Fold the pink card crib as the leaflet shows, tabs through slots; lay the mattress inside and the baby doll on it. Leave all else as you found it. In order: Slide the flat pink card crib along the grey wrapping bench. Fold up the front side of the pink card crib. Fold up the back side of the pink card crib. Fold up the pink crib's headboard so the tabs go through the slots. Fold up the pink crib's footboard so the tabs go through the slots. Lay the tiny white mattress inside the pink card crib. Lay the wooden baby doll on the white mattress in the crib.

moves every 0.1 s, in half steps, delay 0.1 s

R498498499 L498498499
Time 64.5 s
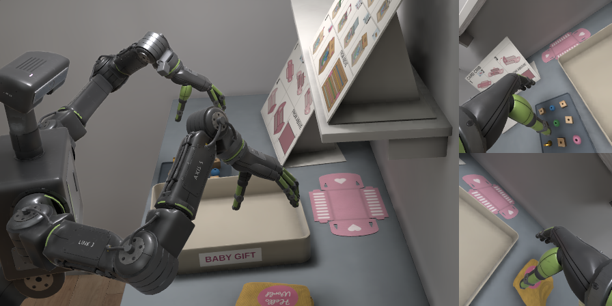C527 R507690550500600501599500517096t515488623i521606624m504606625r487607622l472604602e454680486 L469686662501600500402501483096t515512623i521394624m504394625r487393622l472396602e402672712

B502503498
B507512493
B514524487
B521535480
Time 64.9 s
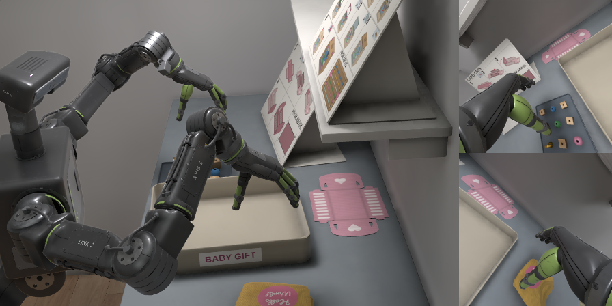C527 R508690550500600501599500516096t515488623i521606624m504606625r487607622l472604602e454680487 L471686662501600501401501484096t515512623i521394624m504394625r487393622l472396602e404672713

R504498514 L504504514 B526544476
B529549473
B531552471
B531551470
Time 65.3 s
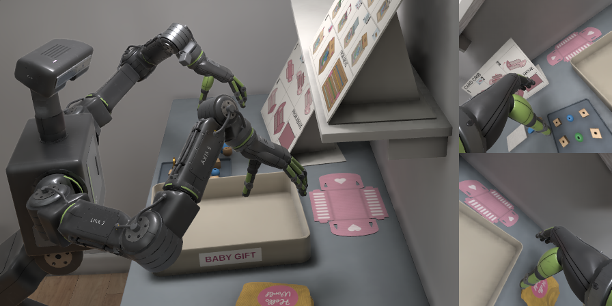C527 R514690563500600500600500508096t515488623i521606624m504606625r487607622l472604602e455680502 L485687678501600500400501491096t515512623i521394624m504394625r487393622l472396602e420672731

B529548472
B525543476
B521536480
B515525486
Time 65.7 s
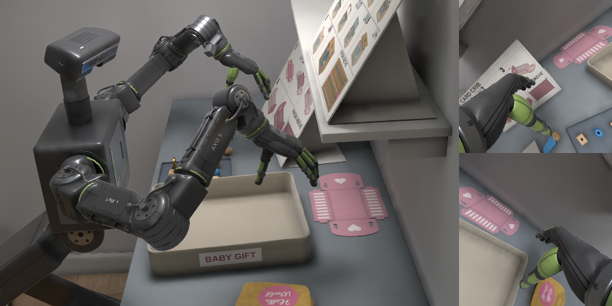C527 R521690574500600500600500500096t515488623i521606624m504606625r487607622l472604602e457680518 L502687691500600500400500500096t515512623i521394624m504394625r487393622l472396602e442672749

B507513492
hold
hold
hold
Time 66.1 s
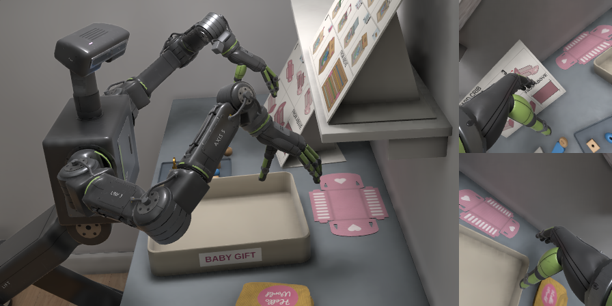C527 R522690576500600501600500498096t515488623i521606624m504606625r487607622l472604602e457680523 L505686693501600500400501502096t515512623i521394624m504394625r487393622l472396602e450672754

hold
hold
hold
hold
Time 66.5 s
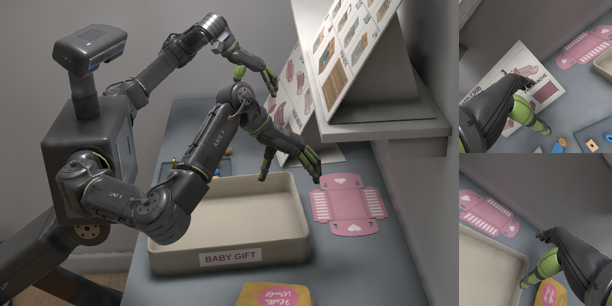C527 R522690576500600501600500498096t515488623i521606624m504606625r487607622l472604602e457680523 L505687693500600500400500502096t515512623i521394624m504394625r487393622l472396602e449672755

hold
E508504
E532516
E562531
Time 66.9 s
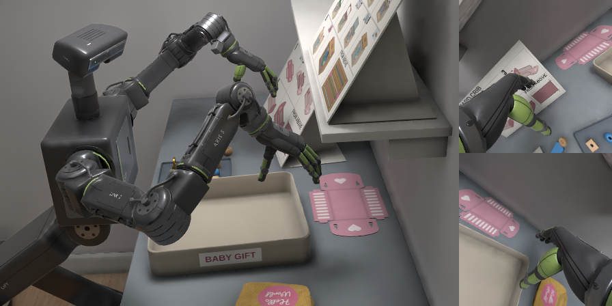C527 R522690576500600501600500498096t515488623i521606624m504606625r487607622l472604602e457680523 L505686693501600500400501502096t515512623i521394624m504394625r487393622l472396602e449672755

E585542
E589544
E571535
hold
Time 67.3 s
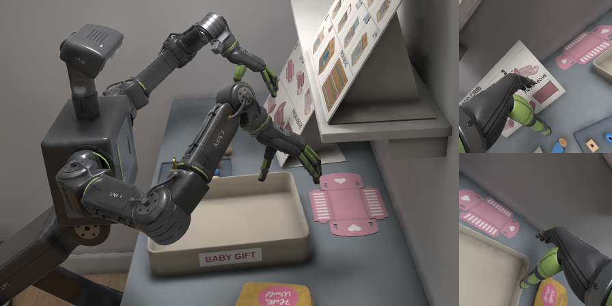C527 R522690576500600501600500498096t515488623i521606624m504606625r487607622l472604602e457680523 L505686693501600500400501502096t515512623i521394624m504394625r487393622l472396602e449672755

hold
hold
hold
hold
hold
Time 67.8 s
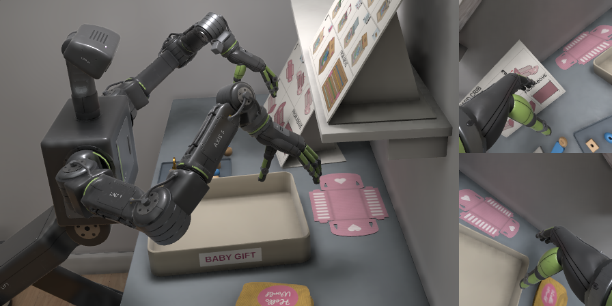C527 R522690576500600501600500498096t515488623i521606624m504606625r487607622l472604602e457680523 L505687693501600500400501502096t515512623i521394624m504394625r487393622l472396602e449672755

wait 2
Li498500500m500512501r500507501l500501501
Li496500500m500543488r500533498l502518507
Li495500500m501558464r502561474l505549500
Lm502544455r502555453l507562474
Li498500500m502520466r504530452l505543454
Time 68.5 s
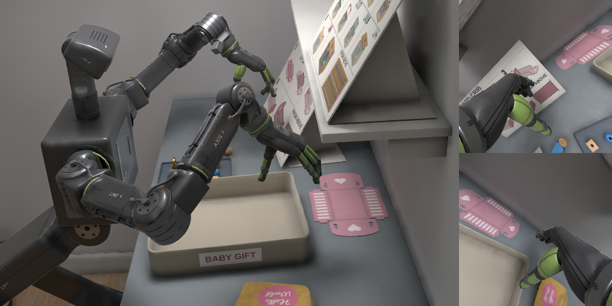C527 R522690576500600501600500498096t515488623i521606624m504606625r487607622l472604602e457680523 L505687693501600500400501502082t515512623i517394624m504437612r486430617l473418609e449672755

Lm501505485r502507473
Lm501502493r500501492l501500480
Lm500500495r500500495
R508506510500498500500 L506506490500504500500t500490501i500510501l501500496
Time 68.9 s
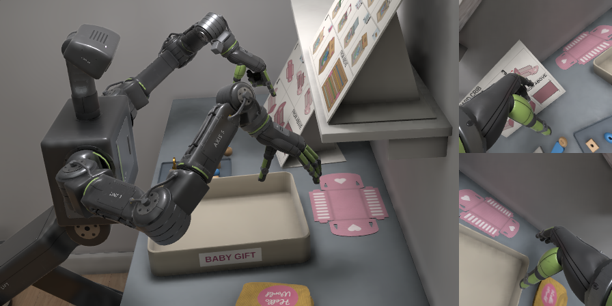C527 R522690576500600501600500498096t515488623i521606624m504606625r487607622l472604602e457680523 L505686693501600500400501502072t515512623i515395624m506457578r490460571l478461563e449672755

R531524531500492500500 L527522467500514500500t500488501i500511501r500499496l500500498
R549540546500486500500 L544534451500520500500t500487501i500513500
R556546552500484500500 L550538446500522500500t500490497i500513490
R554546552500484500500 L548538446498524500500t500489490i500514484
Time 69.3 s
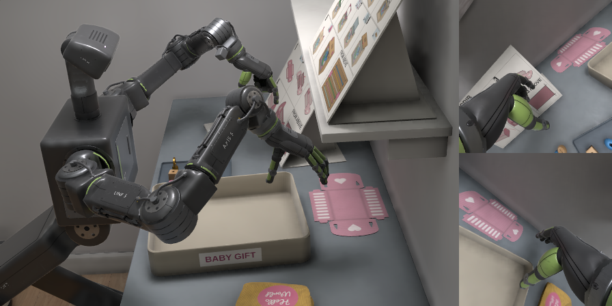C527 R528695582500600501600500504096t515488623i521606624m504606625r487607622l472604602e462682527 L511691687500600501401500510054t515500624i516407625m506456574r490460566l479461559e454673752

R552544552500484498500 L546536445498524500500t500487483i500510484
R552542552500486498500 L544536445500522498500t501489494i500502503m500500499
R552542550500486498500 L544536445500522498500t499500497i500500498m501500500
R552544552500484498500 L546536445498524500500t499500499i500502498m501500500
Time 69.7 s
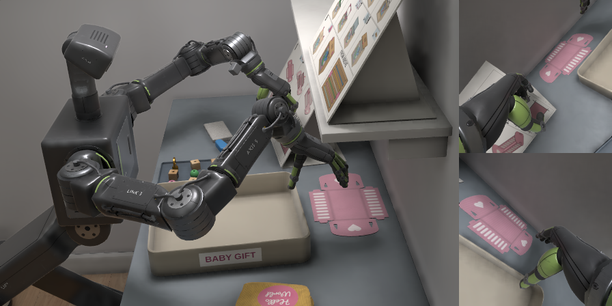C527 R541705593499600500599501515096t515488623i521606624m504606625r487607622l472604602e470686536 L522699675500600501404500528031t516485612i515421611m506456574r490459566l479461559e463677744

R552542552500486498500 L548536448498522500500t500492495i502510492m500500498r500500498l500500498e533516463
R552544552500486500500 L546538445500522498500t500500497i500500497m499500500r500501500l501500500e533516459
R552542550500486498500 L546536445500522498500t500498499i500502498r500501500e533518455
R548544548502486498500 L546536445498524500500t500504497i499495500r500500501l500500501e534522451
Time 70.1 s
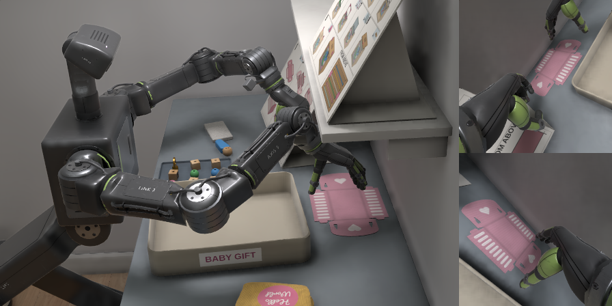C527 R553715604499600500596501526096t515488623i521606624m504606625r487607622l472604602e477690548 L533708663500600500410500544025t515481610i517427607m506456573r490460565l479461558e471681735

R541544539502488498500 L546536447498522500500e530522451
R529546529500492498500 L546536445500522498500t501502498
R512548512 L546536445500524498500
R502538502500498500500 L541536455498520498500
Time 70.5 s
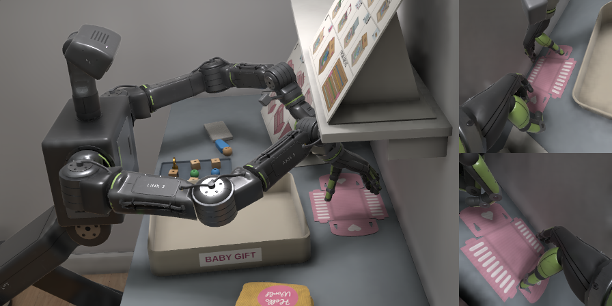C527 R563726613500600500594500535096t515488623i521606624m504606625r487607622l472604602e481694559 L543717651499600500420499559030t516484607i516422607m506456574r490460566l479461559e478685724

R498520500 L533538471
L527538485500504498500
L522540495
L522542497
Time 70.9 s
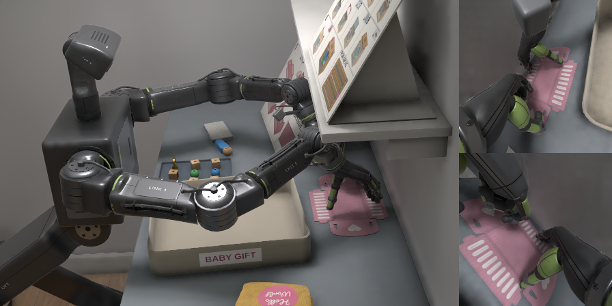C527 R563732614500600500593500536096t515488623i521606624m504606625r487607622l472604602e481697560 L552726644500600500426500567031t516485607i516422607m506456574r490460566l479461559e482690714

L522542497
L518532497
L508514500
hold
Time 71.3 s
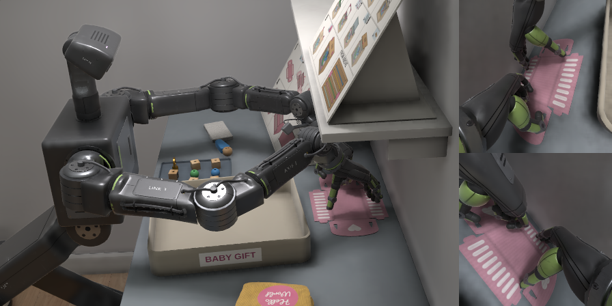C527 R563731614500600500593500536096t515488623i521606624m504606625r487607622l472604602e481697560 L557735643500600500426500567031t516485607i516422607m506456574r490460566l479461559e483695710

L496498500
hold
L498498500
hold
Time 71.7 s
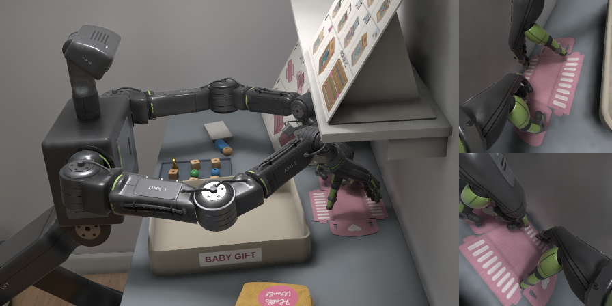C527 R563731614500600500593500536096t515488623i521606624m504606625r487607622l472604602e481697560 L557735643500600500426500567031t516485607i516422607m506456574r490460566l479461559e483695710

R496496500 L496494500
hold
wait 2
R498500500
R498512498500500498500
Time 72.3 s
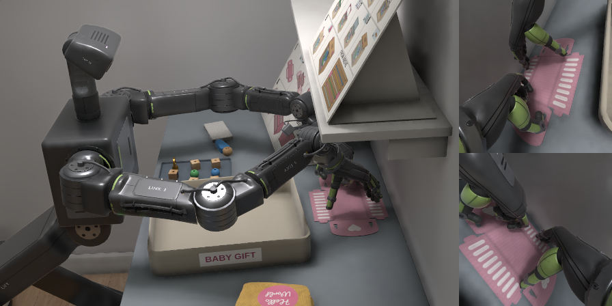C527 R563731614500600500593500536096t515488623i521606624m504606625r487607622l472604602e481697559 L557735643500600500426500567031t516485607i516422607m506456574r490460566l479461559e483695710

R498524498
R496532498502500498500
R496532498502500496500
R498522498
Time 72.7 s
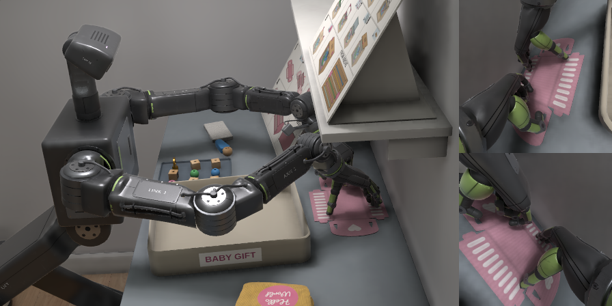C527 R563736613501600501593499536096t515488623i521606624m504606625r487607622l472604602e480700558 L557735643500600500426500567031t516485607i516422607m506456574r490460566l479461559e483695710

hold
R498516498
R498514496
R499512480
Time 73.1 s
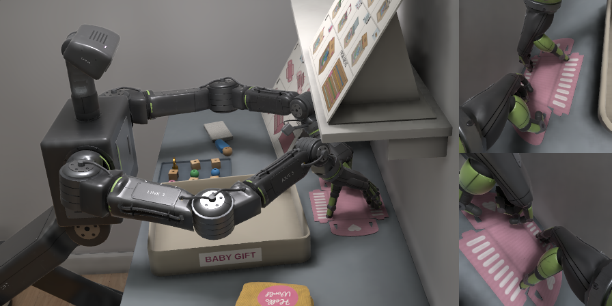C527 R563737613503600501593496536096t515487623i521606624m504606625r487607622l472604602e480701557 L556735643500600500426500567031t516485607i516422607m506456574r490460566l479461559e483695710

R503512460 L500498500
R506512446t499501500
R504512446m499500501
R504510446
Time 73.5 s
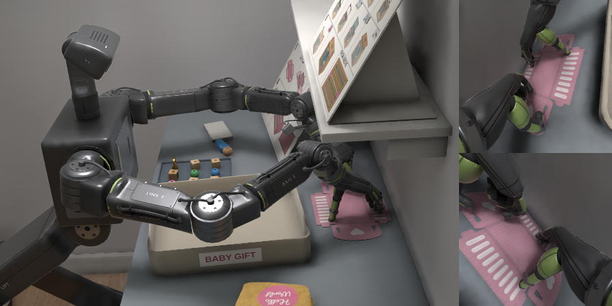C527 R564737607503600501593497536096t516488623i521606624m505607625r487607622l472604602e479701554 L557735643500600500426500567031t516485607i516422607m506456574r490460566l479461559e483695710

R504510446m498499501
R504512448
R504512450t499500500
R503512464498502504500t498500500m499498501
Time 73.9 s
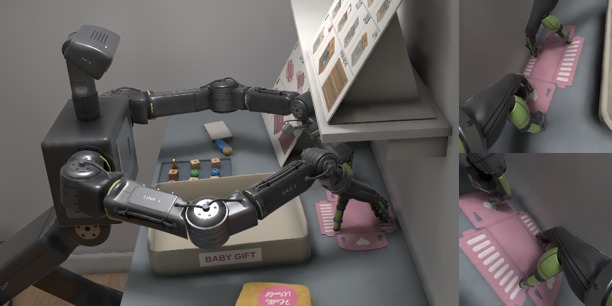C527 R565737597503600501593496536096t516488623i521606624m504608625r487607622l472604602e477702549 L557735643500600500426500567031t516485607i516422607m506456574r490460566l479461559e483695710

hold
hold
R496494496t498499499m499497501 L518500491500498500500
R496480496 L537500479
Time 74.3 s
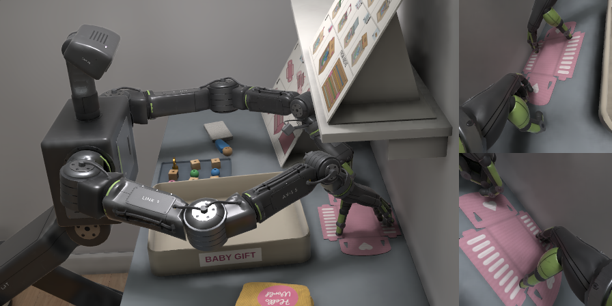C527 R566737593503600501593497535096t516488623i521606624m504608625r487607622l472604602e476702548 L557735643500600500426500567031t516485607i516422607m506456574r490460566l479461559e483695710

R498478498 L543498475500498500500
Rt501500501m500501500 L537498479500496500500
Rm501501499 L520498489
hold
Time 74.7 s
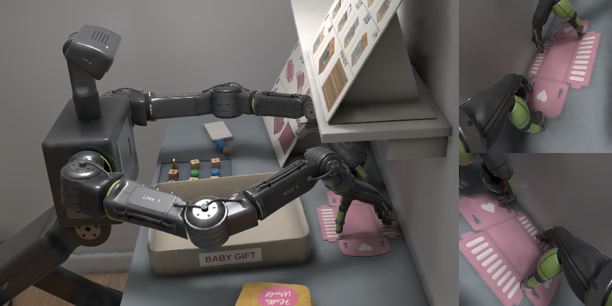C527 R566734592501600501594498535096t514487622i521606624m503605626r487607622l472604602e476700548 L565735639499600500424499566031t516485607i516422607m506456574r490460566l479461559e486694697

hold
L498496502
hold
hold
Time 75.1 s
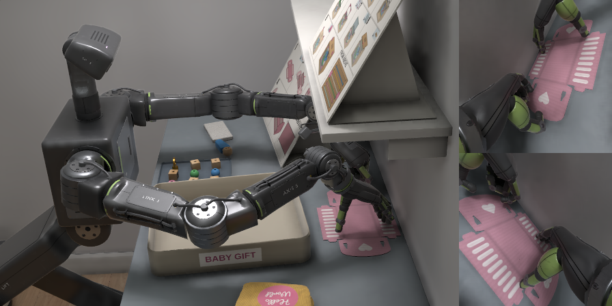C527 R566734592501600501594498535096t515488623i521606624m504606625r487607622l472604602e476700548 L566735638499600500424499565031t516485607i516422607m506456574r490460566l479461559e486694695

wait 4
Rm500499500
Ri498500500m500485500r500492501l500499501
Ri496500500m500453485r500462496l502480507
Ri495500500m501445465r502437471l505448498
R498496502m502459453r502447450l507438471
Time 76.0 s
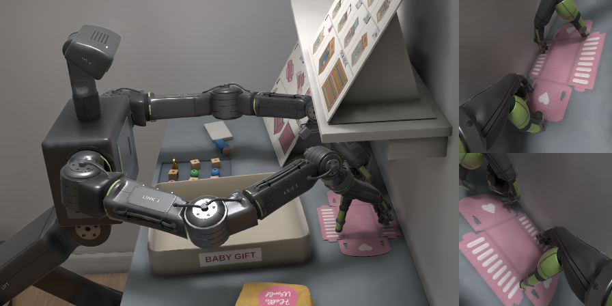C527 R566734592501600501594498535092t515488623i519606624m504585623r487593623l472599605e476700548 L566735638500600500424499565031t516485607i516422607m506456574r490460566l479461559e486694695

Ri498500500m502483465r502474452l505459452
Rr501496473l502486462
Rm500499495l500500483
hold
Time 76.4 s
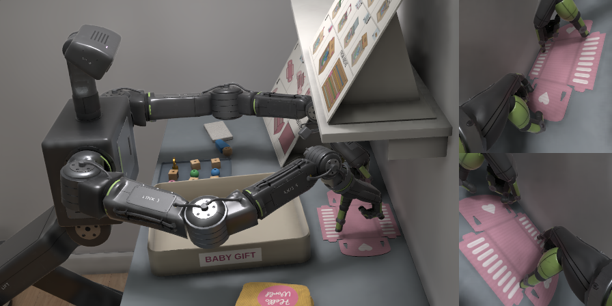C527 R566734592501600501594498535072t515488623i516605624m506544576r490540569l478538565e476700548 L566735638500600500424499565031t516485607i516422607m506456574r490460566l479461559e486694695

R496498504t500510501i499495501m500500499r500500499l501501498 L496500500
R483498515500498498500t500516500i499489501r500500499 L496506500
R471500529t500515498i500487501 L494512500
R465500535502496498500t500512492i500487494l500500499 L494514500
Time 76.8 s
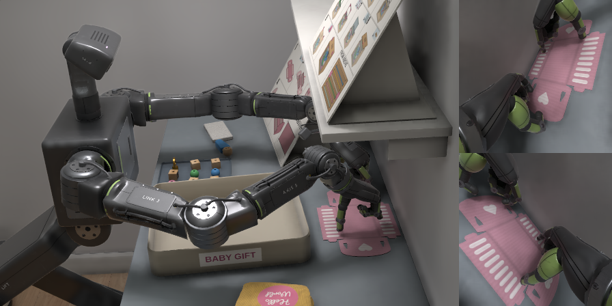C527 R564734594502600501593498536059t515497624i515599625m506544574r490540567l479539560e476700548 L566736638500600500424499565031t516485607i516422607m506456574r490460566l479461559e486694695

R463500537502496498500t501512484i501487487 L494516500
R465498535t501510489i500489488 L494518500e500502502
R465498537500496498500t500506500i501493498m500500499r500500499l500500499 L496520500e500506498
R465498535t499500498i500498495m500499500r500500499l501500500 L500518502500498500500
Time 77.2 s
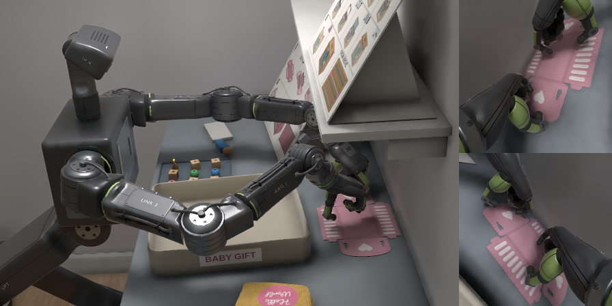C527 R557734601503600502593496538033t516514611i515581614m506544574r490540566l479539560e475702545 L565740637499600500424499565031t516485607i516422607m506456574r490460566l479461559e485696696

R465500535500496498500t499504497i500496498m500500499l500500499 L498522500502500502500
R469502535502496500500t500512494i501489496m500500497r500500497l500500498e498502498 L498530500504500504500
R471504533502496500500t500499497i500501497m500500501r500500501l500500501e500496498 L498536500
R479510523t500500501i500500499m500500501r500500501l501500500e498504498
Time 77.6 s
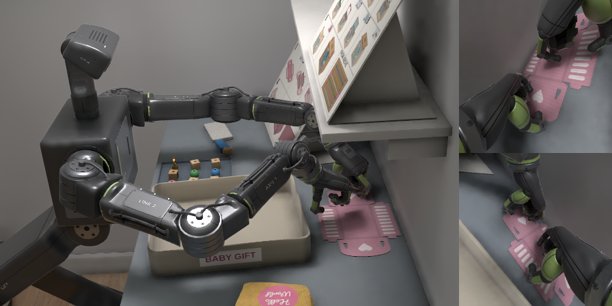C527 R549734609505600502591495540024t515520609i516574611m506544573r490540565l479539559e474703544 L565741638499600501424499565031t516484607i516422607m506456574r490460566l479461559e486696694

R486518510t501496498i500505497m500500502r500500502l500500501 L498536502
R492522504t500496499i500503498 Li500500502
R498522500
R500520500
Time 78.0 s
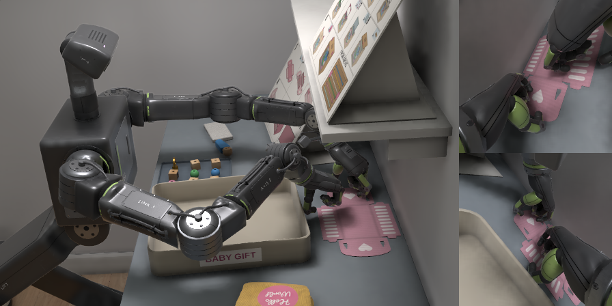C527 R545737612505600503591494541027t516518607i516576608m506543574r490540566l479539559e473705544 L565741638499600501424498564031t516484607i516422606m506456574r490460566l479461559e486696693

R502518500t500499500
R502510500
Li499499503
hold
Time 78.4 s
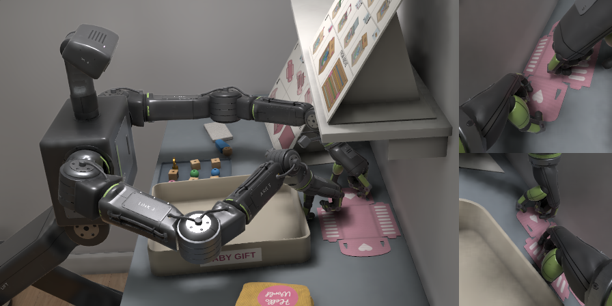C527 R545741612505600503591494541031t516515607i516578607m506543574r490540566l478539559e473707543 L565741638499600501424498564031t516484607i516422606m506456574r490460566l479461559e486696693

hold
Lt500500501
R504502500
R506504498
R506504498 Li499498503
hold
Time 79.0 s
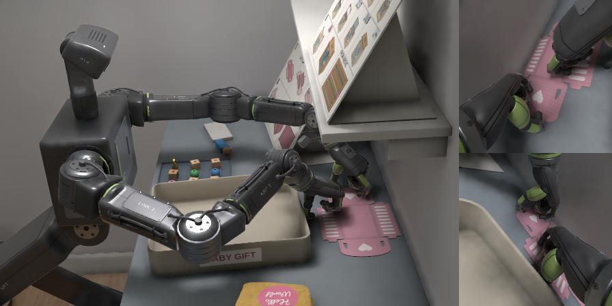C527 R545741612505600503591494541031t516515607i516578607m506543574r490540566l478539559e473707543 L565741637499600501424499565031t516485607i516422607m506456574r490460566l479461559e486696694

R504504500
hold
Lt501500500
R508504500
R514504498 L498538502
R518504499
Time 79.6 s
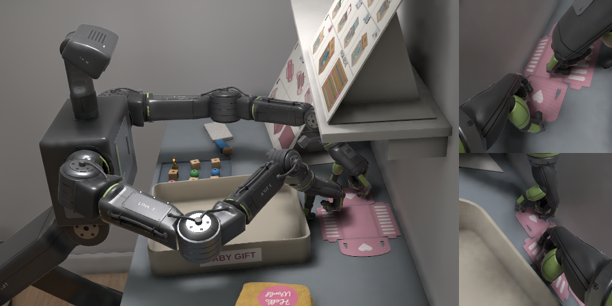C527 R546741612505600503591495541031t516515607i516578607m506543574r490540566l478539559e473707544 L565741637499600501424499565031t516484607i516422607m506456574r490460566l479461559e486696694

R518504499t499501500 L498540502i499498504
R514502498
R510498498 Li499497504
R510496500
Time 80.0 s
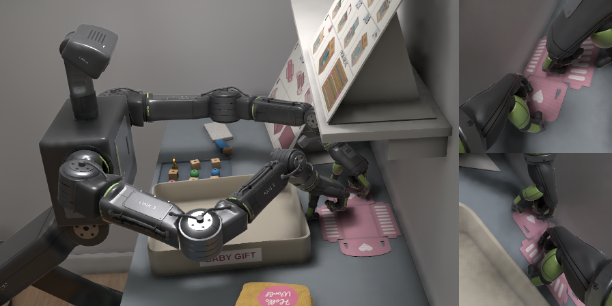C527 R548741612505600503591495541032t517515608i516578607m506543574r490540566l478539559e474706545 L565741637500600501424499565031t516484607i516422607m506456574r490460566l479461559e486697694

R508494500 Lt500501501
R500496502
R488500502t498503498
R486504500
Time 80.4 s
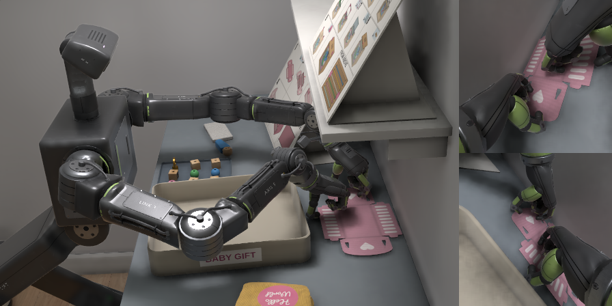C527 R549740612505600503591494541031t516515608i516578607m506543574r490540566l478539559e474706545 L566741637500600500424500564031t516485607i516422608m506456574r490460566l479461559e486697694

R492510500t500500499
R502510502t501499500 Li499496503
R512508500
R518504501
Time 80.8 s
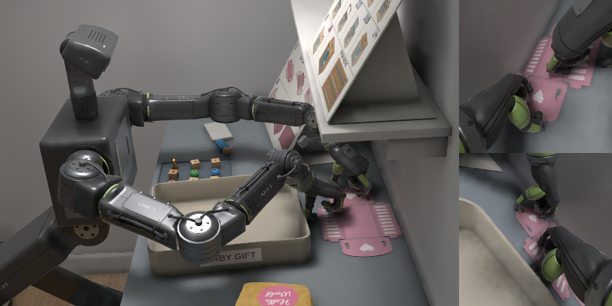C527 R546741612505600503591494541029t515517607i516578607m506543574r490540566l478539559e473707544 L566741637500600500424500564031t516485607i516422608m506456574r490460566l479461559e486696694

R520504501t500499500
R516502501
R512498498t500499500
R510492498
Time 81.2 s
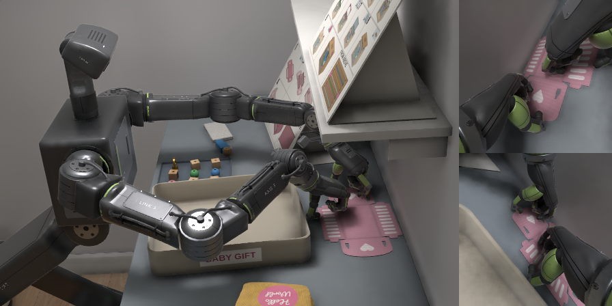C527 R549741612505600503591495541032t517514607i516578607m506543574r490540566l478539559e474707546 L566741637500600500424500564031t516484607i516422607m506456574r490460566l479461559e486697694

R508486500t499501500 Lt499501500
R508486500 Li499496503
Rt498502499
Rt497503499
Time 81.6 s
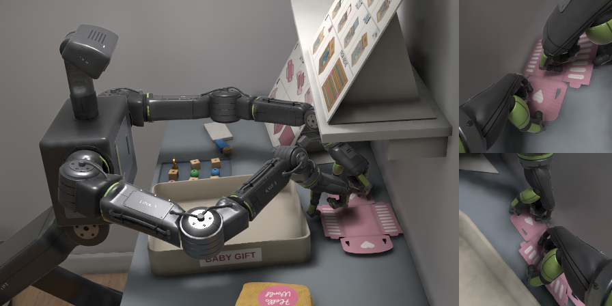C527 R550738612505600503591495541033t517513608i516578607m506543574r490540566l478539559e474706546 L566741637500600500423500564031t516484607i516422607m506456574r490460566l479461559e486697694

Rt497503498
hold
R506498500t497503498
R508492500t497503498
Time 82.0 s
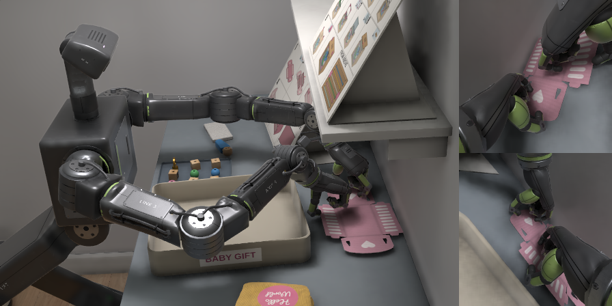C527 R550738612505600503591495541032t517514608i516578607m506543574r490540566l478539559e474705546 L566741637500600500423500564031t516484607i516422607m506456574r490460566l479461559e486697694

R512482498
R516476499t498503498
R520474501 Lt498502501
R524478501
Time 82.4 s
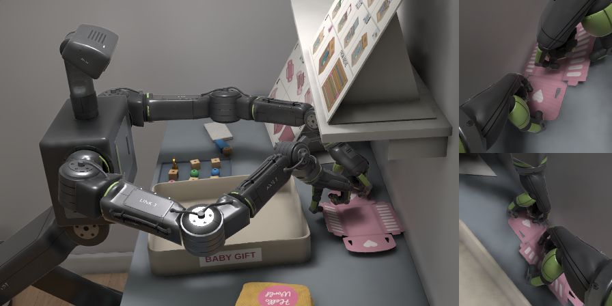C527 R551735611505600503591494541031t515515607i516578607m506543574r490540566l478539559e475704547 L566741637500600500423500564030t517484607i516421607m506456574r490460566l479461559e486697694

R526482501 Lt497502501
R528486501
R530490501t500501499
R534498499
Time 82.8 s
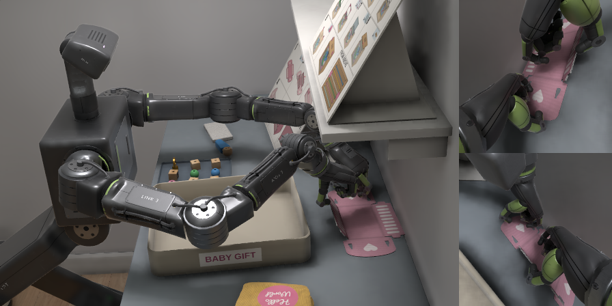C527 R555731611505600503591494541029t515517606i516578607m506543574r490540566l478539559e477701550 L566741637500600500423500564030t517484607i516421607m506456574r490460566l479461559e486696694

R536504499t500500499
R536508499t500499500
R536510501t500498500 Lt496503501
R532514501
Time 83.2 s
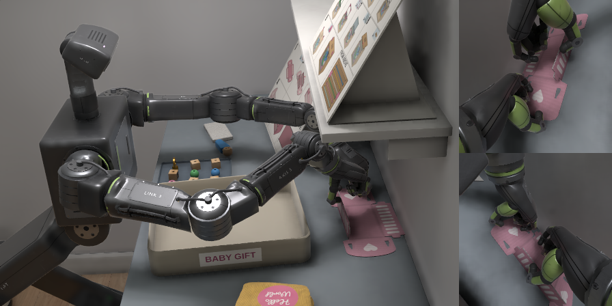C527 R562730611505600503591495541028t515518606i516578607m506543574r490540566l478539559e479700555 L566741637500600500423500564030t517484607i516421607m506456574r490460566l479461559e486696694

R528520499
R526526499t500499500
R524526501
R518528501
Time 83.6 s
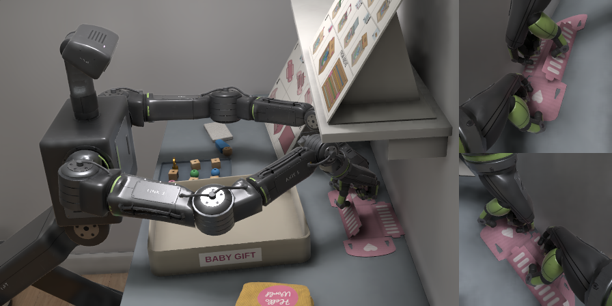C527 R568734611505600503591494541030t515516607i516578607m506543574r490540566l478539559e481701561 L566741637500600500423499564031t515484607i516421607m506456574r490460566l479461559e486696694

R512530500t500499500
R508524500e500502502
hold
hold
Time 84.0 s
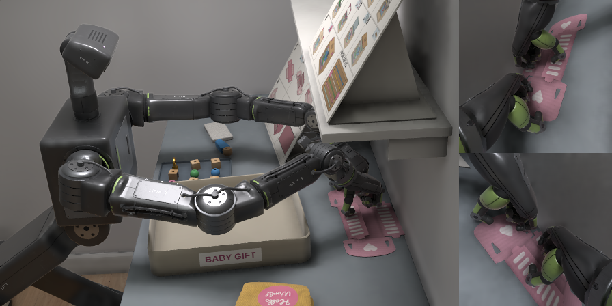C527 R570739611505600503591494541030t515516607i516578607m506543574r490540566l478539559e481702563 L566741637500600501423499564031t515485607i516421607m506456574r490460566l479461559e486696694

R504490500500496500500 L496532506t498502500
R508478498500492500500t501499500 L496524506i500497504
R510468500 L498516504
R508464500 L496506506
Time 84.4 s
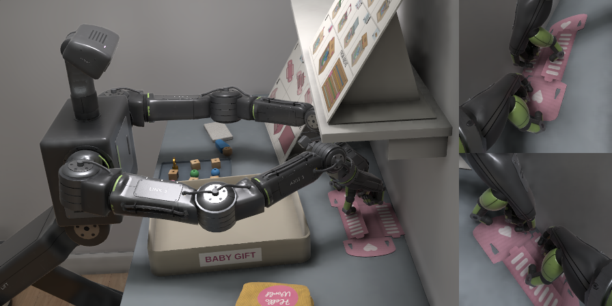C527 R571737611505600503590494544031t516515607i516578607m506543574r490540566l478539559e482700564 L566741637499600501423499564031t515485607i516421607m506456574r490460566l479461559e486696694

R504466502 L494494506
R500470502 L496484504t501499500
R498482500 L498484502t502499500i499498501
R498492500t499501500 Lt502499500i500501498
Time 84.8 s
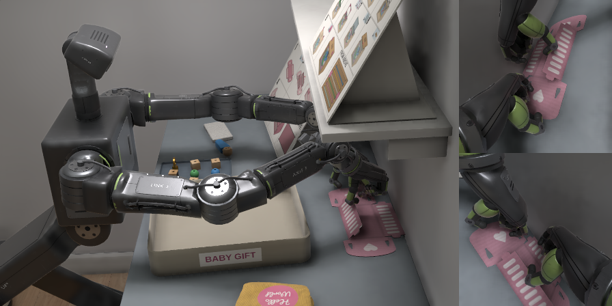C527 R573730611505600503589494544031t516515607i516578607m506543574r490540566l478539559e482696566 L566739638498600501424498565034t514486607i516419611m506456574r490460566l479461559e486695694

Li500503497
Li500503497
hold
hold
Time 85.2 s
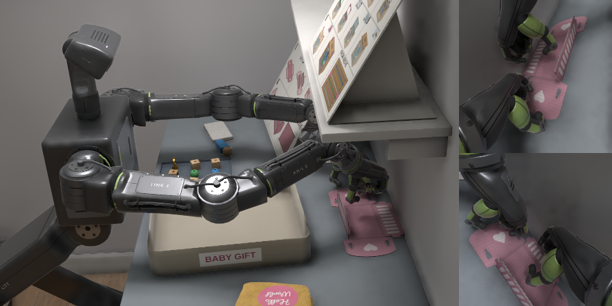C527 R573729611505600503589494544030t516516607i516578607m506543574r490540566l478539559e482696566 L566738638498600502424497565032t516485607i516421608m506456574r490460566l479461559e486695694

R496498500 L496498500
R492496500
L496498502
hold
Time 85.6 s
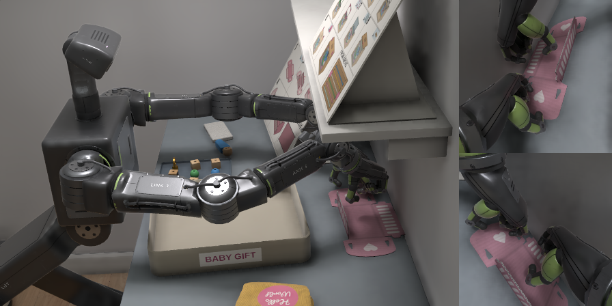C527 R572729611505600503589494544030t515516607i516578607m506543574r490540566l478539559e482696565 L565738637498600502424497565031t516485607i516422608m506456574r490460566l479461559e486695694

hold
R498500500 L496500502
R498516494 L488498502
R496532488 L480498501
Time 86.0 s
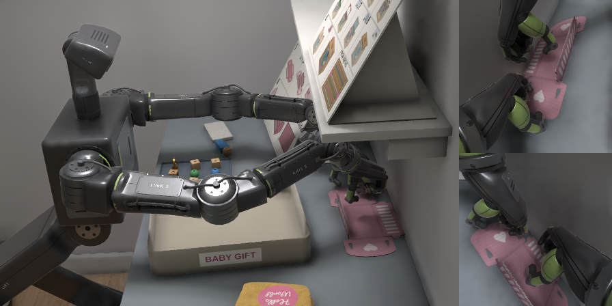C527 R572729611505600503589494544030t515516607i516578607m506543574r490540566l478539559e482696565 L565738638498600502424497565031t516485607i516422608m506456574r490460566l479461559e486695695

R494536486 L476498501498498498500
R492530488 L476498501
R484520493 L476496501
R476508497 L474496499500498500500
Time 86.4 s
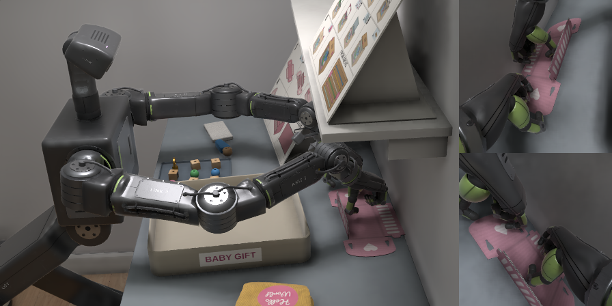C527 R572737608505600503589494544030t515516607i516578607m506543574r490540566l478539559e481701562 L561738638499600501423499564031t516485607i516422608m506456574r490460566l479461559e485695701

R468502497 L474496499e495494522
R466498499 L476496501
R466496499e491500472 L476496501498498500500
R468496501 L476496501
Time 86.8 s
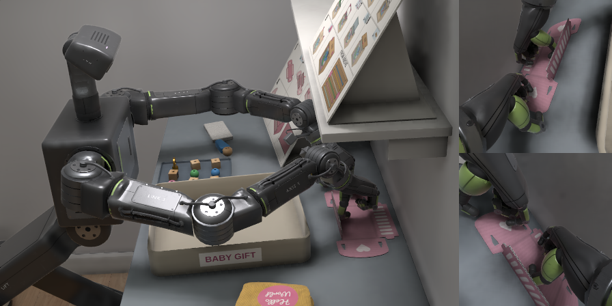C527 R565738608505600503589494544030t515516607i516578607m506543574r490540566l478539559e478703553 L555738638499600501422499563031t516485607i516422608m506456574r490460566l479461559e484695707

R468498501 L476498501
R466500501 L478498501
R468498499 L486498500500498498500
R470496499
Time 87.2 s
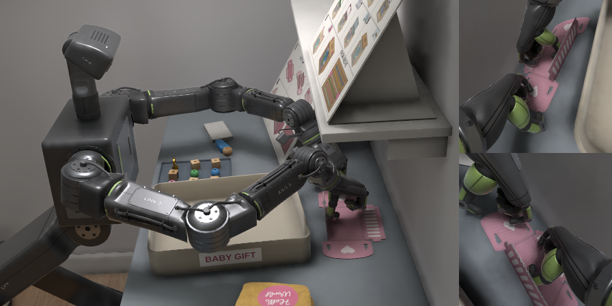C527 R559738608505600503589494544030t515516607i516578607m506543574r490540566l478539559e476704549 L551737638499600500422499562031t516485607i516422608m506456574r490460566l479461559e483695710

R480496499 L498496500500500500500
R492498500
hold
L498498502
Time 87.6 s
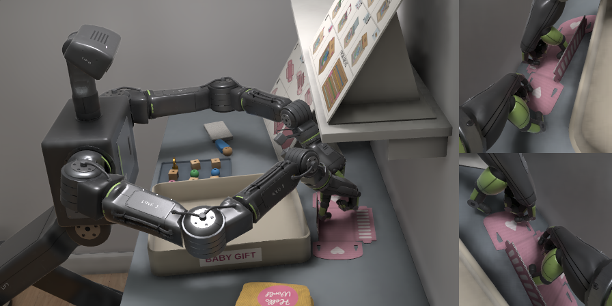C527 R555738607505600503589494544030t515516607i516578607m506543574r490540566l478539559e475705546 L551737637500600500422500562031t516485607i516422608m506456574r490460566l479461559e483694711

hold
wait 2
R500496502
hold
hold
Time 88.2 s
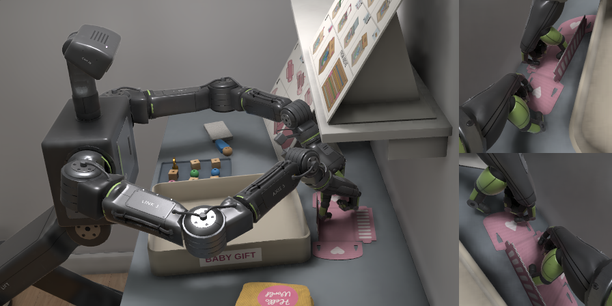C527 R555738608505600503589495544030t515516607i516578607m506543574r490540566l478539559e475705546 L551737638500600500422500562031t516485607i516422608m506456574r490460566l479461559e483694711

hold
R502474504500510500500 L508500496500508500500
R504450508500518500500 L516502493498514500500
R498446510498518500500 L518504493498516500500
R486456510498514500500 L516506493500516500500
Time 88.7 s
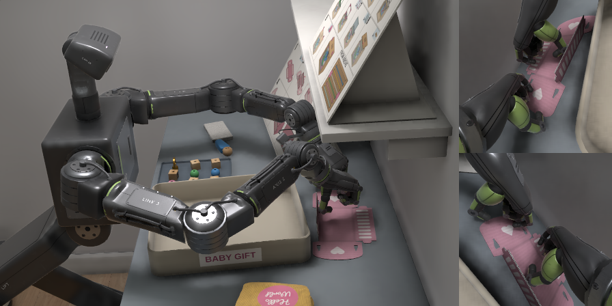C527 R556733608505600503592494538030t515516607i516578607m506543574r490540566l478539559e476702548 L553738637500600500425500566031t516485607i516422608m506456574r490460566l479461559e484695709

R472470507500508500500 L508510494500510500500
R460482505 L500516498502504500500
R460494503 L498518500
R466502503e489500480 L498520500502500502500
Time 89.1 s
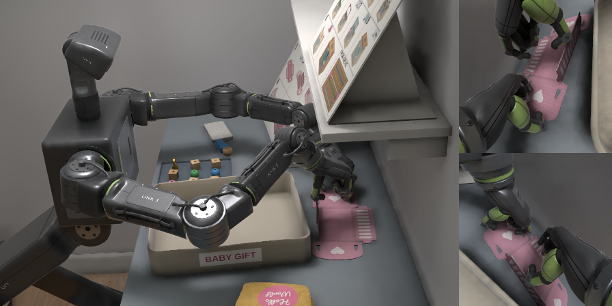C527 R551726610505600502595495532030t515516607i516578607m506543574r490540566l478539559e476699546 L555740636499600500430499572031t516485607i516422607m506456574r490460566l479461559e484697705

R480514503500500500500 L498528500t500499500
R496520502 L498534500504500504500
R502516500
R502506500
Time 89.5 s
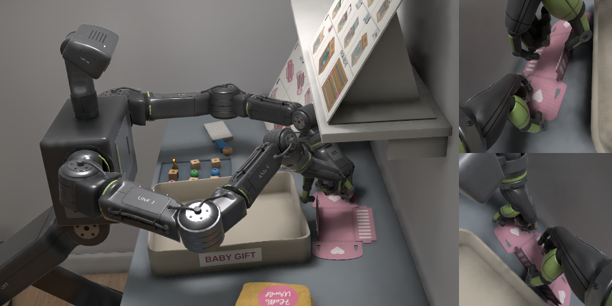C527 R546729611505600502595494532030t515516607i516578607m506543574r490540566l478539559e474700544 L555741636499600501430498572031t516485607i516421607m506456574r490460566l479461559e485697703

hold
Li500500502
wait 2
R504502498 Li500500503
R506502498
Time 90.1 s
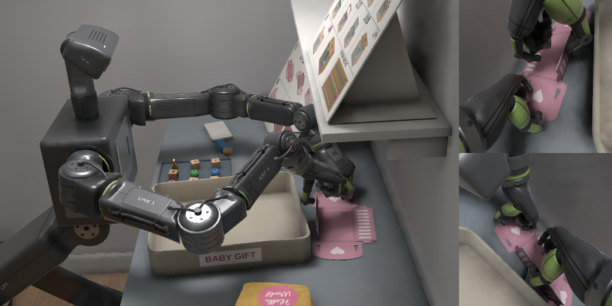C527 R546729611505600502595494532030t515516607i516578607m506543574r490540566l478539559e474701544 L556741636499600502430498572030t516484607i516422606m506456574r490460566l479461559e485697703

R504502498 Li500499503
Lt501500500
hold
hold
R508504498 L496534502i499498503
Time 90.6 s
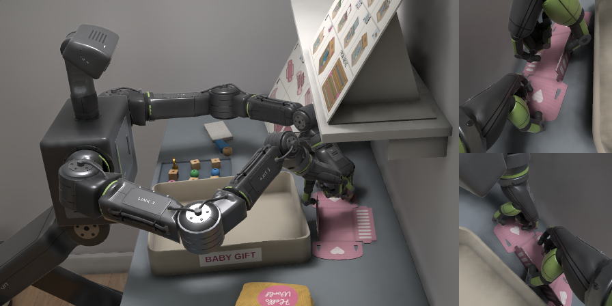C527 R546730610505600502595494532030t515516607i516578607m506543574r490540566l478539559e474701544 L556741635499600501430498572030t516484607i516422607m506456574r490460566l479461559e485697703

R514508498
R526508499
R536508497 Li499497504
R538512495
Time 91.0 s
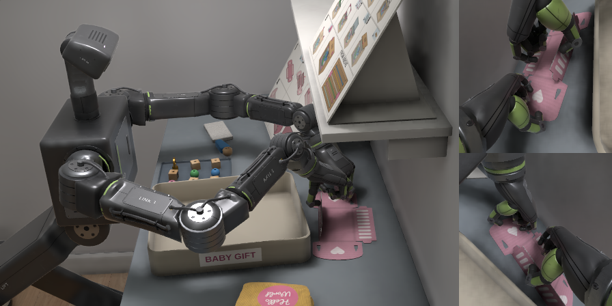C527 R550731610505600502595495532030t516516607i516578607m506543574r490540566l478539559e475701545 L556741635499600501430498572030t516484607i516422607m506456574r490460566l479461559e485697703

R534518495
R528522497 Lt501500500
R522526499t500500499 Li499496504
R516528499
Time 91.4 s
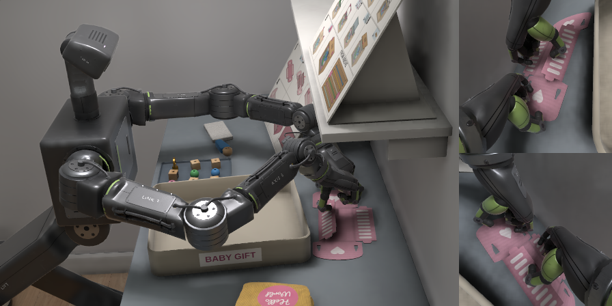C527 R557735609505600502595495532031t516515607i516578607m506543574r490540566l478539559e477702549 L556741635499600501430499572030t516485607i516423607m506456574r490460566l479461559e485697703

R512526498
R508516498 Li499495504
hold
hold
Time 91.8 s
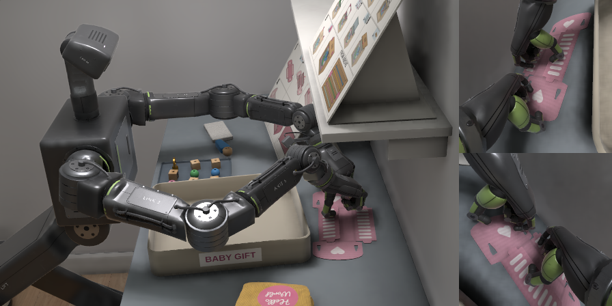C527 R559739609505600502595494532030t516516607i516578607m506543574r490540566l478539559e477704551 L556741635499600501431499572030t516484607i516422607m506456574r490460566l479461559e485697703

R520502497 L496536502i499495504
R538500493500500502500 L496538502
R547500484498500508500 L496540502502500502500i499494504
R547500476496500512500 L496542502t501501500
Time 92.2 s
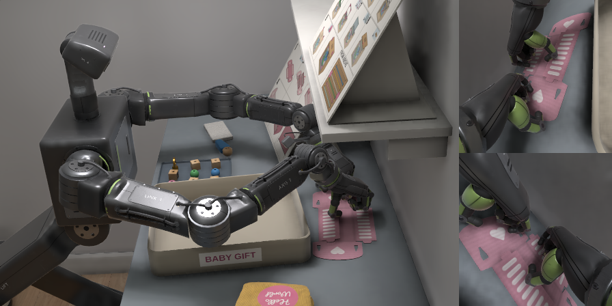C527 R563739608504600502595496532030t516516607i516578607m506543574r490540566l478539559e478704554 L556741635500600501430499572030t516484607i516422607m506456574r490460566l479461559e485698703

R543502471493500516500
R537506471493500518500
R523512483t500499500
R508518492 Li499494504
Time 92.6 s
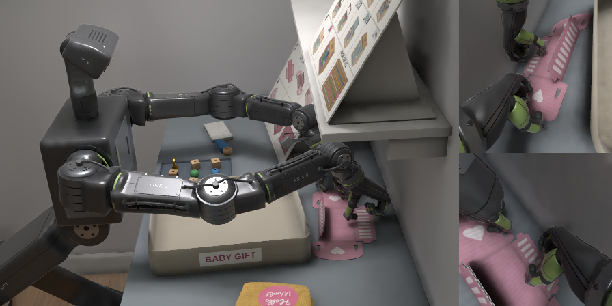C527 R571739602492600498594508532030t516516607i516578607m506543574r490540566l478539559e483698569 L556741636501600500431500572030t516484607i516422607m506456574r490460566l479461559e484698704

hold
R502506496
Lt502502501i499493504
hold
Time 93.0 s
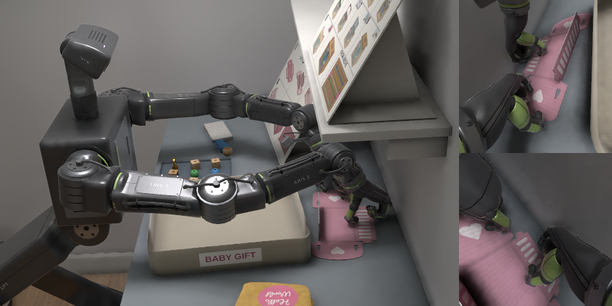C527 R571740602493600498594508532031t516515607i516578607m506543574r490540566l478539559e483699568 L556741636501600500430500572030t516484607i516422607m506456574r490460566l479461559e484698704

Ri500501501
hold
R498504498
R492504500500500502500i499501502
R488504500
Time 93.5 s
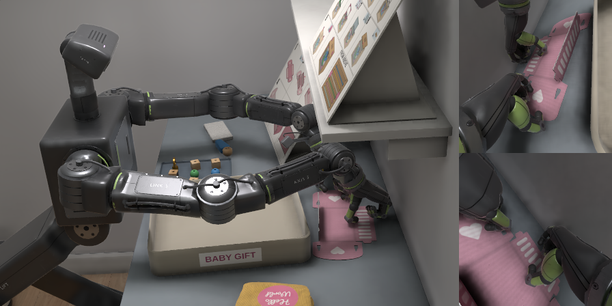C527 R571740602493600498594508532031t516515607i516579607m506543574r490540566l478539559e482699568 L556741636500600500431500572030t516484607i516422607m506456574r490460566l479461559e484698704

R488506500
R490504500 Li498492504
R496500500i500499500
R500498500
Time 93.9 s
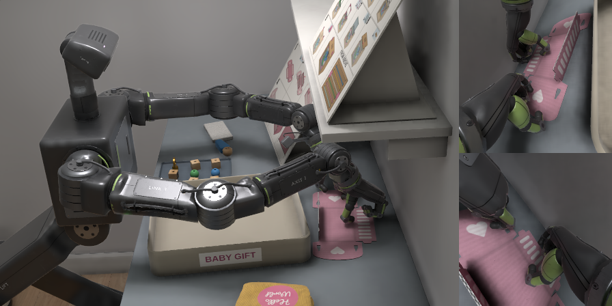C527 R568740602493600498594508532032t516515607i515581609m506543574r490540566l478539559e482700564 L556741636500600500431500572030t516484607i516422607m506456574r490460566l479461559e484698704

R500496500i500497499 Lt502503500i498492503
R508498500i500496499 Li498491503
R518502499500498500500
R520506499i500496499 Lt502503501
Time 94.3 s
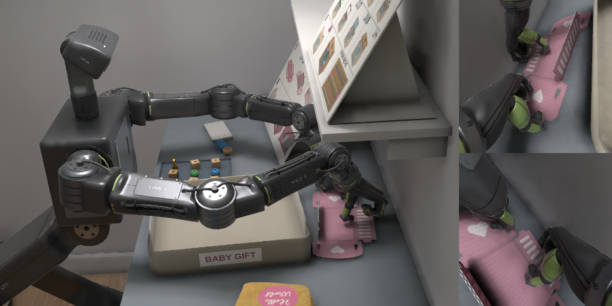C527 R569739602492600498594508532032t516515607i516580608m506543574r490540566l478539559e482699565 L556741635500600500431500572030t516484607i516422607m506456574r490460566l479461559e484698704

R512510498i500500499
R500508500i500501500
R492506500
R488506500 Li498490503
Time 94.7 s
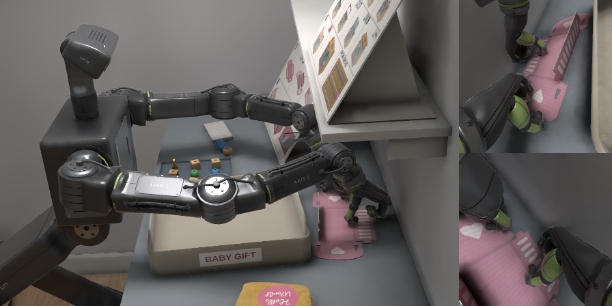C527 R571740602492600498594508533030t516515607i516577607m506543574r490540566l478539559e482699568 L556741636500600500431500572030t516484607i516422607m506456574r490460566l479461559e484698704

R486506500
R488502500e497496480
R492498500e500494490
R496494500e502496498
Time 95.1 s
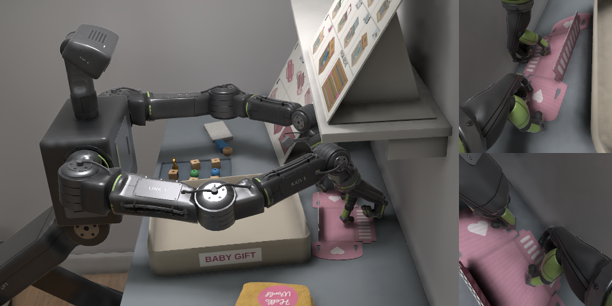C527 R568740602493600498594507533033t516515607i515582608m506543574r490540566l478539559e482699563 L556741635500600501431500572030t516484607i516422607m506456574r490460566l479461559e484698704

R498488502500500502500i501495499e500494500
R498488502i501494499e502492500
R498494502i501493498
Ri501492498
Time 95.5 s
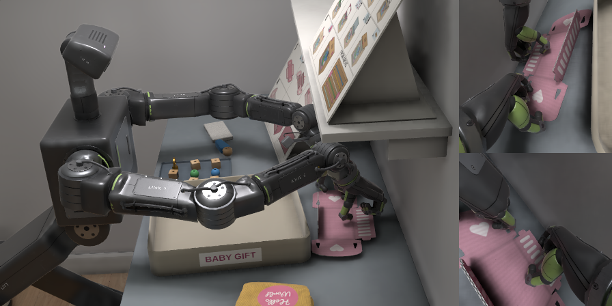C527 R568738602492600497594508532033t516515607i515583609m506543574r490540566l478539559e482698563 L556741635500600501431500572031t516484607i516422607m506456574r490460566l479461559e484698704

hold
Ri501492498 Lt503503501i498490504
R498494502i502491498
R494484504
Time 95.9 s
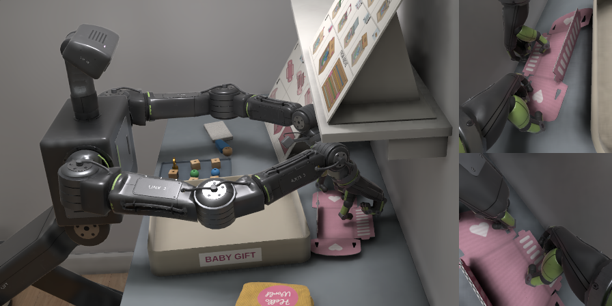C527 R568738602492600497594508532032t516515607i515581608m506543574r490540566l478539559e482698563 L556741635500600501431500572031t515485607i516421607m506456574r490460566l479461559e484698704

R490476504
R486476504i502491498
R482478501500490502500 Li498491504
R480482499500478502500i501492498
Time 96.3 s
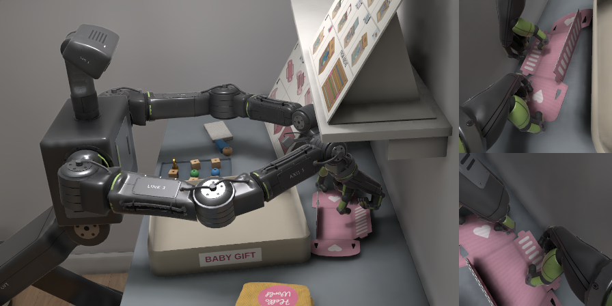C527 R566733602492600497594508532031t516515607i516579608m506543574r490540566l478539559e481696561 L556741635500600501431500572031t515485607i516421607m506456574r490460566l479461559e484698704

R480486499500472504500
R478492497498470504500
R476498495498468504500i500497500
R474502495498468504500i500499500
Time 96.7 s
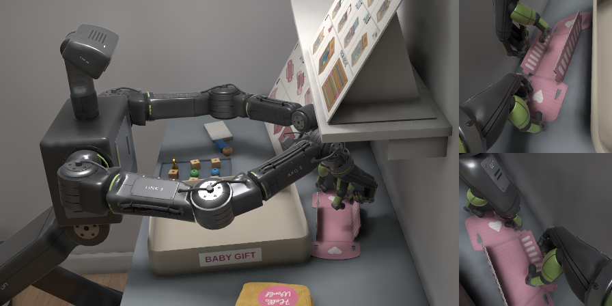C527 R561729602492600495587510549029t516515607i517574606m506543574r490540566l478539559e480696558 L556741635500600500431500572031t515485607i516421608m506456574r490460566l479461559e484698704

R474504497498470504500i500500501
R474508497498470504500i500501501
R476514497498470504500i500502501
R480518499498470504500i500502501
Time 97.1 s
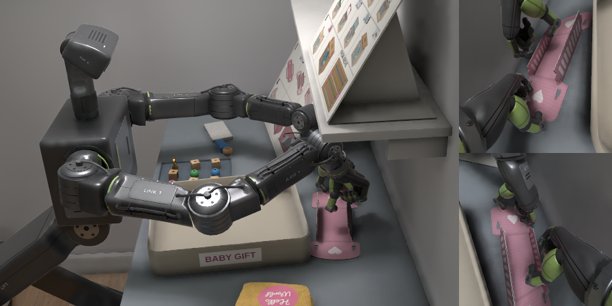C527 R555730601491599491573512567029t516515607i516574607m506543574r490540566l478539559e479697555 L556741635501600500431500572031t515485607i516421608m506456574r490460566l479461559e484698704

R484522499498470504500i500503501 Li498492503
R488524500498472502500i499503501
R490528500498478502500 Lt502503501
R492530500i499503501
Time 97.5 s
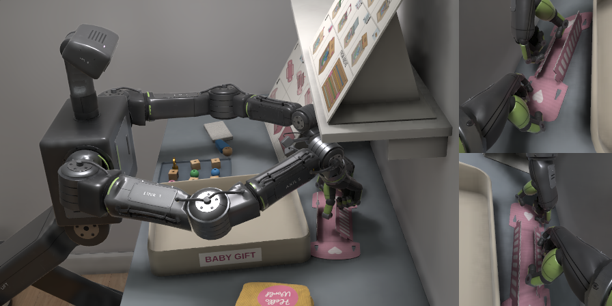C527 R551734601492599488556515582030t516515607i516577607m506543574r490540566l478539559e479700554 L556741635501600500431500572031t515485607i516421608m506456574r490460566l479461559e484698704

R496524500
R500514500
hold
hold
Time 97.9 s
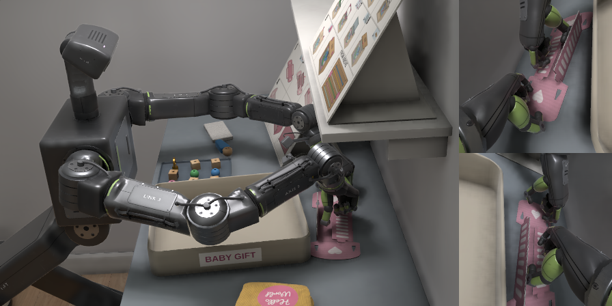C527 R550738601493599487552515584030t516515607i516577607m506543574r490540566l478539559e478702554 L556741635501600500431500572031t515485607i516421608m506456574r490460566l479461559e484698704

R500484498500492500500e502484498
R496466492502484500500i499503501 Lt502502501
R495466482506476498500
R491482474510468496500 Li498493503
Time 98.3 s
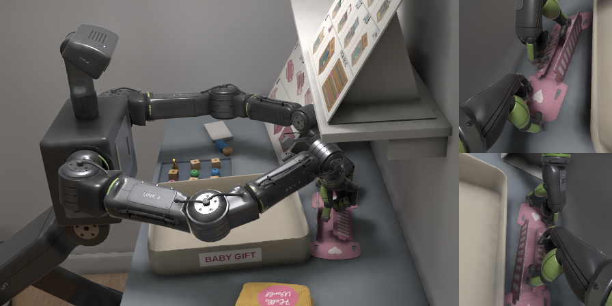C527 R549734599494599488545513588032t516515607i516580608m506543574r490540566l478539559e478700553 L556741635500600500431500572031t515485607i516421608m506456574r490460566l479461559e484698704

R489490470512466496500
R487496468510468498500i500499500
R491506476508474498500i500498500
R495518484506482500500
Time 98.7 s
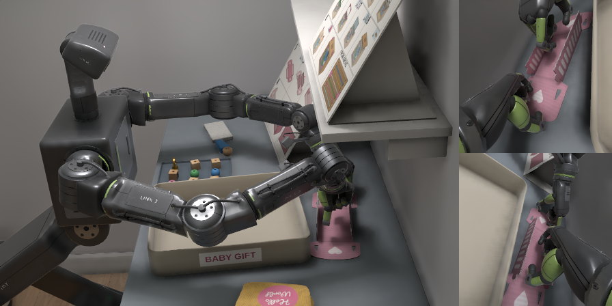C527 R546731593500600495522505597032t516515607i516580608m506543574r490540566l478539559e477700549 L555741635501600500431500572031t515484607i516421607m506456574r490460566l479461559e484698704

R498532490i500499499
R502540496
R504536500500500500500
R502528502
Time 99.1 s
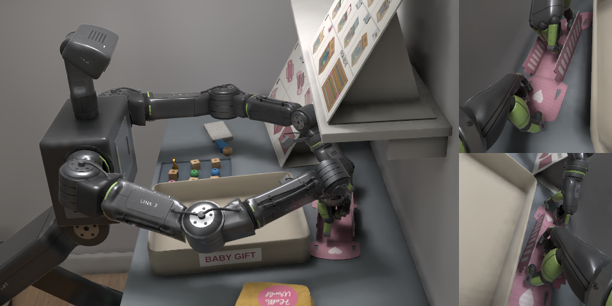C527 R545738591500600497517503598031t516515607i516578607m506543574r490540566l478539559e476704549 L555741635501600500431500572031t515484607i516421607m506456574r490460566l479461559e484698704

R502524502 Li499494503
R502524500
R502522498
Ri500501502
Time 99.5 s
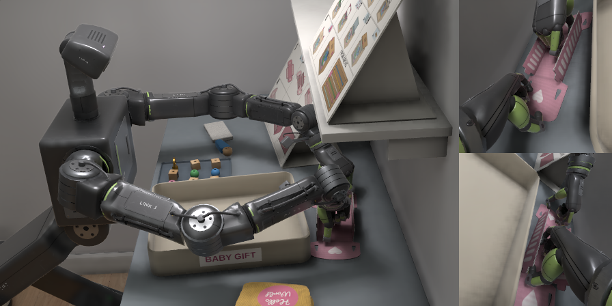C527 R545741592501600497517502599031t516515607i516578606m506543574r490540566l478539559e476706548 L555741635501600500431500572031t515484607i516421607m506456574r490460566l479461559e484698704

hold
Li499495503
Ri500501503 L498538504t502503501
L498516504t501503501
Ri499501503 L498492504
L500484502i499497503
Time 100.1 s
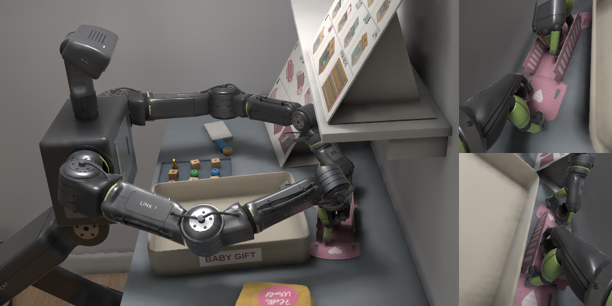C527 R546741592501600498517502599031t516515607i517578606m506543574r490540566l478539559e476706548 L555740636500600501431499572033t516486608i515419608m506456574r490460566l479461559e485698704

Rt499500500 L502484502500502500500t500499500i500500501
L506488510494512496500t500498499i501504498
Ri499502503 L511492522488522492500i501505497
Rt499501500 L511500522488520492500
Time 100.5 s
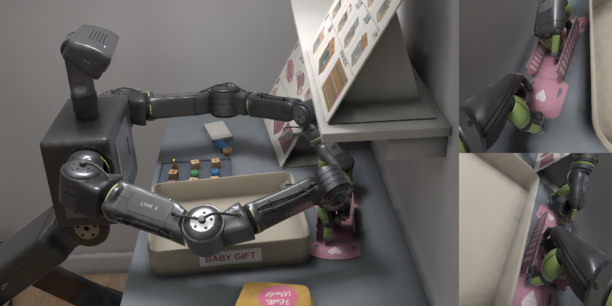C527 R546741592501600498517502599031t516515607i516578607m506543574r490540566l478539559e475706548 L556737637501600499435502576033t516485607i515419609m506456574r490460566l479461559e484697705

Ri498502504 L507506516490514494500
Ri498503504 L506512508494508496500e498506510
Rt499500500 L502518504e500506504
Rt499500500i498504504
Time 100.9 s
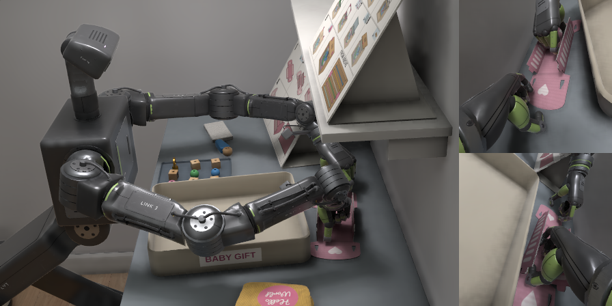C527 R546741592501600498516502599030t516516607i516577607m506543574r490540566l478539559e475706548 L558740640505600493443509582031t516485607i516421608m506456574r490460566l479461559e483701709

Ri498505504 L500504500
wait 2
Ri498506504
hold
Ri498507504 L502502498
hold
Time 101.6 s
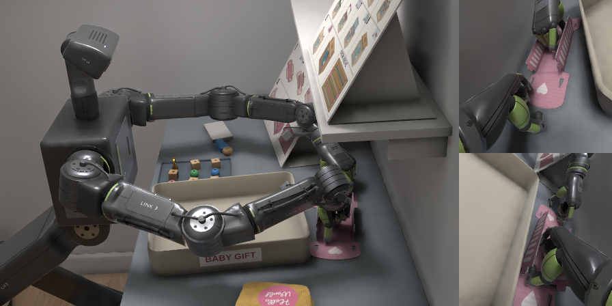C527 R546741592501600499516501599030t516516607i516577607m506543574r490540566l478539559e475706548 L558740640505600493443509582031t516485607i516421608m506456574r490460566l479461559e483701709

L502502498
Ri497508504
Rt499499500
hold
Ri497509504 L500502496
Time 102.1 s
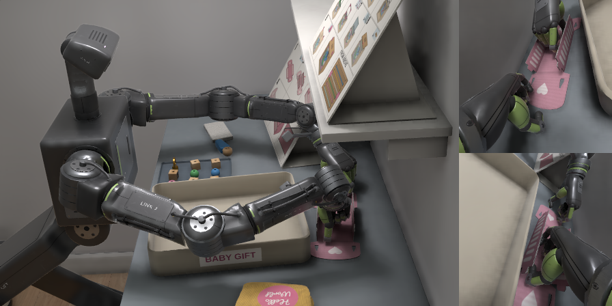C527 R546741592501600499516501599029t516516607i516577607m506543574r490540566l478539559e475706548 L558740640505600493443509582031t516485607i516421608m506456574r490460566l479461559e483701708

Ri497509505 L498502490
L498502486
L499502484
Ri497510505 L498498488
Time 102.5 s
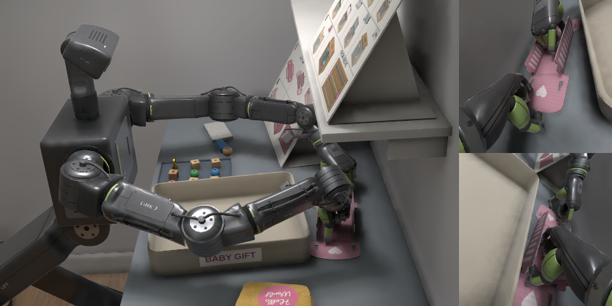C527 R546741592501600499516501599030t515516607i516577607m506543574r490540566l478539559e475706548 L558740638505600493443509582031t515485607i516421608m506456574r490460566l479461559e484701707

L498492490t501499500
Rt500499501 L500480490
Ri497511505 L498468490494500498500
R500524498 L498462488490500494500t503498499
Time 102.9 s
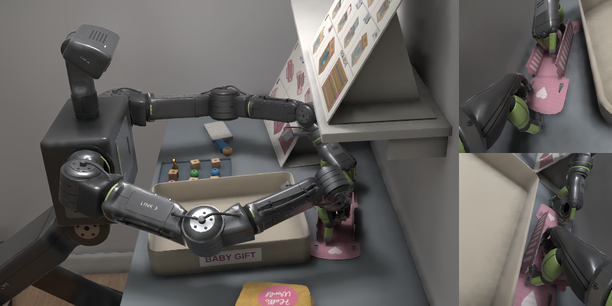C527 R546741592501600499516501599030t515516607i516577607m506543574r490540566l478539559e475706548 L558738637505600493443509582032t513486608i516421608m506456574r490460566l479461559e484700706

Rt500498500 L497458484488500494500t504498499
Ri497512504 L498468494490500494500t504497499
Rt501498500 L501490516t505497499
L503522526t504498499
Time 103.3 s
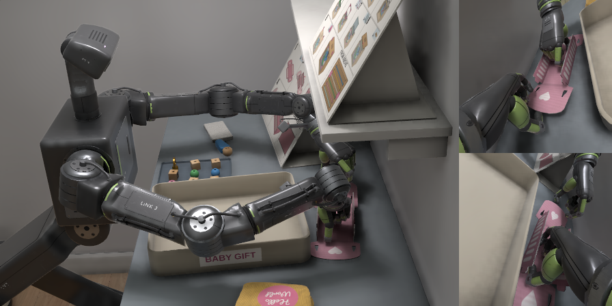C527 R546741592501600499516501599030t515516607i516578607m506543574r490540566l478539559e475706548 L557731636510599486444517581030t516484607i516421608m506456574r490460566l479461559e483699709

L503552518t500501500e494522514
Ri497512504 L502552506t498501500
L500528502
Lt499501500
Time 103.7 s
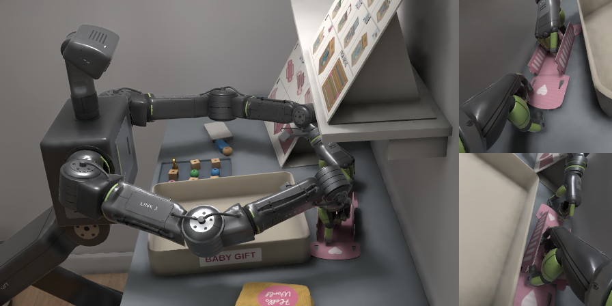C527 R546741592501600499516501599030t515516607i516578607m506543574r490540566l478539559e475706548 L558740639510598486444517581030t517484607i516422608m506456574r490460566l479461559e482703712

L502500500
hold
Ri497512505
L500500492t499501500
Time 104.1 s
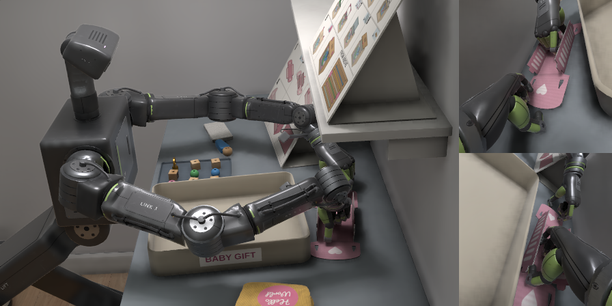C527 R546740592501600499516501599030t516516607i516578607m506543574r490540566l478539559e475706548 L558740639510598486444517581031t516484607i516422608m506456574r490460566l479461559e482703712

L499500476498500498500
L499492472
R500524500 L499482482
Rt501498500 L499468482t503499500
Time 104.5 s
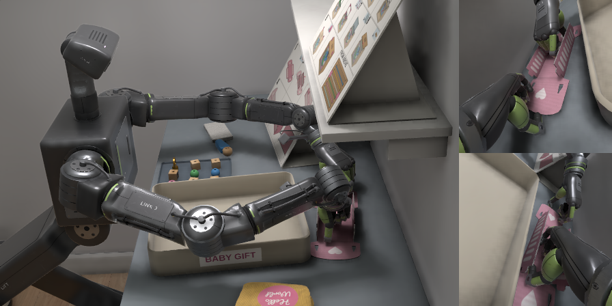C527 R546740592501600499516501599031t516515607i516578607m506543574r490540566l478539559e475706548 L558739637511598486444518581033t513486607i516422608m506456574r490460566l479461559e482703711

L499458478t504498500
L497456472
Ri497514504 L495458466500500502500t505497499
Rt501499500 L495462466
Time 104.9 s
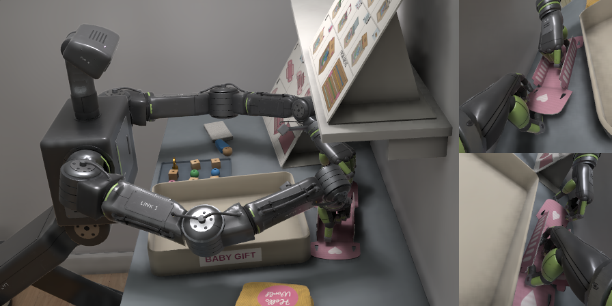C527 R546740592501600499516501599031t516515607i516578607m506543574r490540566l478539559e475706548 L557730632511598485444519581031t516485608i516422608m506456574r490460566l479461559e483699708

Ri497514504 L497466468500500500500
L497472468
L495478468
L495484470
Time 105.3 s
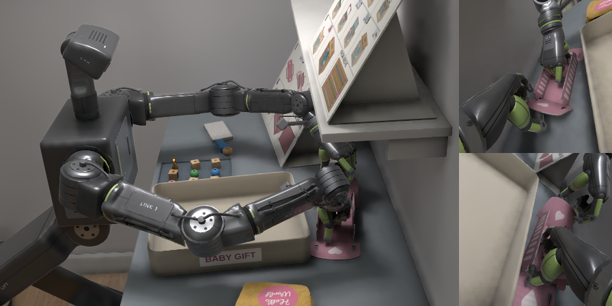C527 R546740592501600499516501599031t516515607i516579607m506543574r490540566l478539559e475706548 L556723625511598485444518581030t517484607i516422608m506456574r490460566l479461559e485695702

L497490472t499500500e503484480
L499492474t499501500
Ri497513504 L497494474
L497498476
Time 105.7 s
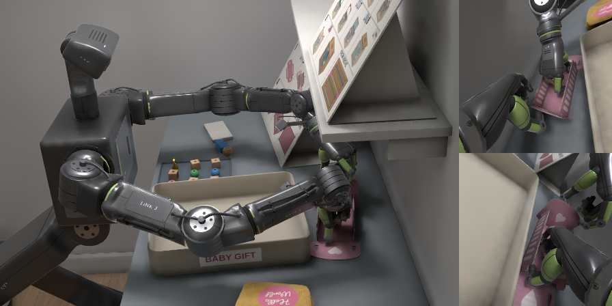C527 R546740592501600499516501599031t516515607i516579607m506543574r490540566l478539559e475706548 L555721618510598485444518581030t517484607i516422608m506456574r490460566l479461559e485692698

L499500478
Rt500499499 L498500486
hold
hold
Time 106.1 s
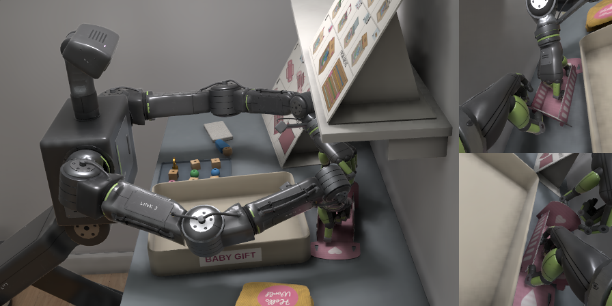C527 R546740592501600499516501599031t516515607i516579607m506543574r490540566l478539559e475706548 L555721615511598486444518581032t515485607i516422608m506456574r490460566l479461559e486692694

hold
R500520502i497512504 L500494506504502504500
R500516502 L497488518510504508500t502498499
R500512502 L485490526514502508500
R500506502t500499500 L471496525514500508500t500501500
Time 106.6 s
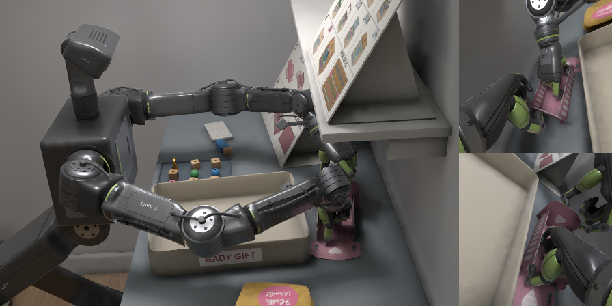C527 R546740591500600499517501599032t516515607i516580607m506543574r490540566l478539559e475706548 L555720616507599489445513582031t516484607i516422608m506456574r490460566l479461559e486690693

R498504504t499500500 L463498525514500508500t500501500
R498500500t500501500i498506503 L465498523512500508500
R497488482t500501500i499503502 L478504513508500506500
R495478464496502502500i499500501 L490512504
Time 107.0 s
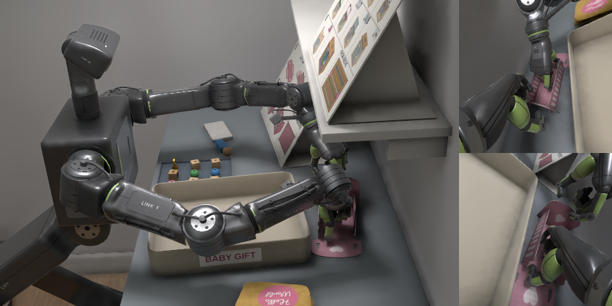C527 R546739591500600498517501599035t516515607i514587610m506543574r490540566l478539559e476705548 L548720622501600499444502583031t516484607i516422608m506456574r490460566l479461559e485688698

R494472452500506500500i501494499 L496516500
R494472450502512498500i501491497 L498516500
R496484450506520498500i501492497e473496457 L496514500
R498496448508528496500e468508451 L496518500m500500502
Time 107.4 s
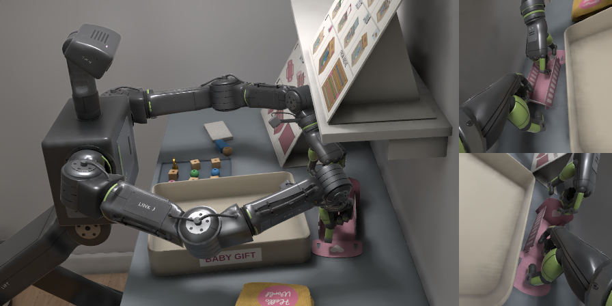C527 R545735582500600498521501598032t516516607i515583610m506543574r490540566l478539559e473703543 L547723622500600500444500583031t516484607i516422608m506457573r490460566l479461559e485689698

R498502446510532496500e464516451 L496520500
R498504448510530496500
R499514460508524496500 L496518502
R499526476506516498500 Lm500499505
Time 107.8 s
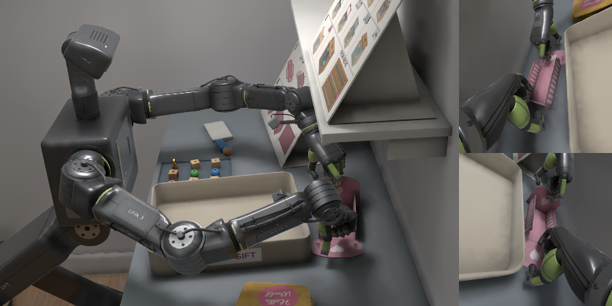C527 R545735570503600505542494591030t516516607i516579608m506543574r490540566l478539559e465706532 L547723622501600499444501583030t516484607i516422608m506457571r490460566l479461559e485689698

R498528490
R498522496500502500500
R500512500 Lm500499506
R500504502t500499500
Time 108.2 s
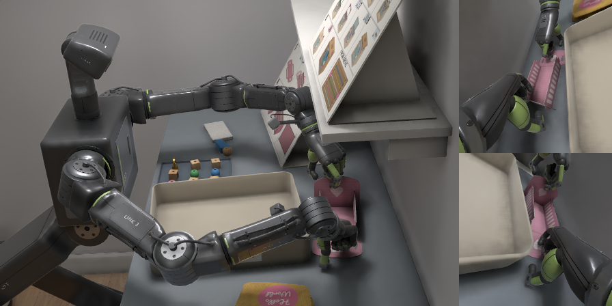C527 R545740567504600508549491587030t516516607i516579608m506543574r490540566l478539559e462709529 L547723622501600499444501583031t516484607i516422608m506457571r490460566l479461559e485689698

Lm500499507
hold
R500504504 Lm499499507
R506504514
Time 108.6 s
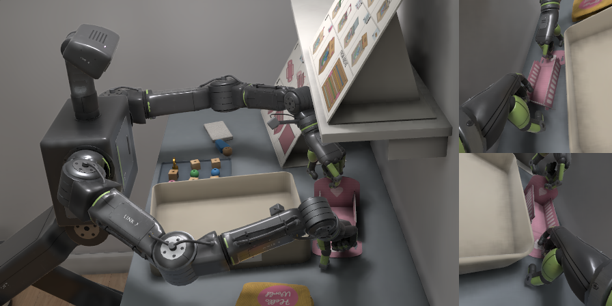C527 R545740567504600508549491587030t516516607i516579608m506543574r490540566l478539559e462709529 L547723622501600499444501583030t516484607i516422608m507457573r490460566l479461559e485689698

R513506526500498500500 Lm499498507
R511506528
R505504524 Lm500498507
R502498514
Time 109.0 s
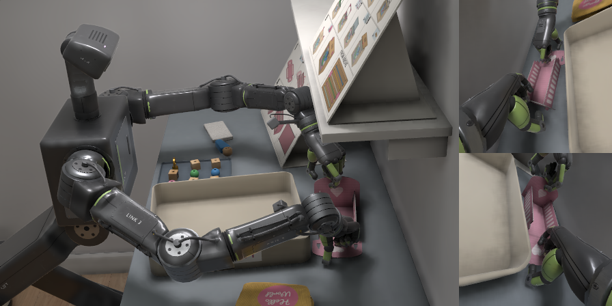C527 R547740571505600508548491587031t516515607i516579608m506543574r490540566l478539559e464709532 L547723622501600499444501583030t516484607i516422608m506457573r490460566l479461559e485689698

R500492508
R500482508504498498500
R500470510508498496500
R500464512510500494500
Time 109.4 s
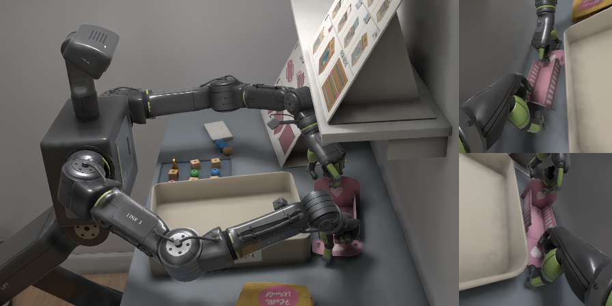C527 R547738571505599509548489587032t515514608i516579608m506543574r490540566l478539559e465709532 L547723621501600499444501583030t516484607i516422608m507457573r490460566l479461559e485689698

R500464510510500494500 Lm499497507
R498482494508500496500t501502499
R495502476
R497530476
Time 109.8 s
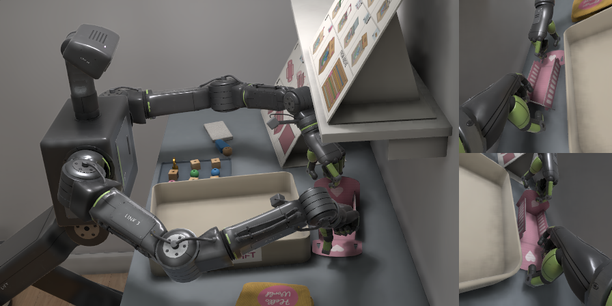C527 R547733571509598516547482586031t516515607i516579608m506543574r490540566l478539559e464708531 L547723622502600499445502583030t516484607i516422608m506457574r490460566l479461559e485689698

R498544492
R500532502
R500510502
hold
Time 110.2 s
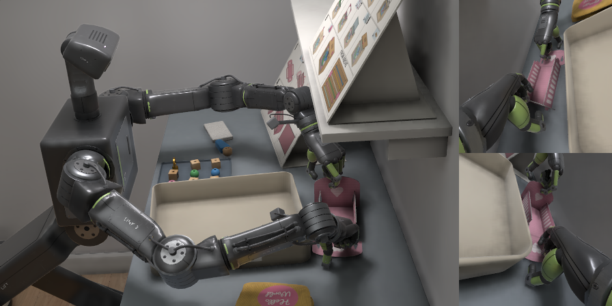C527 R547740569509598516547482586030t516516607i516578608m506543574r490540566l478539559e462712530 L547723622502600499444502583031t516484607i516422608m506457574r490460566l479461559e485689698

hold
R502506510490500506500t499499500
R503508520484500509500
R503508524490500506500t500498501e516486511 Lm500498506
R501504520496500502500e506494504
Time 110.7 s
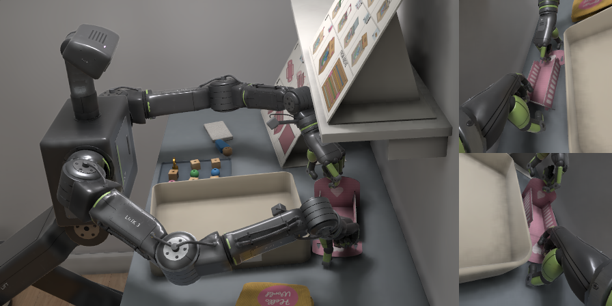C527 R547740570505599510548489587030t515516607i516578608m506543574r490540566l478539559e464710532 L547723622502600499444501583031t516484607i516422608m506457574r490460566l479461559e485689698

R500498512e504498502
R500492510t502500500
R500482508504500498500
R500470510508500496500t503502499
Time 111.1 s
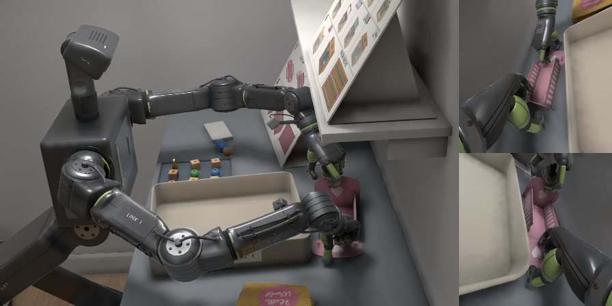C527 R547740572504600507548491587033t514514608i516578608m506543574r490540566l478539559e465709532 L547723621502600499444501583030t516484607i516422608m506457574r490460566l479461559e485690698

R500464512510500494500
R500466510512500494500
R498482494t502503499
R497502478t502502499
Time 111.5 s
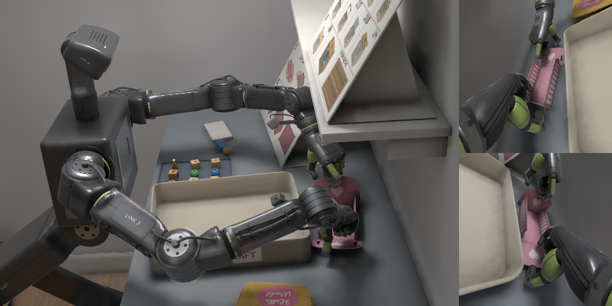C527 R547733573508599514548484586032t515514607i516579608m506543574r490540566l478539559e464708531 L547723621502600499444501583031t516484607i516422608m506457574r490460566l479461559e485690698

R497526478
R498544492t499499500 Lm500499506
R498532500
R500510502
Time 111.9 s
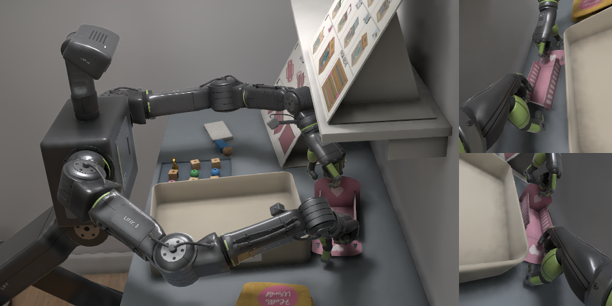C527 R547740569508598516548482586030t517516607i516578608m506543574r490540566l478539559e462711530 L547723621502600499444501583031t516484607i516422608m506457574r490460566l479461559e485690698

hold
hold
R502506510492500504500
R501508518484500507500t499499500
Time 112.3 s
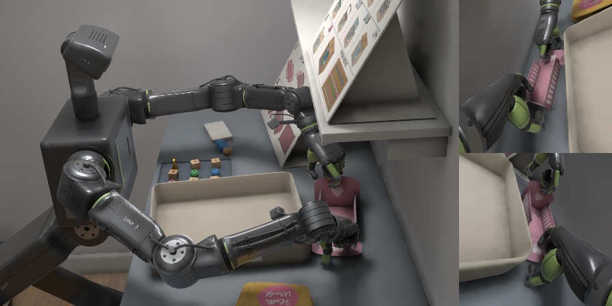C527 R547740569508599515548483586030t516516607i516578608m506543574r490540566l478539559e462711530 L547723621501600499445501583030t516484607i516422608m507457574r490460566l479461559e485690698

R503508524488500508500
R503504522
R502498514 Lm499499506
R500490512t501501500
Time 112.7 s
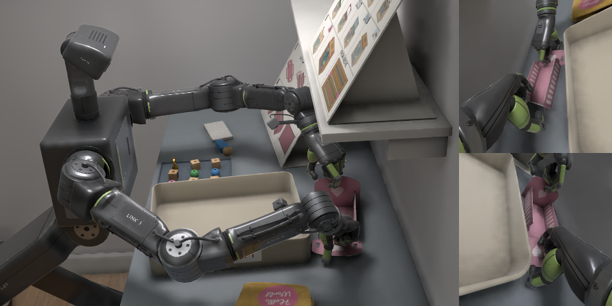C527 R547740572504600507549492587032t515514607i516578608m506543574r490540566l478539559e465709532 L547723621501600499445501583030t516484607i516422608m507457574r490460566l479461559e485690698

R500480512504500498500
R500470514508500494500 Lm499498506
R500466514510500494500t502502499
R500466512512500494500t502503499
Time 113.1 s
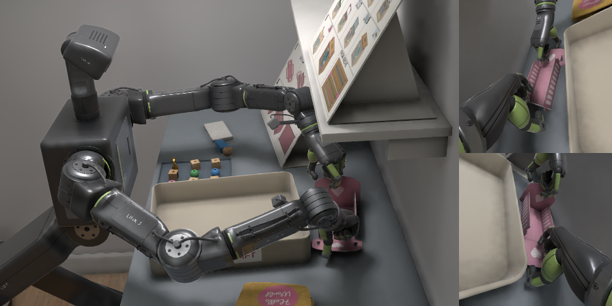C527 R547736573506599511549487586032t515514608i516578608m506543574r490540566l478539559e464709532 L547723621501600499444501583030t516484607i516422608m506457574r490460566l479461559e485690698

R498480494
R497502476e490496488
R497528478
R498542492t500499500
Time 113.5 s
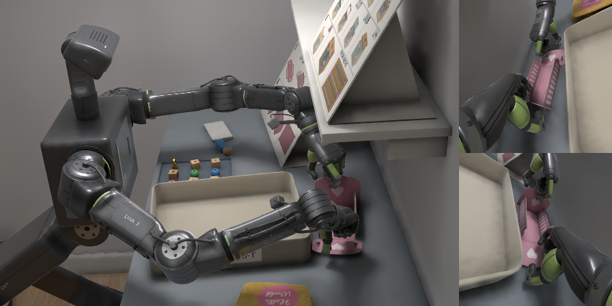C527 R547734570508598515548483586030t516517607i516578608m506543574r490540566l478539559e463709530 L547723622501600499444501583030t516484607i516422608m505457574r490460566l479461559e485689698

R498532500
Rt499499500 Lm501498506
hold
hold
R501500516502500498500
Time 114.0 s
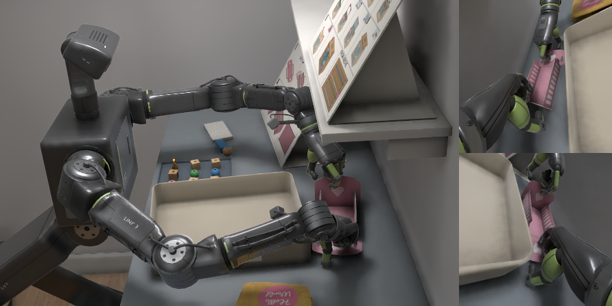C527 R547740570508598515548483586030t516516607i516578608m506543574r490540566l478539559e462711530 L547723622501600499444501583031t516484607i516422608m506457574r490460566l479461559e485689698

R503498530504500498500
R501492526t500499500
R501482518500500500500
R502470512
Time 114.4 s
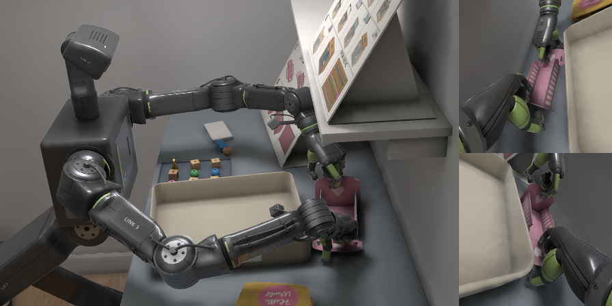C527 R547739574509598517548481586031t515515607i516578608m506543574r490540566l478539559e462712530 L547723621501600500445501583031t516484607i516422608m507457574r490460566l479461559e485690698

R500466512
R501464518
R503464522 Lm499499506
R503470526
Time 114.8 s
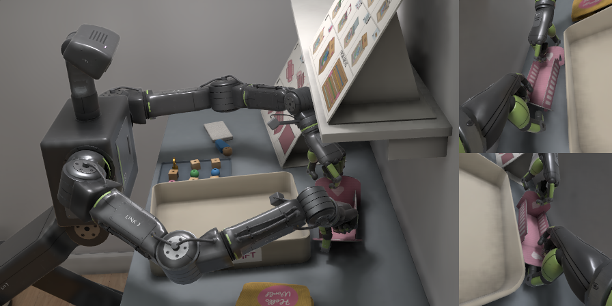C527 R547733576509598516548481585031t515515607i516578608m506543574r490540566l478539559e464709531 L547723622501600500444501583031t516484607i516422608m507457574r490460566l479461559e485689698

R503474526t501500500
R503480528
R503484528
R503488526
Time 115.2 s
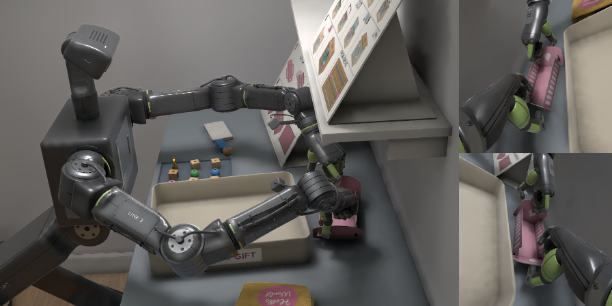C527 R548727582509598516548481586031t516515607i516578608m506543574r490540566l478539559e466707534 L547723622501600500444501583030t516484607i516422608m506457574r490460566l479461559e485689698

R501492524
R501496522t500501500
R503498522
R503498522
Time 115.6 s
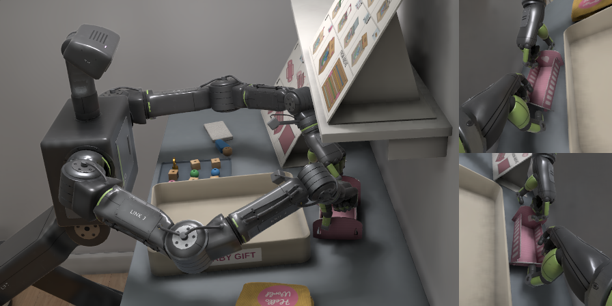C527 R549726587509598516548481586031t516515607i516578608m506543574r490540566l478539559e468706536 L547723621501600500444501583030t516484607i516422608m506457574r490460566l479461559e485689698

R501498518e506492504
R500498512
hold
hold
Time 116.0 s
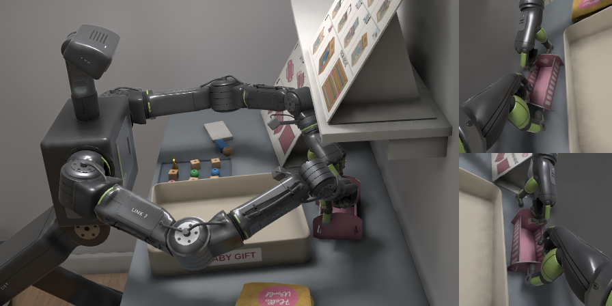C527 R549726590509598516548481586031t516515607i516578608m506543574r490540566l478539559e469705537 L547723621501600500445501583030t516484607i516422608m506457574r490460566l479461559e485689698

R498498496t500501499 L498496504
R498496486498500502500 L498478506
R497486478494500502500 L504468510e498480498
R495472476492500504500t500499500 L506464514m500500498e498474500
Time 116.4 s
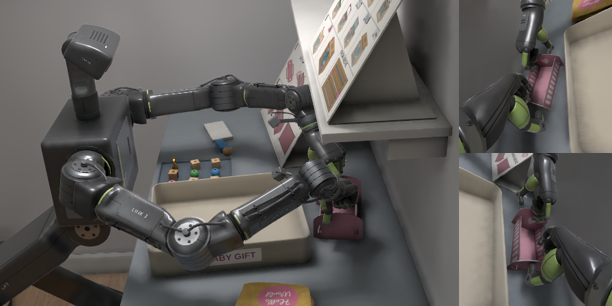C527 R550726588508598516548482586030t516516607i516578608m506543574r490540566l478539559e469705537 L547722622500600500444500583031t516484607i516422608m506456579r490460566l479461559e485688698

R493464474490502506500 L503468518500494500500m500501495e498484504
R495462474490506506500 L497472520500490500500e498486512
R499466472490516506500 L491476522500482500500
R501466470490526506500 L485474524500474500500
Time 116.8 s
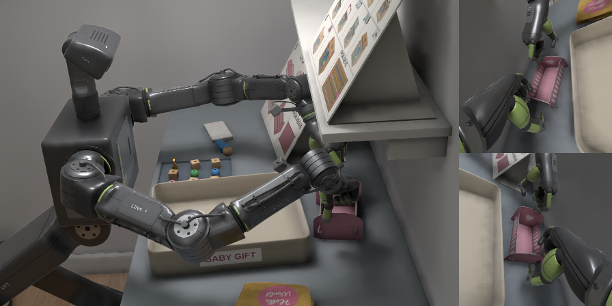C527 R549720582505599509550489586031t516516607i516578608m506543574r490540566l478539559e469700536 L548715625500600500441500581031t516484607i516422608m506457575r490460566l479461559e485684699

R499470468490532508500 L481478523500472500500
R499470470490530508500 L481480521500474500500
R501480482494518504500 L488486514500484500500
L494494506500494500500
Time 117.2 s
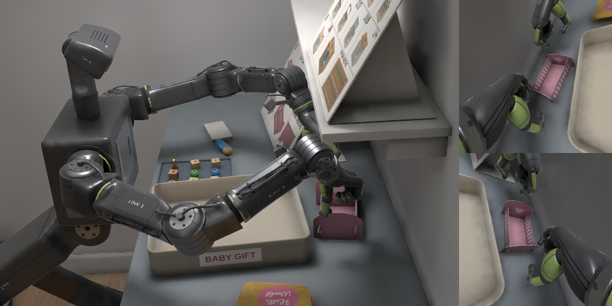C527 R549713575501600501568498574031t516515607i516578608m506543574r490540566l478539559e469694534 L545710630500600500427500568031t516484607i516422608m506457575r490460566l479461559e483680706

hold
R498498502
hold
hold
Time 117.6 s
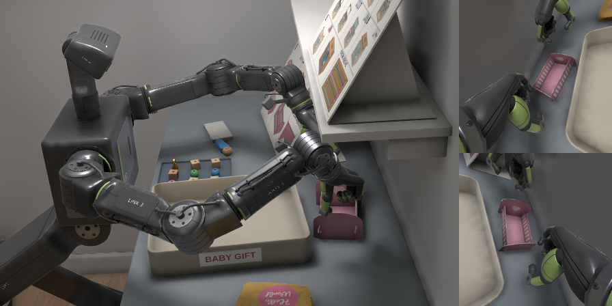C527 R549713574500600501570499572031t516515607i516578608m506543574r490540566l478539559e468693534 L544710630500600500425500566031t516484607i516422608m506457575r490460566l479461559e483680707

R496496504 L498496502
R494496504 L496494504
R494496504
hold
hold
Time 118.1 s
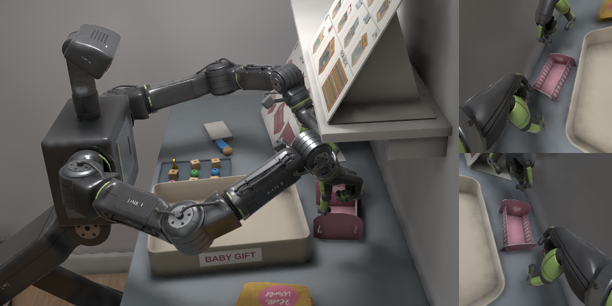C527 R548712574500600501570499572031t516515607i516578608m506543574r490540566l478539559e468693534 L544709631500600500425500566031t516484607i516422608m506457575r490460566l479461559e483680707

hold
Lt500501503i500498504m500500502
Lt502507511i501491513m500498517
Lt501516516i503481516m499479540
Lt499523512i507476510m500455544
Lt499520505i505487505m501446532
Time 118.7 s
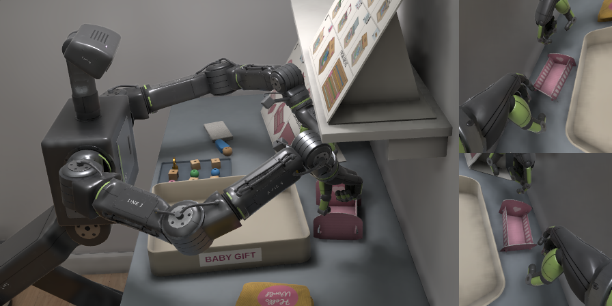C527 R548712574500600501570499572031t516515607i516578608m506543574r490540566l478539559e468693534 L544709631500600500425500566045t518492618i516410621m505454595r490460566l479461559e483680707

R498496502 Li505497501
Lt499505499i502498500m501477501
hold
Lm500494499
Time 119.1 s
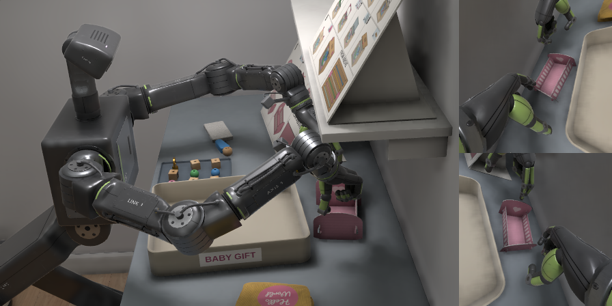C527 R548712574500600501570499572031t516515607i516578608m506543574r490540566l478539559e468693534 L544710631500600500425500566096t516511623i523396625m506400626r490460566l479461559e483680707

B500497500
B499487500
B497472501
B495461501
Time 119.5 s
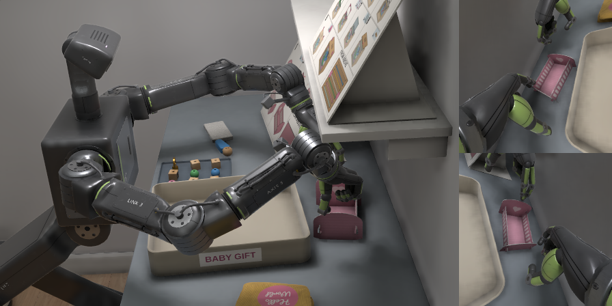C527 R548712573500600500570500572031t516515607i516578608m506543574r490540566l478539559e468693531 L544710630500600499425500566096t516512623i523394624m506394625r490460566l479461559e483680705

B495458501
B496464500
B498479501
hold
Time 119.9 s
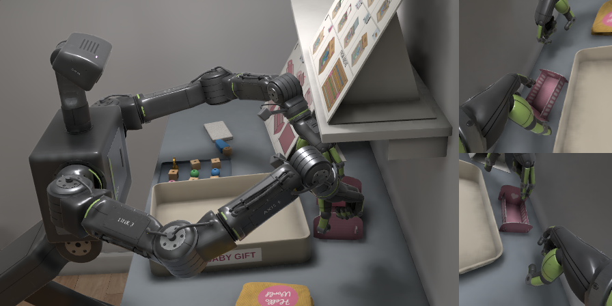C527 R546712554500600501569499572031t516515607i516578608m506543574r490540566l478539559e466693515 L541709611500600501425500566096t516512623i523394624m506394625r490460566l479461559e481680689

hold
R498496510498500500500
hold
R496500488
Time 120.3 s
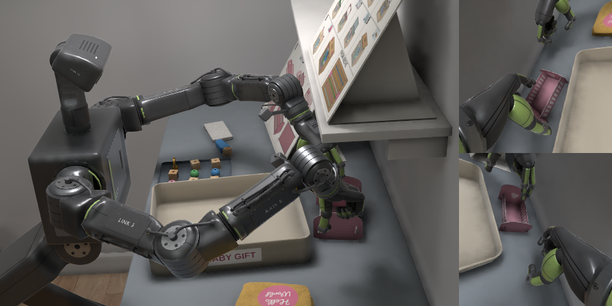C527 R546712557500600500569500572031t516515607i516578608m506543574r490540566l478539559e467693514 L542710613500600499424500565096t516512623i523394624m506394625r490460566l479461559e480680688

hold
hold
hold
hold
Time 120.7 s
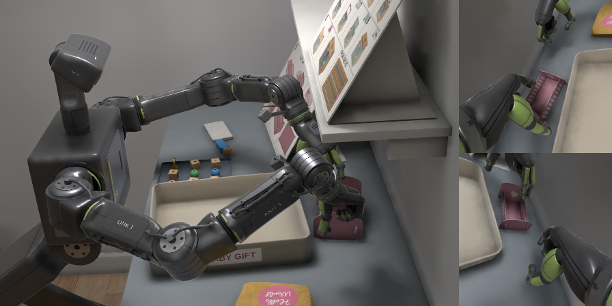C527 R546712554500600501569500572031t516515607i516578608m506543574r490540566l478539559e466693514 L541710611500600500425500566096t516512623i523394624m506394625r490460566l479461559e480680687

hold
hold
R498498500
hold
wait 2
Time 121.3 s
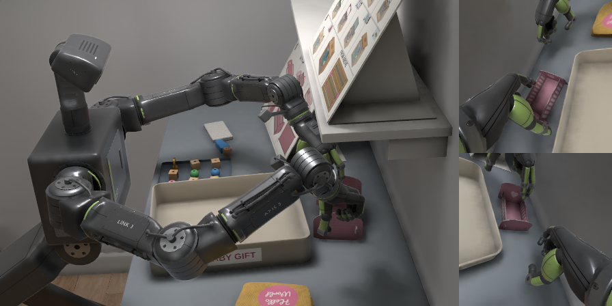C527 R546712555500600500569500572031t516515607i516578608m506543574r490540566l478539559e466693514 L541710611500600500425500566096t516512623i523394624m506394625r490460566l479461559e480680687

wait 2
L481500539498492500500t499490502i500508501m500508500
L463502577498486500500i500503501m500502500
L456502596498484502500t500480503i500506502m500507501r500500498l500500499
L457504592498484502500t500496500i500505500m500505500r499500500l501500500
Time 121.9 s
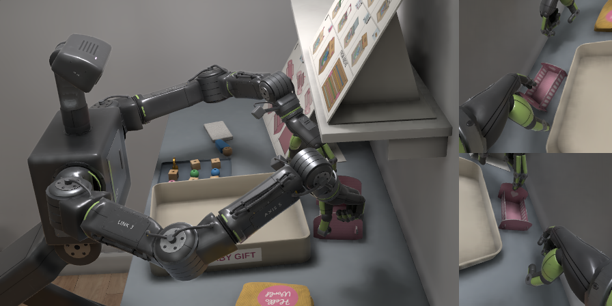C527 R546712555500600500569500572031t516515607i516578608m506543574r490540566l478539559e466693514 L537710621500600499420501560091t515504624i523398625m506398625r490460566l479461559e478680697

L457504590496482502500i500505500m500504500r500500501e457506584
L459504589496482502500m500503499r500500501l500500501e453504578
L459502591498484502500t500498500m500502500e447506576
L459504589498484502500t500501500i500501500e445508568
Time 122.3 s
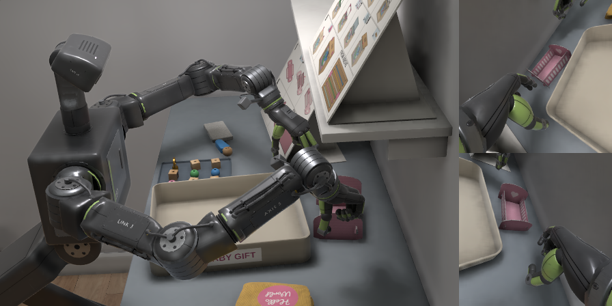C527 R546712555500600500569500572031t516515607i516578608m506543574r490540566l478539559e466693514 L528711641500600496413502549082t515501624i523403626m506404625r490460566l479461560e468682716

L457504590498484502500e437512570
L457504590498484502500e434508564
L459502591498482502500
L459502591498482502500t500501500
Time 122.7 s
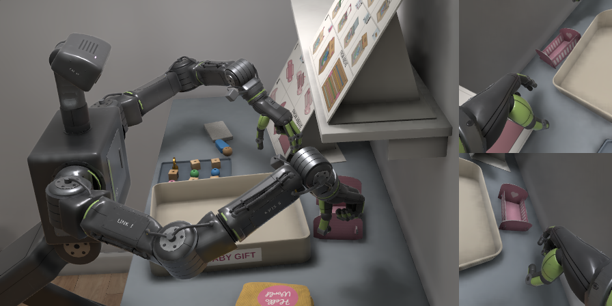C527 R546712555500600500569500572031t516515607i516578608m506543574r490540566l478539559e466693514 L518713661500600494407502538082t515501624i523404626m506405626r490460566l478461560e454684731

L459502587498484502500
L459504589498484502500
L459504589498484502500
L457502588498484500500
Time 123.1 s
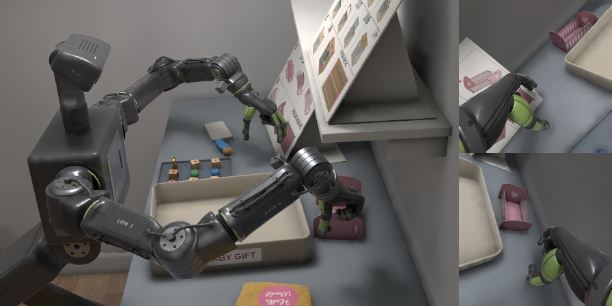C527 R546712555500600500569500572031t516515607i516578608m506543574r490540566l478539559e466693514 L510714680500600492403502525083t515502624i523404626m506405626r490460566l478461560e437687742

L459502589498484500500
L459502589498482502500
L459504587498482502500
L459504589498484502500
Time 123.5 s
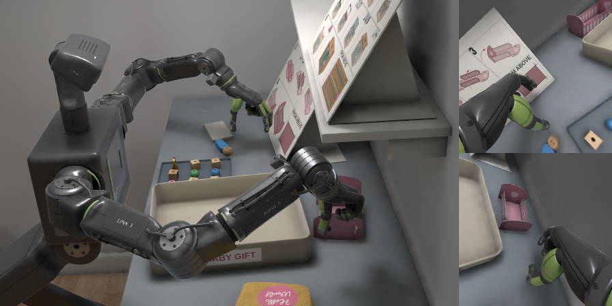C527 R546712555500600500569500572031t516515607i516578608m506543574r490540566l478539559e466693514 L501715700501599490401502512083t515502624i523404626m506405626r490460566l478461560e418689749

L459502587498484502500
L459502589498482500500
L459502589498484500500e430510499
L459502589498484502500e438512496
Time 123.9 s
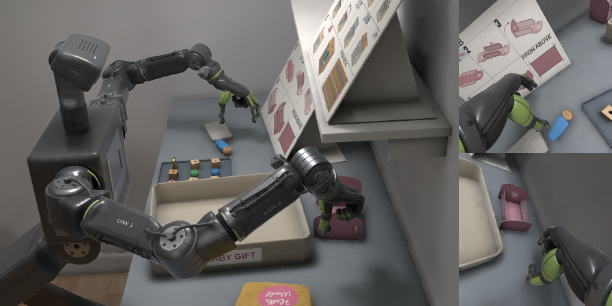C527 R546712555500600500569500572031t516515607i516578608m506543574r490540566l478539559e466693514 L492716720502599488400502500083t515502624i523404626m506405626r490460566l478461560e400690750

L459502589498482502500e440508492
L459502587498482500500e446506488
L459502587498484500500e452510488
L459502587498484502500
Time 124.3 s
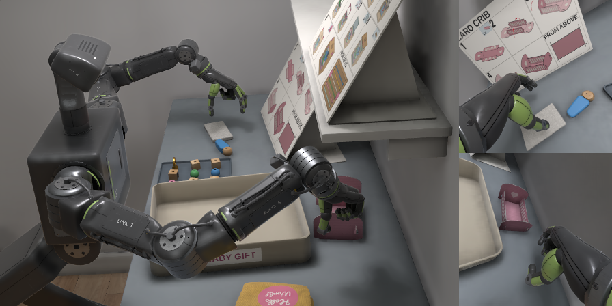C527 R546712555500600500569500572031t516515607i516578608m506543574r490540566l478539559e466693514 L483717739503599486401501487083t515502624i523404626m506405626r490460566l478461560e386692748

L461506583498482502500
L465514575498484500500
L478530545500490500500
L489544518
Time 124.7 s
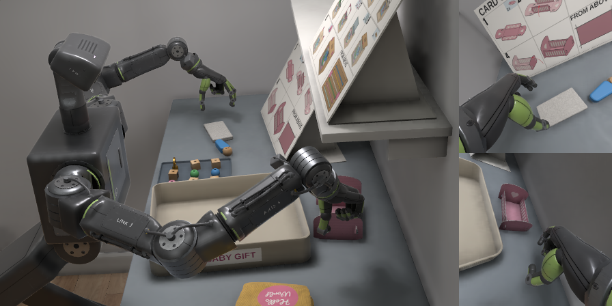C527 R546712555500600500569500572031t516515607i516578608m506543574r490540566l478539559e466693514 L475720757504599484403500475083t515502624i523404626m506405626r490460566l478461560e378693746

L498530504
L500510500
hold
hold
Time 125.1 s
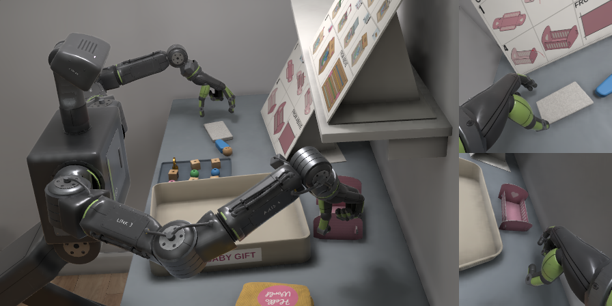C527 R546712555500600500569500572031t516515607i516578608m506543574r490540566l478539559e466693514 L474726758504599485403500474083t515502624i523404626m506405626r490460566l478461560e376694745

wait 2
L500496496
L502496494
hold
L500498496
hold
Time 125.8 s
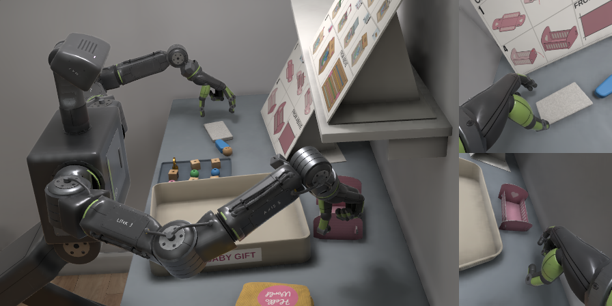C527 R546712555500600500569500572031t516515607i516578608m506543574r490540566l478539559e466693514 L474726757504599485403500474083t515502624i523404626m506405626r490460566l478461560e377693745

hold
L490516500
L482534499
L484536499e484508493
L490532500t500495500i501504500m500505500e492512496
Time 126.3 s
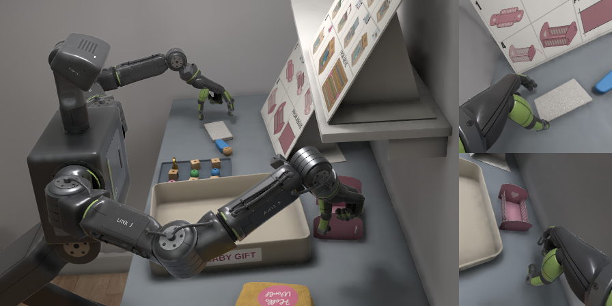C527 R546712555500600500569500572031t516515607i516578608m506543574r490540566l478539559e466693514 L473730757504599485403500474083t515502624i523404626m506405626r490460566l478461560e374694744

L496528500e496506498
L500524498t500495500i500504500
L498516498t500496500i500504500m500505500
Lt500495500i500504500m500505500
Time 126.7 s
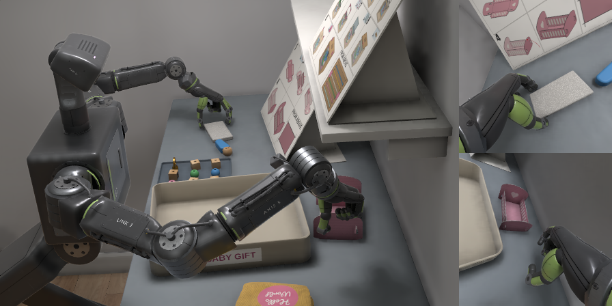C527 R546712555500600500569500572031t516515607i516578608m506543574r490540566l478539559e466693514 L472736758504599485403500474073t515497624i524408626m506409625r490460566l478461560e373695744

Li500504500
Lt500496500i500504500m500505500
Lt501500500i500504500m500505500
Lt500501500i500499500
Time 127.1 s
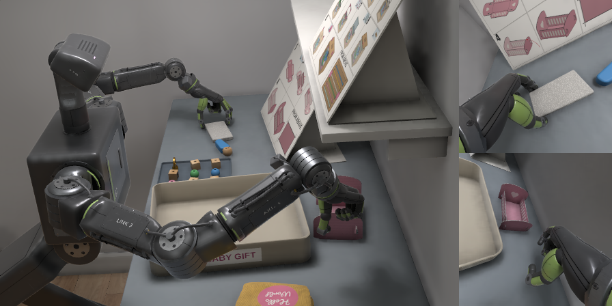C527 R546712555500600500569500572031t516515607i516578608m506543574r490540566l478539559e466693514 L472737758505599485403501474067t515493624i524412625m507411625r490460566l478461560e372695743

Lm500505500
Lt500499500i499500500m500500501
Lt500494500i500503500m500502500r500500499l501500499
Lt500490500i500506500m500505500r500500497l501500497
Lt500488500i500507500m499506500
Lm499507500r500500497l501500497
Li499507500m499508500r500500497l501500497
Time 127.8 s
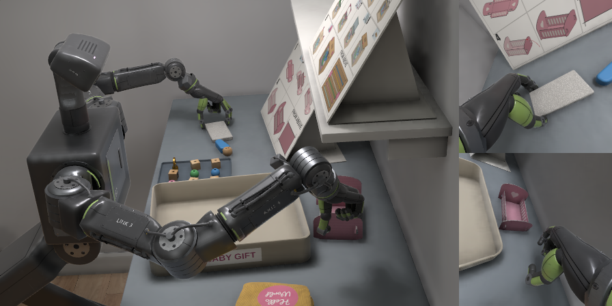C527 R546712555500600500569500572031t516515607i516578608m506543574r490540566l478539559e466693514 L472737758505599485403501474065t515492624i524413625m507412625r490460564l479461557e372695743

L498502498t501489500r500500497
Lr500500497l500500498
Lm500507500r500500497l500500498
hold
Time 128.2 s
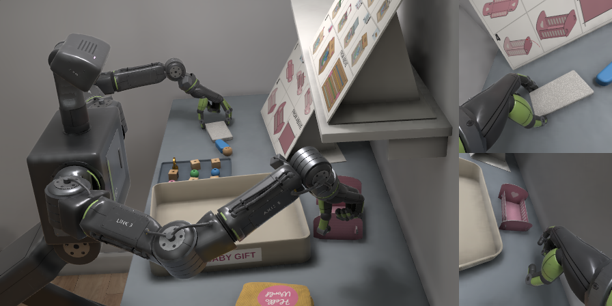C527 R546712555500600500569500572031t516515607i516578608m506543574r490540566l478539559e466693514 L472737758505599485403501475064t515492625i524413625m506412625r490460560l479461554e372695743

L498498498r500499498l500499498
L498480498
L500458496
L509450480t501488499r499499499l500499499
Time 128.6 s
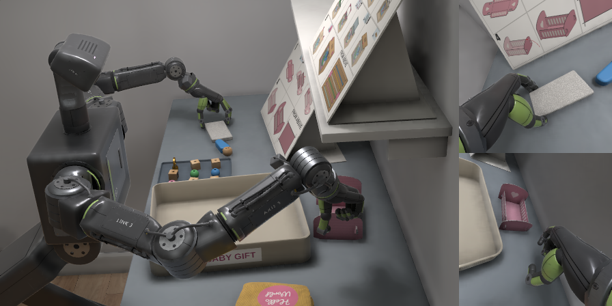C527 R546712555500600500569500572031t516515607i516578608m506543574r490540566l478539559e466693514 L471735758504599485403500474064t515492625i523413625m507413625r490460558l479460552e373695744

L517454463504502500500
L530464439506504500500
L541474419506506500500r500499499l500499499
L545478410508508500500e547496516
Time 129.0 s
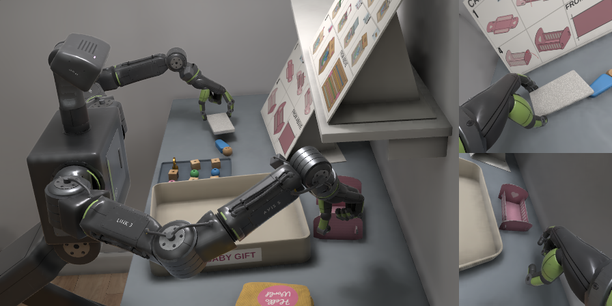C527 R546712555500600500569500572031t516515607i516578608m506543574r490540566l478539559e466693514 L475726750504599487403501476064t515492624i523413625m507413625r490459557l478459551e376693745

L543478410508508500500e555496516
L543476410508506500500e565496516
L543476410508506500500
L545478410508506500500
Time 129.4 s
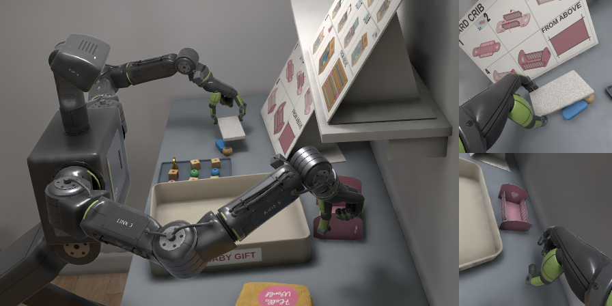C527 R546712555500600500569500572031t516515607i516578608m506543574r490540566l478539559e466694514 L487721729503600494402502481064t515492624i523413625m507413625r490458556l478458551e393691749

L545478412508506500500
L543476412508508498500
L543476412508508498500
L541478411508506500500
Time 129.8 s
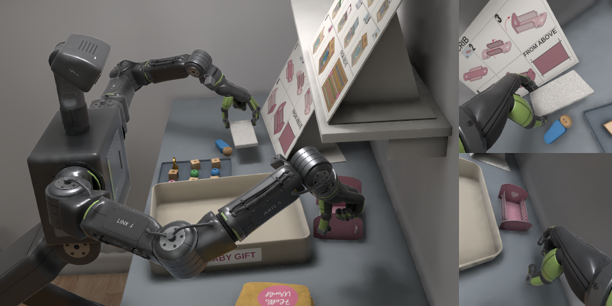C527 R546712555500600500569500572031t516515607i516578608m506543574r490540566l478539559e466694514 L496717712503600499401503486064t515492624i523413625m507413625r490458556l478458551e408690750

L543478412508506500500e611482472
L543478412508506500500e607480466
L543476412508506498500e604480458
L541476411508506498500e600476448
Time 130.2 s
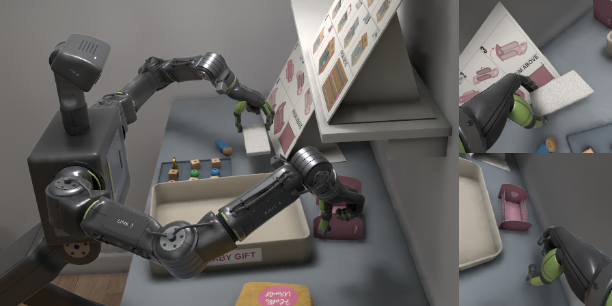C527 R546712555500600500569500572031t516515607i516578608m506543574r490540566l478539559e466693514 L505712693502600505400503491064t515492624i523413625m507413625r490458556l478458551e432687744

L543476412508508498500
L543478412508508500500
L543478412508506500500
L543478412508506498500
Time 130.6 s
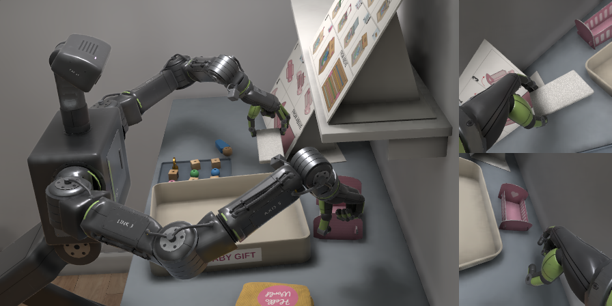C527 R546712555500600500569500572031t516515607i516578608m506543574r490540566l478539559e466694514 L515708674503599511400503496064t515492624i523413625m507413625r490458556l478458551e453682732

L541478411508506498500
L541478411508506498500e559470414
L543480414508508500500
L545482416508508498500
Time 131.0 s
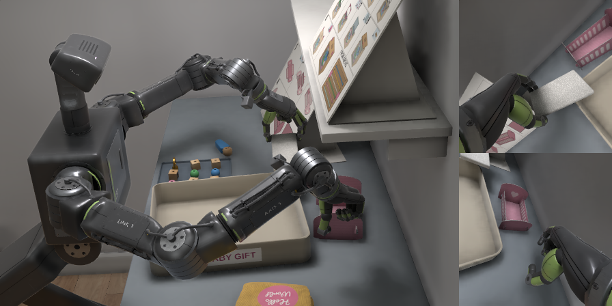C527 R546712555500600500569500572031t516515607i516578608m506543574r490540566l478539559e466693514 L525703654503598518400503500064t515492624i523413625m507413625r490458556l478458551e468676714

L549488418508506498500
L555498422508506498500
L559508426508506498500
L563516428506506498500
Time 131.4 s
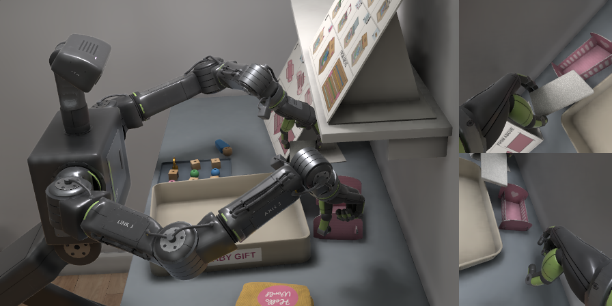C527 R546712555500600500569500572031t516515607i516578608m506543574r490540566l478539559e466693514 L537701636504597524400503506064t515492624i523413625m507413625r490458556l478458551e477673693

L565518428506508498500e516502403
L565520430508508498500
L560516436506506498500
L535512463
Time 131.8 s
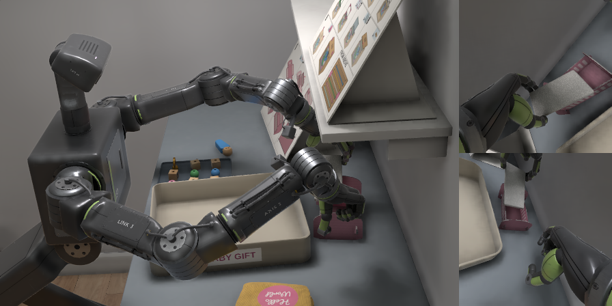C527 R546712555500600500569500572031t516515607i516578608m506543574r490540566l478539559e466693514 L551705620505595530401502511064t515492624i523413625m507413625r490458556l478458551e481673671

L512502490500502496500
hold
hold
hold
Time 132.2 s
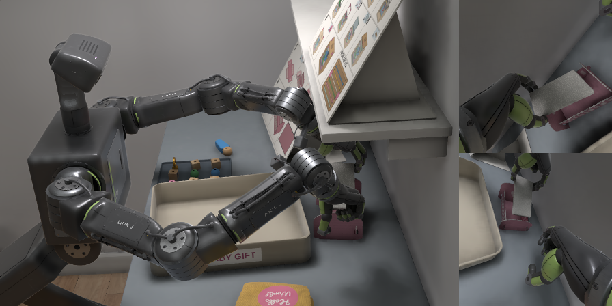C527 R546712555500600500569500572031t516515607i516578608m506543574r490540566l478539559e466693514 L556707615507595531401503513064t515492624i523413625m507413625r490458556l478458551e481674662

hold
L496500502t499488499r500499500
L496500504
hold
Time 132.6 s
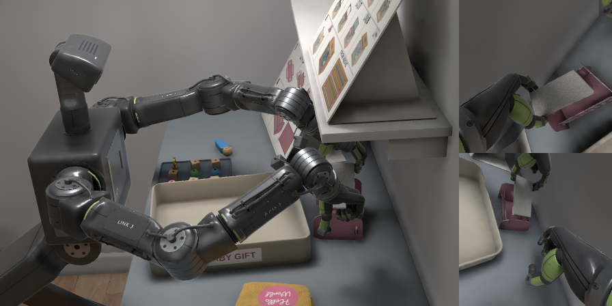C527 R546712555500600500569500572031t516515607i516578608m506543574r490540566l478539559e466693514 L556707615507595531401503513064t515492624i523413625m507413625r490458556l478458551e481675663

hold
hold
L494522498
L492548494t501488500
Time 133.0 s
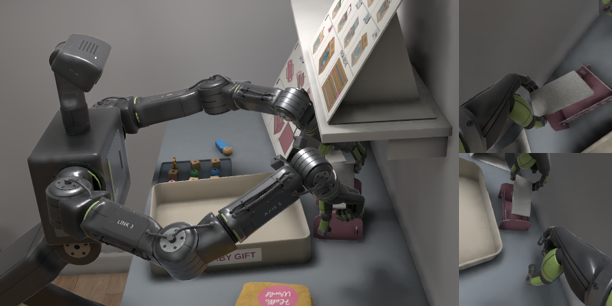C527 R546712555500600500569500572031t516515607i516578608m506543574r490540566l478539559e466693514 L556707615507595531401503513064t514492624i523414625m507413625r490457556l478458551e481675663

L494556492500500502500
L496548494
L494538492
L494528490t501491500i500505500m500504500
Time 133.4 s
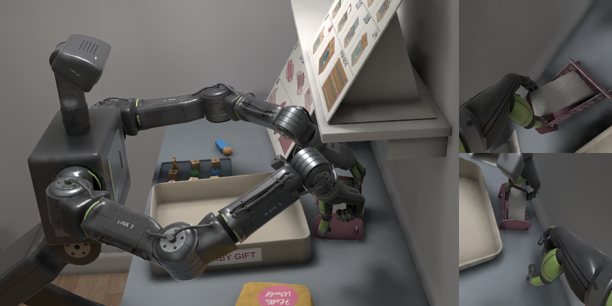C527 R546712554500600500569500572031t516515607i516578608m506543574r490540566l478539559e466693514 L555719613506595531401502513064t514492624i523414625m507413625r490457556l478458551e482681663

L496516492t500497500i500502500m500502500
Lt500501500i500499500m500499500
Lt500503500i500497500m500497500
L498498502t500505500i500495500m500495500
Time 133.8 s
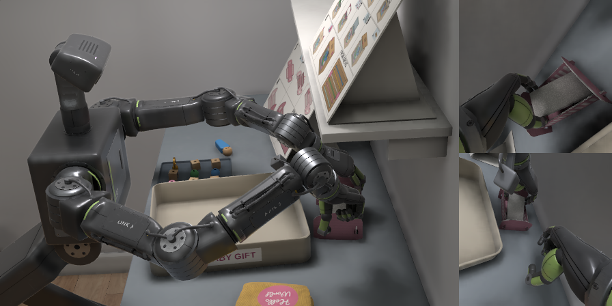C527 R546712555500600500569500572031t516515607i516578608m506543574r490540566l478539559e466693514 L555722612506595531401502513067t514494624i524413625m507412625r490457556l478458551e482683662

Lt500506500i500495500m500495500r500500503l500502504
Lt500504500i500497500m500497500r500501504l500501503
Lm500499500r500502507l501502506
Lt501500500l501501502
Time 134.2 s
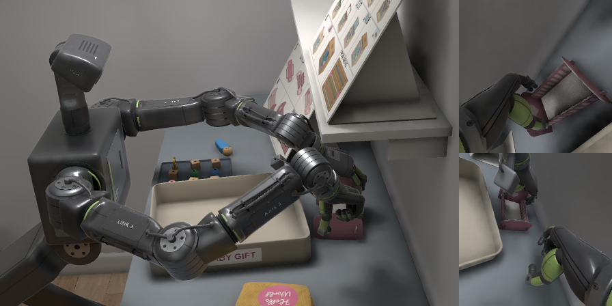C527 R546712555500600500569500572031t516515607i516578608m506543574r490540566l478539559e466693514 L555722612506595531401502513077t514499625i524408626m507407625r490459560l478460554e482683662

L498496502r500499503l500500502
L498482502r500500502l500500502
L498468502r500500502
L498460502r500501502e496474490
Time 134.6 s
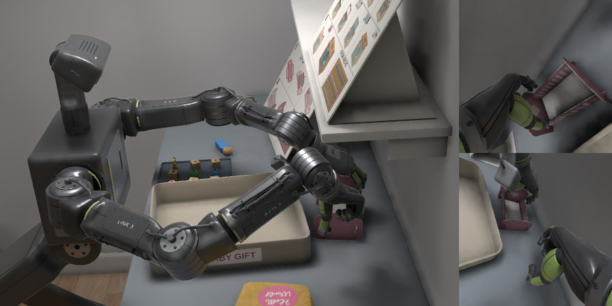C527 R546712555500600500569500572031t516515607i516578608m506543574r490540566l478539559e466693514 L555720612506595531401502513077t515499625i524408626m507407625r490459564l478460557e482682662

L498462502l500500502
L498476502
hold
Ll501500501
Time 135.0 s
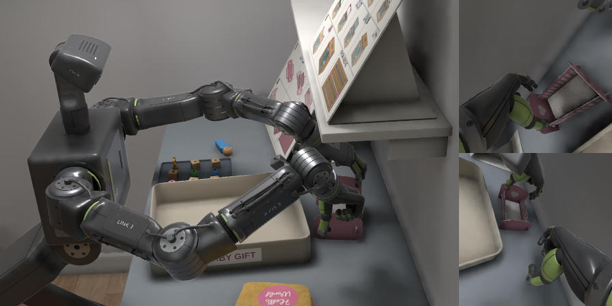C527 R546712555500600500569500572031t516515607i516578608m506543574r490540566l478539559e466693514 L555715612506595531401502513077t515499625i524408626m507407625r490460566l478461559e481678661

hold
hold
hold
L498496504
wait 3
Li500499500m500501500
Lt500503500i498496500m499514497
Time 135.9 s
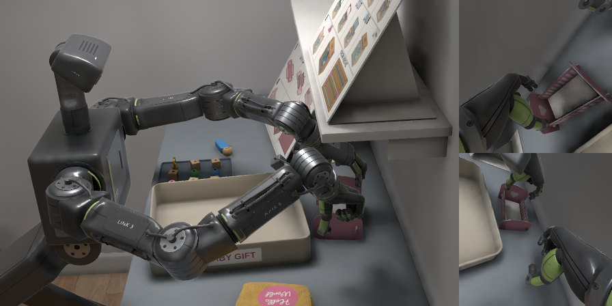C527 R546712555500600500569500572031t516515607i516578608m506543574r490540566l478539559e466693514 L555714612506595531401502513077t515499625i524408626m507407625r490460566l479461560e481678661

Lt500508500i495491500m498533484
Lt500511499i494489499m499544461
Lt500510498i494492498m501531457
Lm501515471
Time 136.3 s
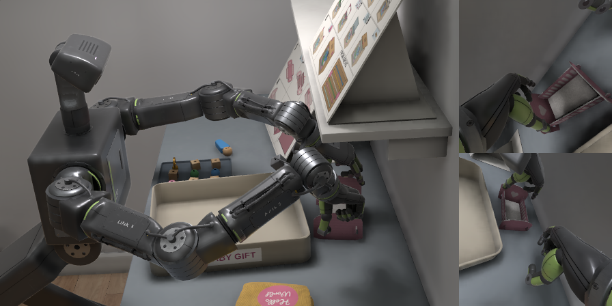C527 R546712555500600500569500572031t516515607i516578608m506543574r490540566l478539559e466693514 L555714612506595531401502513071t515510624i517396625m505453589r490460566l479461560e481678661

hold
Lm500502494
hold
L483494519498496500500t500483502i499511502
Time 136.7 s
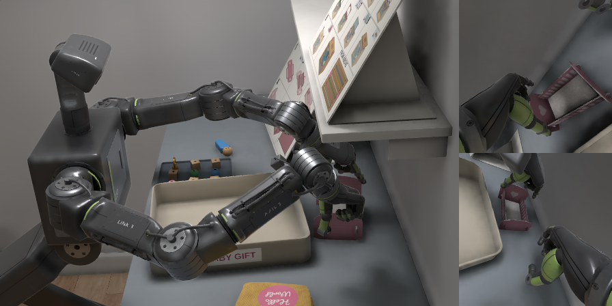C527 R546712555500600500569500572031t516515607i516578608m506543574r490540566l478539559e466693514 L555714612506595531401502513072t515513623i516394624m506457576r490460566l479461560e481678661

L460488551496492500500
L443482576494490500500t500485501i500513501
L439480582492490500500t500490500i500510500
L437480580492488500500t500489500i500510500
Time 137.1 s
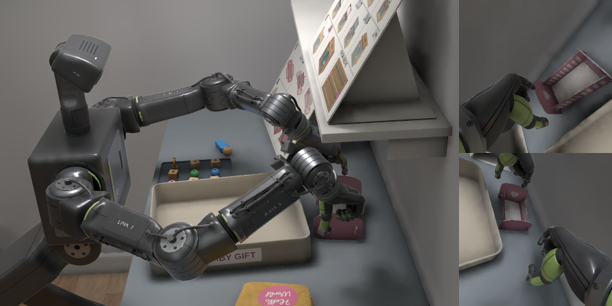C527 R546712555500600500569500572031t516515607i516578608m506543574r490540566l478539559e466693514 L546712623505596528400503507048t515495625i515409626m506457575r490460566l479461560e482677675

L437482578494488502500t500489500i500510500e481492587
L439482576494488502500t500496500i500510500e475490583
L439484580494488502500t500498500i500503500
L439490580494488502500t500498500i500504500
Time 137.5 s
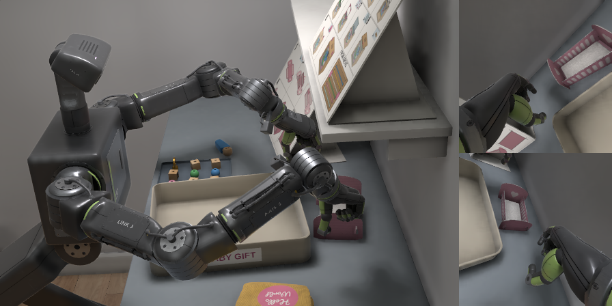C527 R546712554500600501569500572031t516515607i516578608m506543574r490540566l478539559e466693514 L533709639504597523400504498032t515485625i515421626m506457575r490460566l479461560e477676695

L441494582492488500500
L441502580492488502500t500499499i500505499l500500499
L441508582494488502500t501493499i501509499m500500498r500500498l500500498
L441510580494488502500t500499500i500500499m500499500r500500501l500501500e445512576
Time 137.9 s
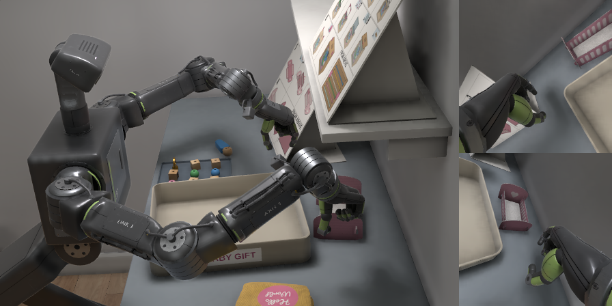C527 R546712555500600500569500572031t516515607i516578608m506543574r490540566l478539559e466694514 L520709657502598518401504489028t515483624i515425625m506457574r490460566l479461559e469678713

L441510578492488502500i500497500r500500501l500500501e437510574
L443510580494488500500m500500501l500500501
L443510580494488500500
L443510578494488502500
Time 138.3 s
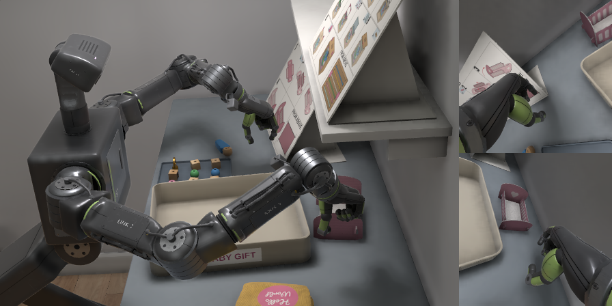C527 R546712555500600500569500572031t516515607i516578608m506543574r490540566l478539559e466694514 L508712674501599513402504480027t515482625i515424625m506456574r490460566l479461560e455681730

L443510578494488502500
L441512578494488502500
L443510578492488500500
L443510578492488500500
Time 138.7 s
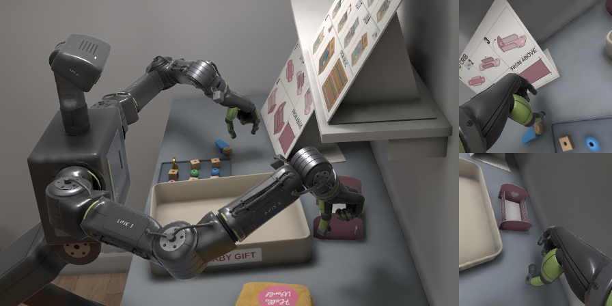C527 R546712555500600500569500572031t516515607i516578608m506543574r490540566l478539559e466693514 L495714691500600507404502471027t515482625i515424625m506457574r490460566l479461560e436686743

L443510578494488500500
L443512576494488500500
L447514572494488500500
L460524555494492500500
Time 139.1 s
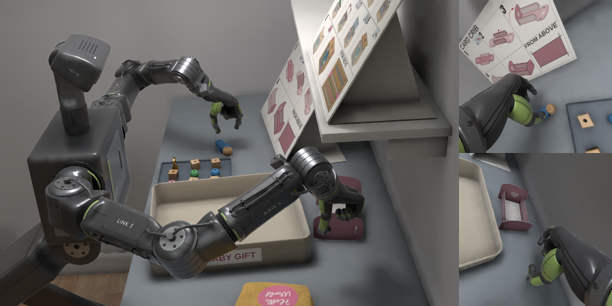C527 R546712555500600500569500572031t516515607i516578608m506543574r490540566l478539559e466694514 L483717708500600502407501462028t515482625i515424625m506457574r490460566l479461560e410690750

L477544529
L490542510
hold
L500502498
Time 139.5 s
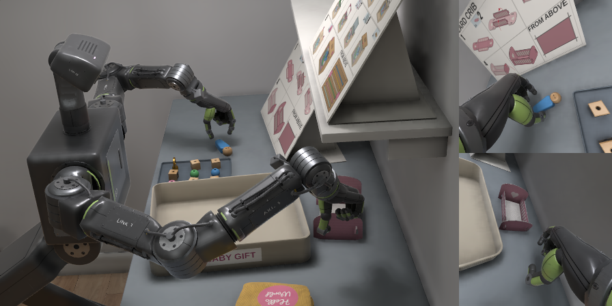C527 R546712555500600500569500572031t516515607i516578608m506543574r490540566l478539559e466694514 L479725714500600500408500460028t515482625i515424625m506457574r490460566l479461560e395691749

L500498498
hold
hold
L498498498500498500500
L500498496
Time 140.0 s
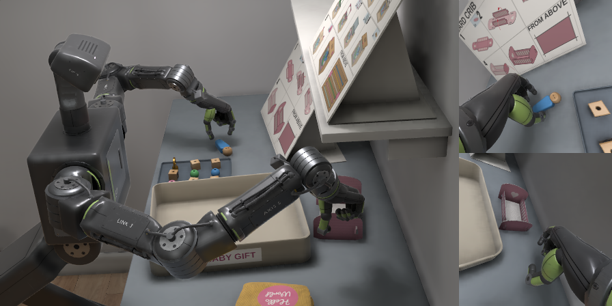C527 R546712555500600500569500572031t516515607i516578608m506543574r490540566l478539559e466693514 L479726714500600500408500460028t515482625i515424625m506457574r490460566l479461560e395691749

hold
hold
hold
L500514504500498500500
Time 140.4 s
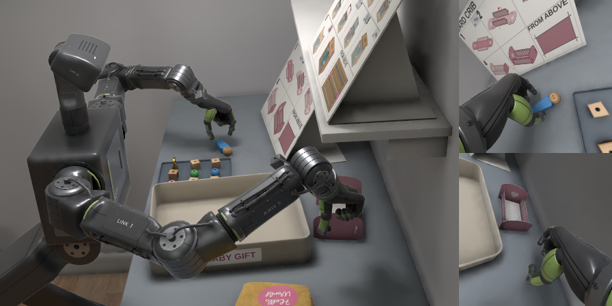C527 R546712555500600500569500572031t516515607i516578608m506543574r490540566l478539559e466693514 L479726714500600500409500460028t515482625i515424625m506457574r490460566l479461560e396691750

L502532508500496500500
L502536506
L500528502t500494500i500504500
L498524500e498506500
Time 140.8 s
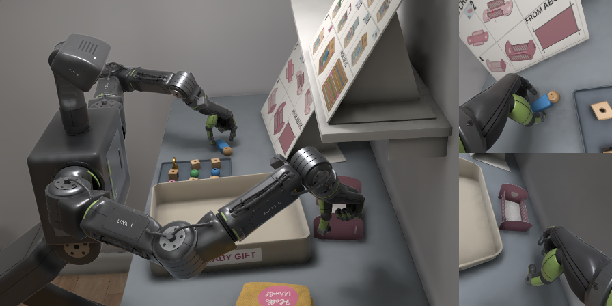C527 R546712555500600500569500572031t516515607i516578608m506543574r490540566l478539559e466693514 L480732715500600500409500458027t515482625i515424625m506457574r490460566l479461560e395691749

L498522498t500494500i500504500
L498512498t500495500i500504500
Lt500495500
Lt500495500i500504500
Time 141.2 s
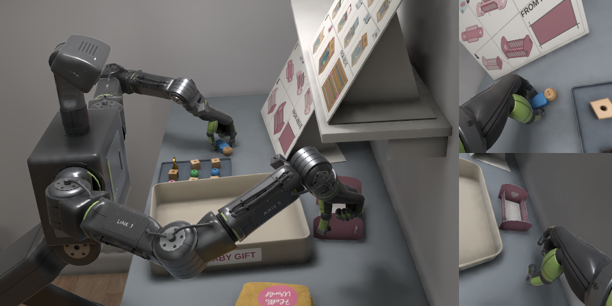C527 R546712555500600500569500572031t516515607i516578608m506543574r490540566l478539559e466694514 L479736715500600500409500458017t515475625i516429625m506457574r490460566l479461560e394691749

Lt500495500i500504500
Lt500500499i500501500
Lt500496498i500503499r500500499
Lt500492497i500508498m500500497r500500497l500500498
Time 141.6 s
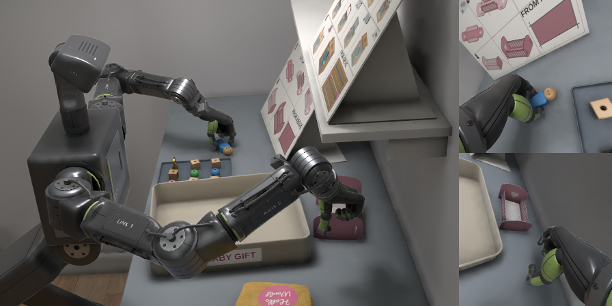C527 R546712555500600500569500572031t516515607i516578608m506543574r490540566l478539559e466694514 L479736715500600500409500458014t515472624i516430625m506457574r490460566l479461560e394691749

Lt501488497i501511497l501500497
Lt501490498m500500497r500500497
Lm500500497r500500497l501499497
L500494500m500500497r500500497
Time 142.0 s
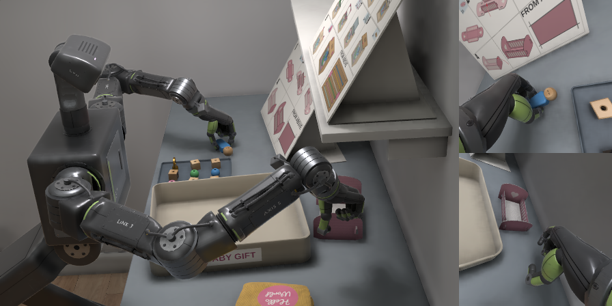C527 R546712555500600500569500572031t516515607i516578608m506543574r490540566l478539559e466694514 L479736715500600500409500458012t515471624i515431625m506457571r490460563l479461557e394691749

L500476500i501509498m500500497r500500497l500500498
L502456496m500500497r500500497l500500498
L513452478500502500500
L526458459500506500500i501510498m500500497r500499497l500499498
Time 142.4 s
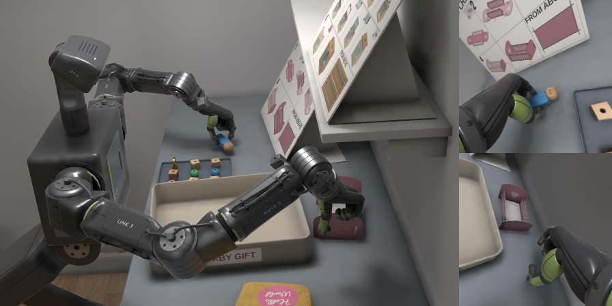C527 R546712555500600500569500572031t516515607i516578608m506543574r490540566l478539559e466694514 L480730714500600500409500458012t515471624i515432625m506457567r490460559l479460554e395691749

L538466439500510500500
L547472428500510500500e606490492
L551472422500510500500t501490498m500499498r499499499l500499499e611486484
L551472420500512500500e609482476
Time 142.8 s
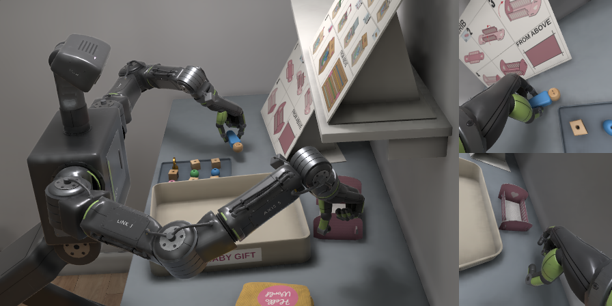C527 R546712555500600500569500572031t516515607i516578608m506543574r490540566l478539559e466694514 L489723701500600499407500464011t515470624i515432625m506457565r491459557l479459552e413690749

L549474420500512500500e605484468
L549472422500510500500m500499499r500498499l500500499e599482462
L549472422500510498500e594480453
L551472422500512498500
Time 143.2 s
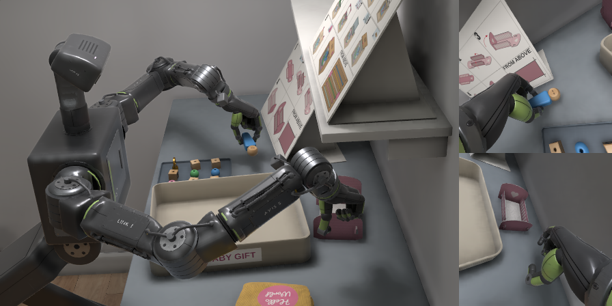C527 R546712555500600500569500572031t516515607i516578608m506543574r490540566l478539559e466693514 L501717683500600500404499472012t515470624i515432625m506455563r490457556l478458551e436686743

L551474420500512500500
L549472420500512500500
L549472422500510498500
L551472422500510498500
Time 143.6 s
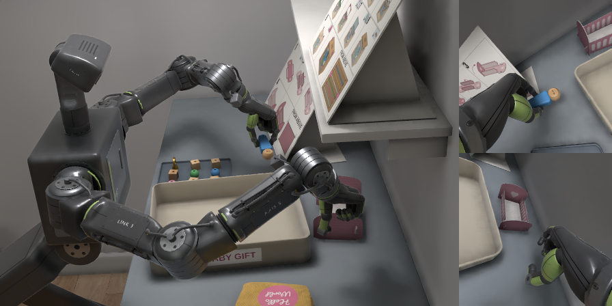C527 R546712555500600500569500572031t516515607i516578608m506543574r490540566l478539559e466694514 L512712666499600500402499481012t515470624i515432625m506455562r490457556l478458551e454682731

L549472424498512498500
L549472422498512498500e548478434
L551472422500512498500
L551472422500510498500
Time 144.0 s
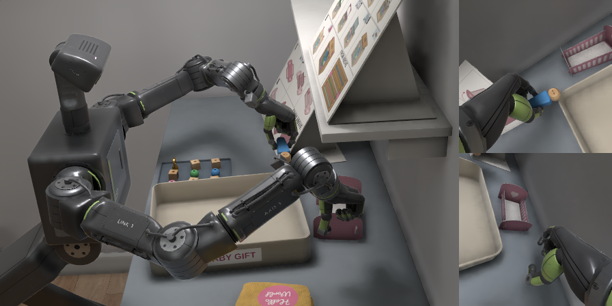C527 R546712555500600500569500572031t516515607i516578608m506543574r490540566l478539559e466693514 L524706649500600500401500489012t515470624i515432625m506455562r490456556l478458551e467678716

L549474422500510498500
L549474424500512498500
L549478426498512498500
L547486428498510498500
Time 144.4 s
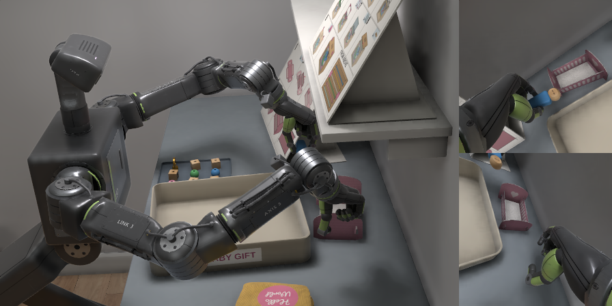C527 R546712555500600500569500572031t516515607i516578608m506543574r490540566l478539559e466693514 L535701631500600500400500498012t515470624i515432625m506455562r490456556l478458551e476675699

L545506432498510498500e519498429
L542528436500512498500
L540548439500512498500
L538560443498512498500
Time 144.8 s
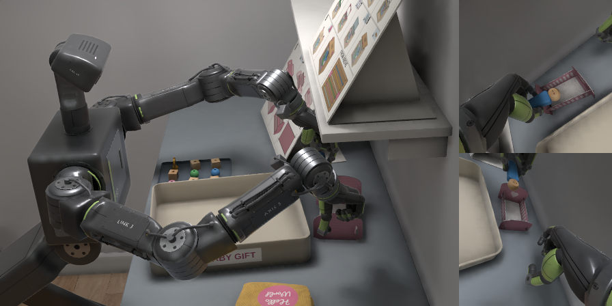C527 R546712554500600500569500572031t516515607i516578608m506543574r490540566l478539559e466693514 L545704616500600501400500507012t515470624i515432625m506455562r490456556l478458551e480674682

L538568443498512500500
L536562449498510498500
L521538471500506498500
L506512492
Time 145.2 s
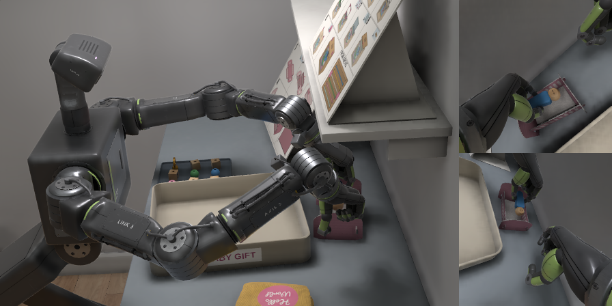C527 R546712554500600500569500572031t516515607i516578608m506543574r490540566l478539559e466693514 L553718604500600500401500515012t515470624i515432625m506455562r490456556l478458551e482682669

hold
hold
hold
Lt500490497
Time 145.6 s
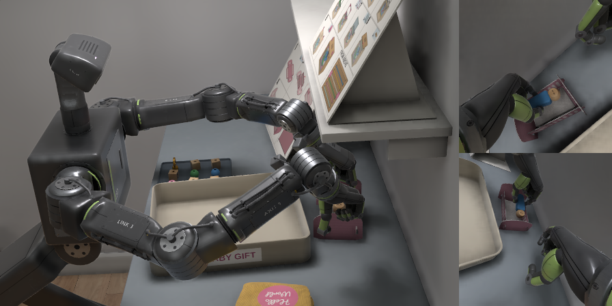C527 R546712555500600500569500572031t516515607i516578608m506543574r490540566l478539559e466693514 L554718604500600500401500515012t515470624i515432625m506455562r490456556l478458551e482683667

L496498504
L496498504
hold
hold
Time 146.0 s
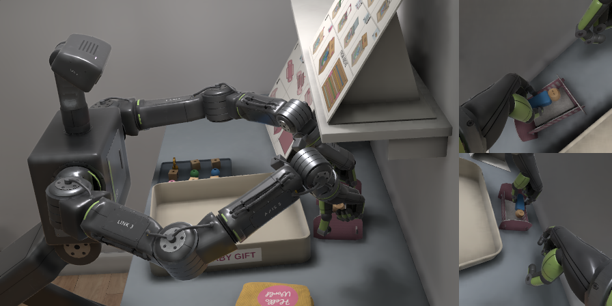C527 R546712555500600500569500572031t516515607i516578608m506543574r490540566l478539559e466693514 L554718604500600500401500515012t515470624i515432625m506455562r490456556l478458551e483683668

L498518506
L498540508
L500546508e502520508
L500540504
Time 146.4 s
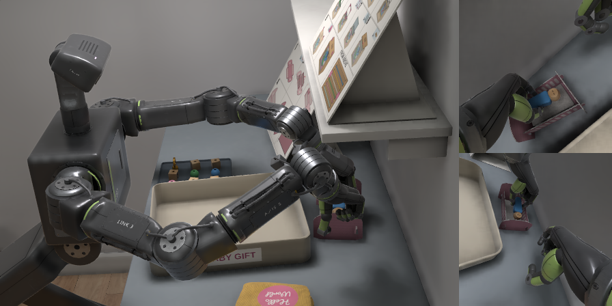C527 R546712555500600500569500572031t516515607i516578608m506543574r490540566l478539559e466693514 L554724604500600500401500515012t515470624i515432625m506455562r490456556l478458551e483686669

L498530502
L496524502t500493498i501507498
L496514502t500498500i500503500
L498506502t500501500i500499500
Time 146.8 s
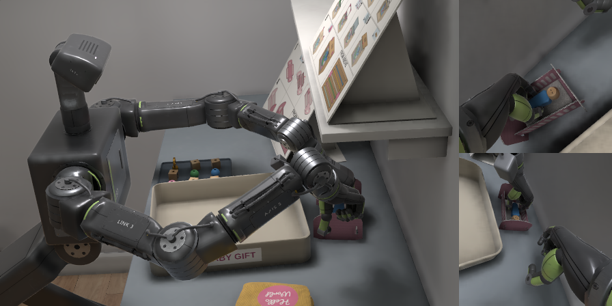C527 R546712555500600500569500572031t516515607i516578608m506543574r490540566l478539559e466693514 L554731605500600500401500515012t514470624i515432625m506455562r490456556l478458551e483689670

Lt500503500i500497500
Li500497500
hold
Lt500504500i500501500m500501503r500501502l500501501
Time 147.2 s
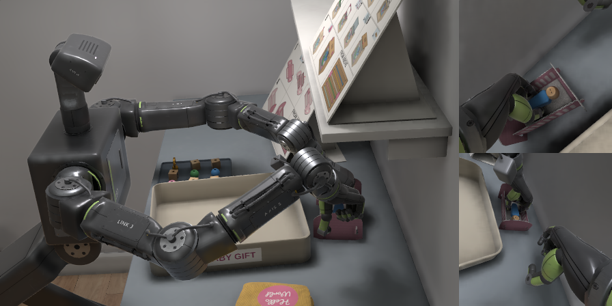C527 R546712554500600500569500572031t516515607i516578608m506543574r490540566l478539559e466693514 L554732605500600500401500515017t514473624i515429625m506455562r490456556l478458551e483689670

Li500501500m500501506r500504504l501503503
Lt501503500r500501504l501502505
Lm500500506r500502504
Lm500500502r500502503l501500503
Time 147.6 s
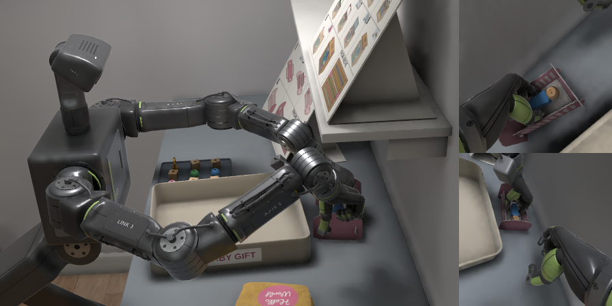C527 R546712555500600500569500572031t516515607i516578608m506543574r490540566l478539559e466693514 L554732605500600500401500515019t515476624i515429625m506456568r490459560l479461555e483689670

L498484500m500500502r500501503l500500502
L498460500m500500502r500500502l500500502
L498444502r500500502
L498440504m500500502r500500502l501500502
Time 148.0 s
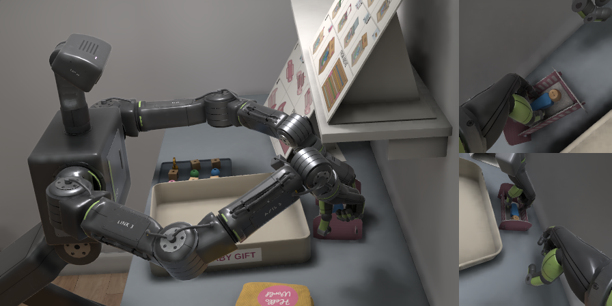C527 R546712555500600500569500572031t516515607i516578608m506543574r490540566l478539559e466693514 L554726604500600500401500515019t515477624i515429625m506456571r490460563l478461557e483688670

L496442508498502500500t500513500i500487500m500500502r500500502
L491446514500504500500t500522500i500478500m500500502
L483450531500508500500i500481500m500500502l500500501
L470458557500516500500e493482572
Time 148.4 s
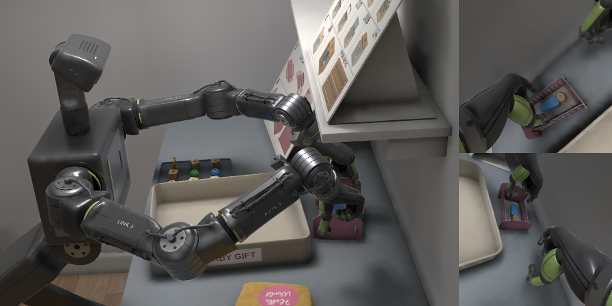C527 R546712555500600500569500572031t516515607i516578608m506543574r490540566l478539559e466693514 L553714606500600500401500517043t515492625i515413625m506456573r490460565l479461559e482682670

L463462575500520500500r500500501
L461462579500520500500
L459462575500522502500
L459464573500522502500
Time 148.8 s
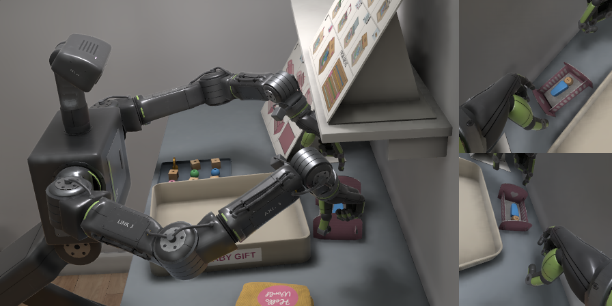C527 R546712555500600500569500572031t516515607i516578608m506543574r490540566l478539559e466693514 L545706622501600500405501531052t515499624i515408625m506456574r490460566l479461560e480679688

L468472559500516500500
L485486529500508500500
L496496506
hold
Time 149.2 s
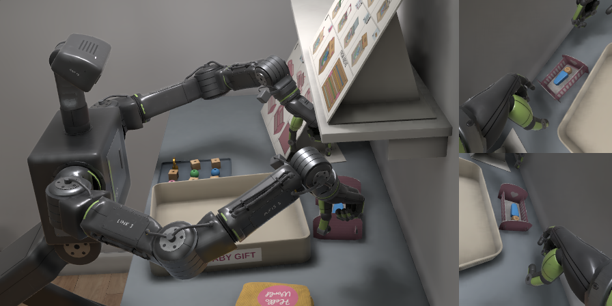C527 R546712555500600500569500572031t516515607i516578608m506543574r490540566l478539559e466693514 L540702631501600500409501540052t515499624i515408625m506456574r490460566l479461560e476679700

hold
R479486513500510500500t499495509i499509514
R461476525500520500500t499490515i499508515
R455472526500522498500t500490514i500506511
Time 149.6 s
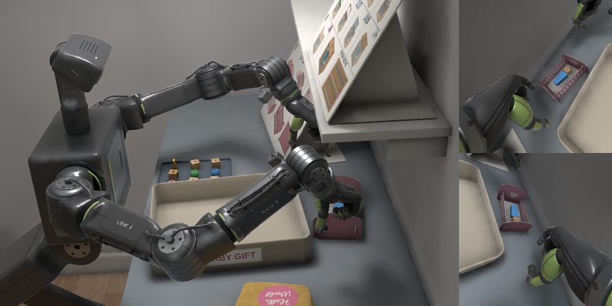C527 R543711556500600501573500568036t516513612i515584617m506543574r490540566l478539559e465693513 L540702631500600500409500540052t515499624i515408625m506456574r490460566l479461560e476679700

R457474524500522500500t500495507i501503504
R459474526500522500500
R459474528498522500500
R459474526500522500500t500499500
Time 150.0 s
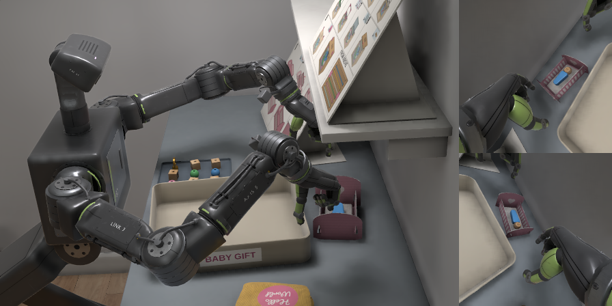C527 R534706562501600500583499555046t515506623i515590624m506543574r490540566l478539559e462692508 L540702631500600500408500540052t515499624i515408625m506456574r490460566l479461560e476679700

R459476524500522500500
R473484515
R492494506500504502500
hold
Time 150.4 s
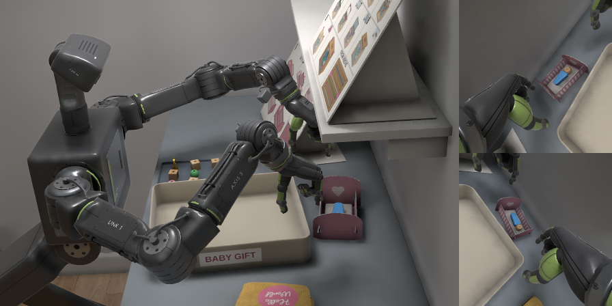C527 R528702566501600500590500545047t515505623i515590624m506543574r490540566l478539559e460690507 L540702631500600500408500540052t515499624i515408625m506456574r490460566l479461560e476679700

hold
hold
hold
hold
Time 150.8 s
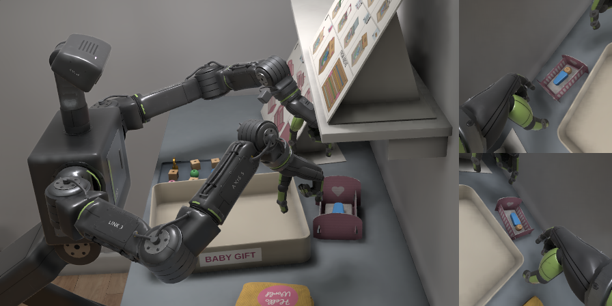C527 R528702566500600500590500544047t515505623i515590624m506543574r490540566l478539559e461690507 L540702631500600500408500540052t515499624i515408625m506456574r490460566l479461560e476679700

hold
hold
hold
hold
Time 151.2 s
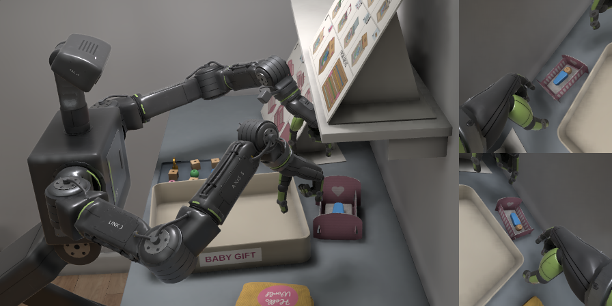C527 R528702566500600500590500544047t515505623i515590624m506543574r490540566l478539559e461690507 L540702631500600500408500540052t515499624i515408625m506456574r490460566l479461560e476679700

hold
hold
hold
hold
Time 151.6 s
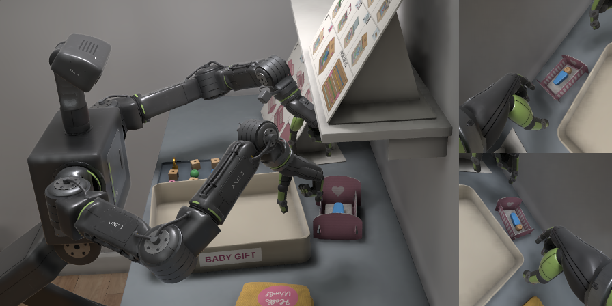C527 R528702566500600500590500544047t515505623i515590624m506543574r490540566l478539559e461690507 L540702631500600500408500540052t515499624i515408625m506456574r490460566l479461560e476679700

done
